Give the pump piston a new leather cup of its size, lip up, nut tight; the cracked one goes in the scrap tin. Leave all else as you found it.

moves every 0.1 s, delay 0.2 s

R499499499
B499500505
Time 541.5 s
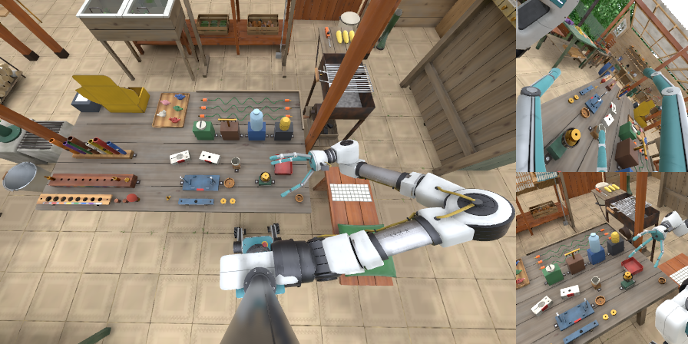C569 R519662312405518475471473592175t500404700i583548700m417548700e628603262

B496500517
B491500533
B487500548
B484499561
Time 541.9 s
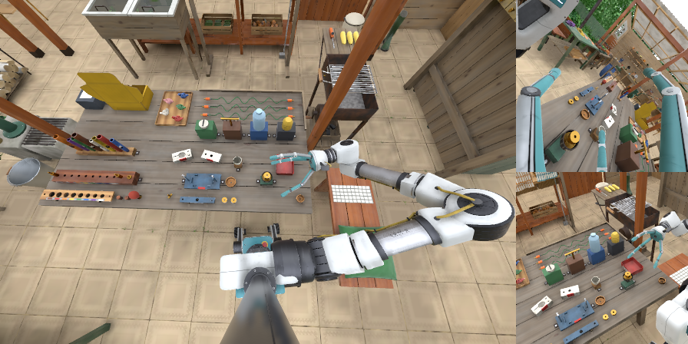C569 R519662312405518475471473592175t500404700i583548700m417548700e629603261

B482499568
B481499571
B482499569
B484499563
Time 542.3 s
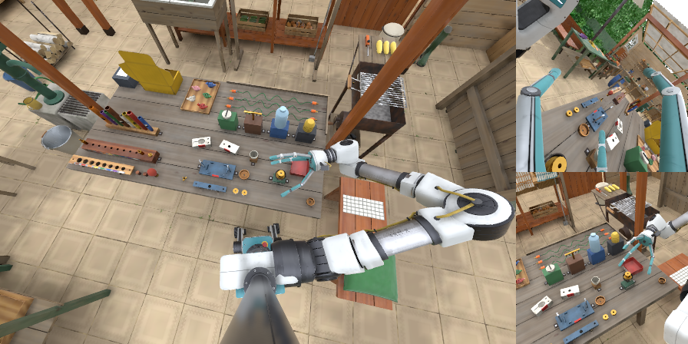C569 R519662312405518475471473592175t500404700i583548700m417548700e628603262

B486499552
B490499538
B495499521
hold
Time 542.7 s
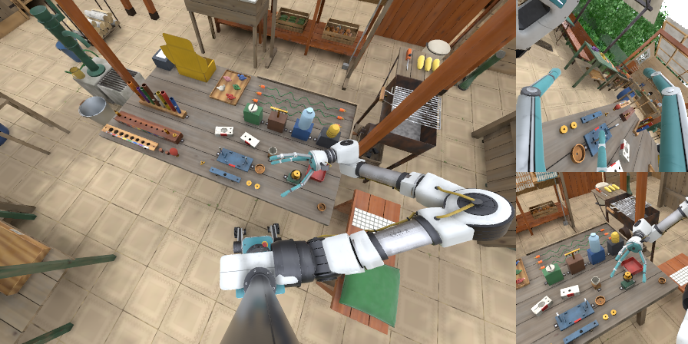C569 R519662312405518475471473592175t500404700i583548700m417548700e630603261

hold
hold
hold
hold
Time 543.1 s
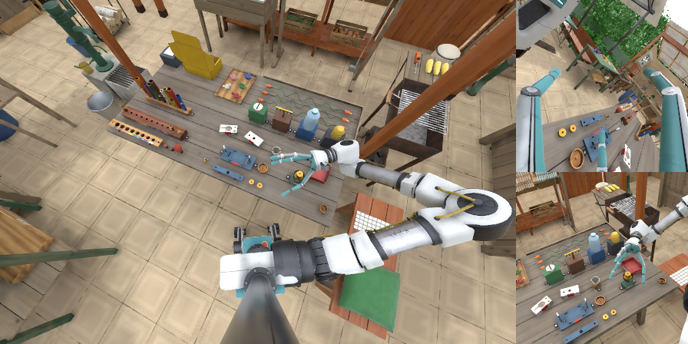C569 R519662312405518475471473592175t500404700i583548700m417548700e629603262

R500500499504499498500t500503500i498499500m502499500
R502500499509498496500t500508500i493496500m507496500
R506502501518496493500t500512500i490494500m510494500
R510504503527494489500t500511500i490495500m510495500
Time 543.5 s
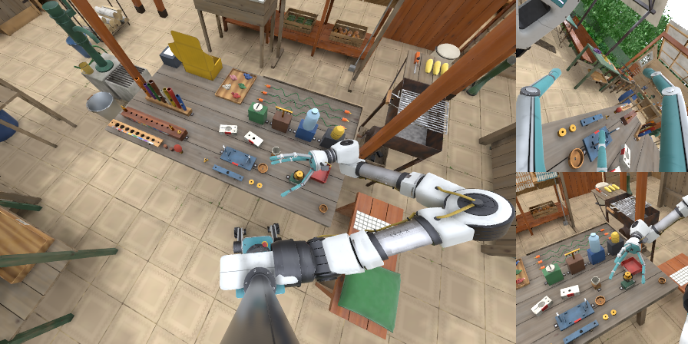C569 R519663312405520475470470591171t500408700i580546700m420546700e628602262

R514506506536491486500t500511500i491495500m509495500
R517508508542488483500t500511500i491495500m509495500
R518509508545484481500t500511500i491494500m509494500
R519510507546481479500t500511500i491494500m509494500
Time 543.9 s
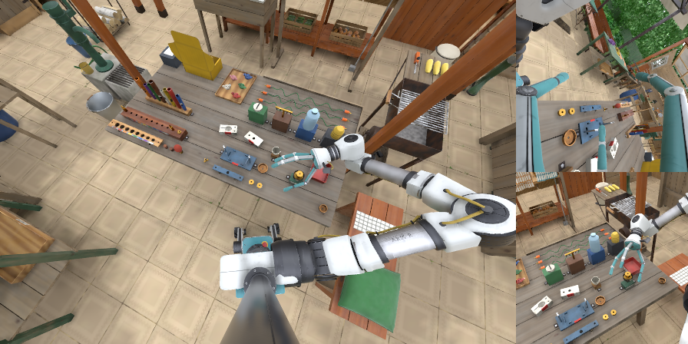C569 R523665314410536477461450577144t500422700i568540700m432540700e628600259

R518510505545479477500t500511500i491494500m510494500
R519511503543477475500t500511500i490495500m510495500
R519511502541476473500t500511500i490495500m510495500
R521512502539475471500t500511500i490495500m510494500
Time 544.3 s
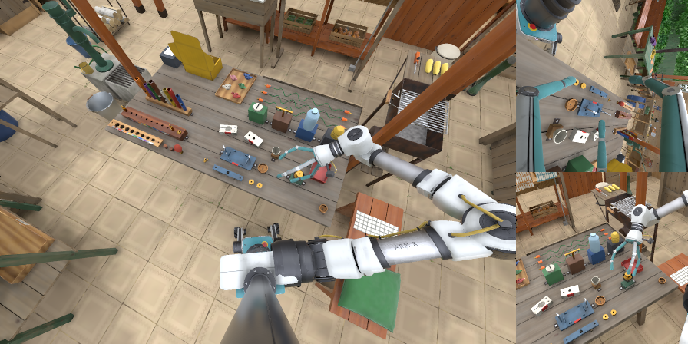C569 R530671317425564486436433536115t500437700i556532700m444532700e625594253

R522513501536475468500t500511500i490494500m510494500e487481480
R523515501533476465500t500512500i490494500m510494500e490486484
R523516500529477464500t500512500i490494500m510494500e491490491
R523517500524479464500t500512500i490494500m510494500e490490499
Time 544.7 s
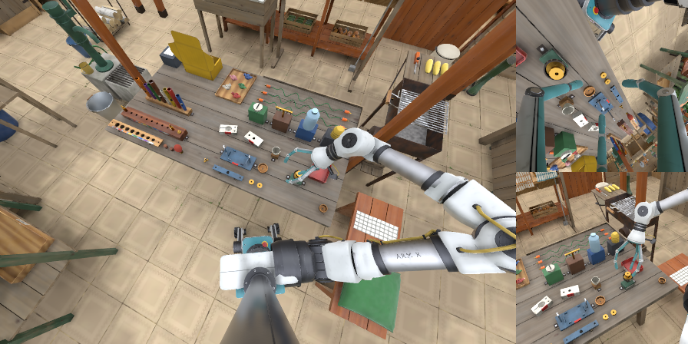C569 R540678319455589504411456485081t500454700i541524700m459524700e620585245

R520515501519482467500t500512500i489494500m511494500e491492506
R518513501515485471500t500506500i490494500m509495500e492494511
R514510501511489477500t500504500i495497500m505497500e496498512
R510507501508492483500t500504499i496498499m504498499e499501512
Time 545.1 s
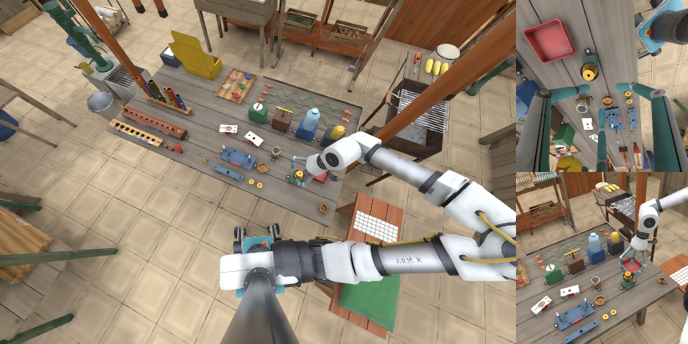C569 R548683320483597519408492461054t500468700i530517700m470517700e617582244

R506503501505495489500t500502500i499499500m501499500e503505510
R503502500503497493500e505507508
Rt500499500
hold
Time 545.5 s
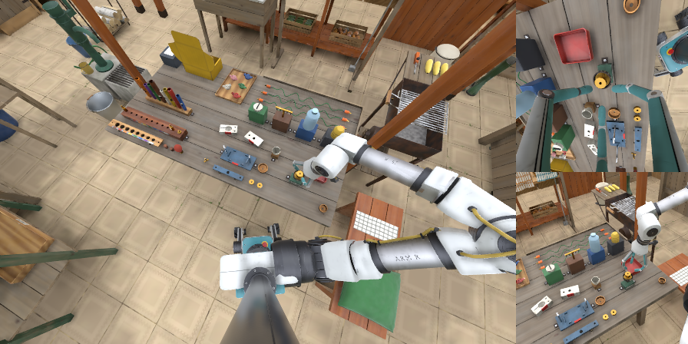C569 R553686321499596527412512453045t500471700i525515700m475515700e615581248

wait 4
R498498499
R498497498
hold
hold
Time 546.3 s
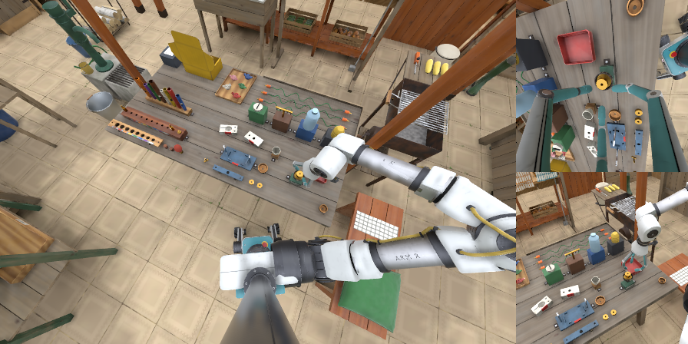C569 R553686321501596527413514453046t500471699i526514700m474515700e616581249

hold
hold
R499502501498506502500e506507508
R499506503496513504500e507510516
R499513507492525506500e506514529
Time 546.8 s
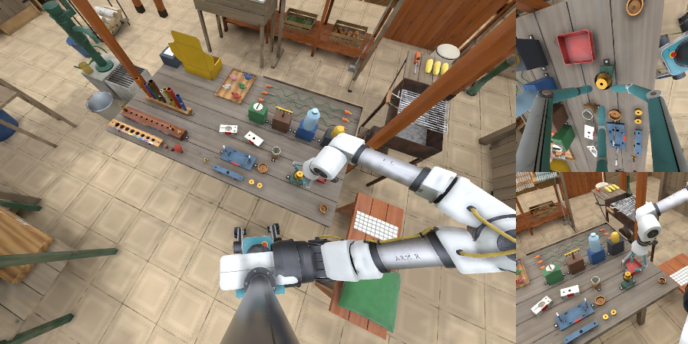C569 R553685321501596527413514453046t500471699i526514700m474515700e616581249

R500518510489535508500e502513534
R499522512487543508500e497512540
R500523513486546507500e496513541
R500522512487543505500e493510538
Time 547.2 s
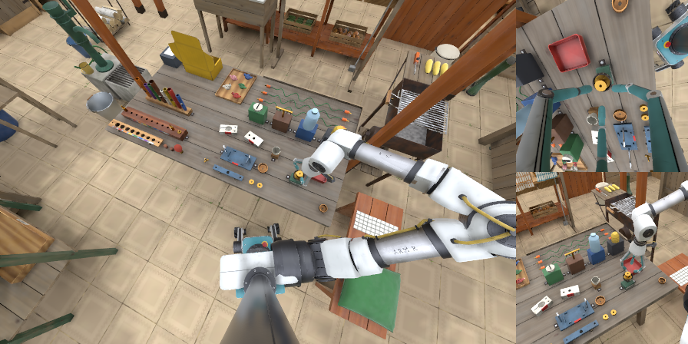C568 R553689323501598520404507472046t500471699i526514700m474515700e616584256

R500521510488537503500
R500519506492527502500
R499517503495518501500
R499513501
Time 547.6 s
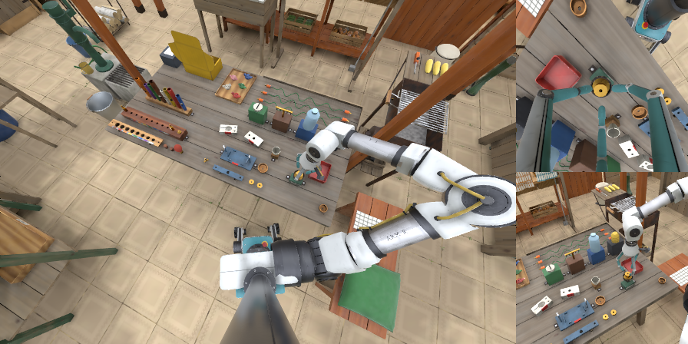C569 R553697326501600505402500518046t500471699i526514700m474515700e613586268

R499510500
hold
R499502499500501500500
R499500499
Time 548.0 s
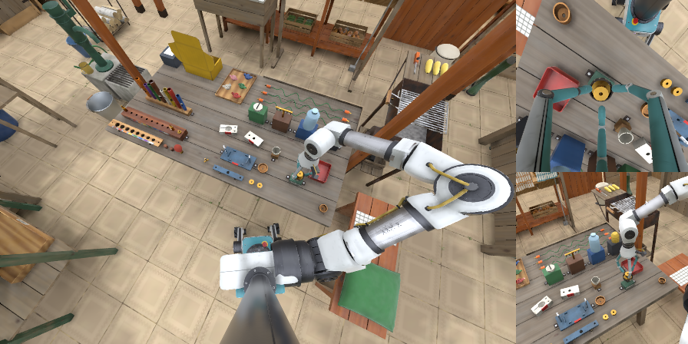C569 R553702327500600500406500533046t500471699i526514700m474515700e611587273

hold
hold
R500502499t500505500i494497500m506497500
R500505499t500511500i490494500m510494500
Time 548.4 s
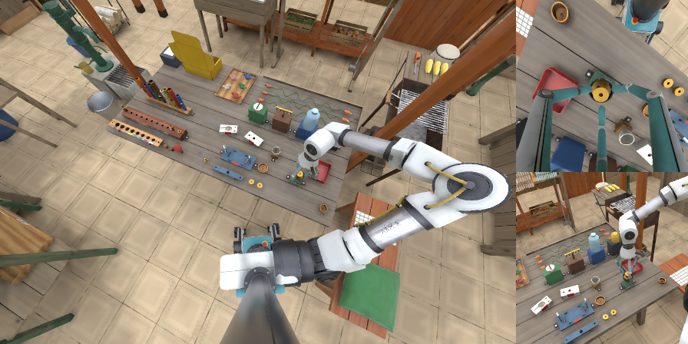C569 R553703327500600500406500534046t500471699i526514700m474515700e611587273

R500507499t500512500i490495500m510494500
R500506499t500510498i487493496m513493496
R499505499t500507497i492495496m510494496
R499505499t500507497i491495496m511494495
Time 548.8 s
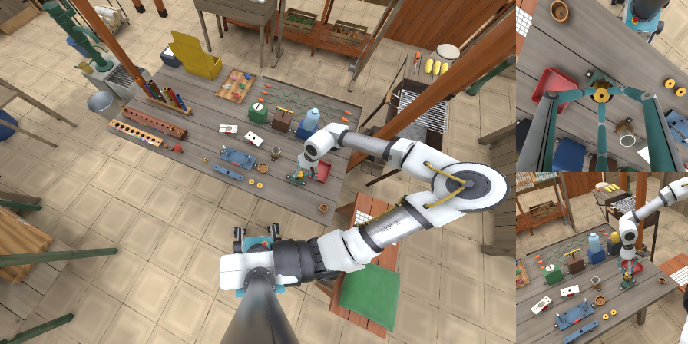C569 R554704327500600500406500534029t500479700i517510700m481511700e611587274

Rt500509498i490494497m512493496
R499503499500498500500t500510498i489494497m513493496
R499503499500493500500t500511497i487493496m514492496
R499503499500484500500t500513496i486492495m516491495
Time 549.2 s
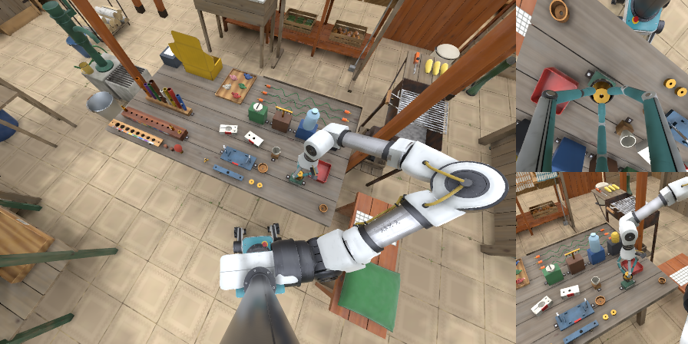C569 R554705327500600500406500534028t500479699i517509699m482510699e610587274

R499503498499464500500t500514496i485491495m517491495
R499503498499444500500t500515496i484490494m519491494e521526505
R499502499500429500500t500515495i483488494m521491493
R499502499500422500500t500517495i483487493m523491492
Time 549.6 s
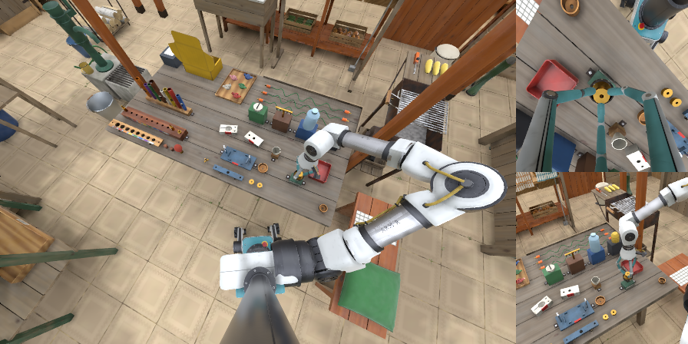C569 R554705327500600500401500513027t500479699i515510698m481508699e612589275

R499502499500419500500i481486493m524491492
R499502499500418500500t500519494i479486492m525490492e519529505
R499502499500418500500t500520494i478485491m525489491
R499502498500418500500t500521493i476484490m526488490
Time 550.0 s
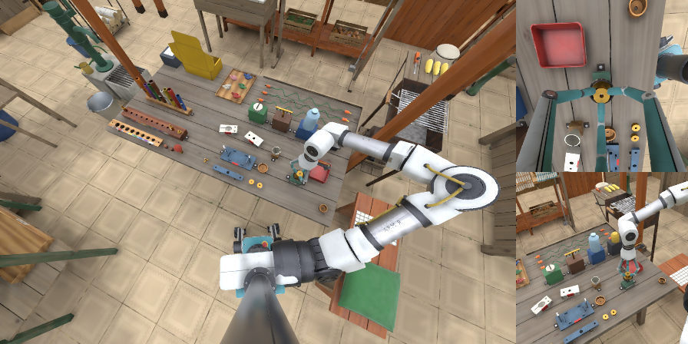C569 R554704327500600500431500428026t500479698i516509699m483509698e619598276

R499502498500418500500t500522493i474483489m527487490e514525504
R499502498500418500500t500523492i473483488m528487489
R499502498500418500500t500524492i472482487m530486488
R498502498500418500500t500525491i470481486m531485487e510520503
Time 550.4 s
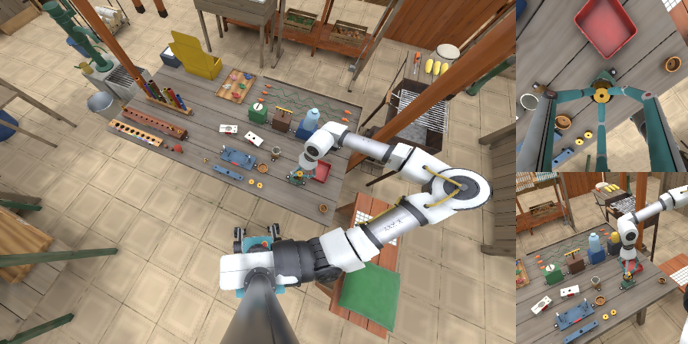C569 R554705327500600500501500400026t500480698i517509698m483509698e622603277

R498502498501418500500i469480485m532484486
R498502498500418500500t500526490i468479484m533484485
R499502498500418500500t500527490i466478483m535483484e509519502
R499502498500418500500t500528490i465477483m536482484
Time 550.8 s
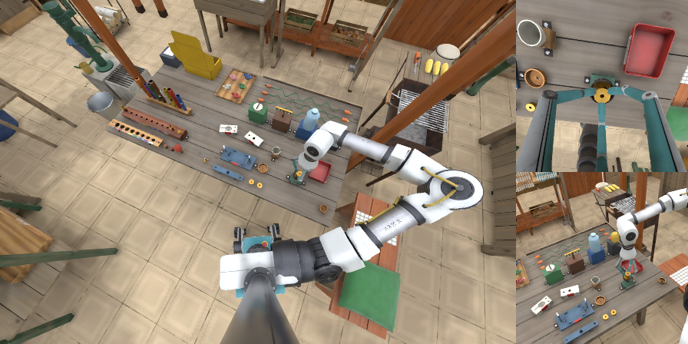C569 R554704327500600500584500445026t500481698i517510698m483509698e625610279

R499502498500418500500t500528489i464476481m537481483
R499502498500418500500t500529489i462475481m538480482e508516500
R499502499500418500500t500530488i461475479m539480481
R499502499500418500500t500531488i460474479m541479480
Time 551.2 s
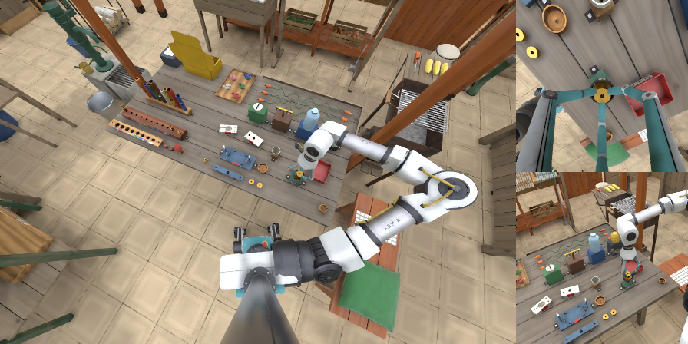C569 R554705327500600500598500519025t500481697i517510698m483509698e626613279

R499502499499418500500t500532487i460473477m542479479e507516501
R499502499499418500500t500533487i459472477m544478478
R499502499499418500500t500534486i458471476m545478477
R498502499500421500500t500526490i467477483m535483484
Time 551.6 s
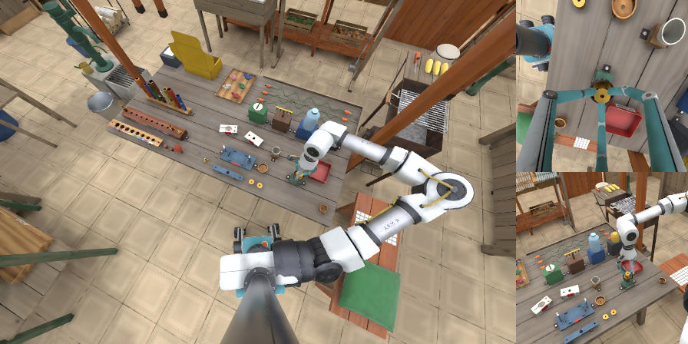C569 R554704327500600500538500592025t500481697i516510698m483509698e627617280

R498502498500437500500t500509497i488492496m513494496
R498502498500456500500t500499500i500501500m500500501e504510500
R499502498499476500500t500499500i501501500m499501500
R499502498499488500500t500499500i502500500
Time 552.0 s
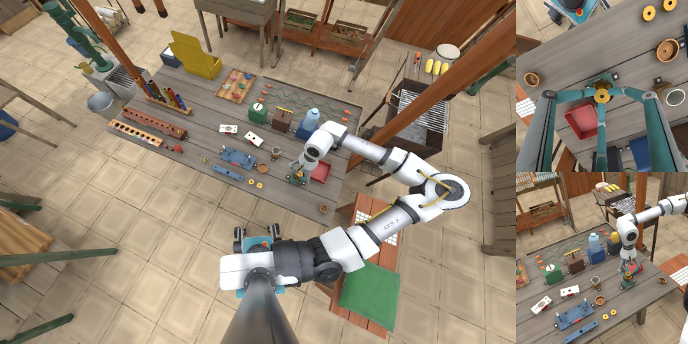C569 R554704327500600501467499594028t500480698i516511698m481509699e628619280

R499500499t500498500i502500500m500502499
Rt500498500i503500500
Rt500499500m500502500
Ri501501500
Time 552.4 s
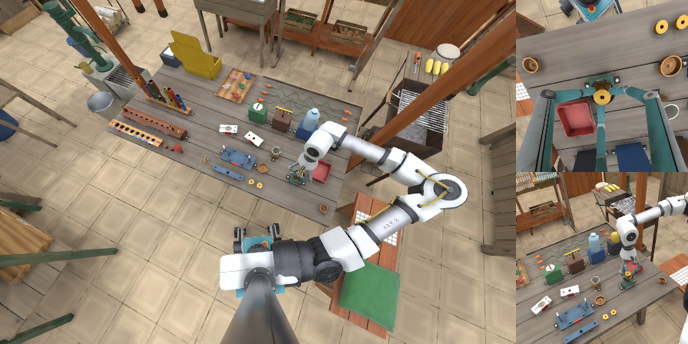C569 R554705326500600500458500591033t500477698i519512699m479511698e628620281

R499499499500503500500t500501500
R499499499500516500500
R499499499500532500500
R499499499500552500500
R499499499500566499500t500499500i501500500m499500500e501496497
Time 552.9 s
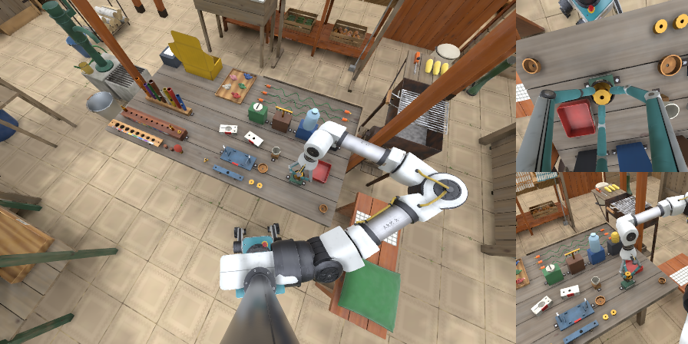C569 R554705326500600500461500592034t500478698i520513699m479512699e628620281

R499499499500575499500
R499499499501580499500t500498501i502501501m498501501
R499499499501581500500t500497501i502501500e500495496
R499498499501582500500t500497501i502501500
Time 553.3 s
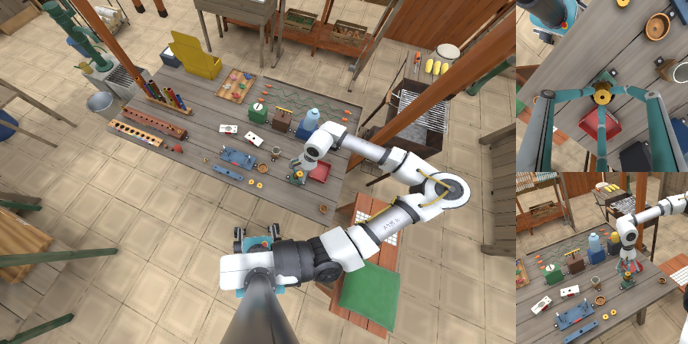C569 R554705326500600499522501597035t500477698i521513699m478512699e628618280

R499499499500582500500m499501500
R499499499500582500500t500498501e498493497
R499499499500582500500
R499499499500582500500
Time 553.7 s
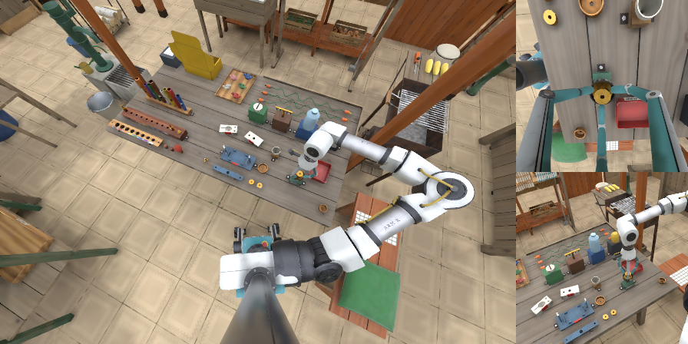C569 R554705327500600500594500534040t500474699i523514699m477513699e626614279

R499499499500582500500e498491496
R499499499500582500500
R499499499500581500500
R499499499500581499500e496487496
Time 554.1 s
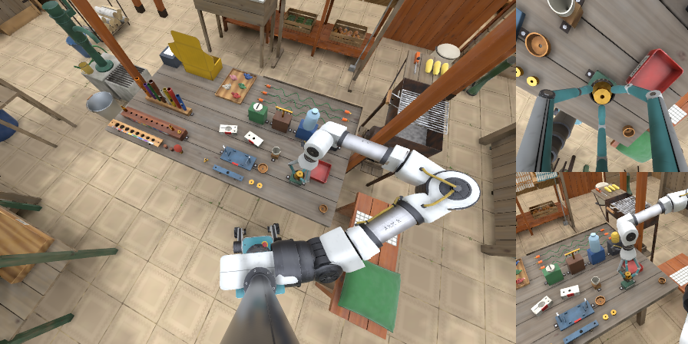C569 R554705326500600500591500458042t500472700i523514699m476513699e625611279

R499499499500582499500
R499499499500582500500
R499499499500582500500e492485496
R499499499500582500500
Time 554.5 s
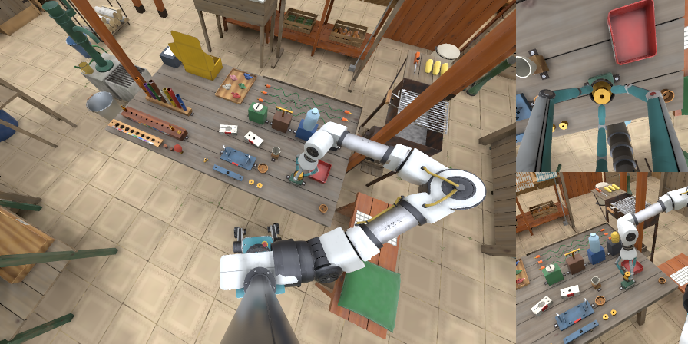C569 R554705326500600500525500403042t500472700i523514699m476513699e623606278

R499499499500582500500
R499499499500582500500t500503500i499499501m502499500e489481495
R499499499500582500500t500505500i497498501m504498500
R499499499500578500500t500505500i496498500m504498500
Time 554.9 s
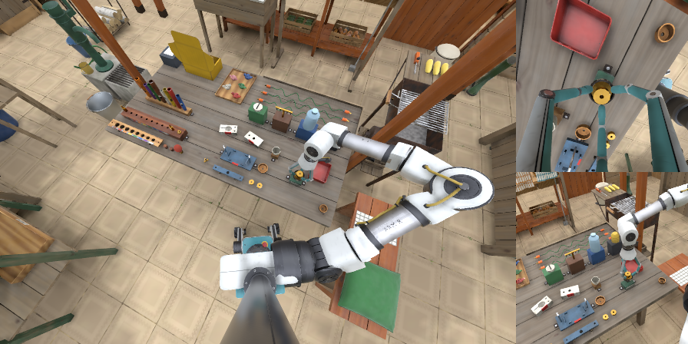C569 R554705326500600500432500427042t500473700i523514699m476513699e619598276

R499499499500562500500t500505500i495497500m504498500e488483496
R499499499500541500500t500501500i496497500m504498500
R499498499500508500500t500505499i495497499m504498499
R499498499500479500500t500509497i490495496m509495497
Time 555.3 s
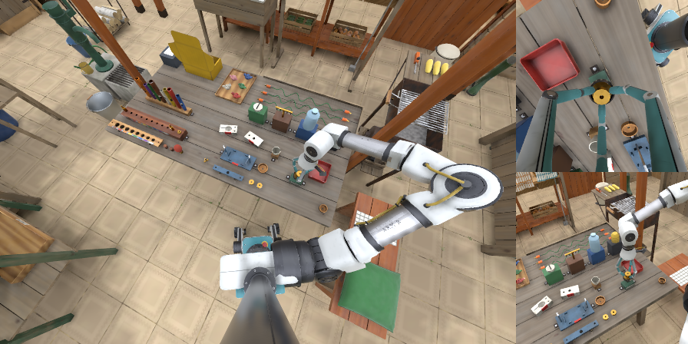C569 R554706326500600500400500490032t500477700i519511700m481511699e615592275

R499499499500453500500m509494496
R499499500500437500500t500510497i489494496m512493496e519525504
R499498500500427500500t500511497i488493496m513493496
R499498500500424500500t500512497m514492496
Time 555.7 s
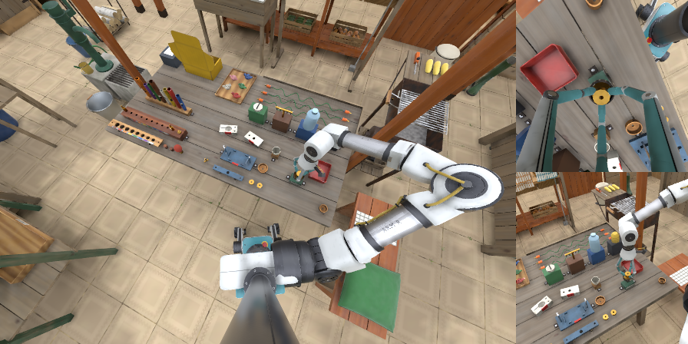C569 R554706326500600500403500476028t500479699i516510699m482510699e617595275

R498498500501422500500t500513496i486492495m516491495
R498498499501422500500i485491495e515525503
R498498499501421500500
R498498499500421500500
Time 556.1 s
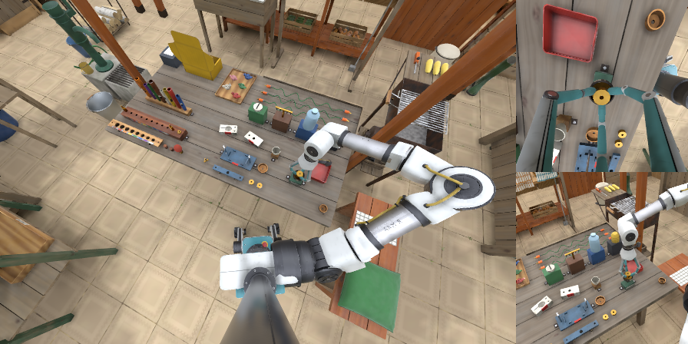C569 R554706326500600500451500413027t500480699i517510699m483510699e621602277

R498498499500421500500
R498498499500421500500e510520503
R498498498500421500500
R498498498500421500500
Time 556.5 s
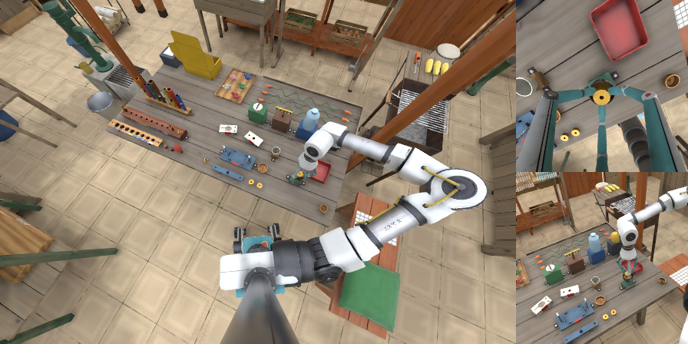C569 R554705327500600500533500406027t500480699i517510699m483511699e623607278

R498498498500421500500
R498498498500421500500e508517501
R498498498500422500500
R498498498500422500500t500512497i484492494m515490494
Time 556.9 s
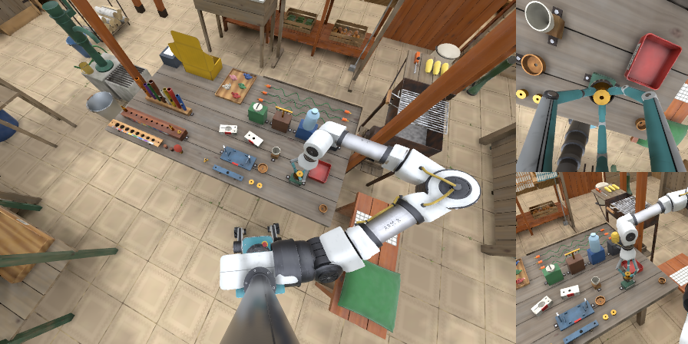C569 R554706327500600500589500453027t500480699i517510699m483510699e625610279

R499498498500422500500
R499498498500421500500e508515499
R499498498500421500500
R499498498500421500500
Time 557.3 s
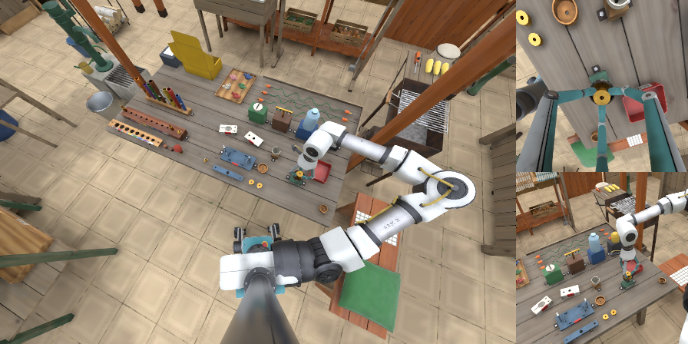C569 R553705326501600500594500535027t500480699i516511699m482510699e626614279

R499498498500422500500
R500498498500422500500e506513499
R500498499500422500500
R500498499500424500500t500509498i489493496m512493496
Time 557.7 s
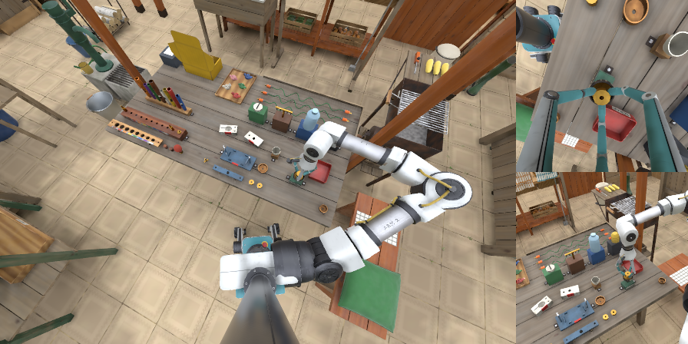C569 R553705326500600500535500594027t500480699i516511699m482510699e627617280

R500498499500439500500t500503499i496498499m504498499
R500498499500458500500t500499500i500501500m499500500
R499499499500477500500t500499500i501501500m499501500
Rt500499500i501501500m499501500
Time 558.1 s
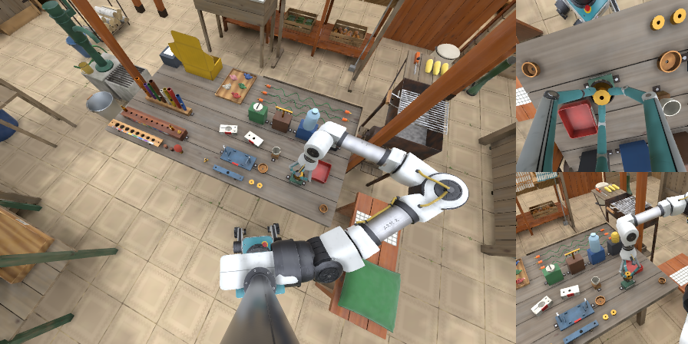C569 R554705326500600500456500590028t500480699i517511699m482510699e629620280

R499499499t500498500i502500500m498502500
Rt500495500i505502500m496502500
Rt500495500m497502500
Rt500497500
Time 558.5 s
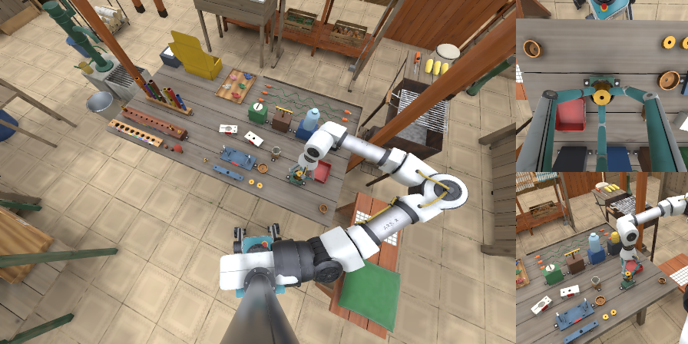C569 R554705326500600500439500579034t500477699i519512699m479512699e629620280

R499499499500503500500i502500500e501505500
R499499499500516500500e501505500
R499499499500532500500
R499498499500551500500
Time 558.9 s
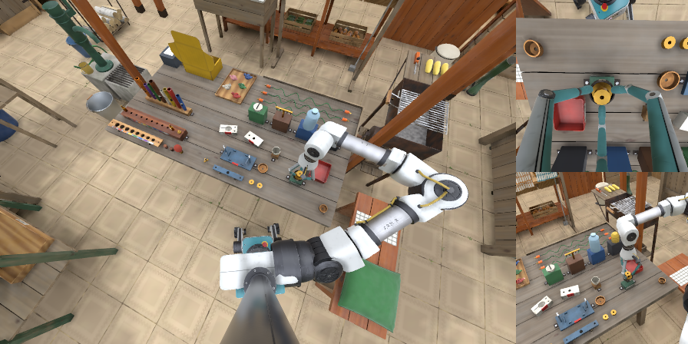C569 R554705326500600500440500580041t500473700i523514699m477513700e629620280

R499498499500564500500
R499498499500572500500e499496498
R499499499500576500500
R499499499500578500500
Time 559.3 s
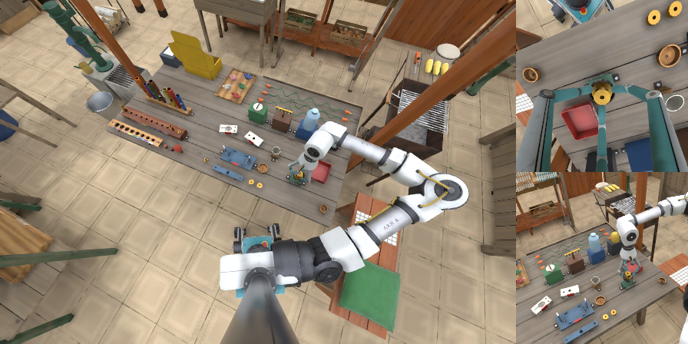C569 R554705326500600500490500599042t500473700i524514699m477513700e628618280

R499499499500578500500
R499499499500578500500e498495498
R499498499500578500500
R499499499500578500500
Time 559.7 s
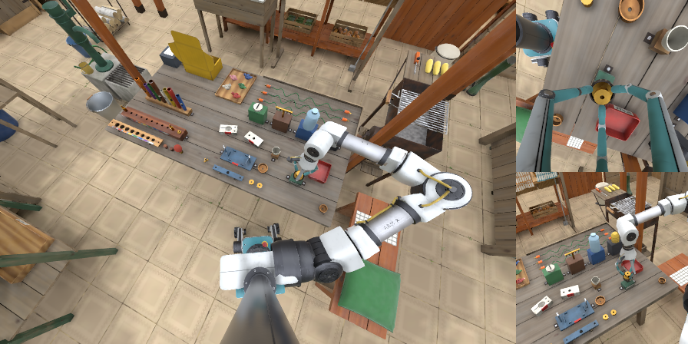C569 R554705326500600500559500581042t500473700i524514699m477513700e627617280

R499498499500578500500
R499499499500579500500e498493497
R499499499500579500500
R499499499500579500500
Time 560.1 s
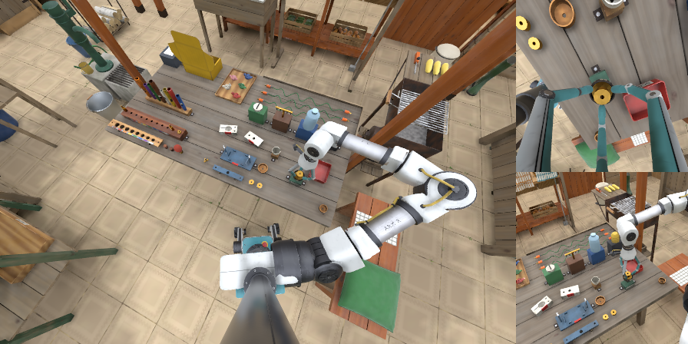C569 R554705326500600500600500499042t500473700i524514699m477514700e626612279

R499499499500578500500e496490497
R498498499500578500500
R499499499500578500500
R499499499500578500500e494488497
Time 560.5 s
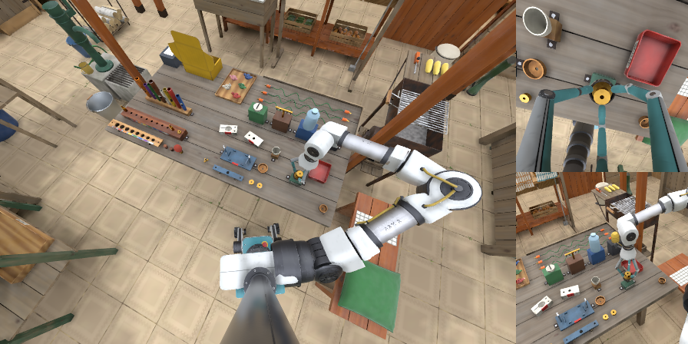C569 R554705327499600500565500424042t500473700i524514699m477514700e625609278

R499499499500578500500
R499499499500578500500
R499498499500578500500e492484496
R499498499500579500500
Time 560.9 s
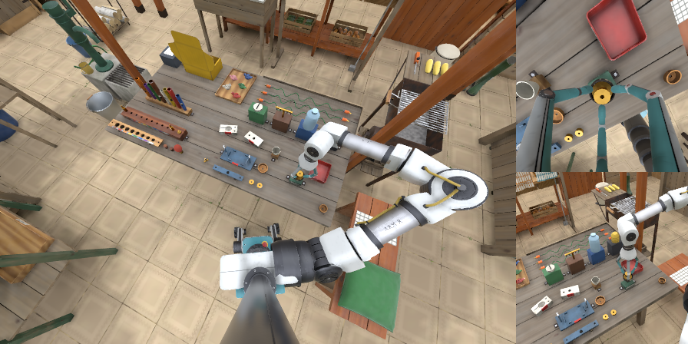C569 R554705327499600500496500400042t500473700i524514699m477514700e623605277

R499498499500579500500t500503500i498498500m502499500
R499499499499579500500t500505500i496497500m504497500
R499499499500575500500t500505500m504497500e486481496
R499499499500560500500t500505500i496498500m504498500
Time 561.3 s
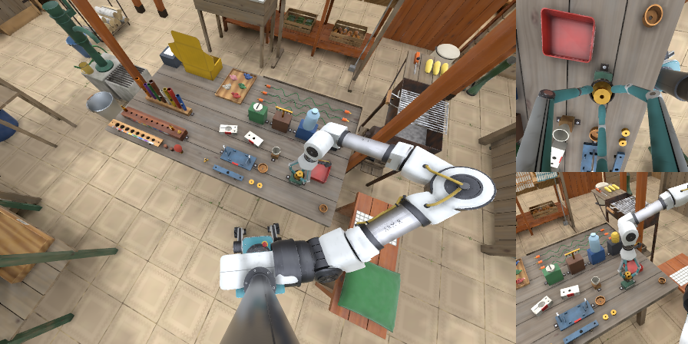C569 R554705327500600500422500437041t500473700i523514699m477513700e619599276

R500499499500539500500t500502500
R500498499500508500500t500506498i493496498m508496498
R499498498500479500500t500509497i489494496m511493496
R499499498500453500500
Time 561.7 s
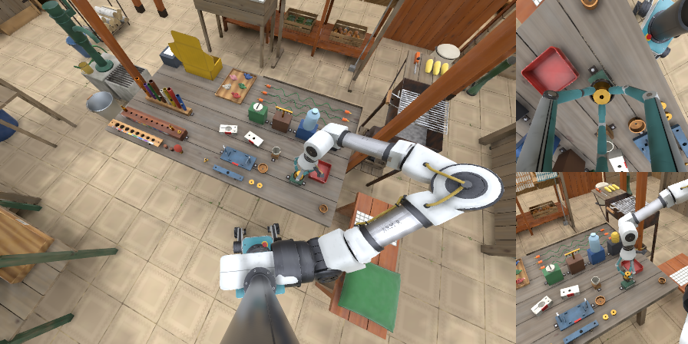C569 R554705327500600500400500502031t500478700i519511700m481511700e615592275

R499498499500436500500t500509498i490493497m512494497
R499498499500427500500i491492497m513495496e519527504
R499498499500424500500
R499498499500423500500t500510497i490491496
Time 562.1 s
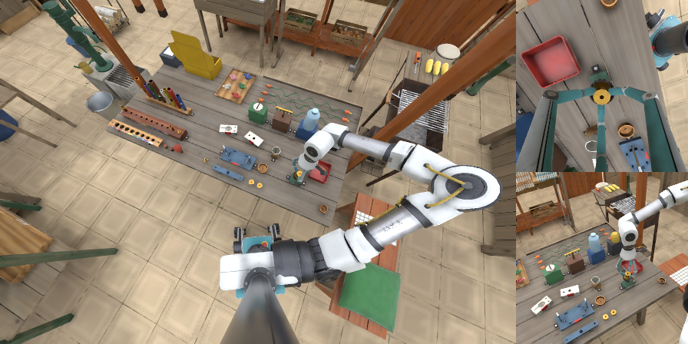C569 R554705326500600500409500458028t500480699i517511699m481509699e618597276

R499498499500422500500
R499498499501422500500e513524503
R499498499501421500500t500508498i491492497m512496497
R499498498501421500500
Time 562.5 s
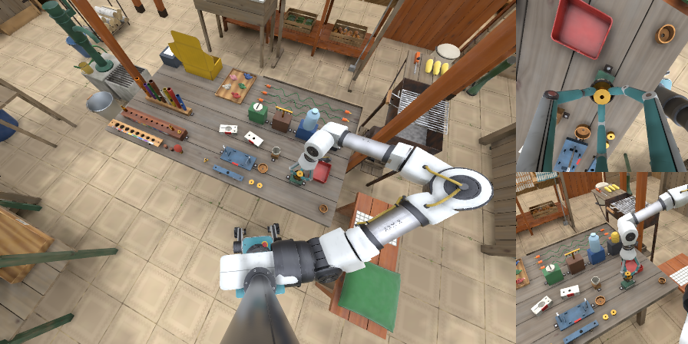C569 R554705326500600500471499404027t500480699i517510699m482509699e622604277

R499498499500421500500
R499498499500422500500e508517502
R499498499500422500500
R499498499500422500500
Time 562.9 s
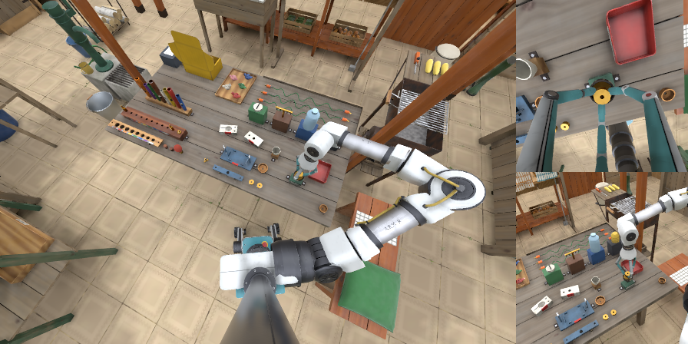C569 R554705326500600500543500410028t500480699i517510699m482510699e624608278

R499498499501422500500e507516501
R499499499501421500500
R499498499500421500500
R499498499500421500500e506514501
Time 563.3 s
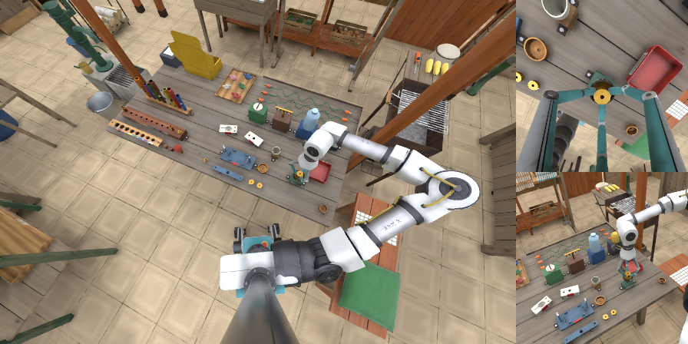C569 R554705326500600500599500483028t500480699i517510699m482510700e626613279

R499498499500422500500
R499499499500422500500
R499498499500422500500e505513501
R498498499500422500500i491491497m512496496
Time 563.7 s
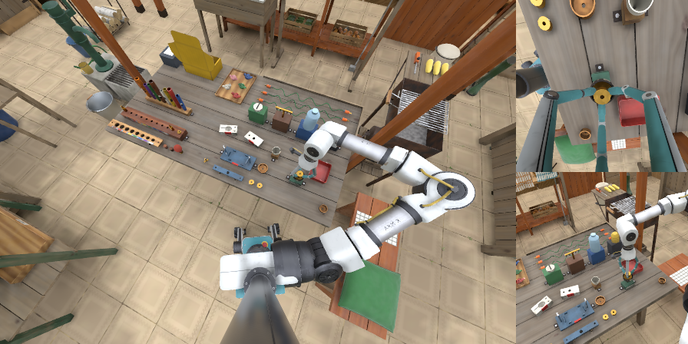C569 R554705326500600500578500563028t500480699i517510699m482510700e627616279

R499498499500421500500
R499498499500421500500
R498498499500424500500t500506498i493493497m509497497e504510500
R498499499500440500500t500502499i497498499m503499499
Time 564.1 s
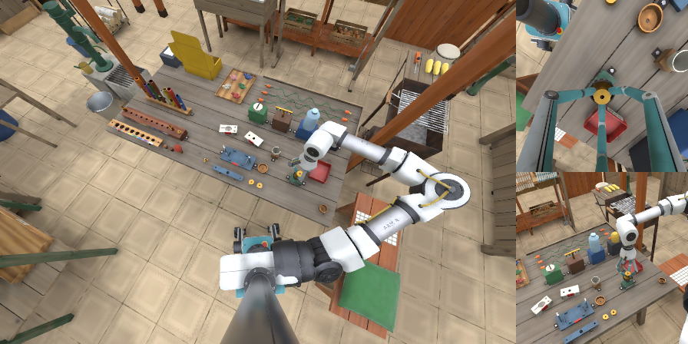C569 R554705326500600500515500599028t500480699i518510699m482510699e628618280

R498499499500458500500t500499500i500501500m499500500
R499499498500477500500t500499500i501501500m499501500
Rt500498500i502500500m499502500
Rt500498500i503501500m499502500
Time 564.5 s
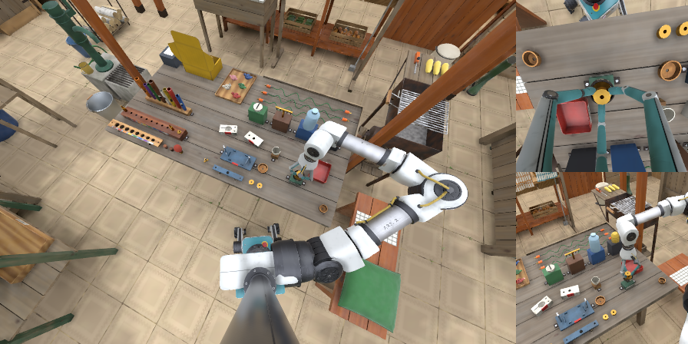C569 R554705326500600500447500585030t500479699i518511699m481510700e628620280

R499498499t500496500i505502500m496503500
Rt500496500
Rm498502500
hold
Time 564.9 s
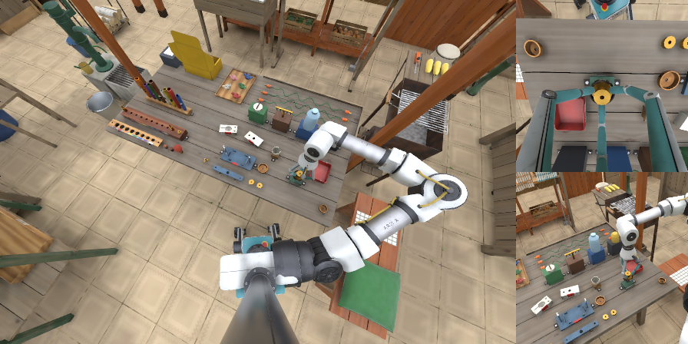C569 R554705326500600500439500579036t500476699i521512700m478512700e629620280

hold
R499499499500515500500
R499499499500532500500
R499499499500552500500e501500498
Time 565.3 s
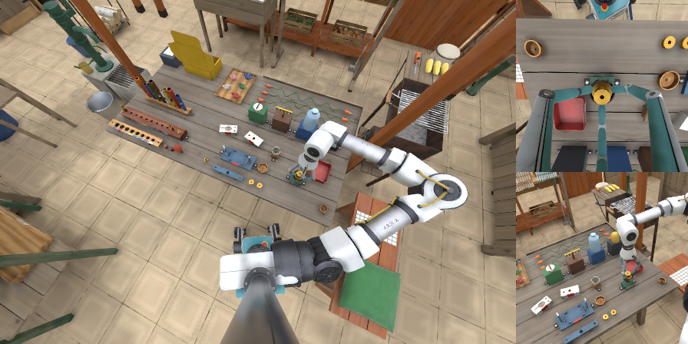C569 R554705326500600500440500580042t500473699i524514700m476514700e629620280

R499499499500565500500
R499499499500573500500
R499499499500576500500e499496498
R499499499500578500500
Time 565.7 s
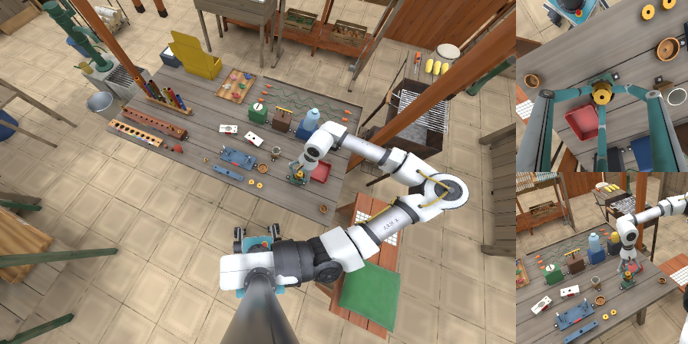C569 R554705326500600500489500599042t500473699i524514700m476514700e628619280

R499499499500578500500
R499499499500578500500e499494497
R499498499500578500500
R499499499500578500500
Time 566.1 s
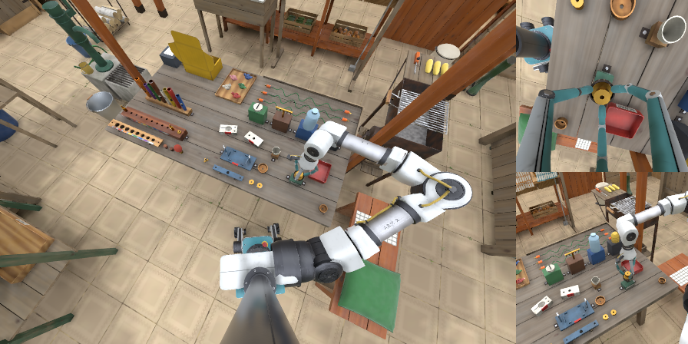C569 R554705327500600500567500574042t500473699i524514700m476514700e627617280

R499499499500578500500e499493496
R499499499500578499500
R499499499500578500500e498494497
R499498499500579500500
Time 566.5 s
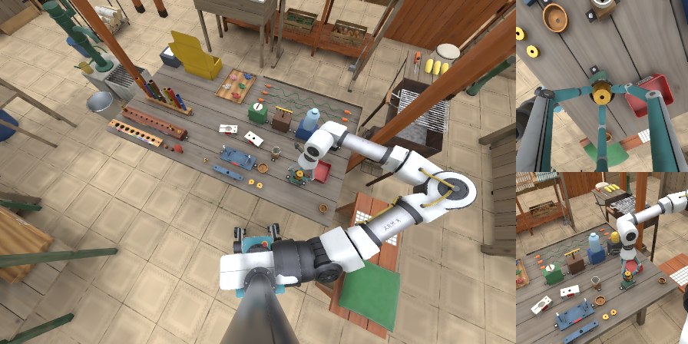C569 R554705327500600500599500488042t500473699i524514700m476514700e626613279

R499499498500579500500
R499498499500578500500e496489496
R499499499500578499500
R499499499500578499500e496489497
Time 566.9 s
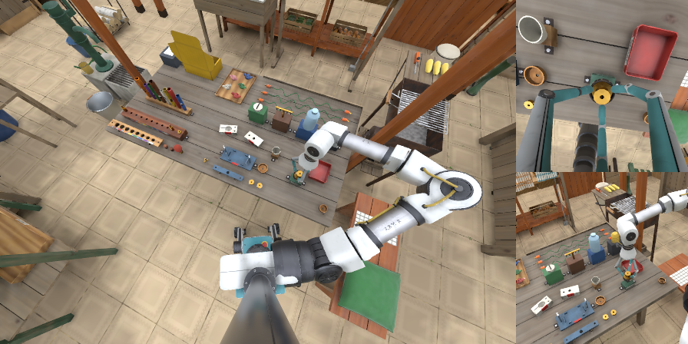C569 R554705327499600500557500418042t500473699i524514700m476514700e625609278

R499499499500578500500
R499499499500578500500
R499499499500578500500
R499498499500578500500
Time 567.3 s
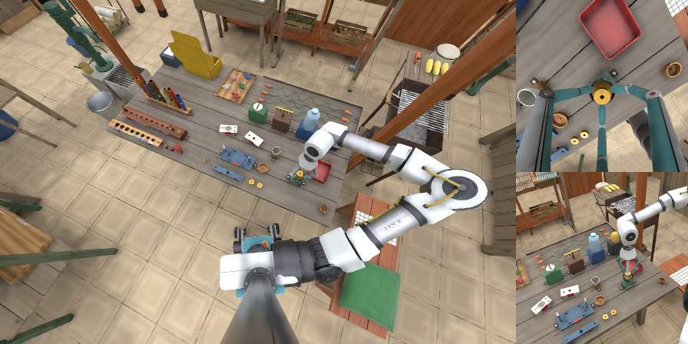C569 R554705326500600500486500401042t500473699i524514700m476514700e623605277

R499498499500578500500t500502500i497499500m503498500e490482495
R499498499500579500500t500504500i496498500m505497500
R499499499500576500500t500504500i496497500
R499499499500561500500t500504500i496497500m505497500
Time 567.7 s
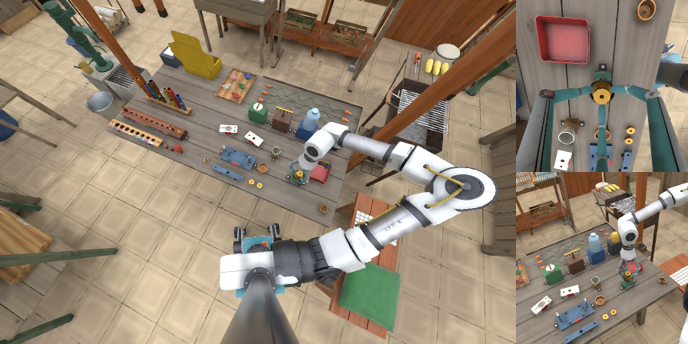C569 R554705327500600500417500445039t500474699i522513700m478513700e619599276

R499499499500539500500t500504500i496498500e494491498
R499499499500507500500t500502500i496498499m504498499
R500499499500478500500t500506498i491496497m508494497
R500499499500453500500t500510496i487493495m513491494
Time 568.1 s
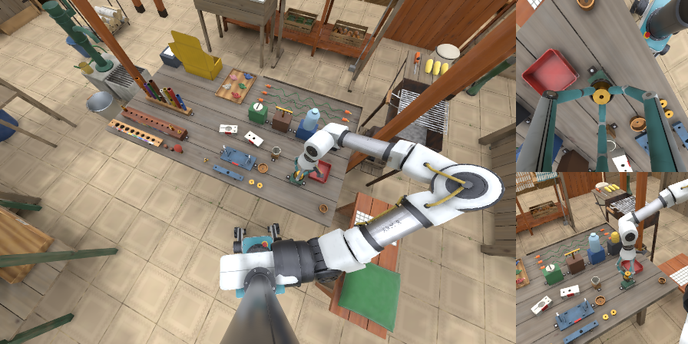C569 R554705327500600500400500504030t500478700i519510700m483511700e615592275

R500498499500437500500i489492496e518525503
R499498499500428500500i490490495m513492495
R499498499500424500500t500509498i490490496
R499498499501422500500i489490496
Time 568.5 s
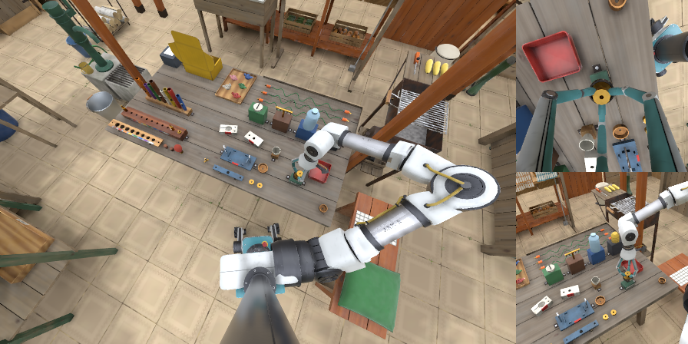C569 R554705327500600500410499457027t500479698i517511699m483510699e618596276

R499498499501422500500m513492495e514523502
R499498500501422500500t500510497i488490495m514492495
R499498500500422500500i488489495
R499498500500421500500m514491495e510520503
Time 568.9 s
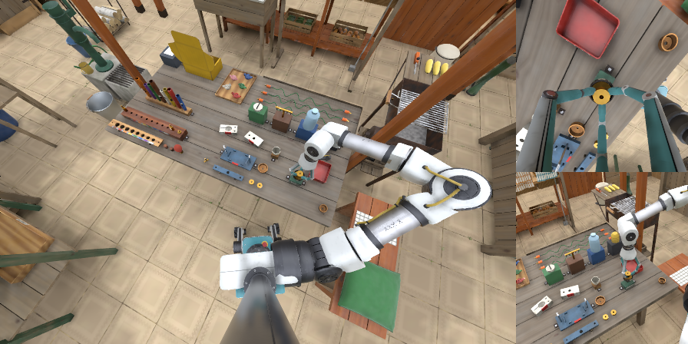C569 R554705327500600500471500404027t500479699i517511699m483510699e622603277

R499498500500421500500
R499498499501421500500
R498498499501422500500e508516501
R498498499501422500500
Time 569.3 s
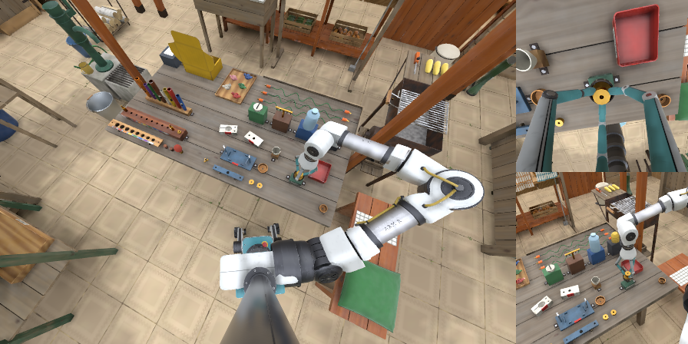C569 R554705326500600499553500415027t500479698i517511699m484510699e624608278

R498498499500422500500
R498498499500421500500e507515501
R498498499500421500500i489488495
R498498499500421500500
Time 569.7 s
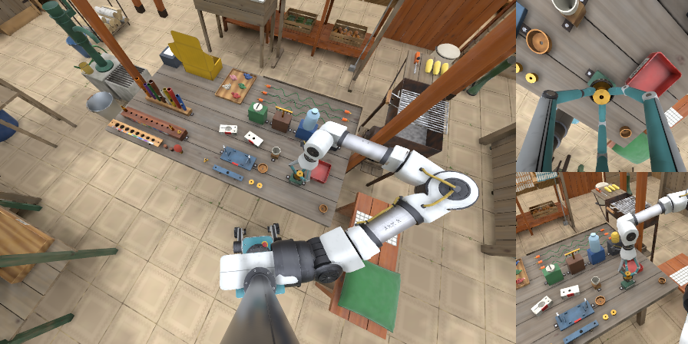C569 R554705326500600500600500494027t500479698i517511699m484510699e626613279

R498498499500422500500e505513501
R498498499500422500500
R498498498500422500500
R498498498500422500500e505513500
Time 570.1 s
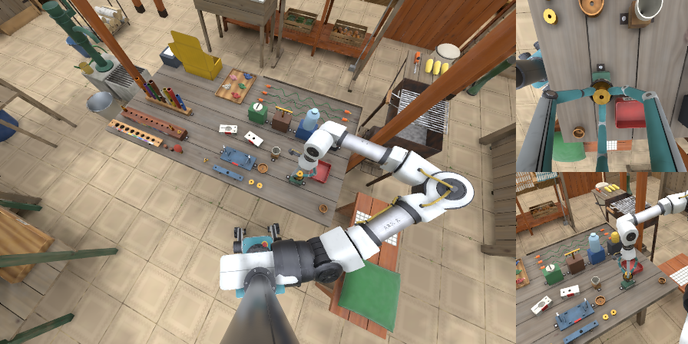C569 R554705327500600500570500571027t500479698i517510699m484510699e627616280

R498498498500421500500
R499498498500421500500
R499498498500424500500t500508498i492491496m510493496e505511499
R499498498500440499500t500503499i497497499m503498499
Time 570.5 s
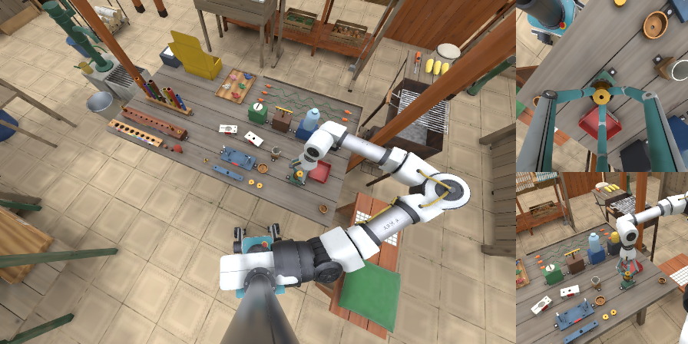C569 R553705326500600500503500600027t500479698i517510699m484510699e628618280

R499498498500458499500t500499500i500501500m499500500
R499498498500477500500t500499500i501500500m499501500
R499498499500489500500t500498500i502500500m499501500
R499499499t500498500i502500500m499501500
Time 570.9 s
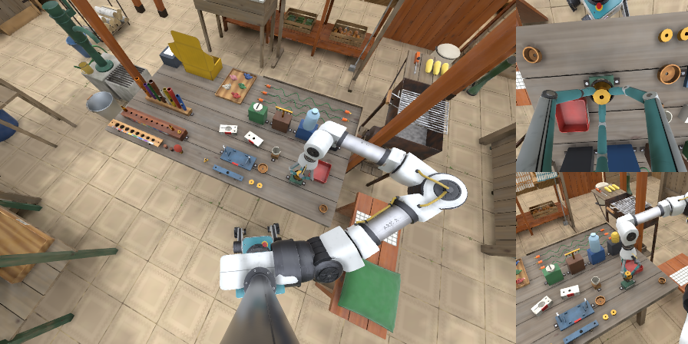C569 R554705327500600500442500581031t500478699i518512699m482511699e628620280

Rt500497500i503501500m498502500
Rt500499500m497502500
Rt500498500i503501500m496502500
R499499499500503500500t500498501
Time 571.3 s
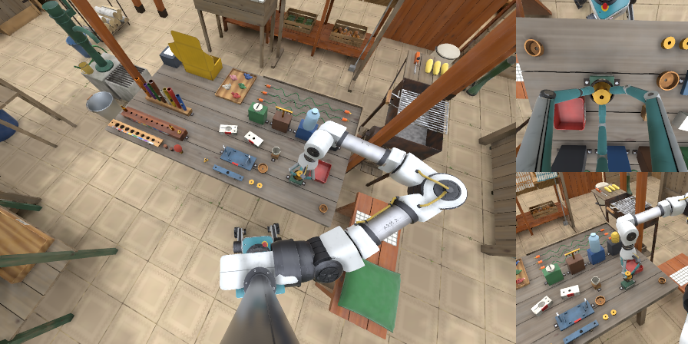C569 R554705327500600500439500579037t500475699i521513699m479513699e629621280

R499499499500516500500
R499498499500532500500e502502498
R499498499500551500500
R499498499500564500500
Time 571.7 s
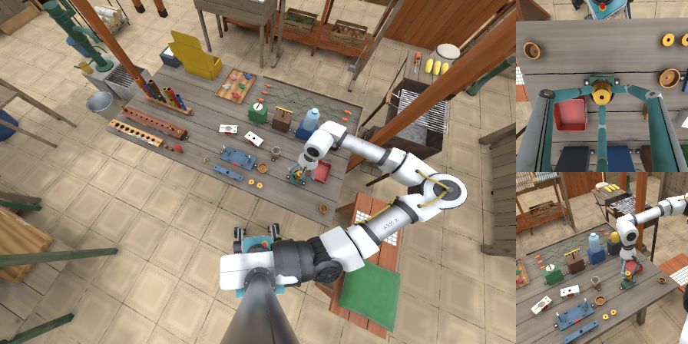C569 R554705327500600500445500584041t500473699i523513699m477514699e629620280

R499499499500573500500
R499499499500576500500e500496497
R499499499500578500500
R499499499500578500500
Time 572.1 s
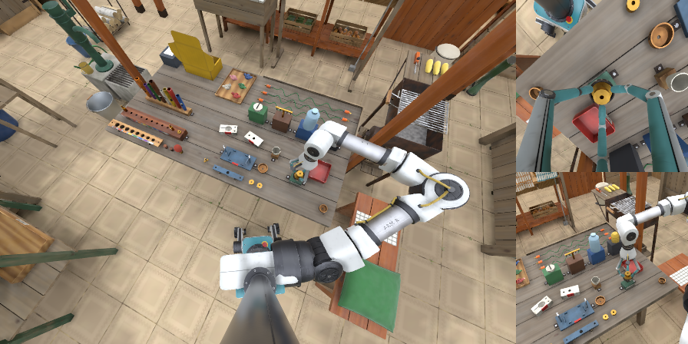C569 R554705327500600500510500600041t500473700i523513699m477514699e628619280

R499499499500578500500e500495497
R499498498500578500500
R499499498500578500500
R499499499500578500500e499493496
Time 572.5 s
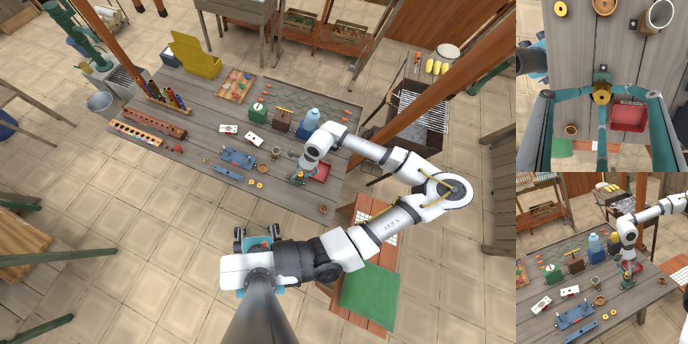C569 R554705327500600500587500550041t500473700i523513699m477514699e627616280

R499499499500578500500
R500499499500579500500
R500498499500579500500e498492496
R499498499500579500500
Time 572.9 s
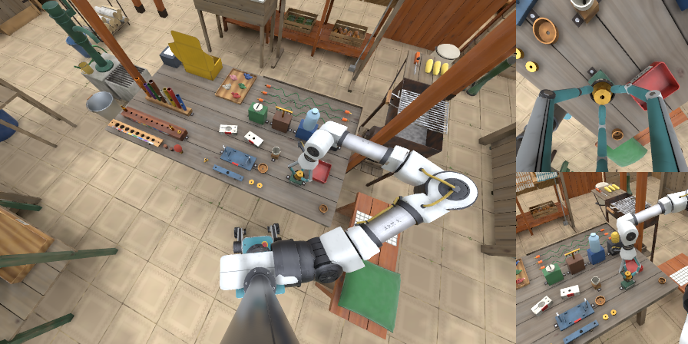C569 R554705326499600500595500468041t500473700i523513699m477514699e626612278

R499499499500578499500
R499499499500578499500e496489497
R499499499500578499500
R499499499500578500500
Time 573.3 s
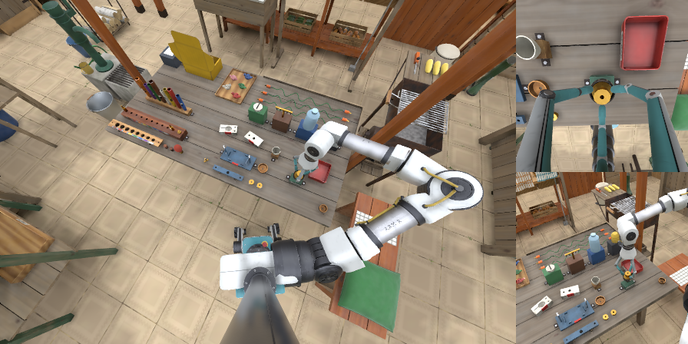C569 R554705327500600500548500412041t500473700i523513699m477514699e625609278

R499499499500578500500
R499499499500578500500e494485495
R499498498500579500500
R499498499500579500500t500503500i498499500m502498500
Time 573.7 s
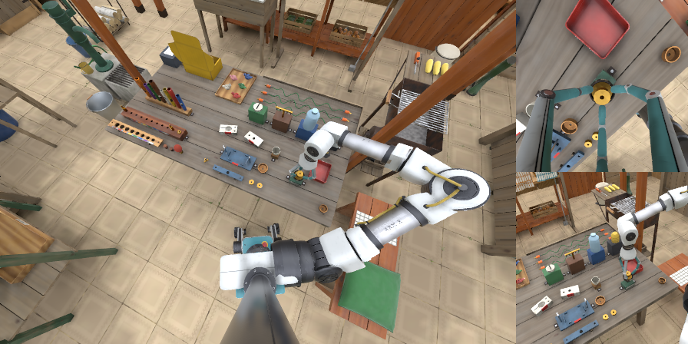C569 R554705327500600500466500406041t500473700i523513699m477514699e622604277

R499498499500578500500t500505500i496498500m504497500e489482496
R499498499500575500500t500505500
R499499499500560500500t500505500i496498500m504498500
R499499499500539500500t500501500i499499500m501499500
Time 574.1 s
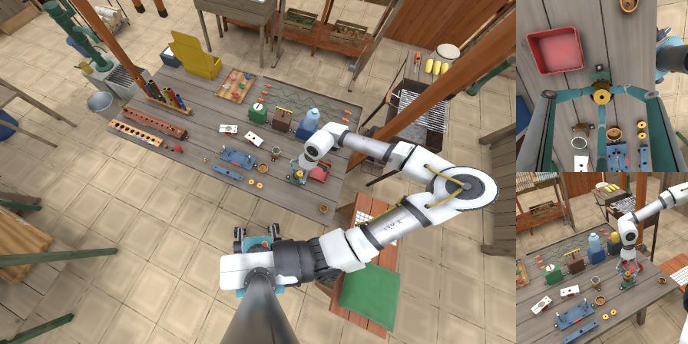C569 R554705327500600500407500464034t500477700i521512699m479512699e619598276

R499499499500508500500t500505498i494496498m506496498
R499499499500479500500t500509497i490494497m510494497
R499499499500453500500i490495497m510494497e514520503
R499498499500437500500t500510498i490494497m511494497
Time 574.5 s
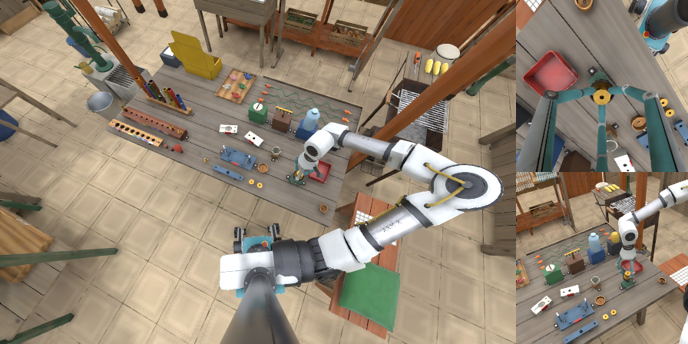C569 R554705327500600500400500501029t500479699i518510699m482510699e616593275

R499498499500428500500
R499498499501424500500t500510497i490493497m513494496
R498499499501422500500t500510497e515525503
R498499499501421500500t500511497i489492496m514493495
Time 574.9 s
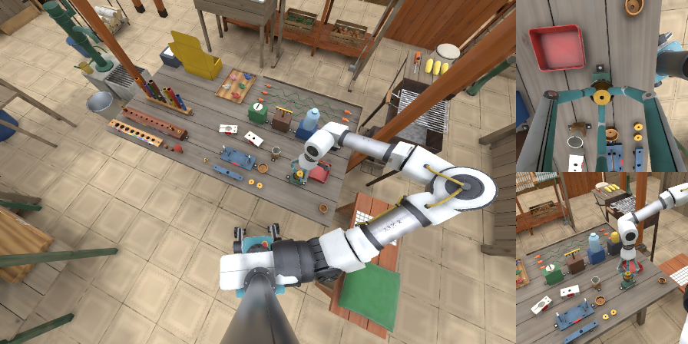C569 R554705326500600500426500432028t500480699i517510699m482510699e620600276

R498499499500421500500t500512496i487492495m515492495
R498498499500422500500i486492495
R499498499500422500500e510520503
R499498498500422500500
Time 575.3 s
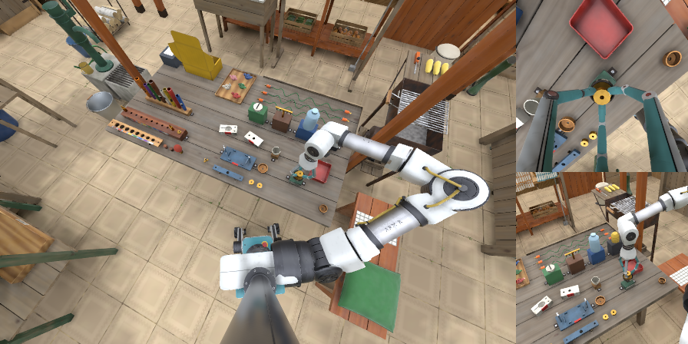C569 R554705326500600500492500400027t500480699i517509699m483510699e623605277

R499498498500422500500
R499498498501421500500e508518501
R499498498501421500500
R499498498500421500500
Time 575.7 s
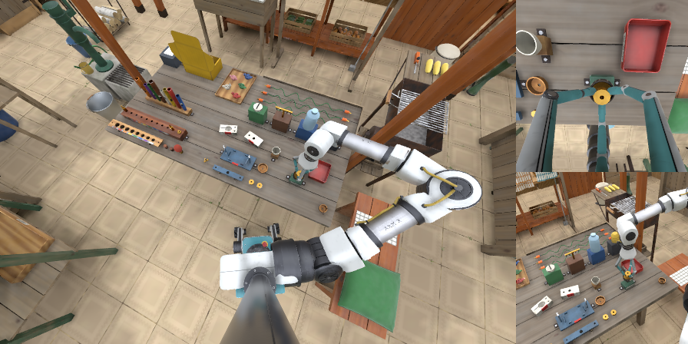C569 R554705327500600500577500436027t500480699i517509699m482510699e625611278

R499498498500422500500
R499498498500422500500e506515501
R499498498500422500500
R499498499500421500500
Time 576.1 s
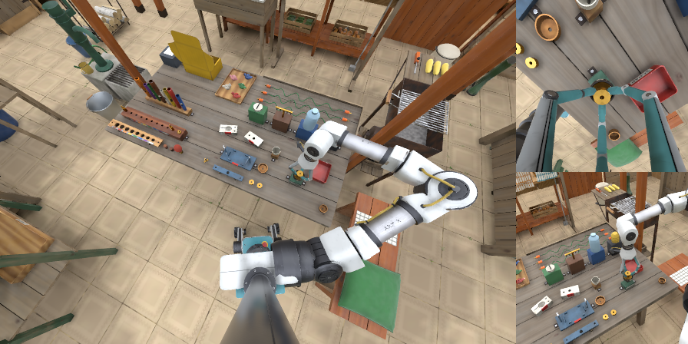C569 R554705326500600500600500505027t500480699i517509699m483510699e626613279

R499498499500421500500
R500498499500422500500e506513500
R500498499500422500500
R499498499500422500500t500511497i486493495m514490494
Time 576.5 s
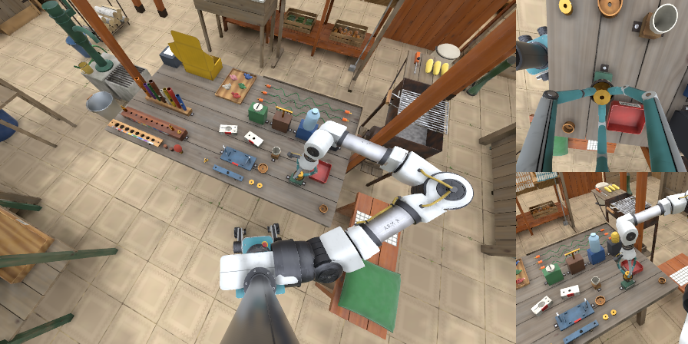C569 R554704326500600500554500584027t500480699i517509699m483511699e628617280

R499498499500421500500e504510500
R499497499500424500500
R499496499500440500500
R499496499500458500500
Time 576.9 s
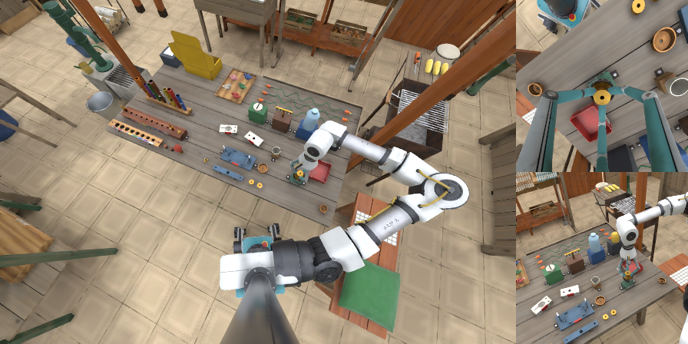C569 R554704326500600500482500598027t500480699i517509699m482510699e628619280

R499496499500477500500
hold
hold
hold
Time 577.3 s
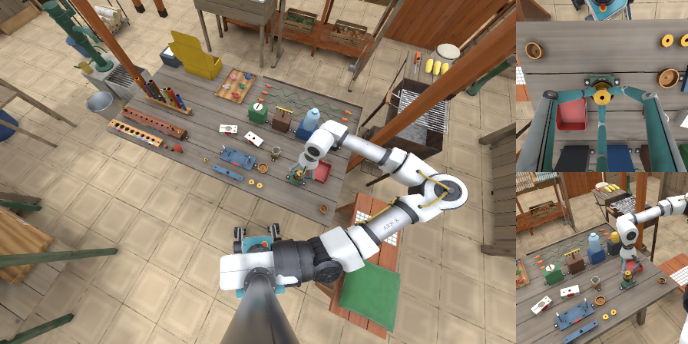C569 R554704326500600500440500580027t500480699i517510699m482510699e629620280

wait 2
R499492499
R499485499e502501497
R499475499e502499496
R497470500
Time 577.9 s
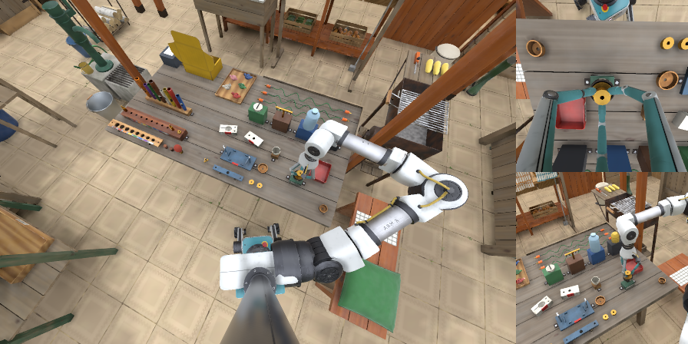C569 R554703326500600500439500579027t500480699i517510699m482510699e629620280

R486477510500504500500
R472491521500509500500
R458506535500514499500
R450518541500516499500
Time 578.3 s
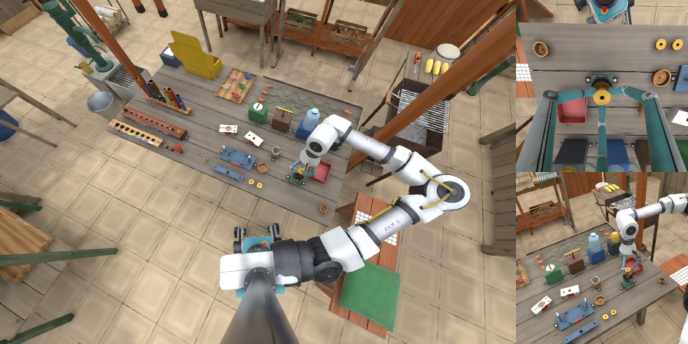C569 R553696327500600500440500580027t500480699i517510699m482510699e628618280

R454530537501514500500
R464541528501511500500e469509538
R479551516501507501500e481518528
R490555507e491522520
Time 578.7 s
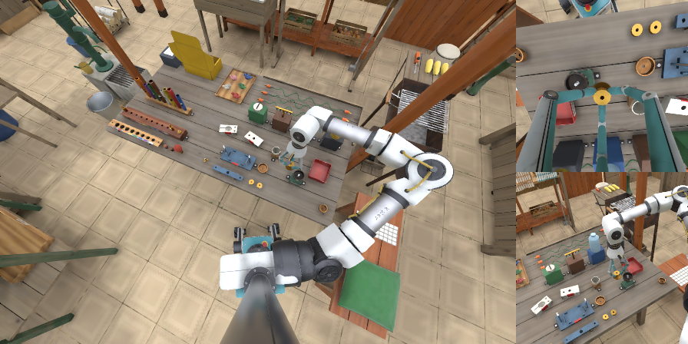C569 R540700339501600499452501588027t500480699i517510699m482510699e614612294

R497548502e497521513
R498537499
R499524498
R499516498t500508498i489495496m511492496
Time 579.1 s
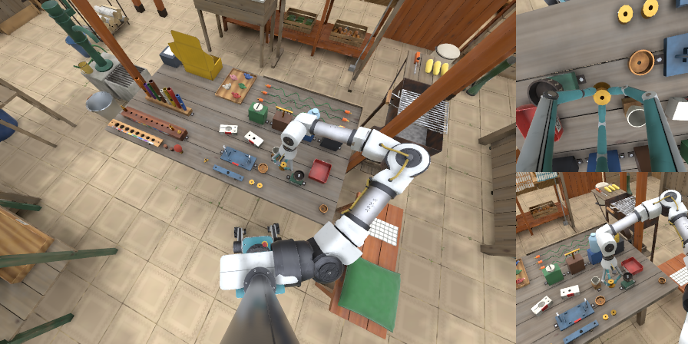C569 R535718343500600499458501591027t500480699i517510699m482510699e609618303

R499508499t500503500i496498499m504497499
R499504499t500499500i501500500m499500500
Ri501501500m499501500
Rt500499500i502501500m499501500
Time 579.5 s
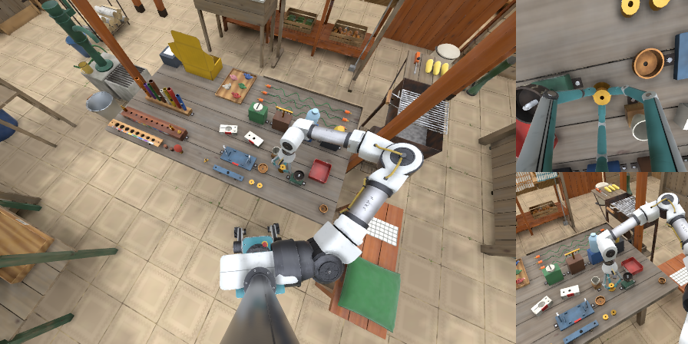C569 R535724343500600500458500591028t500480699i517510699m482510699e608620304

Rt500498500i502501500m499501500
Rt500494500i505503500m496503500
Rt500494500i505503500m495503500
Ri504503500
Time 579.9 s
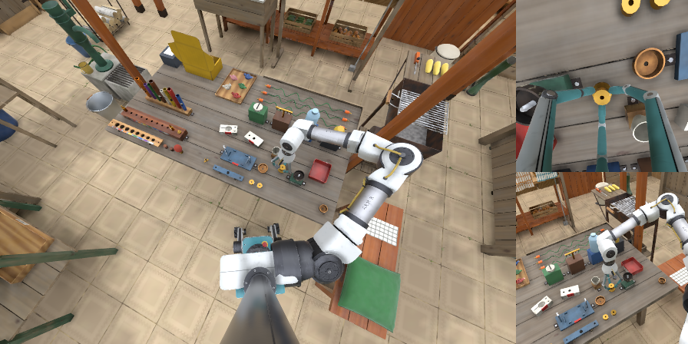C569 R535724343500600500458500591034t500477699i520511699m480512699e608620304

R499497499t500498500i503502500m498501500
R499487499t500493500i506504500m494503500
R499474499t500488500i510506500m489506500
R499457499t500489500i510505500
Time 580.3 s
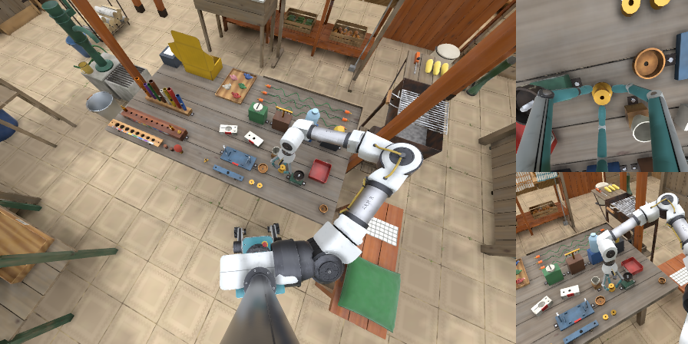C569 R535724343500600500458500591046t500471699i526515699m475515699e608620304

R500444498
R503442495502503500500m498501500e510482481
R509447489504507500500e516486476
R520464478508515500500
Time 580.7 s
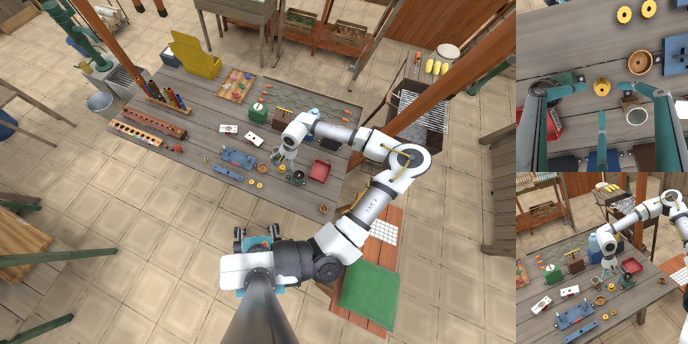C569 R535711343500600500458500591069t500459699i536520699m465520699e609615301

R531479468512522500500
R539492459515528502500
R540499457517530503500
R534509462515526504500
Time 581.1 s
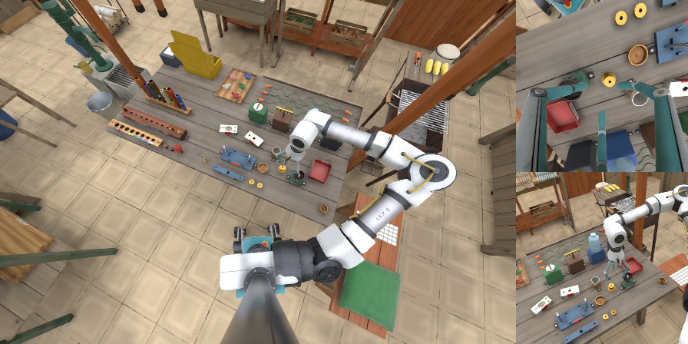C569 R542700337500600509473491596070t500459699i536520699m464521699e617611291

R526518471512520503500
R515524482507512502500e521528479
R507526491t500502500i498499500m502499500
R501521496t500508500i493496500m507496500
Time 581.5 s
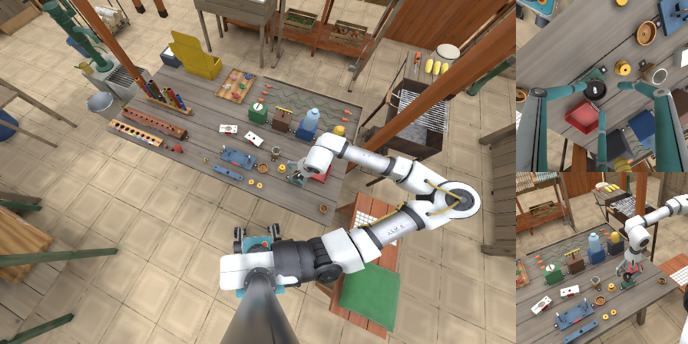C569 R553704327501597526502474596070t500459699i536520699m464521699e632619273

R499515498t500501500i498499500m502499500
R499508499t500506499i492496499m508495499
Rt500504500i497499500m503498500
Ri496498500m504498500
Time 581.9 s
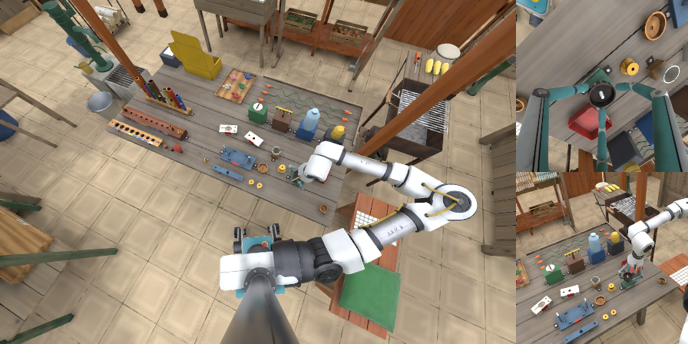C569 R554710326501596527504473596060t500463699i531518699m469518699e633622273

Rt500501500i497498500m504498500
Rt500505499i490494498m510494498
Rt500510498i484490496m516490496
Rt500511498
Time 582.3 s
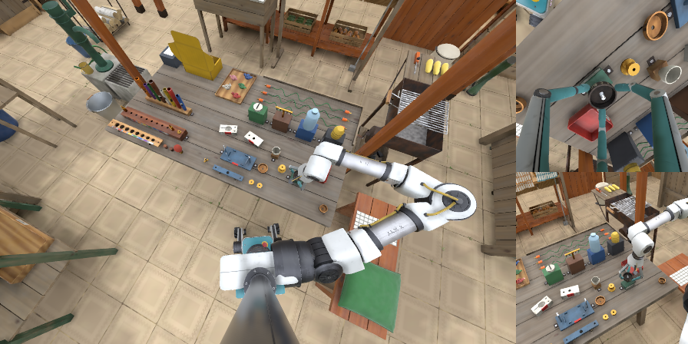C569 R554710326501596527504473596056t500466699i530517699m471517699e633622274

hold
R499498499i485492496
R499493499m514492496
R499486499
R499476499
R500469499
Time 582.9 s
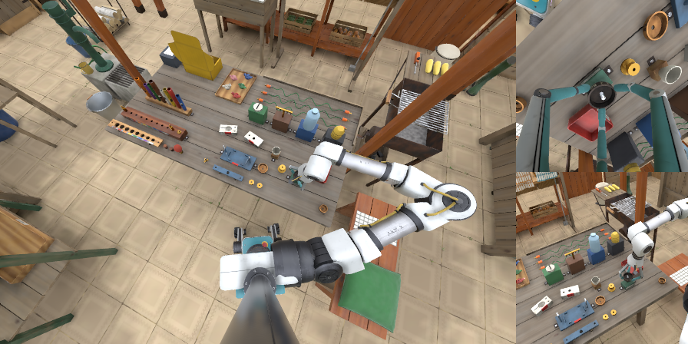C569 R554710326501596527504473596052t500467699i528516699m472516699e633622273

R510470503
R523476507500498500500
R542488514500497500500
R559498519500495500500
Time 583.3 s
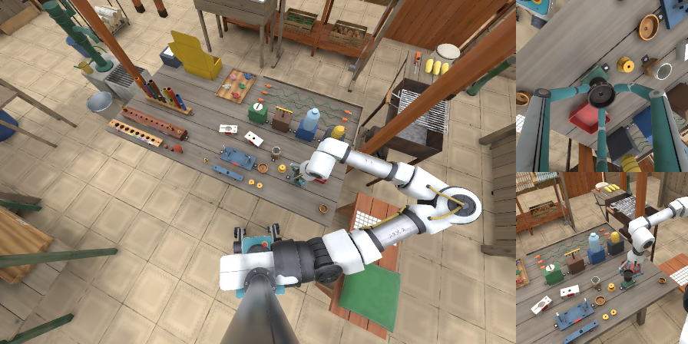C569 R555702326501596527504473596052t500467699i528516699m473515699e634620271

R570506523500494500500
R573510523500494499500
R564516520500495499500
R550522515500496499500
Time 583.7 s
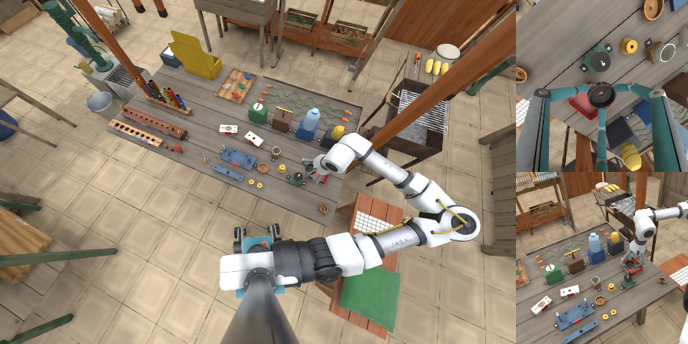C569 R570700332499596527500473596052t500467699i528516699m473515699e642633259

R530525510
R515524505
R505519501
R501513500m514494497
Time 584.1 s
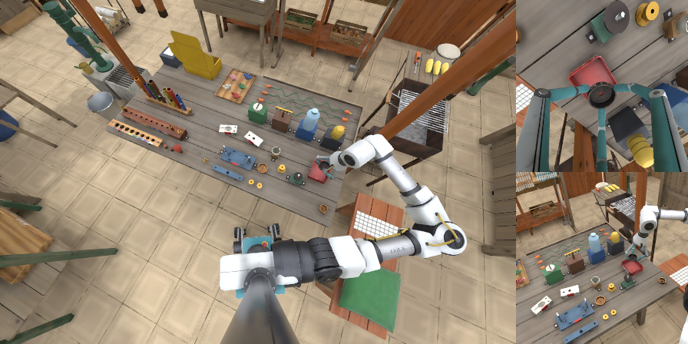C569 R588707338498596526495474596052t500467699i528516699m473515699e644648250

R499507499
hold
hold
hold
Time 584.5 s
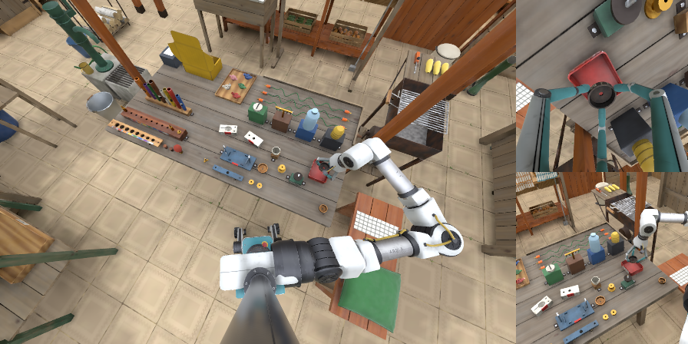C569 R589712339498596526494473596052t500467699i529516699m473516699e645650250

hold
R500510500499500500500
R500522500497500499500
R501530501495500499500
R501529501495500499500t500508499i489494498m511495498
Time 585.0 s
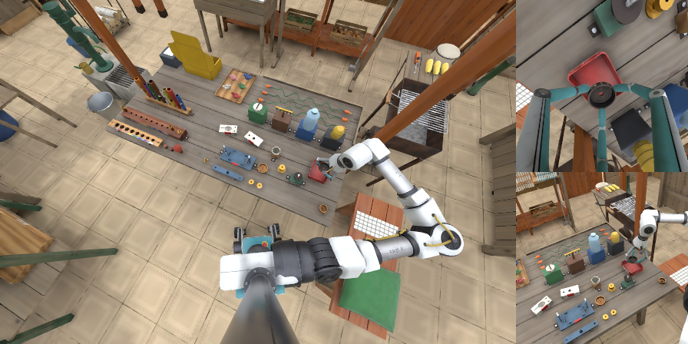C569 R589713339498596526494473596052t500467699i529516699m473516699e645650250

R500523501496500500500t500503499i496498499m504498499
R500516500t500499500i501500500m499500500
Rt500498500i501500500m499500500
R499504499499500500500t500498500i501501500m499501500
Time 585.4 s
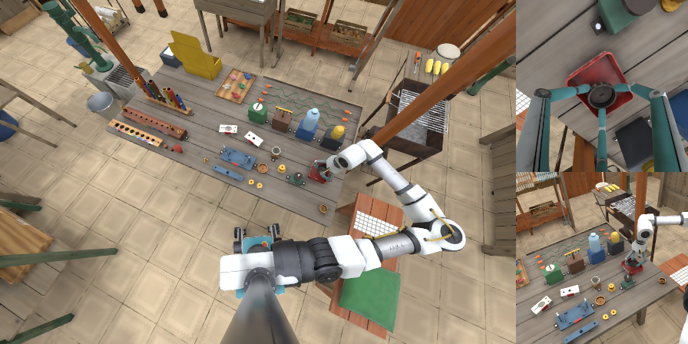C569 R590722339499598521494479598053t500467699i529516699m473516699e644646253

Rt500498500i502501500m498501500
hold
Ri501501500m497501500
Ri501501500m498501500
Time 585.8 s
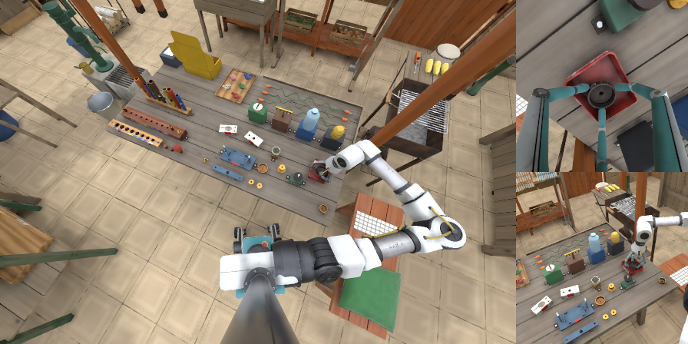C569 R590725339499598520494480598058t500464699i531517699m470517699e644645254

R499496499t500499500
R499487499
R499475499
R499459499
R498447499
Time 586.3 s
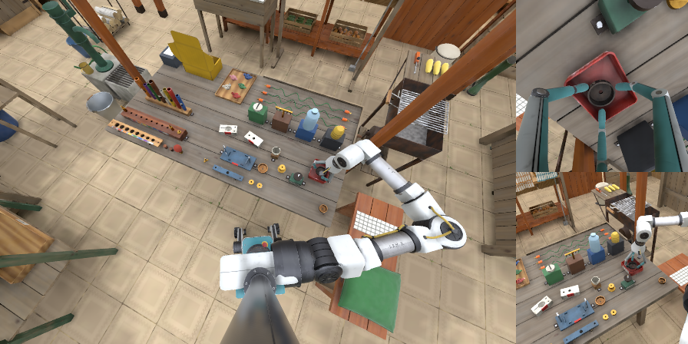C569 R590723339499598520494480598062t500463699i532518699m468518699e644645254

R495442499e500491502
R488445499500502501500t500497500i503502500m497502500e498487507
R471459500501506502500
R453475502501510504500
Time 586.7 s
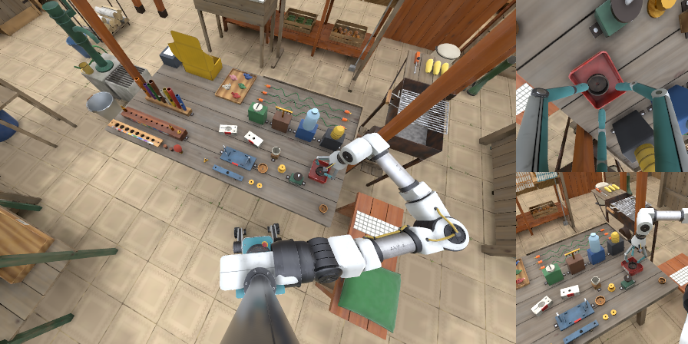C569 R590710339499598520494480598062t500462699i533518699m468518699e644643254

R436488503502514505500
R425495504502516506500t500499501
R420498503502517507500
R419499503502517507500e467457547
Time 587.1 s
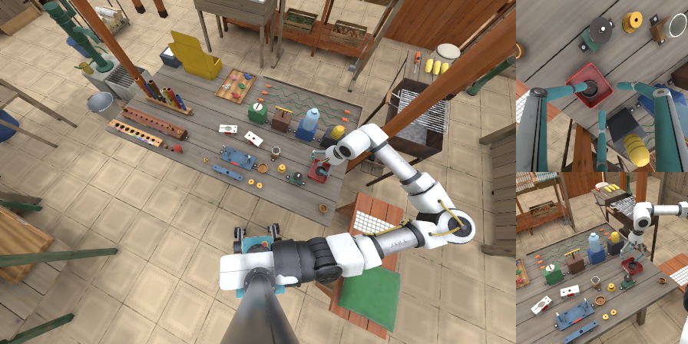C569 R578700340498598521504479598068t500460699i535520699m465520699e640634261

R419499502502517508500
R419499503502517508500
R418499503502517509500
R418499503502517509500e447469546
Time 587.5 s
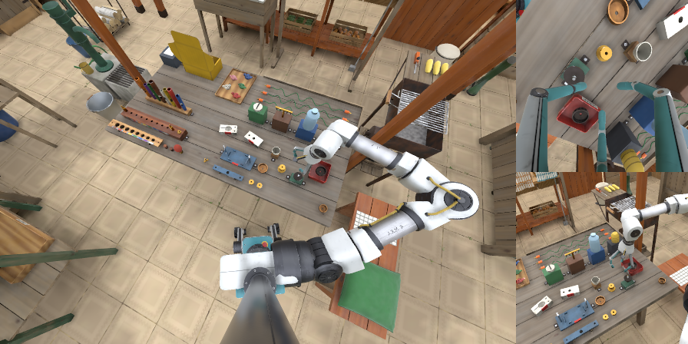C569 R553700342496597524523478595069t500459700i535520699m465520699e630618276

R419500503501517509500e444474544
R421501502501517509500e444479541
R431507502501514508500e448486536
R445515501501511506500e459500533
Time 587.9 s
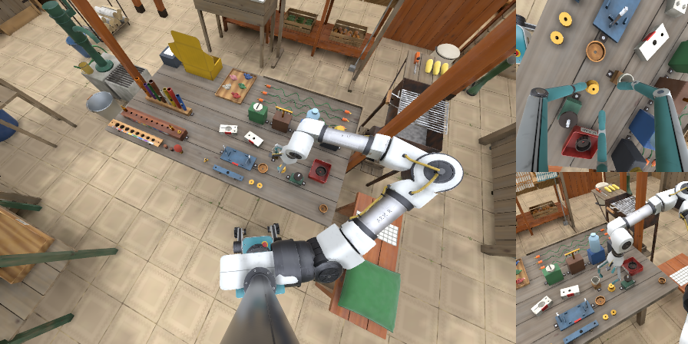C569 R525700343492596527545479587069t500459700i535520699m465520699e607603295

R465529500501507504500e475517530
R482540499e487524525
R493540499e494524519
R498533499
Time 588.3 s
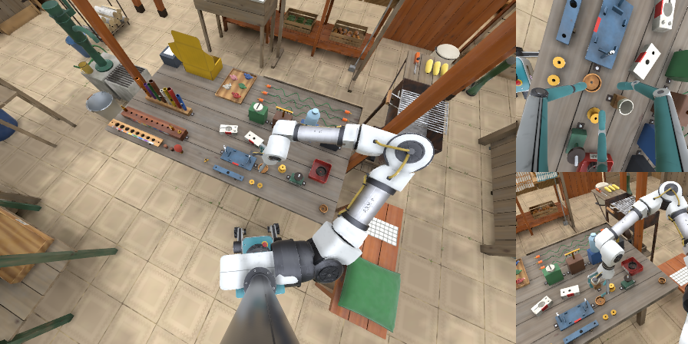C569 R509706344490595529556482581069t500459700i535520699m465520699e596605305

R499523498
R499515498
R499508499
R499503499500500500500
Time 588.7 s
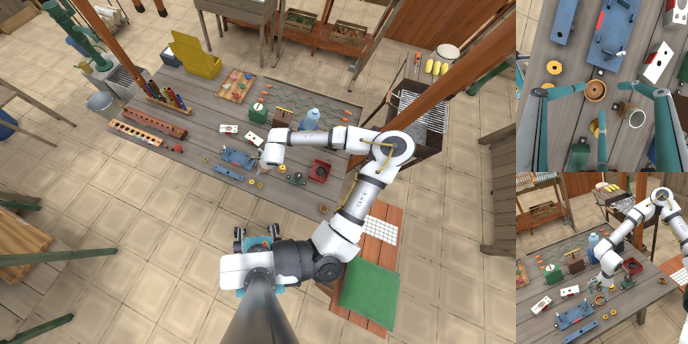C569 R508716344489595529557482580069t500459700i535520699m465520699e595609308

hold
hold
hold
R498503499497500499500
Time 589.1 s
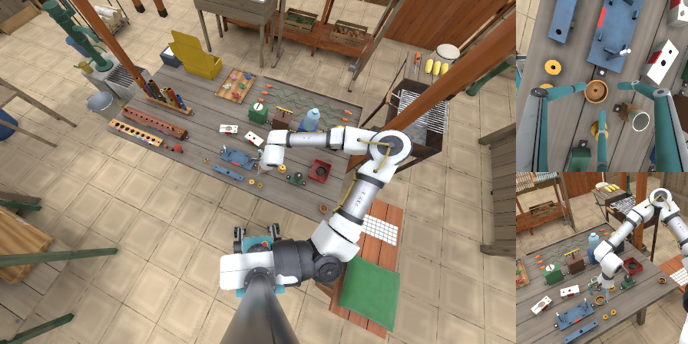C569 R508718344489595529557482580069t500459700i535520699m465520699e594609309

R498508500493501498500
R497514501489501496500
R497518501487502495500e491523516
R498519501489501496500e493529516
R498517500492501497500t500503500i498499501m502499501e499529513
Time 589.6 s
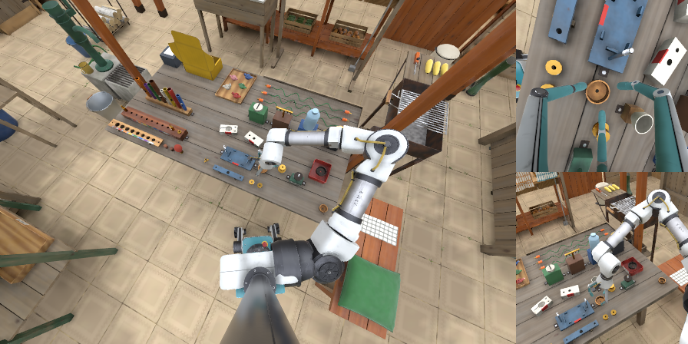C569 R507720344491597523557486581069t500459700i535520699m465520699e592611311

R499514499t500505500i493496501m504498501e500523509
R499510499t500506499i496498500m504498500
R499506499499500500500t500506500i495497500m505497500
Rt500505500i496498500m505497500
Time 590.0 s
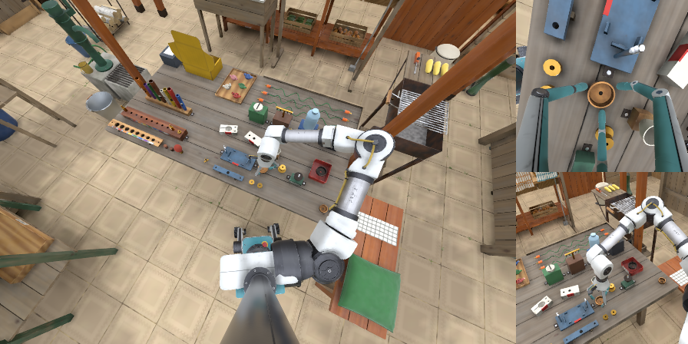C569 R507727343495599513557492582061t500463700i531518700m468519700e590620315

Rt500502499i496498499m504498499
Rt500506498i490494497m509494497
Rt500511497i484491496m515491496
Rt500512498m515491496
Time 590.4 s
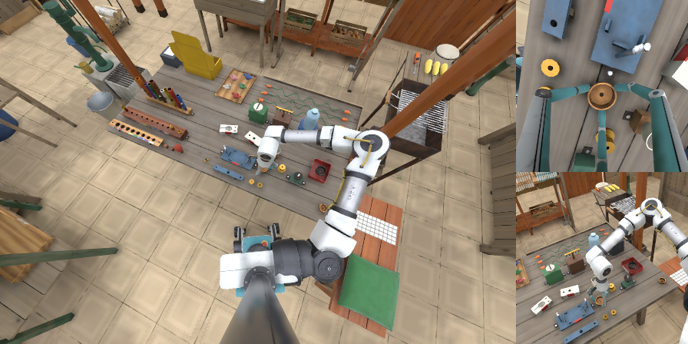C569 R507729344495599512557493582053t500467699i528516699m471516699e590622316

R499497499
R499487499
R499474499t500510498m515492496
R501457498500501500500i486491496
R507447496500502500500e514480483
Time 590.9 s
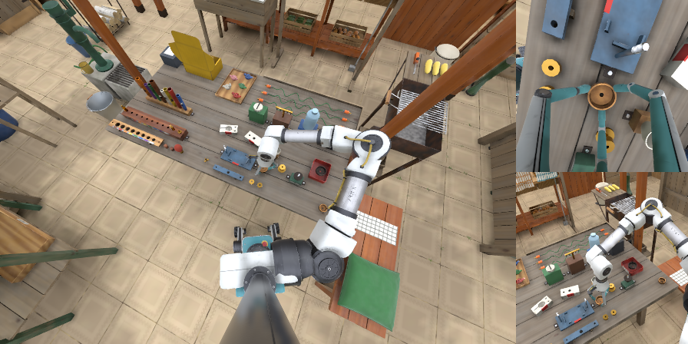C569 R507726344495599512557493582051t500468699i527516699m472516699e591620315

R522449490500506500500e529483475
R541458483500511499500e544489467
R558467477500515500500
R569473472500518500500
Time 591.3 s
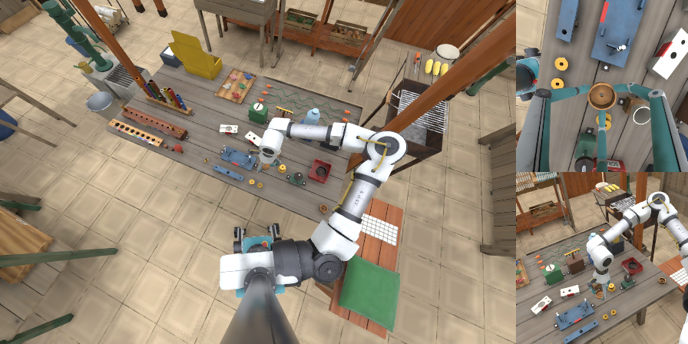C569 R513710341496599513562493578051t500468699i528515699m472517699e598613308

R574476470499519500500
R575478470499519499500e564517440
R570481472499518499500
R562487475500516499500
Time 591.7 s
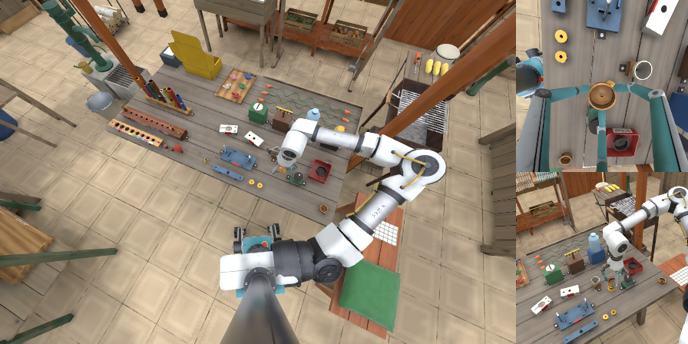C569 R536702333498599513576493565051t500468699i528515699m472517699e618614291

R545498481500512499500
R527509487499508499500
R513513493i485492496m514491497
R504512497
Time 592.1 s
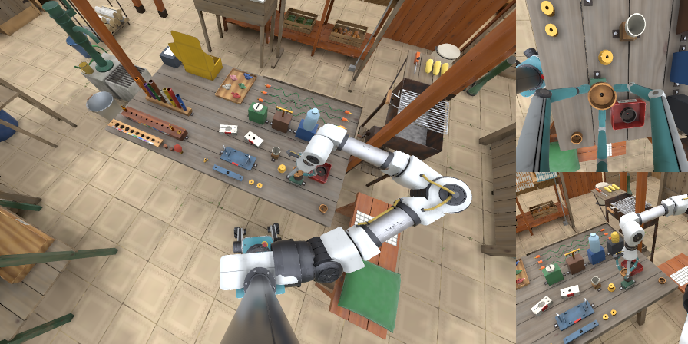C569 R551700327499599514584493554051t500468699i528515699m472517699e629620279

R501507498500501499500
R499503499
hold
hold
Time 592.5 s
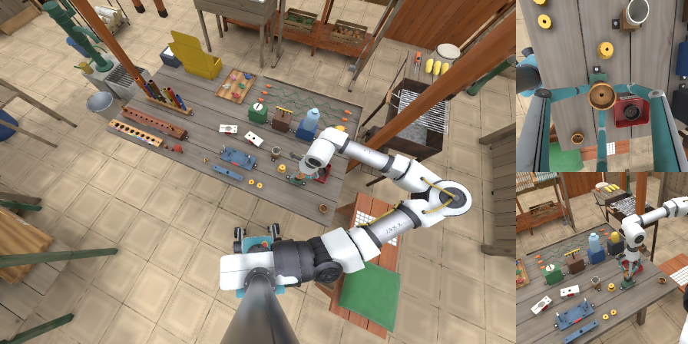C569 R554704326501599513586493551051t500468699i527516699m472516699e631622276

R499499499
hold
Rt500513497i483490495m517489495
R499500499t500517496i478487493m522486493
R499501499i478486493m523486493
R499502499i478486493
R499502499t500517496m523486493
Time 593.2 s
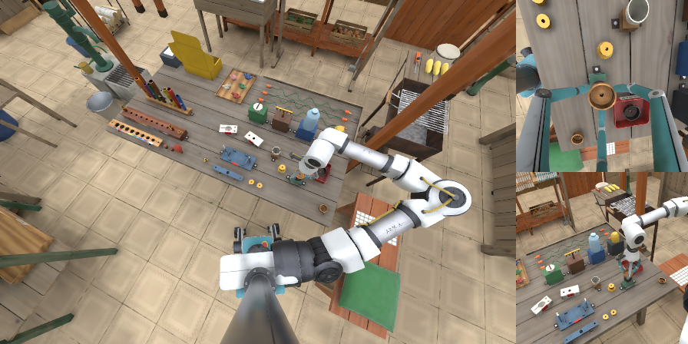C569 R554704326501599513586493551050t500468699i527516699m472516699e631622277

R499502499
R499503499
R499504499
R499505499
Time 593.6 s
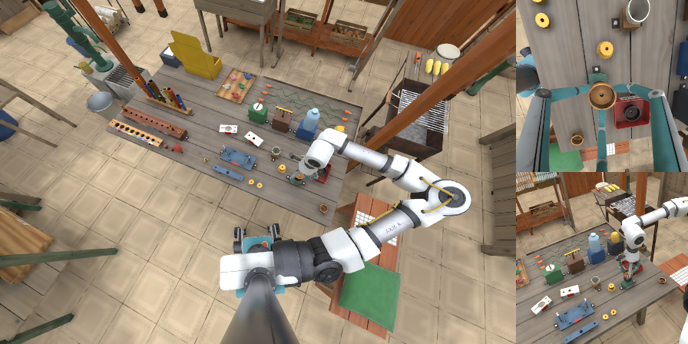C569 R554705326501599513586493551050t500468699i527515699m472516699e631622277

R499506499
R499506499
R499506499
R499506499
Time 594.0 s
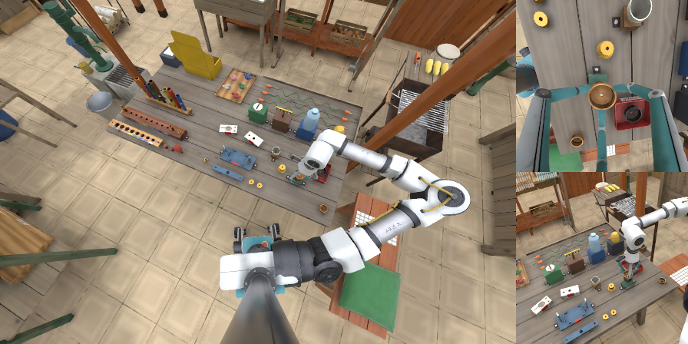C569 R554707326501599513586493551050t500468699i527515699m472516699e631623277

R499506499
R499506499
hold
hold
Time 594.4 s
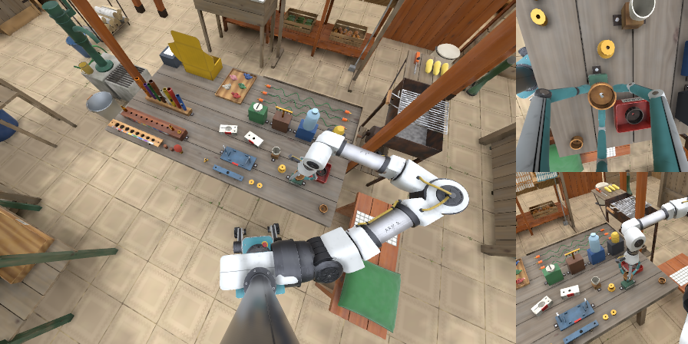C569 R554709326501599513586493551050t500468699i527515699m472516699e631623278

hold
hold
Rt500509498i489493497m512493497
Rt500499500i500500501m500500501
Ri501500500m499500500
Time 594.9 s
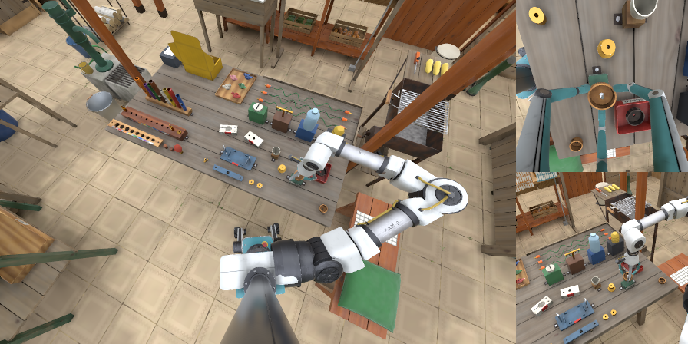C569 R554710326501599513586493551050t500468699i527515699m472516699e631623278

Rt500499500i501501500m499500500
Rt500499500i501501499m499501499
Rt500498500m499501500
hold
hold
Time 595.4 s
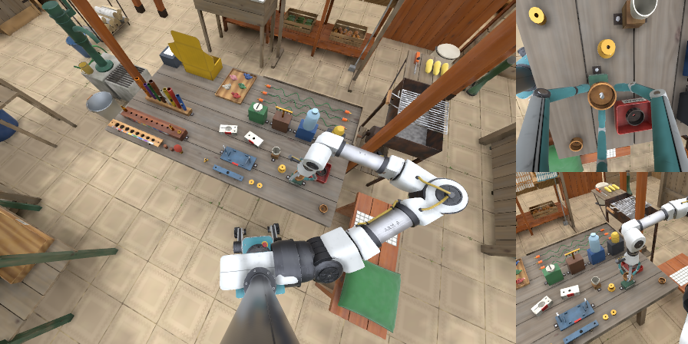C569 R554710326501599513586493551056t500466699i530517699m470517699e631623278

R499493499t500497500i504502500m497502500
R499482499t500496501i504503501
R497472500500496500500e502499495
R494466503499489499500
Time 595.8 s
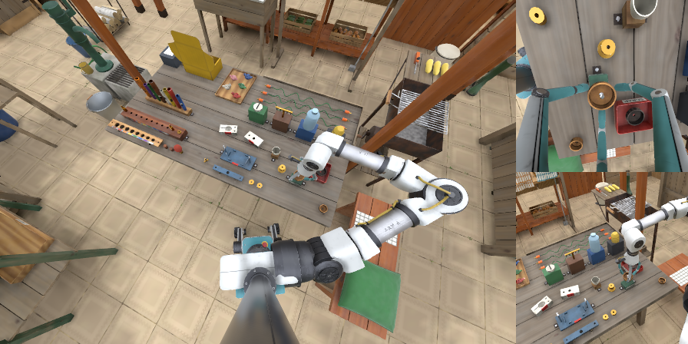C569 R554710326501599513586493551061t500463699i532518699m468519699e631623278

R489472509498477497500i501500500
R482483515496463496500m499500500
R476494521495451495500t500505500i496497500m504498500
R472501524495443495500i493496500e475494534
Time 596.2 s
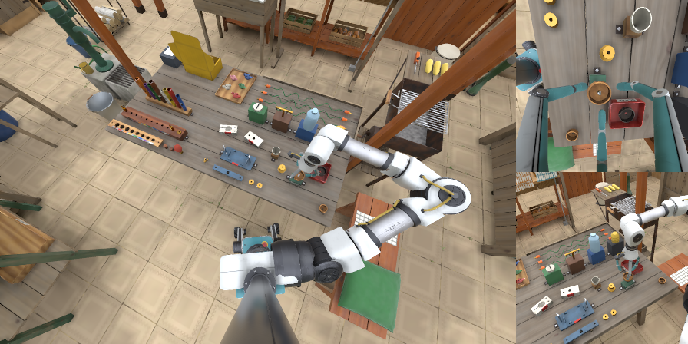C569 R551700329500599511574492567066t500460700i534520699m466520699e629620280

R471503525495439496500t500505500i496498500m504498500e473497535
R470504525495437497500t500505500i495498500m504498500e474503535
R471505525495439498500t500505500i496498500m504497500
R473508523496442499500t500501500i499499500m501499500
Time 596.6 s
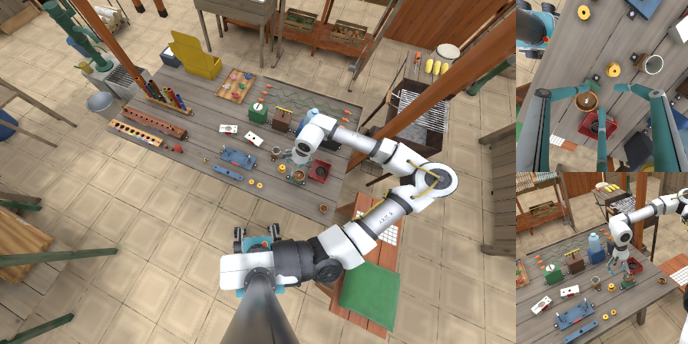C569 R543701336500600505519495598054t500467700i529516700m471517699e620617291

R478516518496453499500t500507498i492495498m508495498
R484528512498467500500t500501500i499500500m502499500
R491535506499481500500e491509513
R496535502e494506508
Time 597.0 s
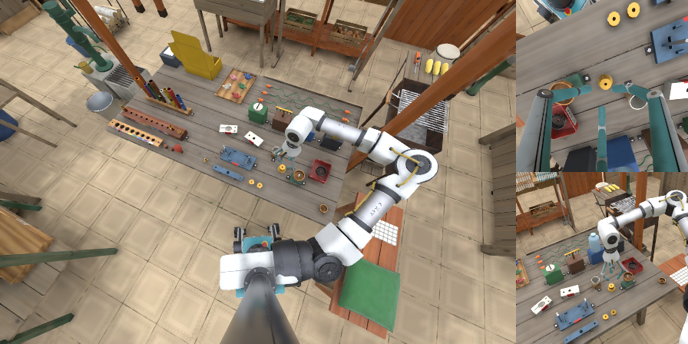C569 R536706342500600500465500594040t500473699i522513699m477513698e612618300

R498527500
R498518499i501500500
R499511499
hold
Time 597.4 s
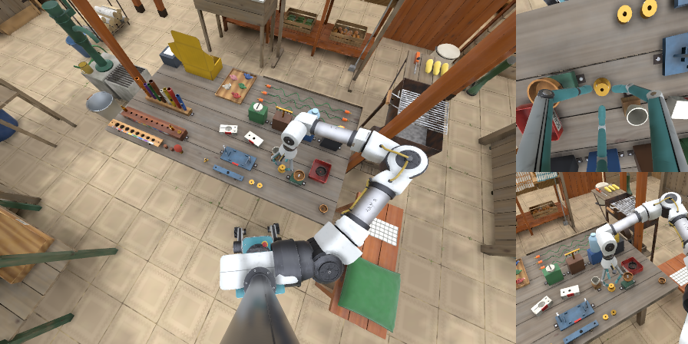C569 R535716343500600500458500591045t500471700i525515699m475514699e610620302

hold
hold
hold
R499506498
R499512498t500503500i498499500m502499500
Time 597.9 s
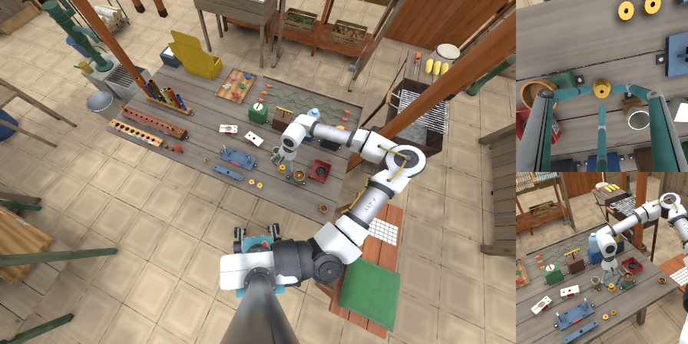C569 R535717343500600500458500591045t500471700i525515699m475514699e610620302

R499517498t500505500i493496500m507496500
R499516499t500505500i491495500m504498500
R499512499t500505500i496497500m504498500
R499509499t500505500i497498500m504498500
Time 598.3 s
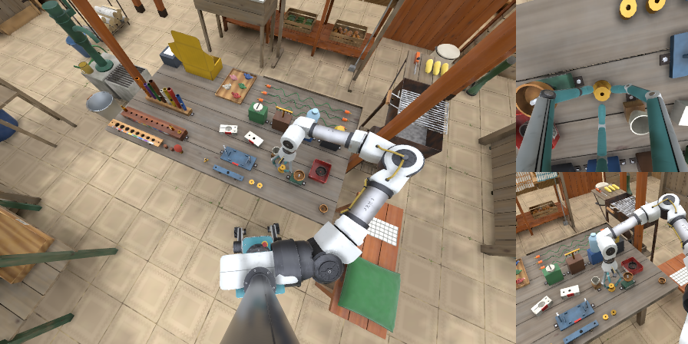C569 R535721343500600500458500591036t500475700i521512700m479512699e610621303

Rt500503499i496498499m504498499
Rt500506498i490495497m509495497
Rt500507497i489494496m510494496
R500500499
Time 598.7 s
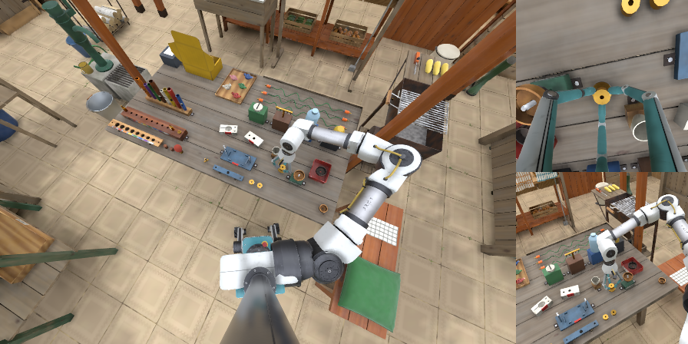C569 R535724343500600500458500591029t500479699i518510699m481511699e609622304

hold
hold
R499489499
R499477499
R499459499e505490491
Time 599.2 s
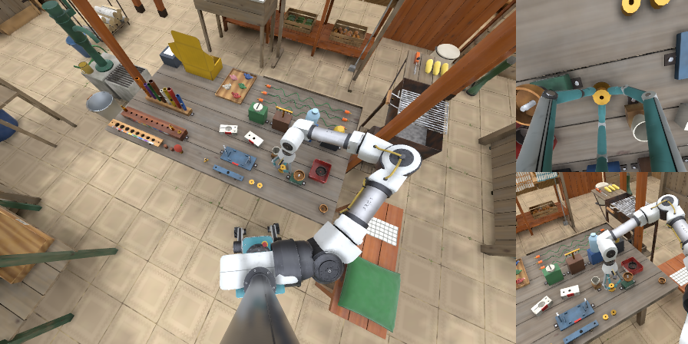C569 R535724343500600500458500591028t500479698i517509699m482510699e609622304

R499446498
R503441495
R509443490t500508498i488494496m512493496
R523454477500498500500t500509498i486493496m514492496
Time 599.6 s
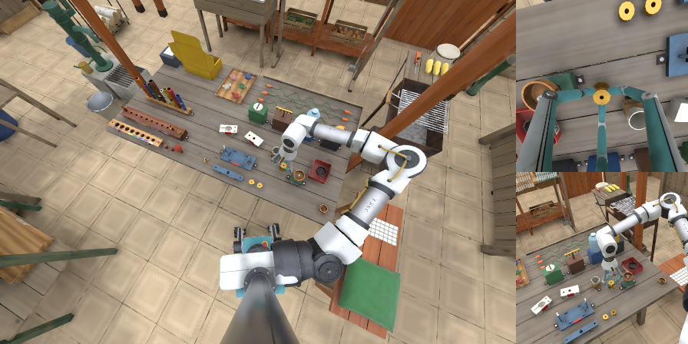C569 R535715343500600500458500591028t500479698i517509699m482510699e610619301

R536467466500497500500t500510497i486493495m514492495
R543479459e543514455
R542487460499497499500i486493495e543520456
R532497469m515491495
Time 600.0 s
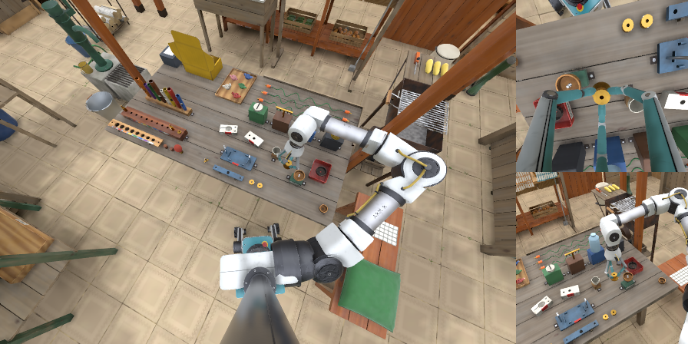C569 R541700338500600501457499590027t500480698i517509699m482510699e618615293

R521505479
R510509488500499499500
R504508494
R501505497
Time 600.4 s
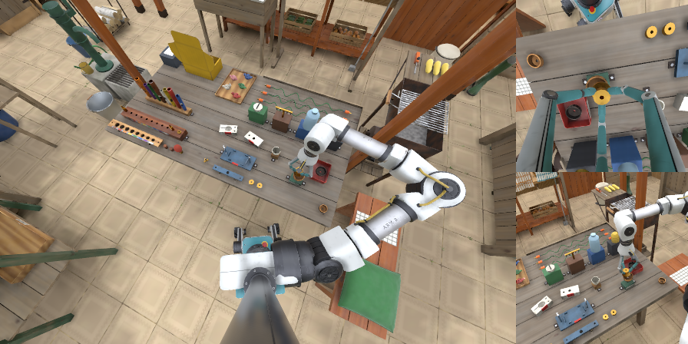C569 R553698327500600500454500589027t500480698i517509699m482510699e628621281

hold
hold
hold
hold
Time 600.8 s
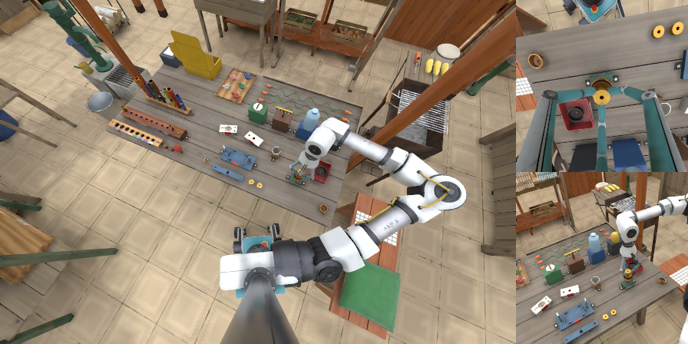C569 R554700326500600500454500589027t500480698i517509699m482510699e629622280

Rt500511497i483492494m517490494
R498500499i482492493m518489493
R498501499
R498502499
R499502499
R499502499
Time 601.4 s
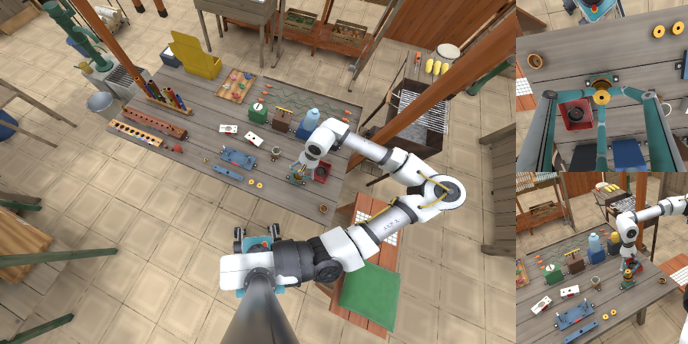C569 R554701326500600500454500589027t500480698i516509699m482510699e629622280

R499502499
R499503499
R499503499
R499504499
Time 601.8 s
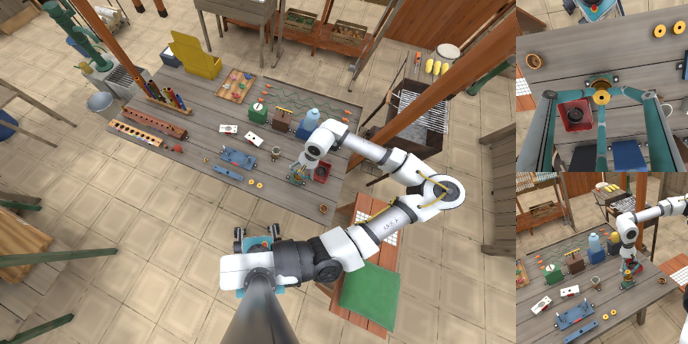C569 R553702326500600500454500589027t500480698i516509699m482510699e629622281

R499504499i483491494m519490493
R499504499
R499503499
hold
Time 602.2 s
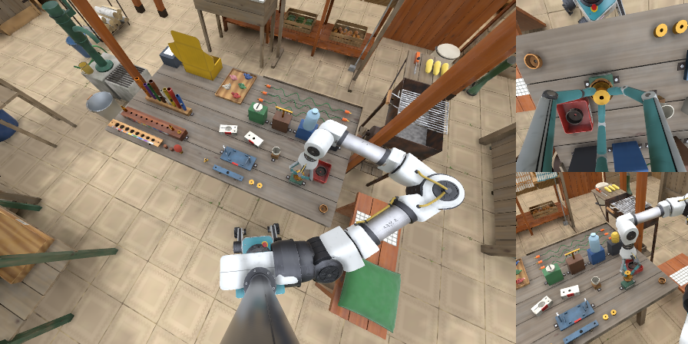C569 R554703326500600500454500589027t500480698i516509699m482510699e629622281

hold
R499500499500515500500
R499500499500532500500
R499499499500552500500e501500498
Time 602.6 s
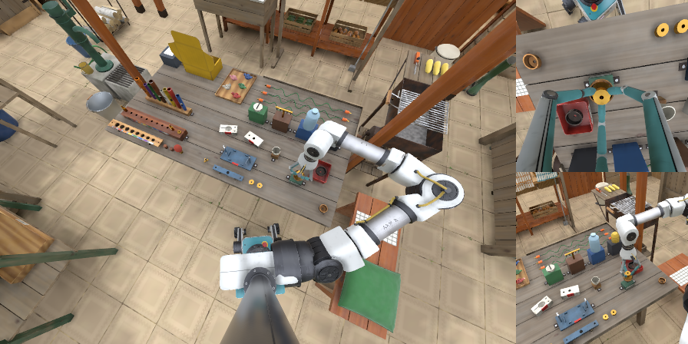C569 R554704327500600500454500589027t500480698i517508699m482510699e629623281

R499499499500566500500i481493494
R499499499500574500500
R499499499500577500500
R499500499500579500500e501497497
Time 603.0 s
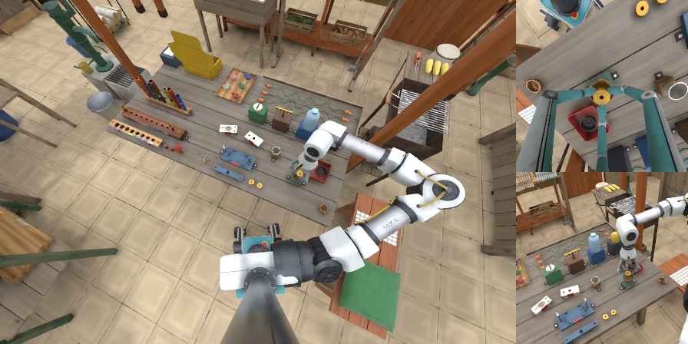C569 R554704326500600500507500600027t500480698i517508699m483510698e629621281

R499499499500579500500
R499500498500579500500i480494493m517488493
R499499498500579500500e500496497
R499499498500579500500
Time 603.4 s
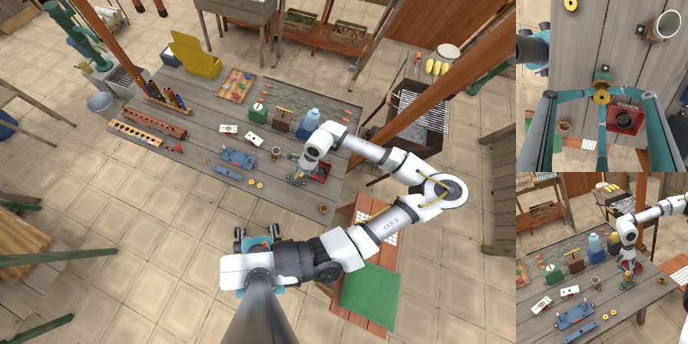C569 R554704326500600500580500561027t500480698i517508699m483511698e628618280

R499499498500579500500
R499499498500579500500e499495497
R499499498500579500500
R499500498500580500500
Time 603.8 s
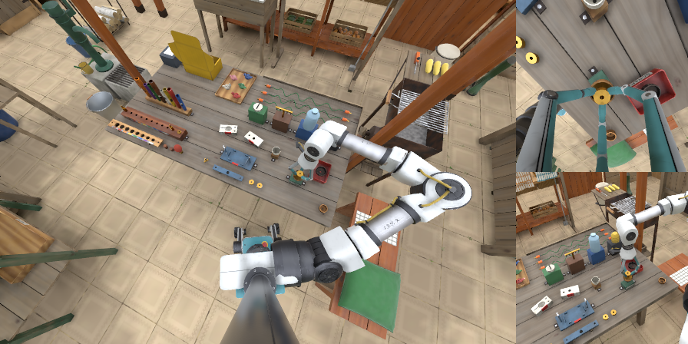C569 R554704327500600500600500490027t500480698i517509699m483511698e627617280

R498499498500580500500e499494497
R498499498500579500500
R498499498500579500500
R498499498500579500500
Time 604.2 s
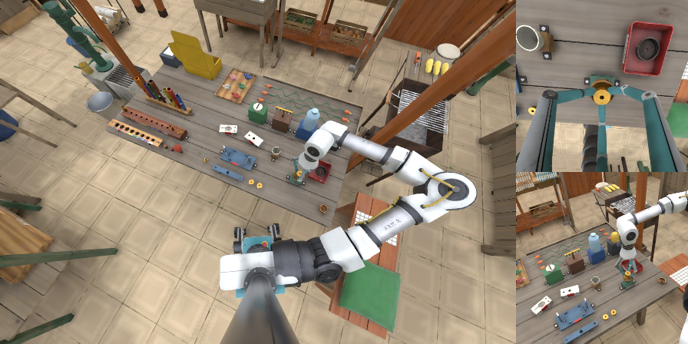C569 R554704327500600500557500418027t500480698i517509699m483510698e626614279

R498499499500579500500e496490497
R498499499500579500500
R498499499500579500500
R498499499500579500500i479494493m516487493e495489497
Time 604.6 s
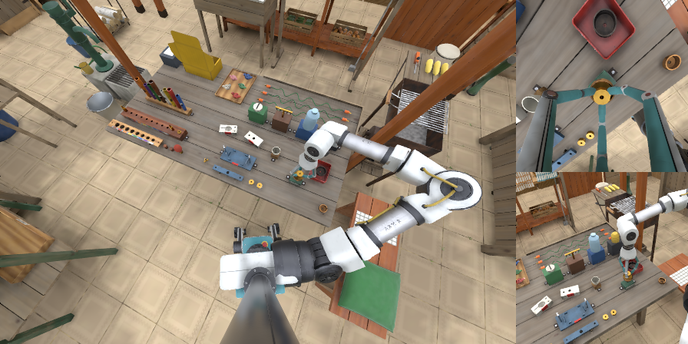C569 R554705327500600500466500406027t500480698i517509699m483510698e624609278

R498499499500579500500
R498499499500579500500
R499500500500576500500t500508498i485496495m513491495e493486496
R499500500500561500500t500503500i495498499m505497499
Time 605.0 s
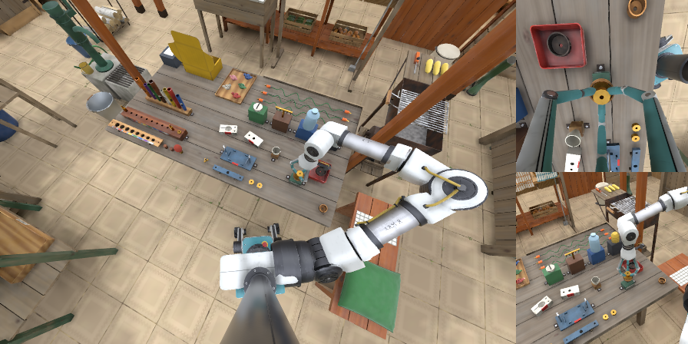C569 R554705326500600500407500464027t500480698i516509699m482510698e622604277

R499500500500542500500t500499500i501500500m500501500
R499500499500517500500t500499500i501501500m499501500
R499500499500495500500t500498500i501502500m498500500
R499499499500469500500t500498500i501502500m498500500e509513501
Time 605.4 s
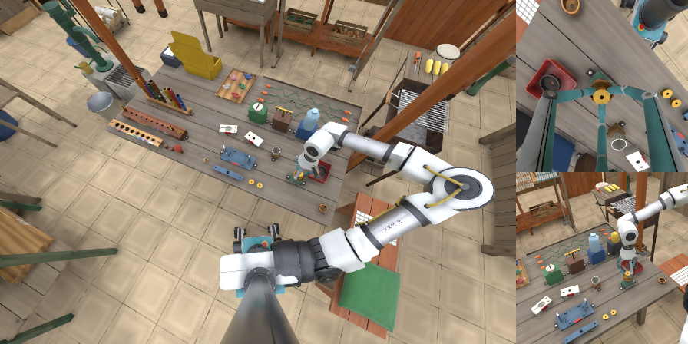C569 R554705327500600500403500524029t500479699i518508699m482511699e620600277

R499498499500447500500t500497500i502502500m497501500
R499499499500433500500i503502500
R500499499500426500500i503502500e512521502
R499499499501424500500t500499500i502502500m499501500
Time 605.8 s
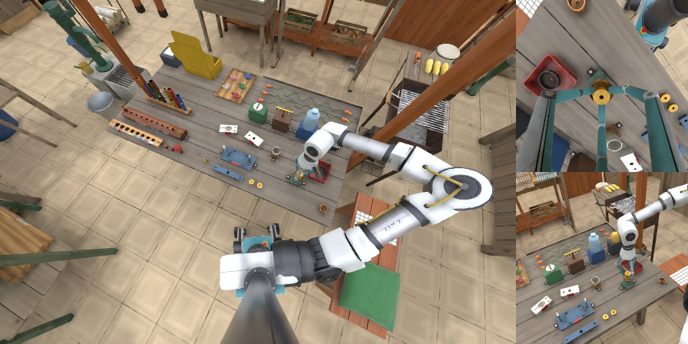C569 R554705327500600500400500504034t500476699i520510699m479511699e621602277

R499499499501423500500t500499500m499501500
R499499499501422500500t500499501m499501501e509519502
R499498499500422500500t500499501
R499498499500422500500
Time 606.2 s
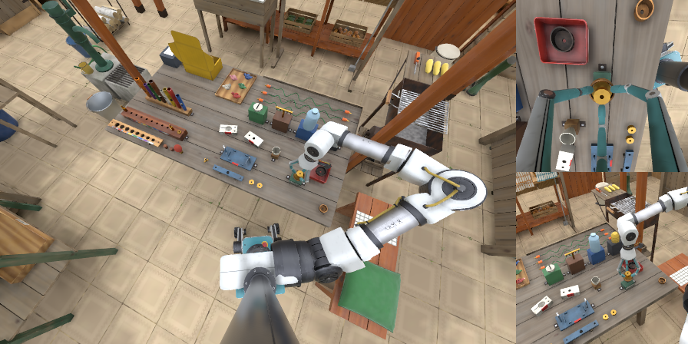C569 R554705326500600500429500430039t500474699i523513699m478513699e624607277

R500499499500423500500e507517502
R499499499500423500500
R499499499501423500500
R499499499501422500500e506515501
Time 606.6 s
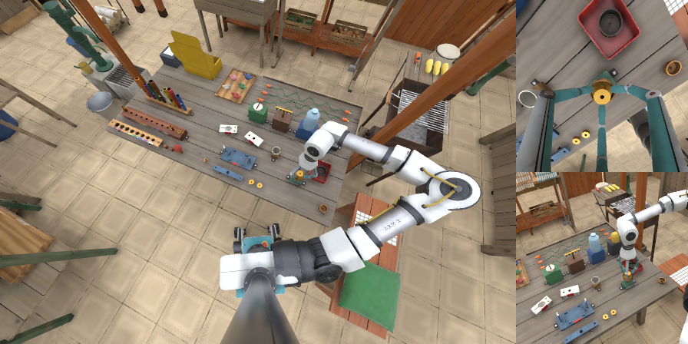C569 R554705326500600500505500400041t500473700i523513699m477513700e626612278

R499499499501422500500
R499499498500422500500
R499499499500423500500
R499498499500423500500e504512501
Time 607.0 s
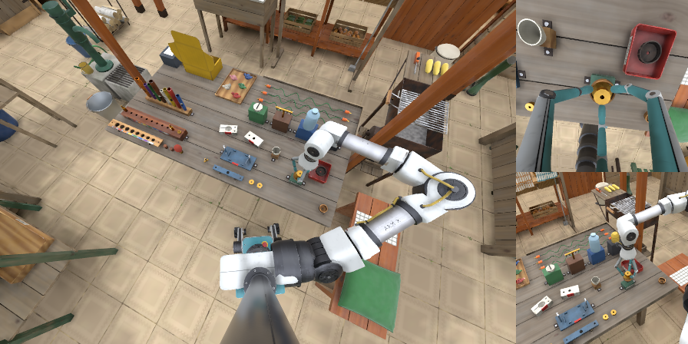C569 R554705327500600500584500446041t500473700i523513699m477513700e627616280

R499499499500423500500
R499499499500422500500
R499499499500422500500e505512500
R499498499500422500500
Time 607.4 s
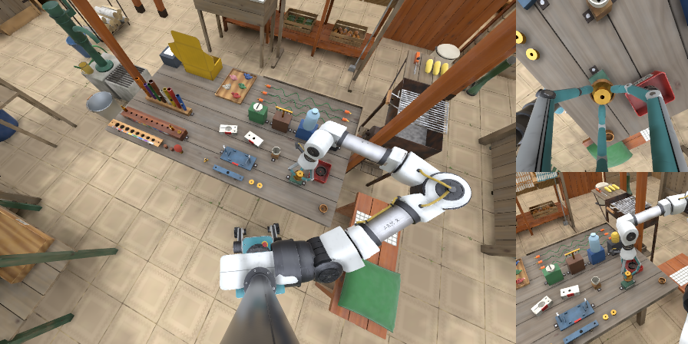C569 R554705326500600500599500516041t500473700i523513699m477513700e628618280

R499499499500423500500
R499499499500423500500
R499499499500422500500e503511501
R499498499500422500500
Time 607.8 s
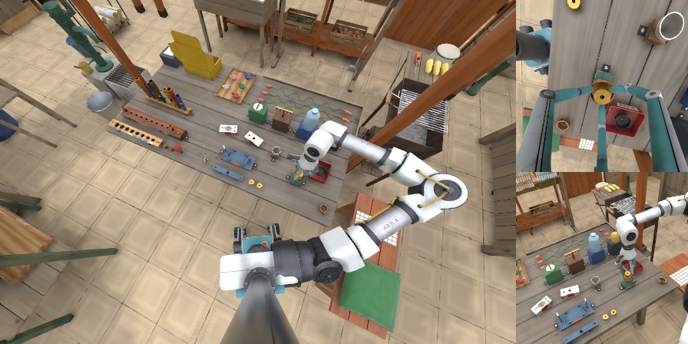C569 R554705326500600500554500584041t500473700i523513699m477513700e628620280

R499499499500425500500t500504500i498499501m503498500
R499499499500440500500t500506500i496498501m505497500
R499499499500459500500t500506500i496498500m505497500
R499499499500477500500t500504500i495497500m504498500
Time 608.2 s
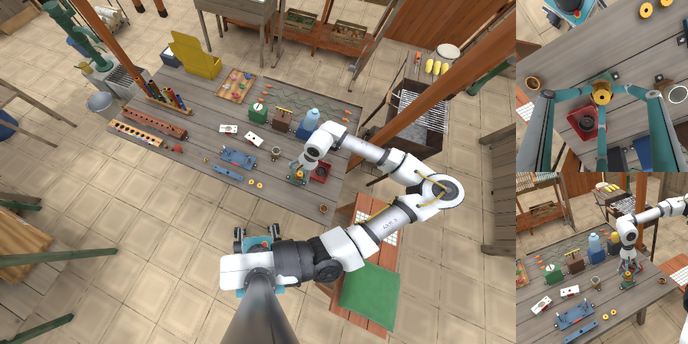C569 R554705326500600500464500593037t500475700i522513700m478512700e629623281

Rt500506498i493496498m507496498
Rt500510497i488493496m513493496
Rt500513496i485491494m517491494
Rt500514495i484491494m518491493
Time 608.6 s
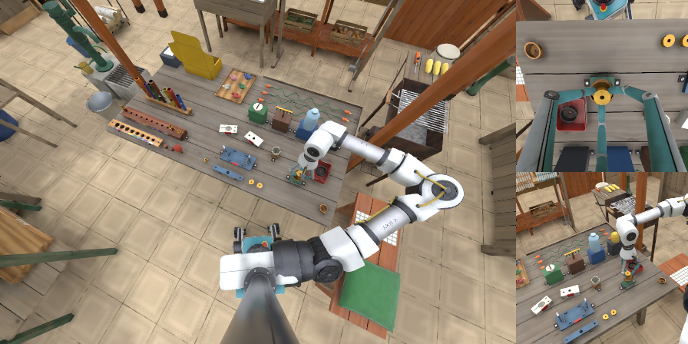C569 R554705326500600500441500580029t500479700i518510700m481510700e629623281

R499498499t500515495i483490494m519490493
R499498499501503500500i482490493
R499498499501516500500e502504498
R499498499500532500500
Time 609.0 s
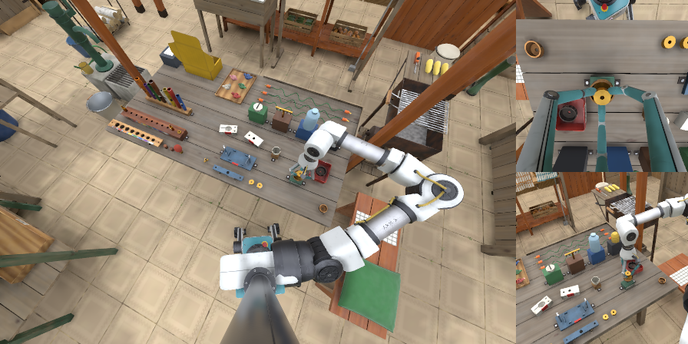C569 R554705326500600500440500580027t500481699i517510699m482510699e629623281

R499498499500551500500
R498498499500566500500i480492493m518488492e500497498
R498498499500576500500
R499498499500580500500i480493493m517487493
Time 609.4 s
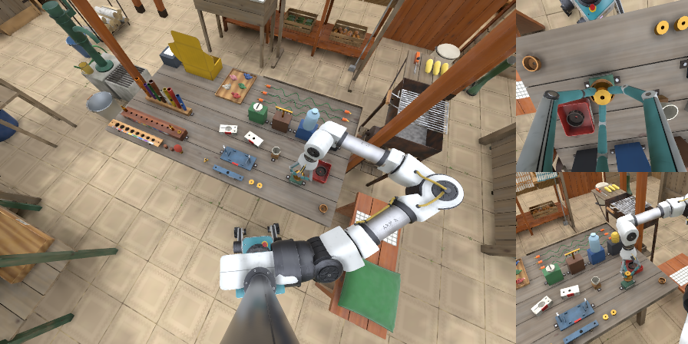C569 R554705326500600500463500593027t500481699i518508699m483511699e629623281

R499498500500581500500e500495497
R499498499500582500500
R499498499500582500500e500496497
R499498499500582500500
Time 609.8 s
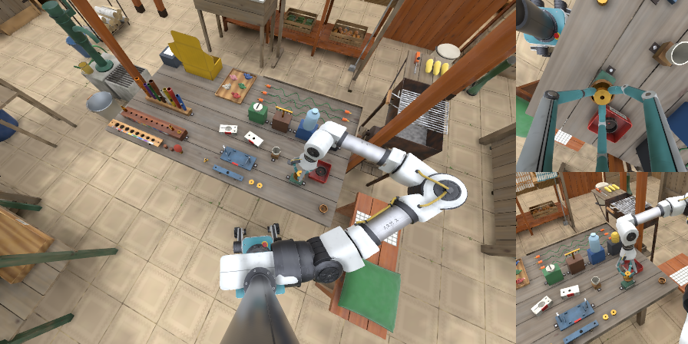C569 R554705326500600500554500584027t500481699i518509699m483510699e628620280

R499498499500582500500e500496497
R500498499500582500500
R500498499500582500500e500497497
R500498499500582500500
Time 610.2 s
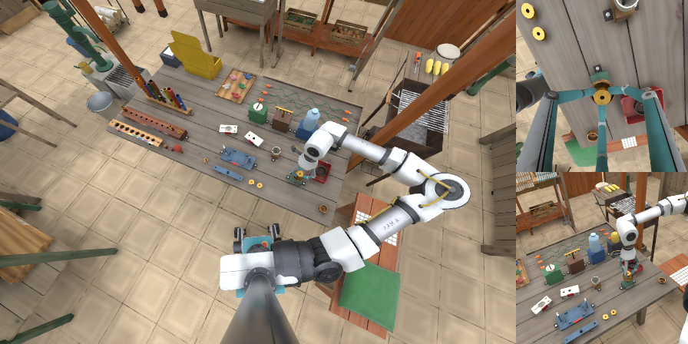C569 R554705326500600500597500522027t500481699i518509699m483510699e628618280

R499498498500582499500
R499498498500582499500i480494493e499492497
R499498498500582500500
R499498498500582500500
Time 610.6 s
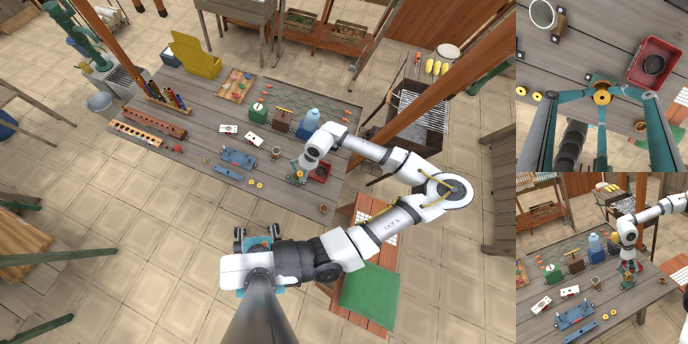C569 R554705326500600500579500438027t500481699i517509699m483510699e627615279

R499498498500582500500
R499498498500582500500e495489497
R498498498500582500500
R498498498500582500500e496490497
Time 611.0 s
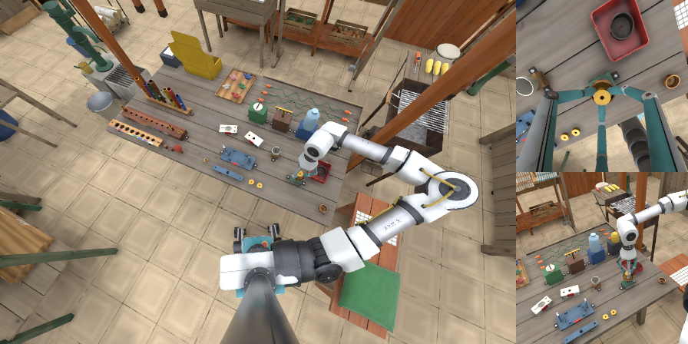C569 R554705327500600500502500400027t500481699i517509699m483510699e626612278

R498498498500582500500
R498498499500581500500
R498498499500581500500e493485496
R498498499500579500500t500511497i485495495m514490495
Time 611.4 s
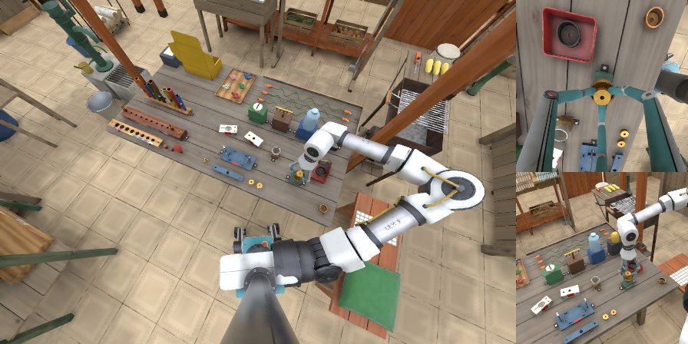C569 R554705326500600500424500435027t500481699i517509699m482510699e624607278

R498498499500563500500t500504499i495498499m505497499
R498498499500543500500t500499500i501500500m499500500
R499498499500517500500t500499500i501501500m499501500
R499498499500495500500t500499500i501502500m498501500e505507500
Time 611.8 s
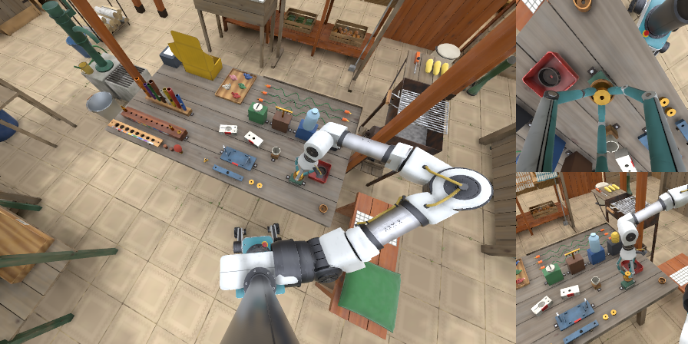C569 R554705326500600500402500520028t500480699i518509699m482510700e620600276

R499499500500469500500t500498500i501502500m498501500e510514501
R499499499500447500500t500495500i504503500m496502500
R499499499500433500500t500495500
R499499499500426500500i503502500e512521502
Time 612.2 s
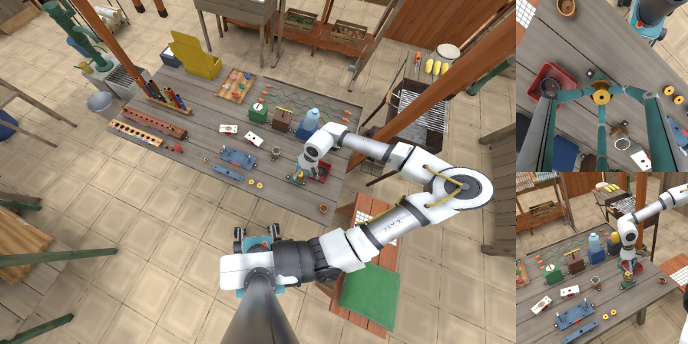C569 R554705327500600500402500519033t500477699i520511699m480511700e621601277

R499499499500424500500
R500499499500423500500
R500499499501422500500
R499498499501422500500e509518501
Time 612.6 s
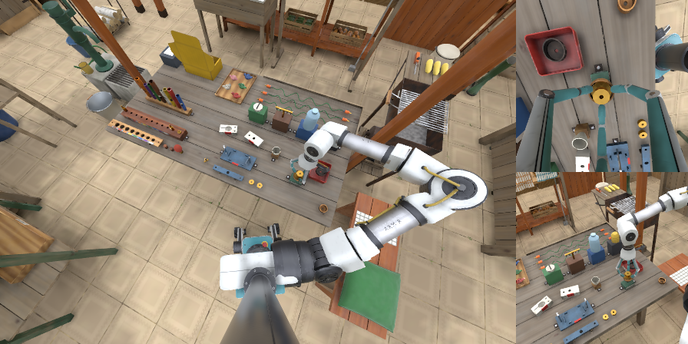C569 R554705326500600500415500447041t500472699i524513699m477513700e623606278

R499499499501422500500
R499499499500423500500
R499499499500423500500e506515502
R499498499500423500500
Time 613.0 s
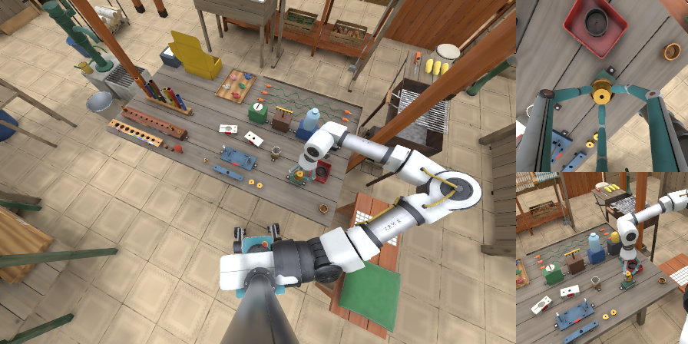C569 R554705326500600500483500401042t500472699i524513699m477513700e626611278

R499499499500422500500
R499499499500422500500e506514501
R499499499500422500500
R499499499500423500500
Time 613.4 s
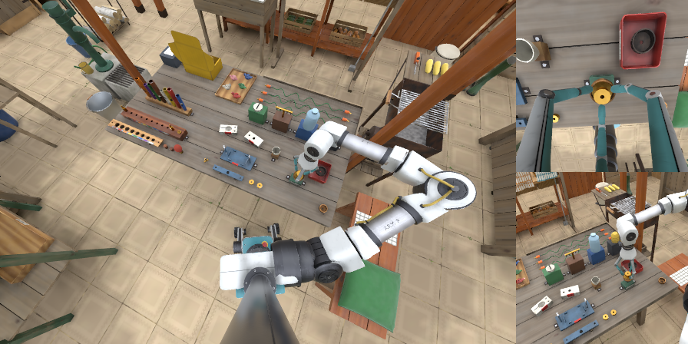C569 R554705327500600500562500422042t500472699i524513699m477513700e627614279

R499498499501423500500
R499498499501423500500e505513500
R499498499500422500500
R499499499500422500500
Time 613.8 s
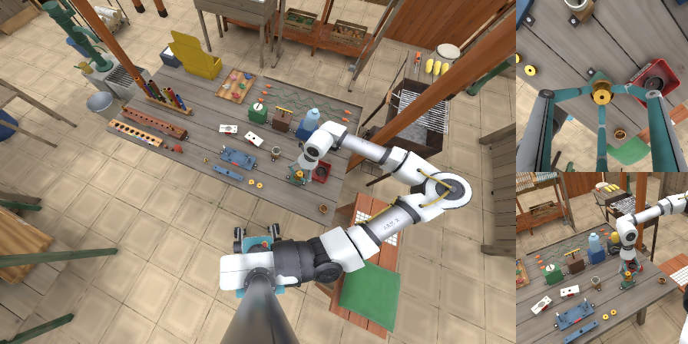C569 R554705326500600500600500505042t500472699i524513699m477513700e628618280

R499499499500422500500
R499499498500423500500e505511499
R499499498500423500500
R499499499500423500500
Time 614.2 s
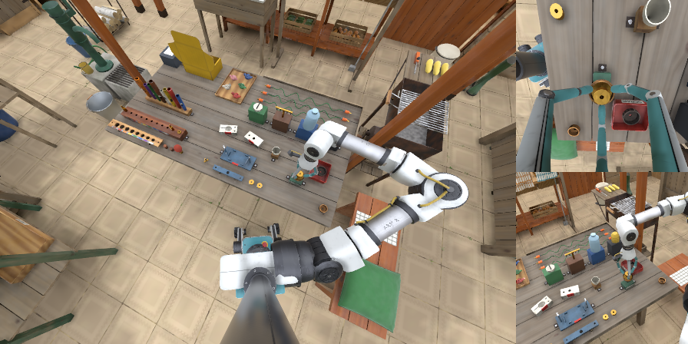C569 R554705327500600500571500571042t500472699i524513699m477513700e628620280

R499499499500422500500e504509499
R499499499500425500500t500503500i498499500m503498500
R499499499500440500500t500505500i496498500m505497500
R499499499500459500500i496498500m505497500
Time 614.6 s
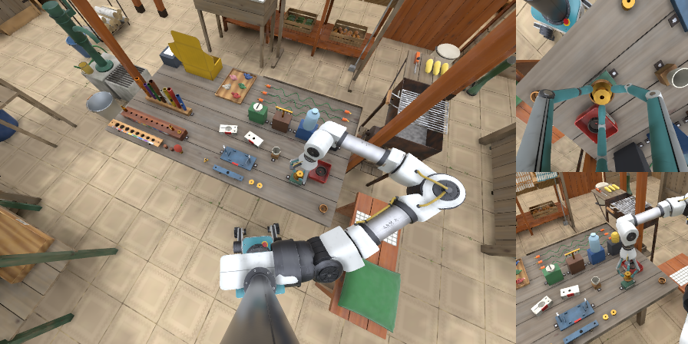C569 R554705326500600500495500600042t500472699i524513699m477513700e629622281

R499499499500477500500t500505500i496498500m504498500
Rt500501500i499500500m502499499
Rt500504498i494497498m507496497
Rt500507498i490494497m512494496
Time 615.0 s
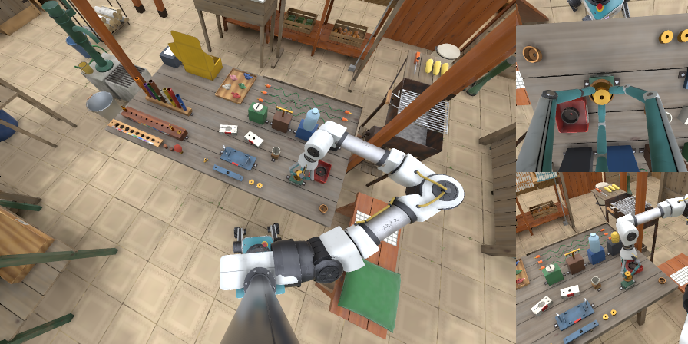C569 R554705326500600500444500583031t500478699i519511699m481510700e629623281

Ri492495497m510495497
Rt500507498i491495497m512494496
R499498499500503500500t500509497i489494496m514493495e502505499
R499498499500516499500e503504499
R499498499500532500500m514493496
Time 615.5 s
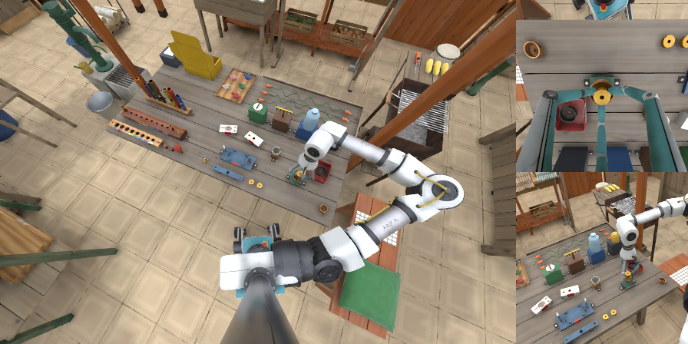C569 R554705326500600500441500580028t500479699i518510699m482509699e629623281

R499498499500552500500t500508498
R498498499500566500500
R498498499500575499500i487496496m512491496e500495498
R499498499500579499500
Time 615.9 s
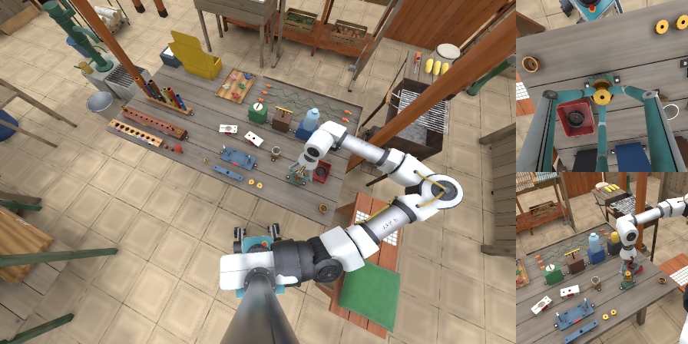C569 R554705326500600500465500593027t500480698i518509699m483511699e629623281

R499498499500581500500
R499498499500582500500e501496496
R499498499500582500500i487497497m512491496
R499499499500582500500e500497497
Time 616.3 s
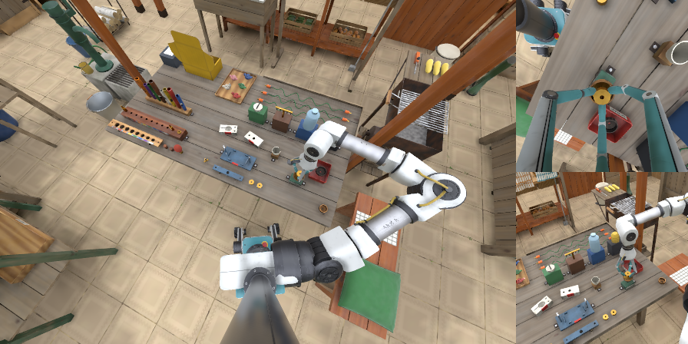C569 R554705326500600500554500584027t500480698i518509699m483510699e628620280

R499498499500582499500
R499499499500582499500e501496497
R499498499500582499500i487497496m512490495
R499499498500582500500
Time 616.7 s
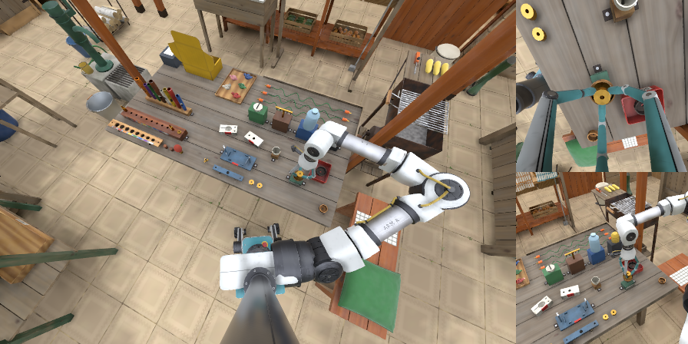C569 R554705326500600499599500511027t500480698i518509699m483510699e627617280

R499498498500582500500e500495496
R499499498500581500500
R499498498500581500500
R499498498500581499500t500509497i485497495m514489494e498490496
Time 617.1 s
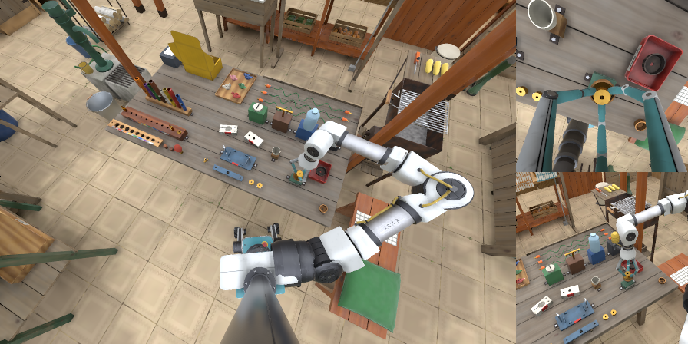C569 R554705326500600499578500438027t500480699i518510699m483510699e627615279

R499498499500582499500t500508498i487498496m512491495
R498499499500582499500t500510497i485497495m514490494e497491498
R498498499500582500500t500508498i487498496m512491495
R498499499500582500500
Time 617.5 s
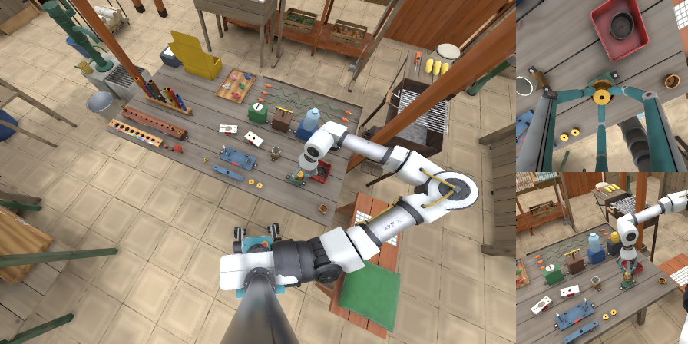C569 R554705326500600500491500400027t500480698i517510699m482509699e625611278

R499498499500582500500t500509498i486497496m513490495
R499498499500582500500t500510497i484496495m515489494e494487496
R498498499500582500500t500508498i487498496m512491495
R499499499500579500500t500506499i490498498m509493497
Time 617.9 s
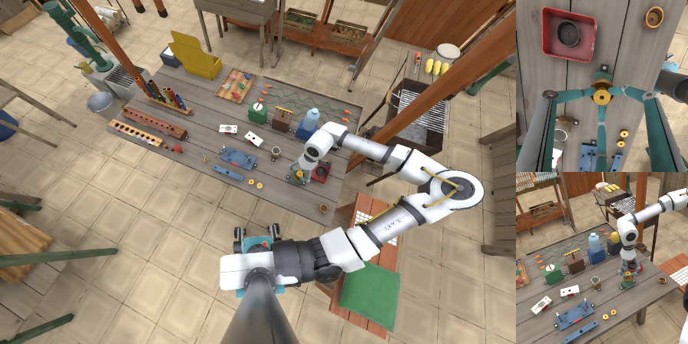C569 R554705326500600500424500435027t500480699i517510699m482509699e624607278

R499498499500563500500t500502499i497499499m503498499e495489496
R499498499500542500500t500499500i501500500m499500500
R499498499500517500500t500499500i501501500m499501500
R499499499500495500500t500498500i501502500m498500500
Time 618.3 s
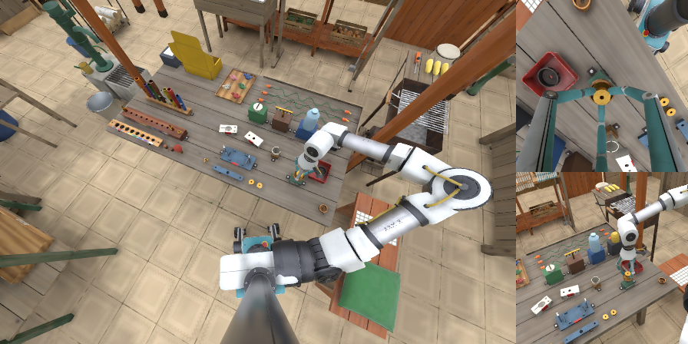C569 R554705326500600500401500514028t500479699i518510699m482509699e621602277

R499499499500469500500t500498500i501502500m498501500
R499499499500447500500t500497500i502502500m497501500e510517502
R499499499500432500500i503502500m497502500
R499499499501426500500t500498500m498502500
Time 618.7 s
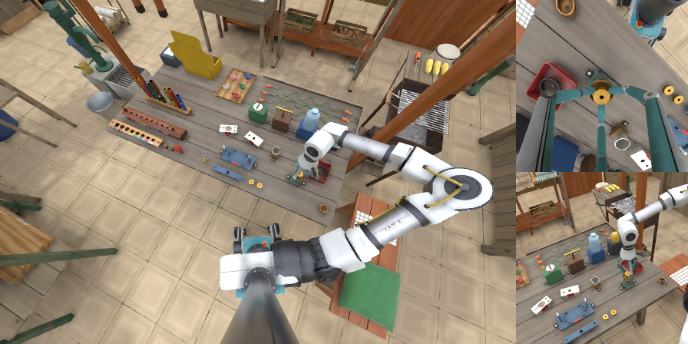C569 R554705326499600500402500520033t500477699i520511699m480510699e621602277

R499499499501424500500i502501500e511521502
R499499499501423500500t500499501
R499499499500423499500t500499501
R499499499500423499500m500501500e508517503
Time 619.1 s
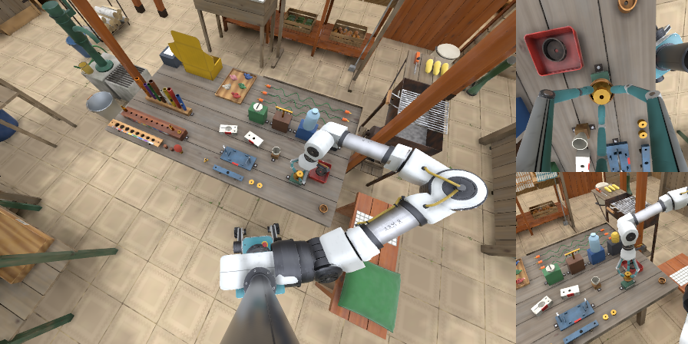C569 R554705326499600500415499447040t500474699i523513699m477513700e624607277

R499498499500422500500
R499499499500422500500
R500499499500422500500
R499499499501423500500e506514500
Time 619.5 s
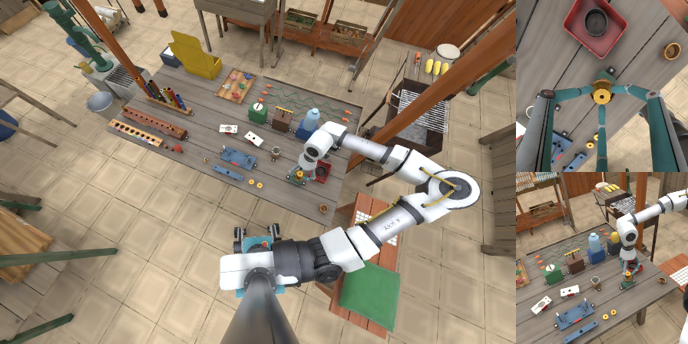C569 R554705326500600500483500401041t500473700i523513699m477514700e626611279

R499498499501423500500
R499499499500423500500
R499499499500422500500e506512500
R499499499500422500500
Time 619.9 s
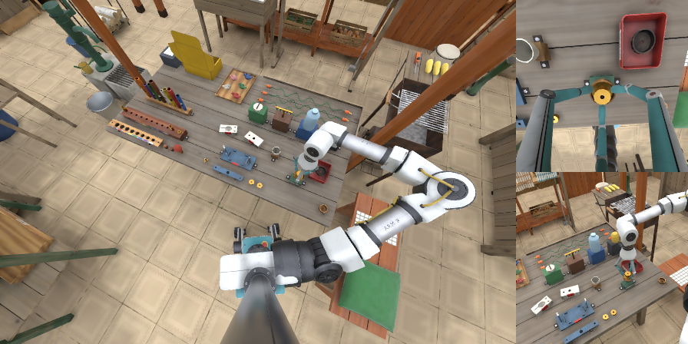C569 R554705326500600500570500428041t500473700i523513699m477514700e627615279

R499498499500422500500e506513500
R499499499500423500500
R499499499500423500500
R499499499500423500500e505512500
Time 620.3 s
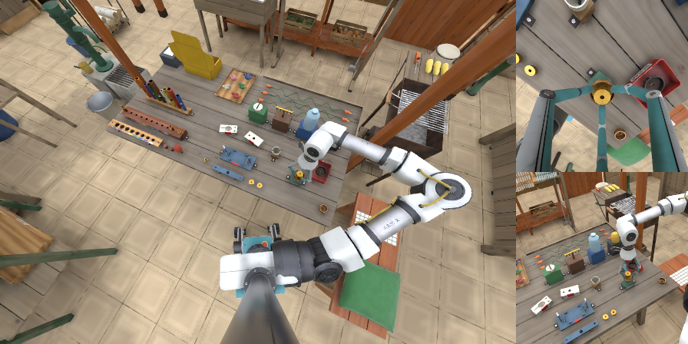C569 R554705326500600500600500494041t500473700i523513699m477514700e628617280

R499498499500422500500
R499498498500422500500
R499499499500422500500e504511500
R499499499500423500500
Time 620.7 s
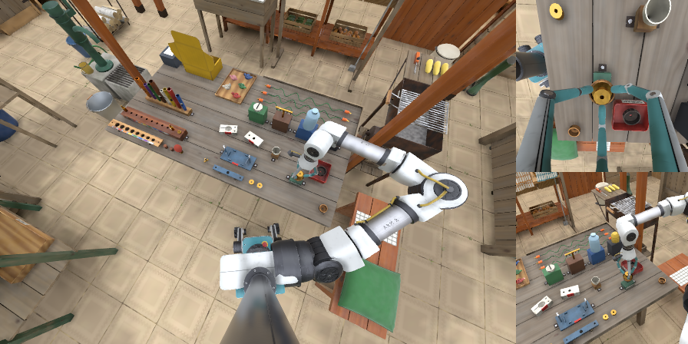C569 R554705327500600500571500570041t500473700i523513699m477514700e628620281

R499499499500423500500
R499499499500425500500t500503500i498499501m502498500
R499499499500440500500t500506500i497498501m504497500e503507499
R499499499500458500500i496498500m504497500
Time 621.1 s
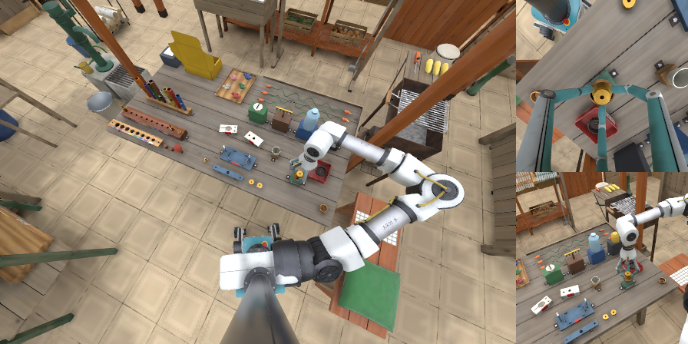C569 R554705327500600500495500600041t500473700i523513699m477514700e629623281

R499499499500477500500t500505500i495497500m505498500
Rt500504499i495497499m504498499
Rt500509497i489494496m510494496
Rt500514495i483490493m517490493
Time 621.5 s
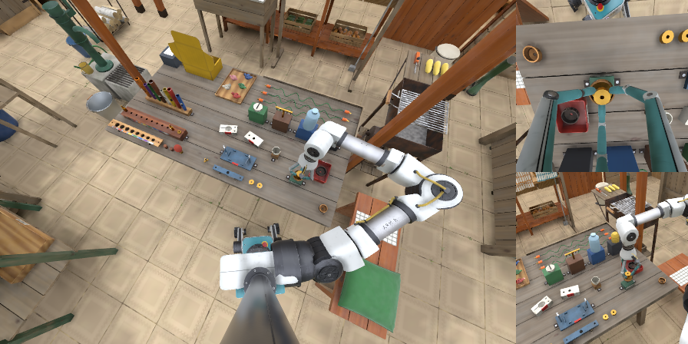C569 R554705326500600500442500581030t500479700i519511700m481511700e629624281

Rt500515495i482489493m519490493
hold
R499498500500503500500i483490494
R499498500500516500500
R499498500500532500500e501500498
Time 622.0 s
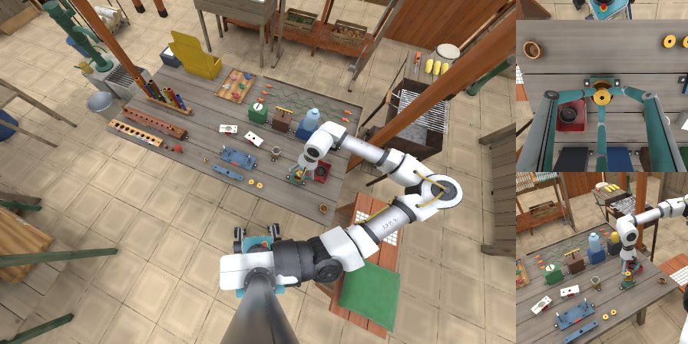C569 R554705326500600500441500580027t500481699i517510699m482510699e629624281

R499498499501551500500
R499498499500566499500i481493493m517488493e500499499
R499498499500575499500
R499498499500580500500
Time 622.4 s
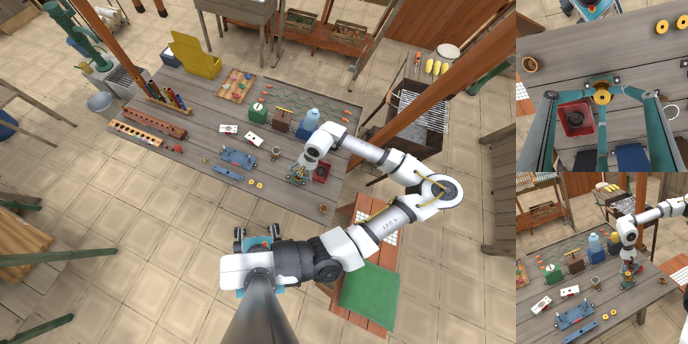C569 R554705326500600500464500593027t500480699i518508699m483511699e629623281

R499498499500581500500e501496496
R499498499501582500500
R499498499500582500500m516487493e500496497
R499498499500582500500
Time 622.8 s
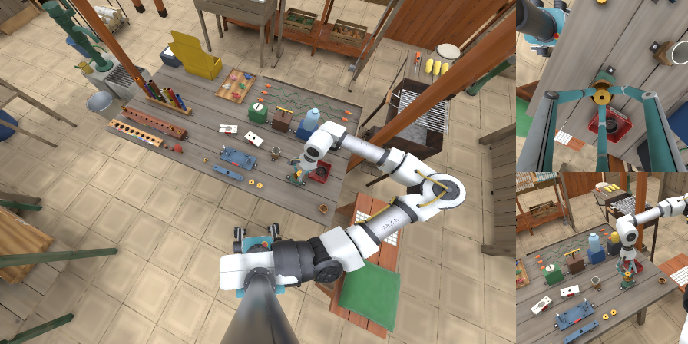C569 R554705326500600500545500589027t500481699i518509699m483510699e629621281

R499498499500581500500e500496497
R499498499500581500500
R499498499500582500500i481494493
R499498498500582500500e499494497
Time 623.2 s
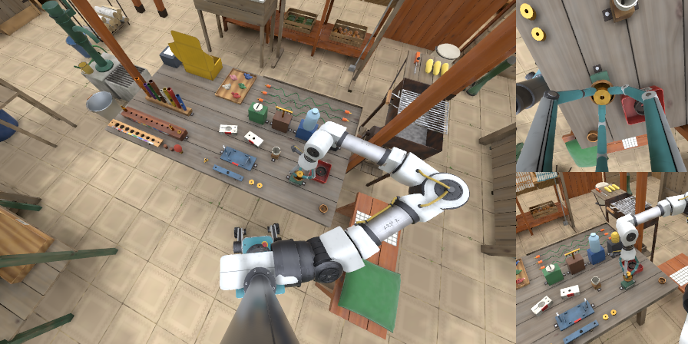C569 R554705326500600500599500511027t500481699i518509699m483510699e628618280

R499498498500582500500
R499498498500582500500
R499498498500582500500e498493497
R499498498500582500500
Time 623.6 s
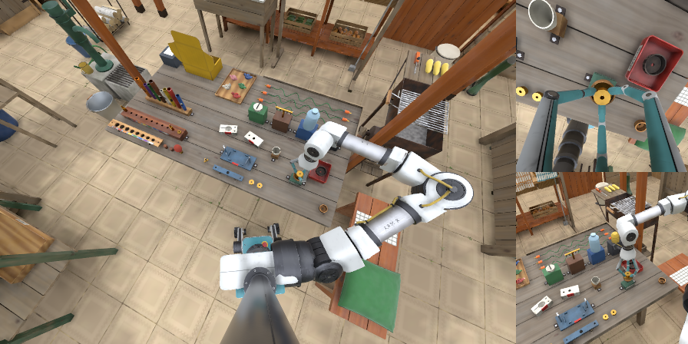C569 R554706327500600500579500438027t500481699i517510699m482510699e627616279

R499498498500581500500
R499498498500581500500e497492497
R498498498499581500500
R498498499499582500500
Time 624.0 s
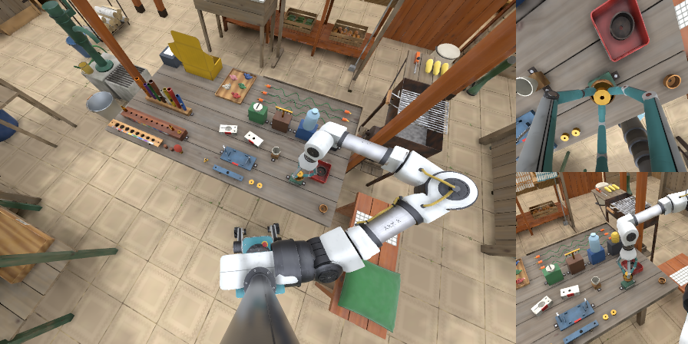C569 R554706327499600500502500400027t500481699i517510699m482510699e626612278

R498498499500582500500e495487497
R498498499500582500500
R498498499500582500500
R498498499500579500500t500511497i486495496m513490495e493486496
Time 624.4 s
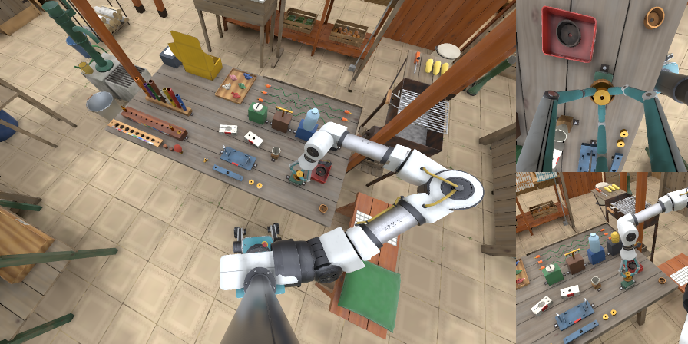C569 R554706326500600500417500444027t500481699i517510699m482510699e623607278

R498498499500563500500t500504499i495498499m504497499
R498498499500542500500t500499500i501500500m499500500
R499498499500517500500t500499500i501501500m499501500
R499498500500495500500t500499500i501502500m499501500
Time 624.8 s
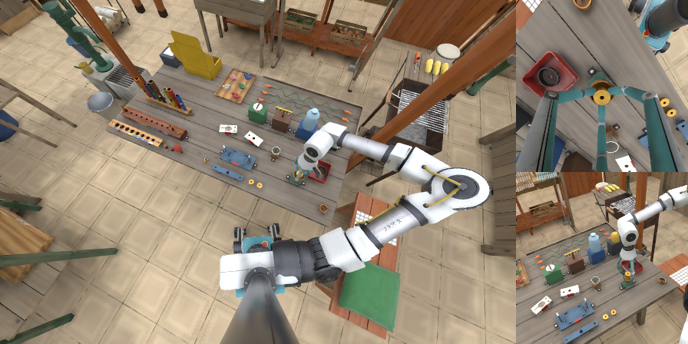C569 R554706326500600500402500520028t500479699i518509699m482510699e621602277

R499499500500469500500t500498500i501502500m498501500
R499499499500447500500t500496500i503503500m496502500e510517502
R500499499500432500500t500495500i504502500
R500499499500426500500i503502500
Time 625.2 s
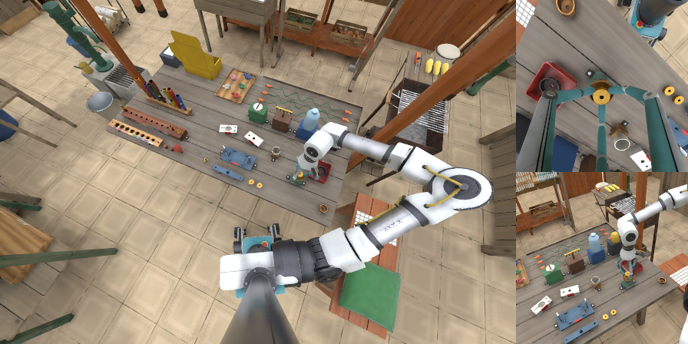C569 R554705326500600500402500519032t500477699i519511699m480511699e621602277

R500499499500424500500t500499500m499501500e511520502
R499499499501423500500
R499499499501423500500
R499499499501422500500e508517501
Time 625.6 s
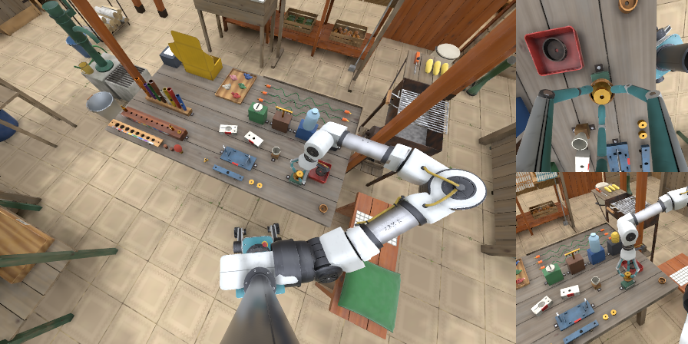C569 R554706327500600500415499447041t500472699i523513699m477513699e624607278

R499498499500422500500
R499499499500422500500
R499499499500423500500e507515501
R499499498501423500500
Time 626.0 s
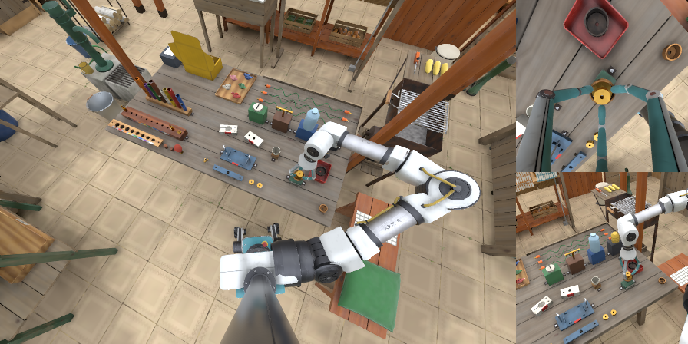C569 R554706327500600500494500400041t500473699i523514699m476513699e626613279

R499499499501423500500
R499499499500422500500e505512501
R499498499500422500500
R499498499500422500500e505513501
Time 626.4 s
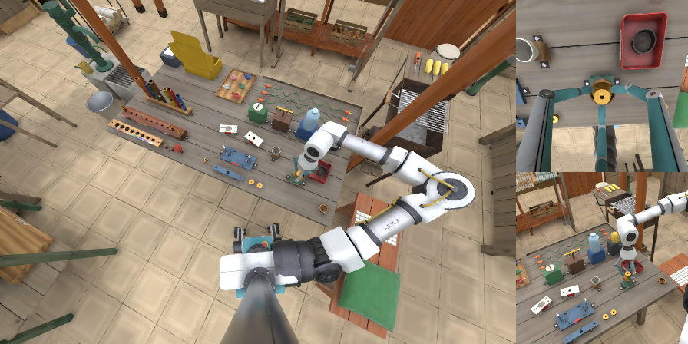C569 R554706327500600500562500422041t500473699i523514699m476513699e627615279

R499498499500423500500
R499499499501423500500
R499499499500422500500e504512501
R499499499500422500500
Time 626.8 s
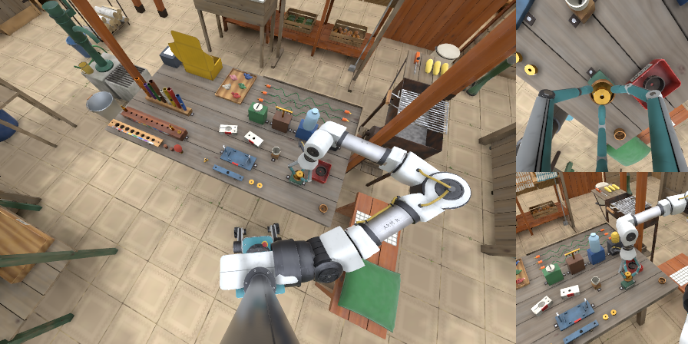C569 R554705327500600500600500495041t500473699i523514699m476513699e628618280

R499499499500422500500
R499499499500423500500e504511500
R499498499500422500500
R499499499500422500500
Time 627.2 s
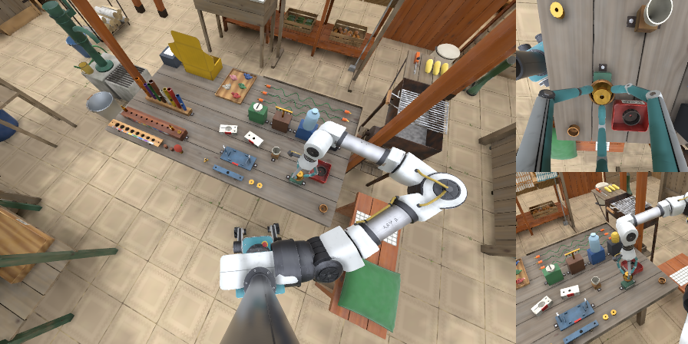C569 R554706327500600500562500578041t500473699i523514699m476513699e629621281

R499499499500422500500
R499499499500426500500t500503500i498499500m502499500e504509499
R499498498500441500500t500505500i496498500m504498500
R499499499500459500500t500505500m504498500
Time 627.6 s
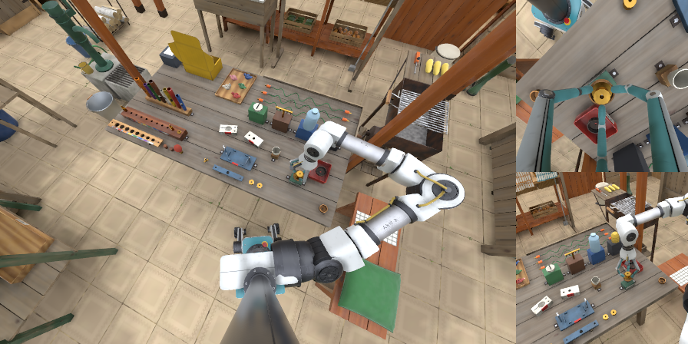C569 R554705326500600500493500600041t500473699i523514699m476513699e629622281

R499498499500477500500t500505500i497498500m504498500
Ri497498500m504498500
Rt500503499i497498499m504498499
Rt500507497i492495497m508495497
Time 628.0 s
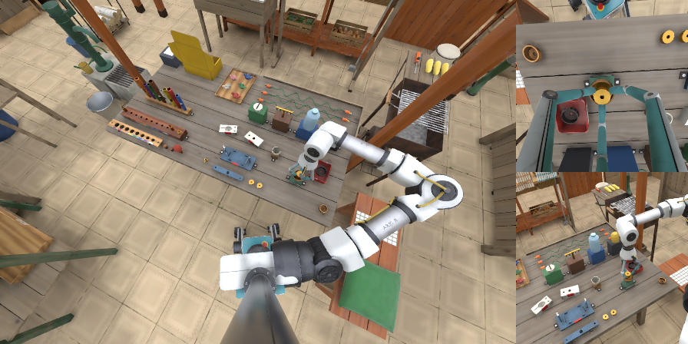C569 R554705326500600500442500581031t500478700i519511699m481511699e629624281

Rt500511496i488493495m513493495
Ri488493496
R499499499501502500500t500513496i484491495m516491494
R499499499501515500500t500523492i472484488m529484487
R499499499500532500500t500531488i463479482m538478481
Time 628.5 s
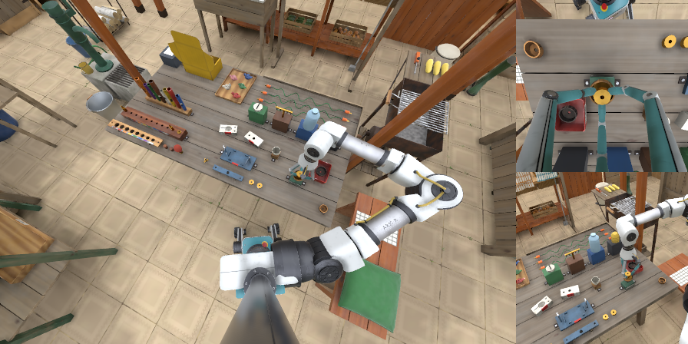C569 R554705326500600500440500580027t500480699i517510698m483510699e629624281

R499498500500552500500t500531487i461479480m539477479e500499499
R498498500500566500500t500531487i459480479m538475479
R498498499500575500500t500532487i458481479m538474479
R498498499500579500500t500536485i453479475m542471475e500497498
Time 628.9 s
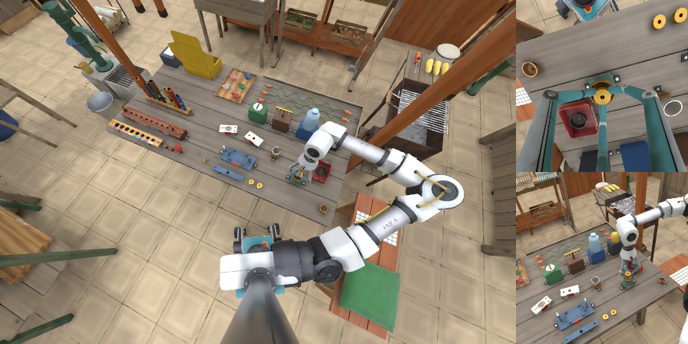C569 R554706326500600500481500598025t500481698i518507698m485511698e629623281

R499498500500580500500t500536484i452478474m543470474
R499498500500581500500i452478474
R499498500500581500500i452479474e500496497
R499498499500581500500
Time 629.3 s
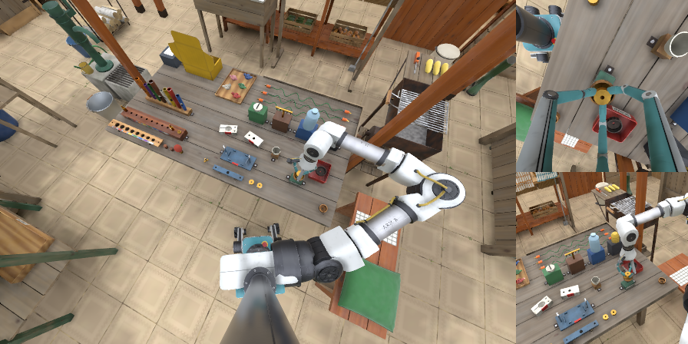C569 R554706326500600500553500585025t500482698i517508698m484511698e629621281

R500498499500581500500
R500498499500581500500i452479474m544469473e500495496
R500498499500582500500
R500498499500582500500e500496497
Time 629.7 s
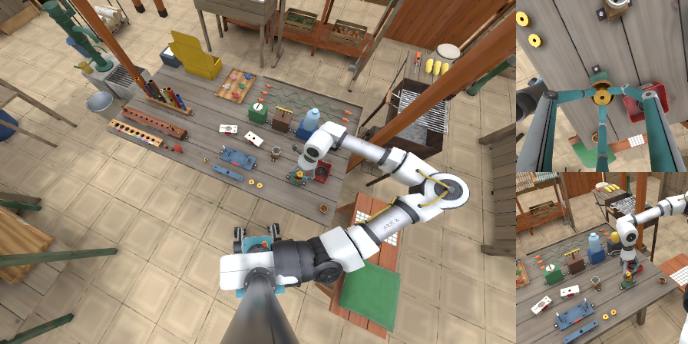C569 R554706326500600500600500502025t500482698i517508698m484511698e628618280

R499498498500581500500
R499498498500581500500
R499498498500581500500i452480474e498493497
R499498498500580500500
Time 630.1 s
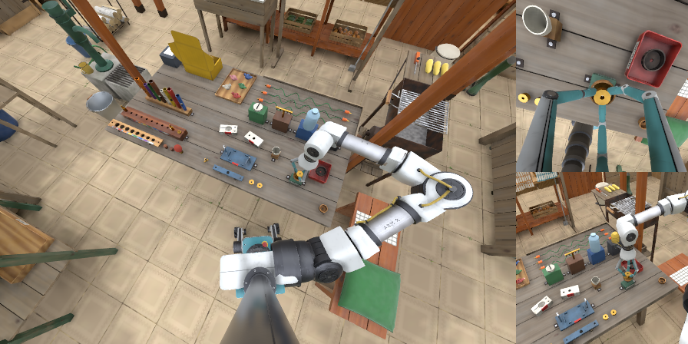C569 R554706327500600500573500432025t500482698i517508698m484510698e627616280

R499498498500571500500
R499498498500560500500t500535485i448485474m540464473
R499498498500550500500e499496498
R499498498500543500500i448487474m539462473
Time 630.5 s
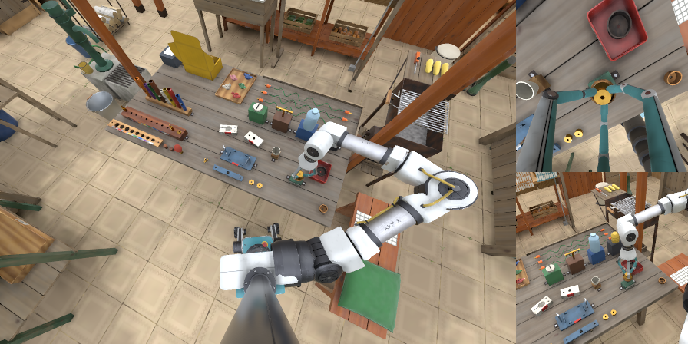C569 R554706327500600500492500400025t500482697i518505698m486513698e626612278

R498498498500540500500
R498498498500539500500i447488473m540461472
R498498498500539500500e499497498
R498498498500537500500i446490474m539459472
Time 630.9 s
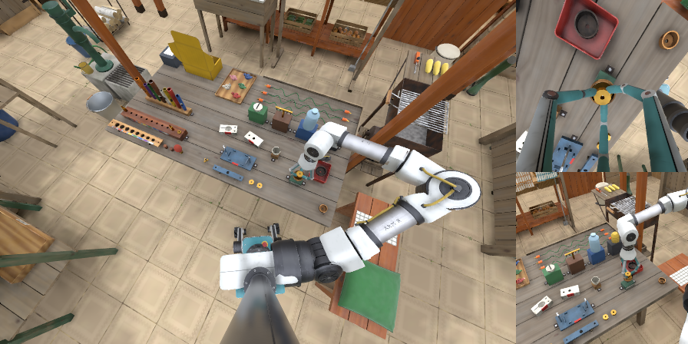C569 R554706327500600500453500412025t500482697i518505698m486513698e625611278

R498498498500531500500i446492474m538457471
R498498498500524500500t501534486i446495474m535455472
R498498498500518500500t501534485i445497474m534454472
R499499498500494500500t501534486i444499475m532452472
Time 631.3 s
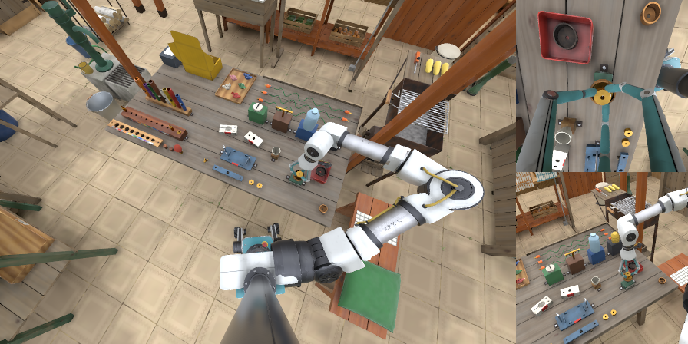C569 R554706326500600500425500434025t500482697i519502698m489516698e624609278

Rt501535486i444502475m531450472
Rt501534485m530449471
Rt501534486i444502475m531449471
R498498499t501534486m531449471
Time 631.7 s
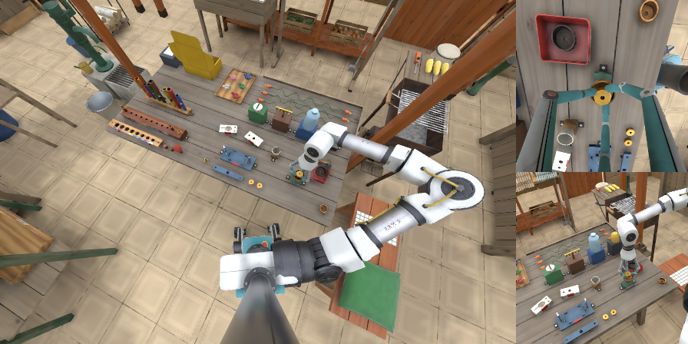C569 R554706326500600500425500434025t500482697i519502698m488516698e624608278

R498498499500497500500t501518494i472494490m523477488
R498498499500492500500t500501500i500499500m501500500
R498499499500490500500t500499500i501500500m500501500
R499499499t500499500i501501500m499501500
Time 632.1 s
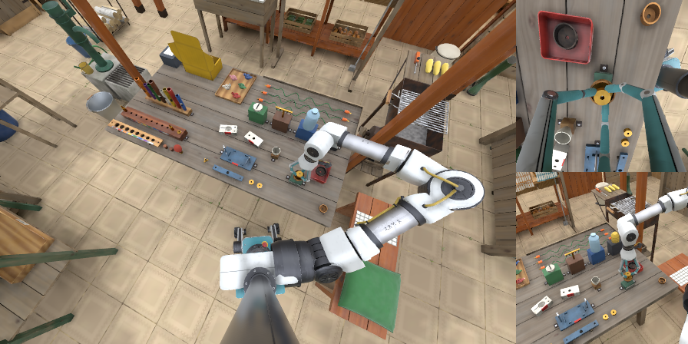C569 R554706326500600500428500431026t500482697i519502698m488516698e624608278

Rt500499500i500501500m499501500
Rt500499500i501502500m498501500
R499498499t500490500i508509500m490502500
R499497499t500483501i512514501m484503501
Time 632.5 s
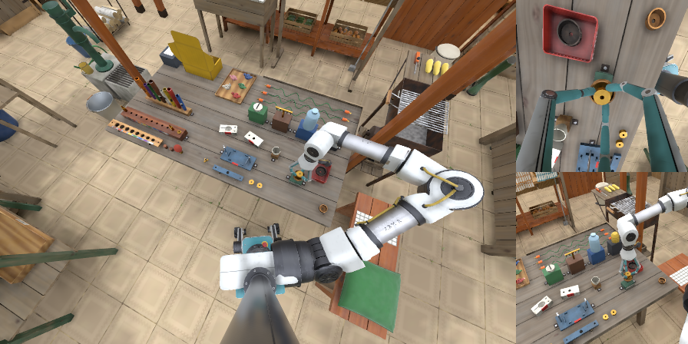C569 R554706326500600500433500426031t500479698i521503698m486517699e624609278

R499492499t500483501i513514501m483504501
R499485499i508508501m488502501
R499473496502500500500i503504500m494501500e505499489
R498461490504500499500e509497481
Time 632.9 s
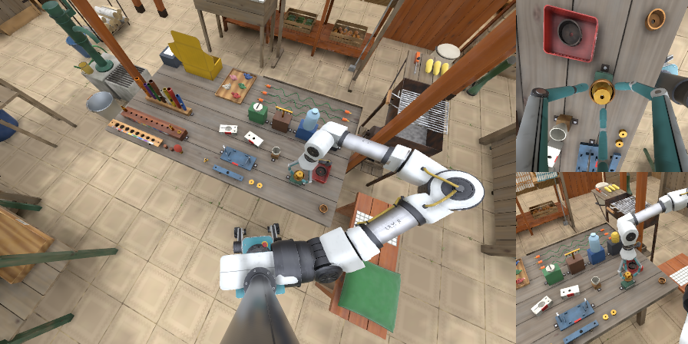C569 R554705326500600500433500425064t500461699i534518699m468521700e624608278

R498453480508500499500i500501500m499500500
R498452468512500499500
R497457462514500499500
R497465462514500499500
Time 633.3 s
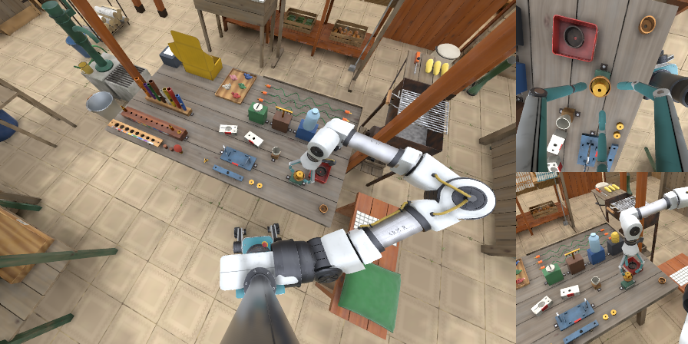C569 R554693323500600505433504426069t500459699i536520699m464521700e626607273

R498474469511500499500
R498483479507500499500
R498489487504500499500
hold
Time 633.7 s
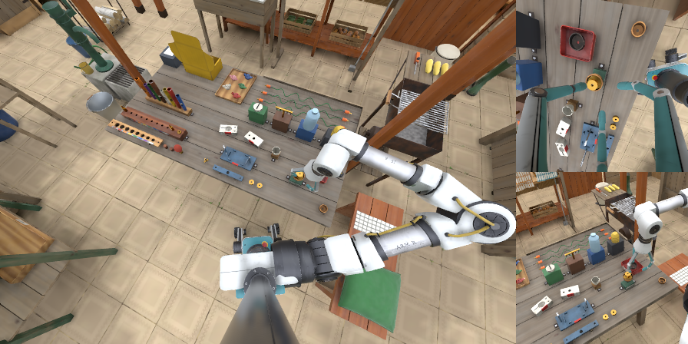C569 R553682314501598520433515427070t500459699i536520699m464521700e632607261

hold
hold
hold
hold
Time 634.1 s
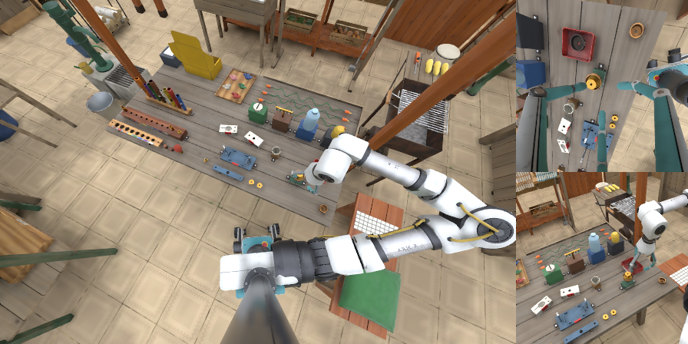C569 R553681312501598522434517427070t500459699i536520699m464521700e632607259

hold
hold
hold
hold
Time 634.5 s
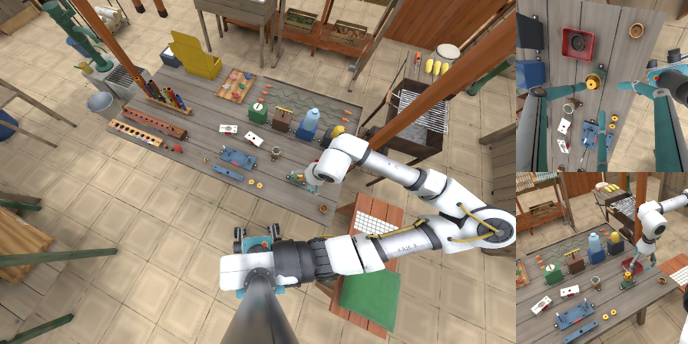C569 R553681312501598522434517427070t500459699i536520699m464521700e632607259

hold
hold
hold
hold
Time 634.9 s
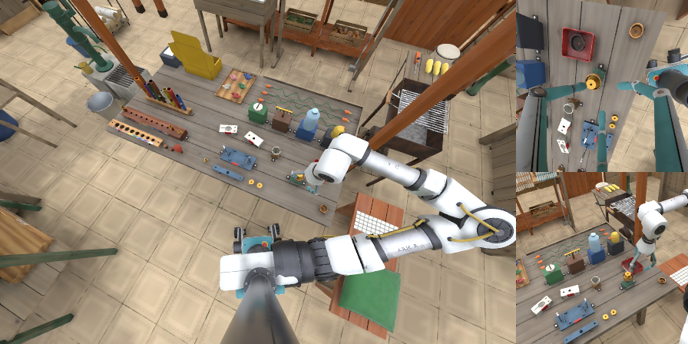C569 R553681312501598522434517427070t500459699i536520699m464521700e632607259

done
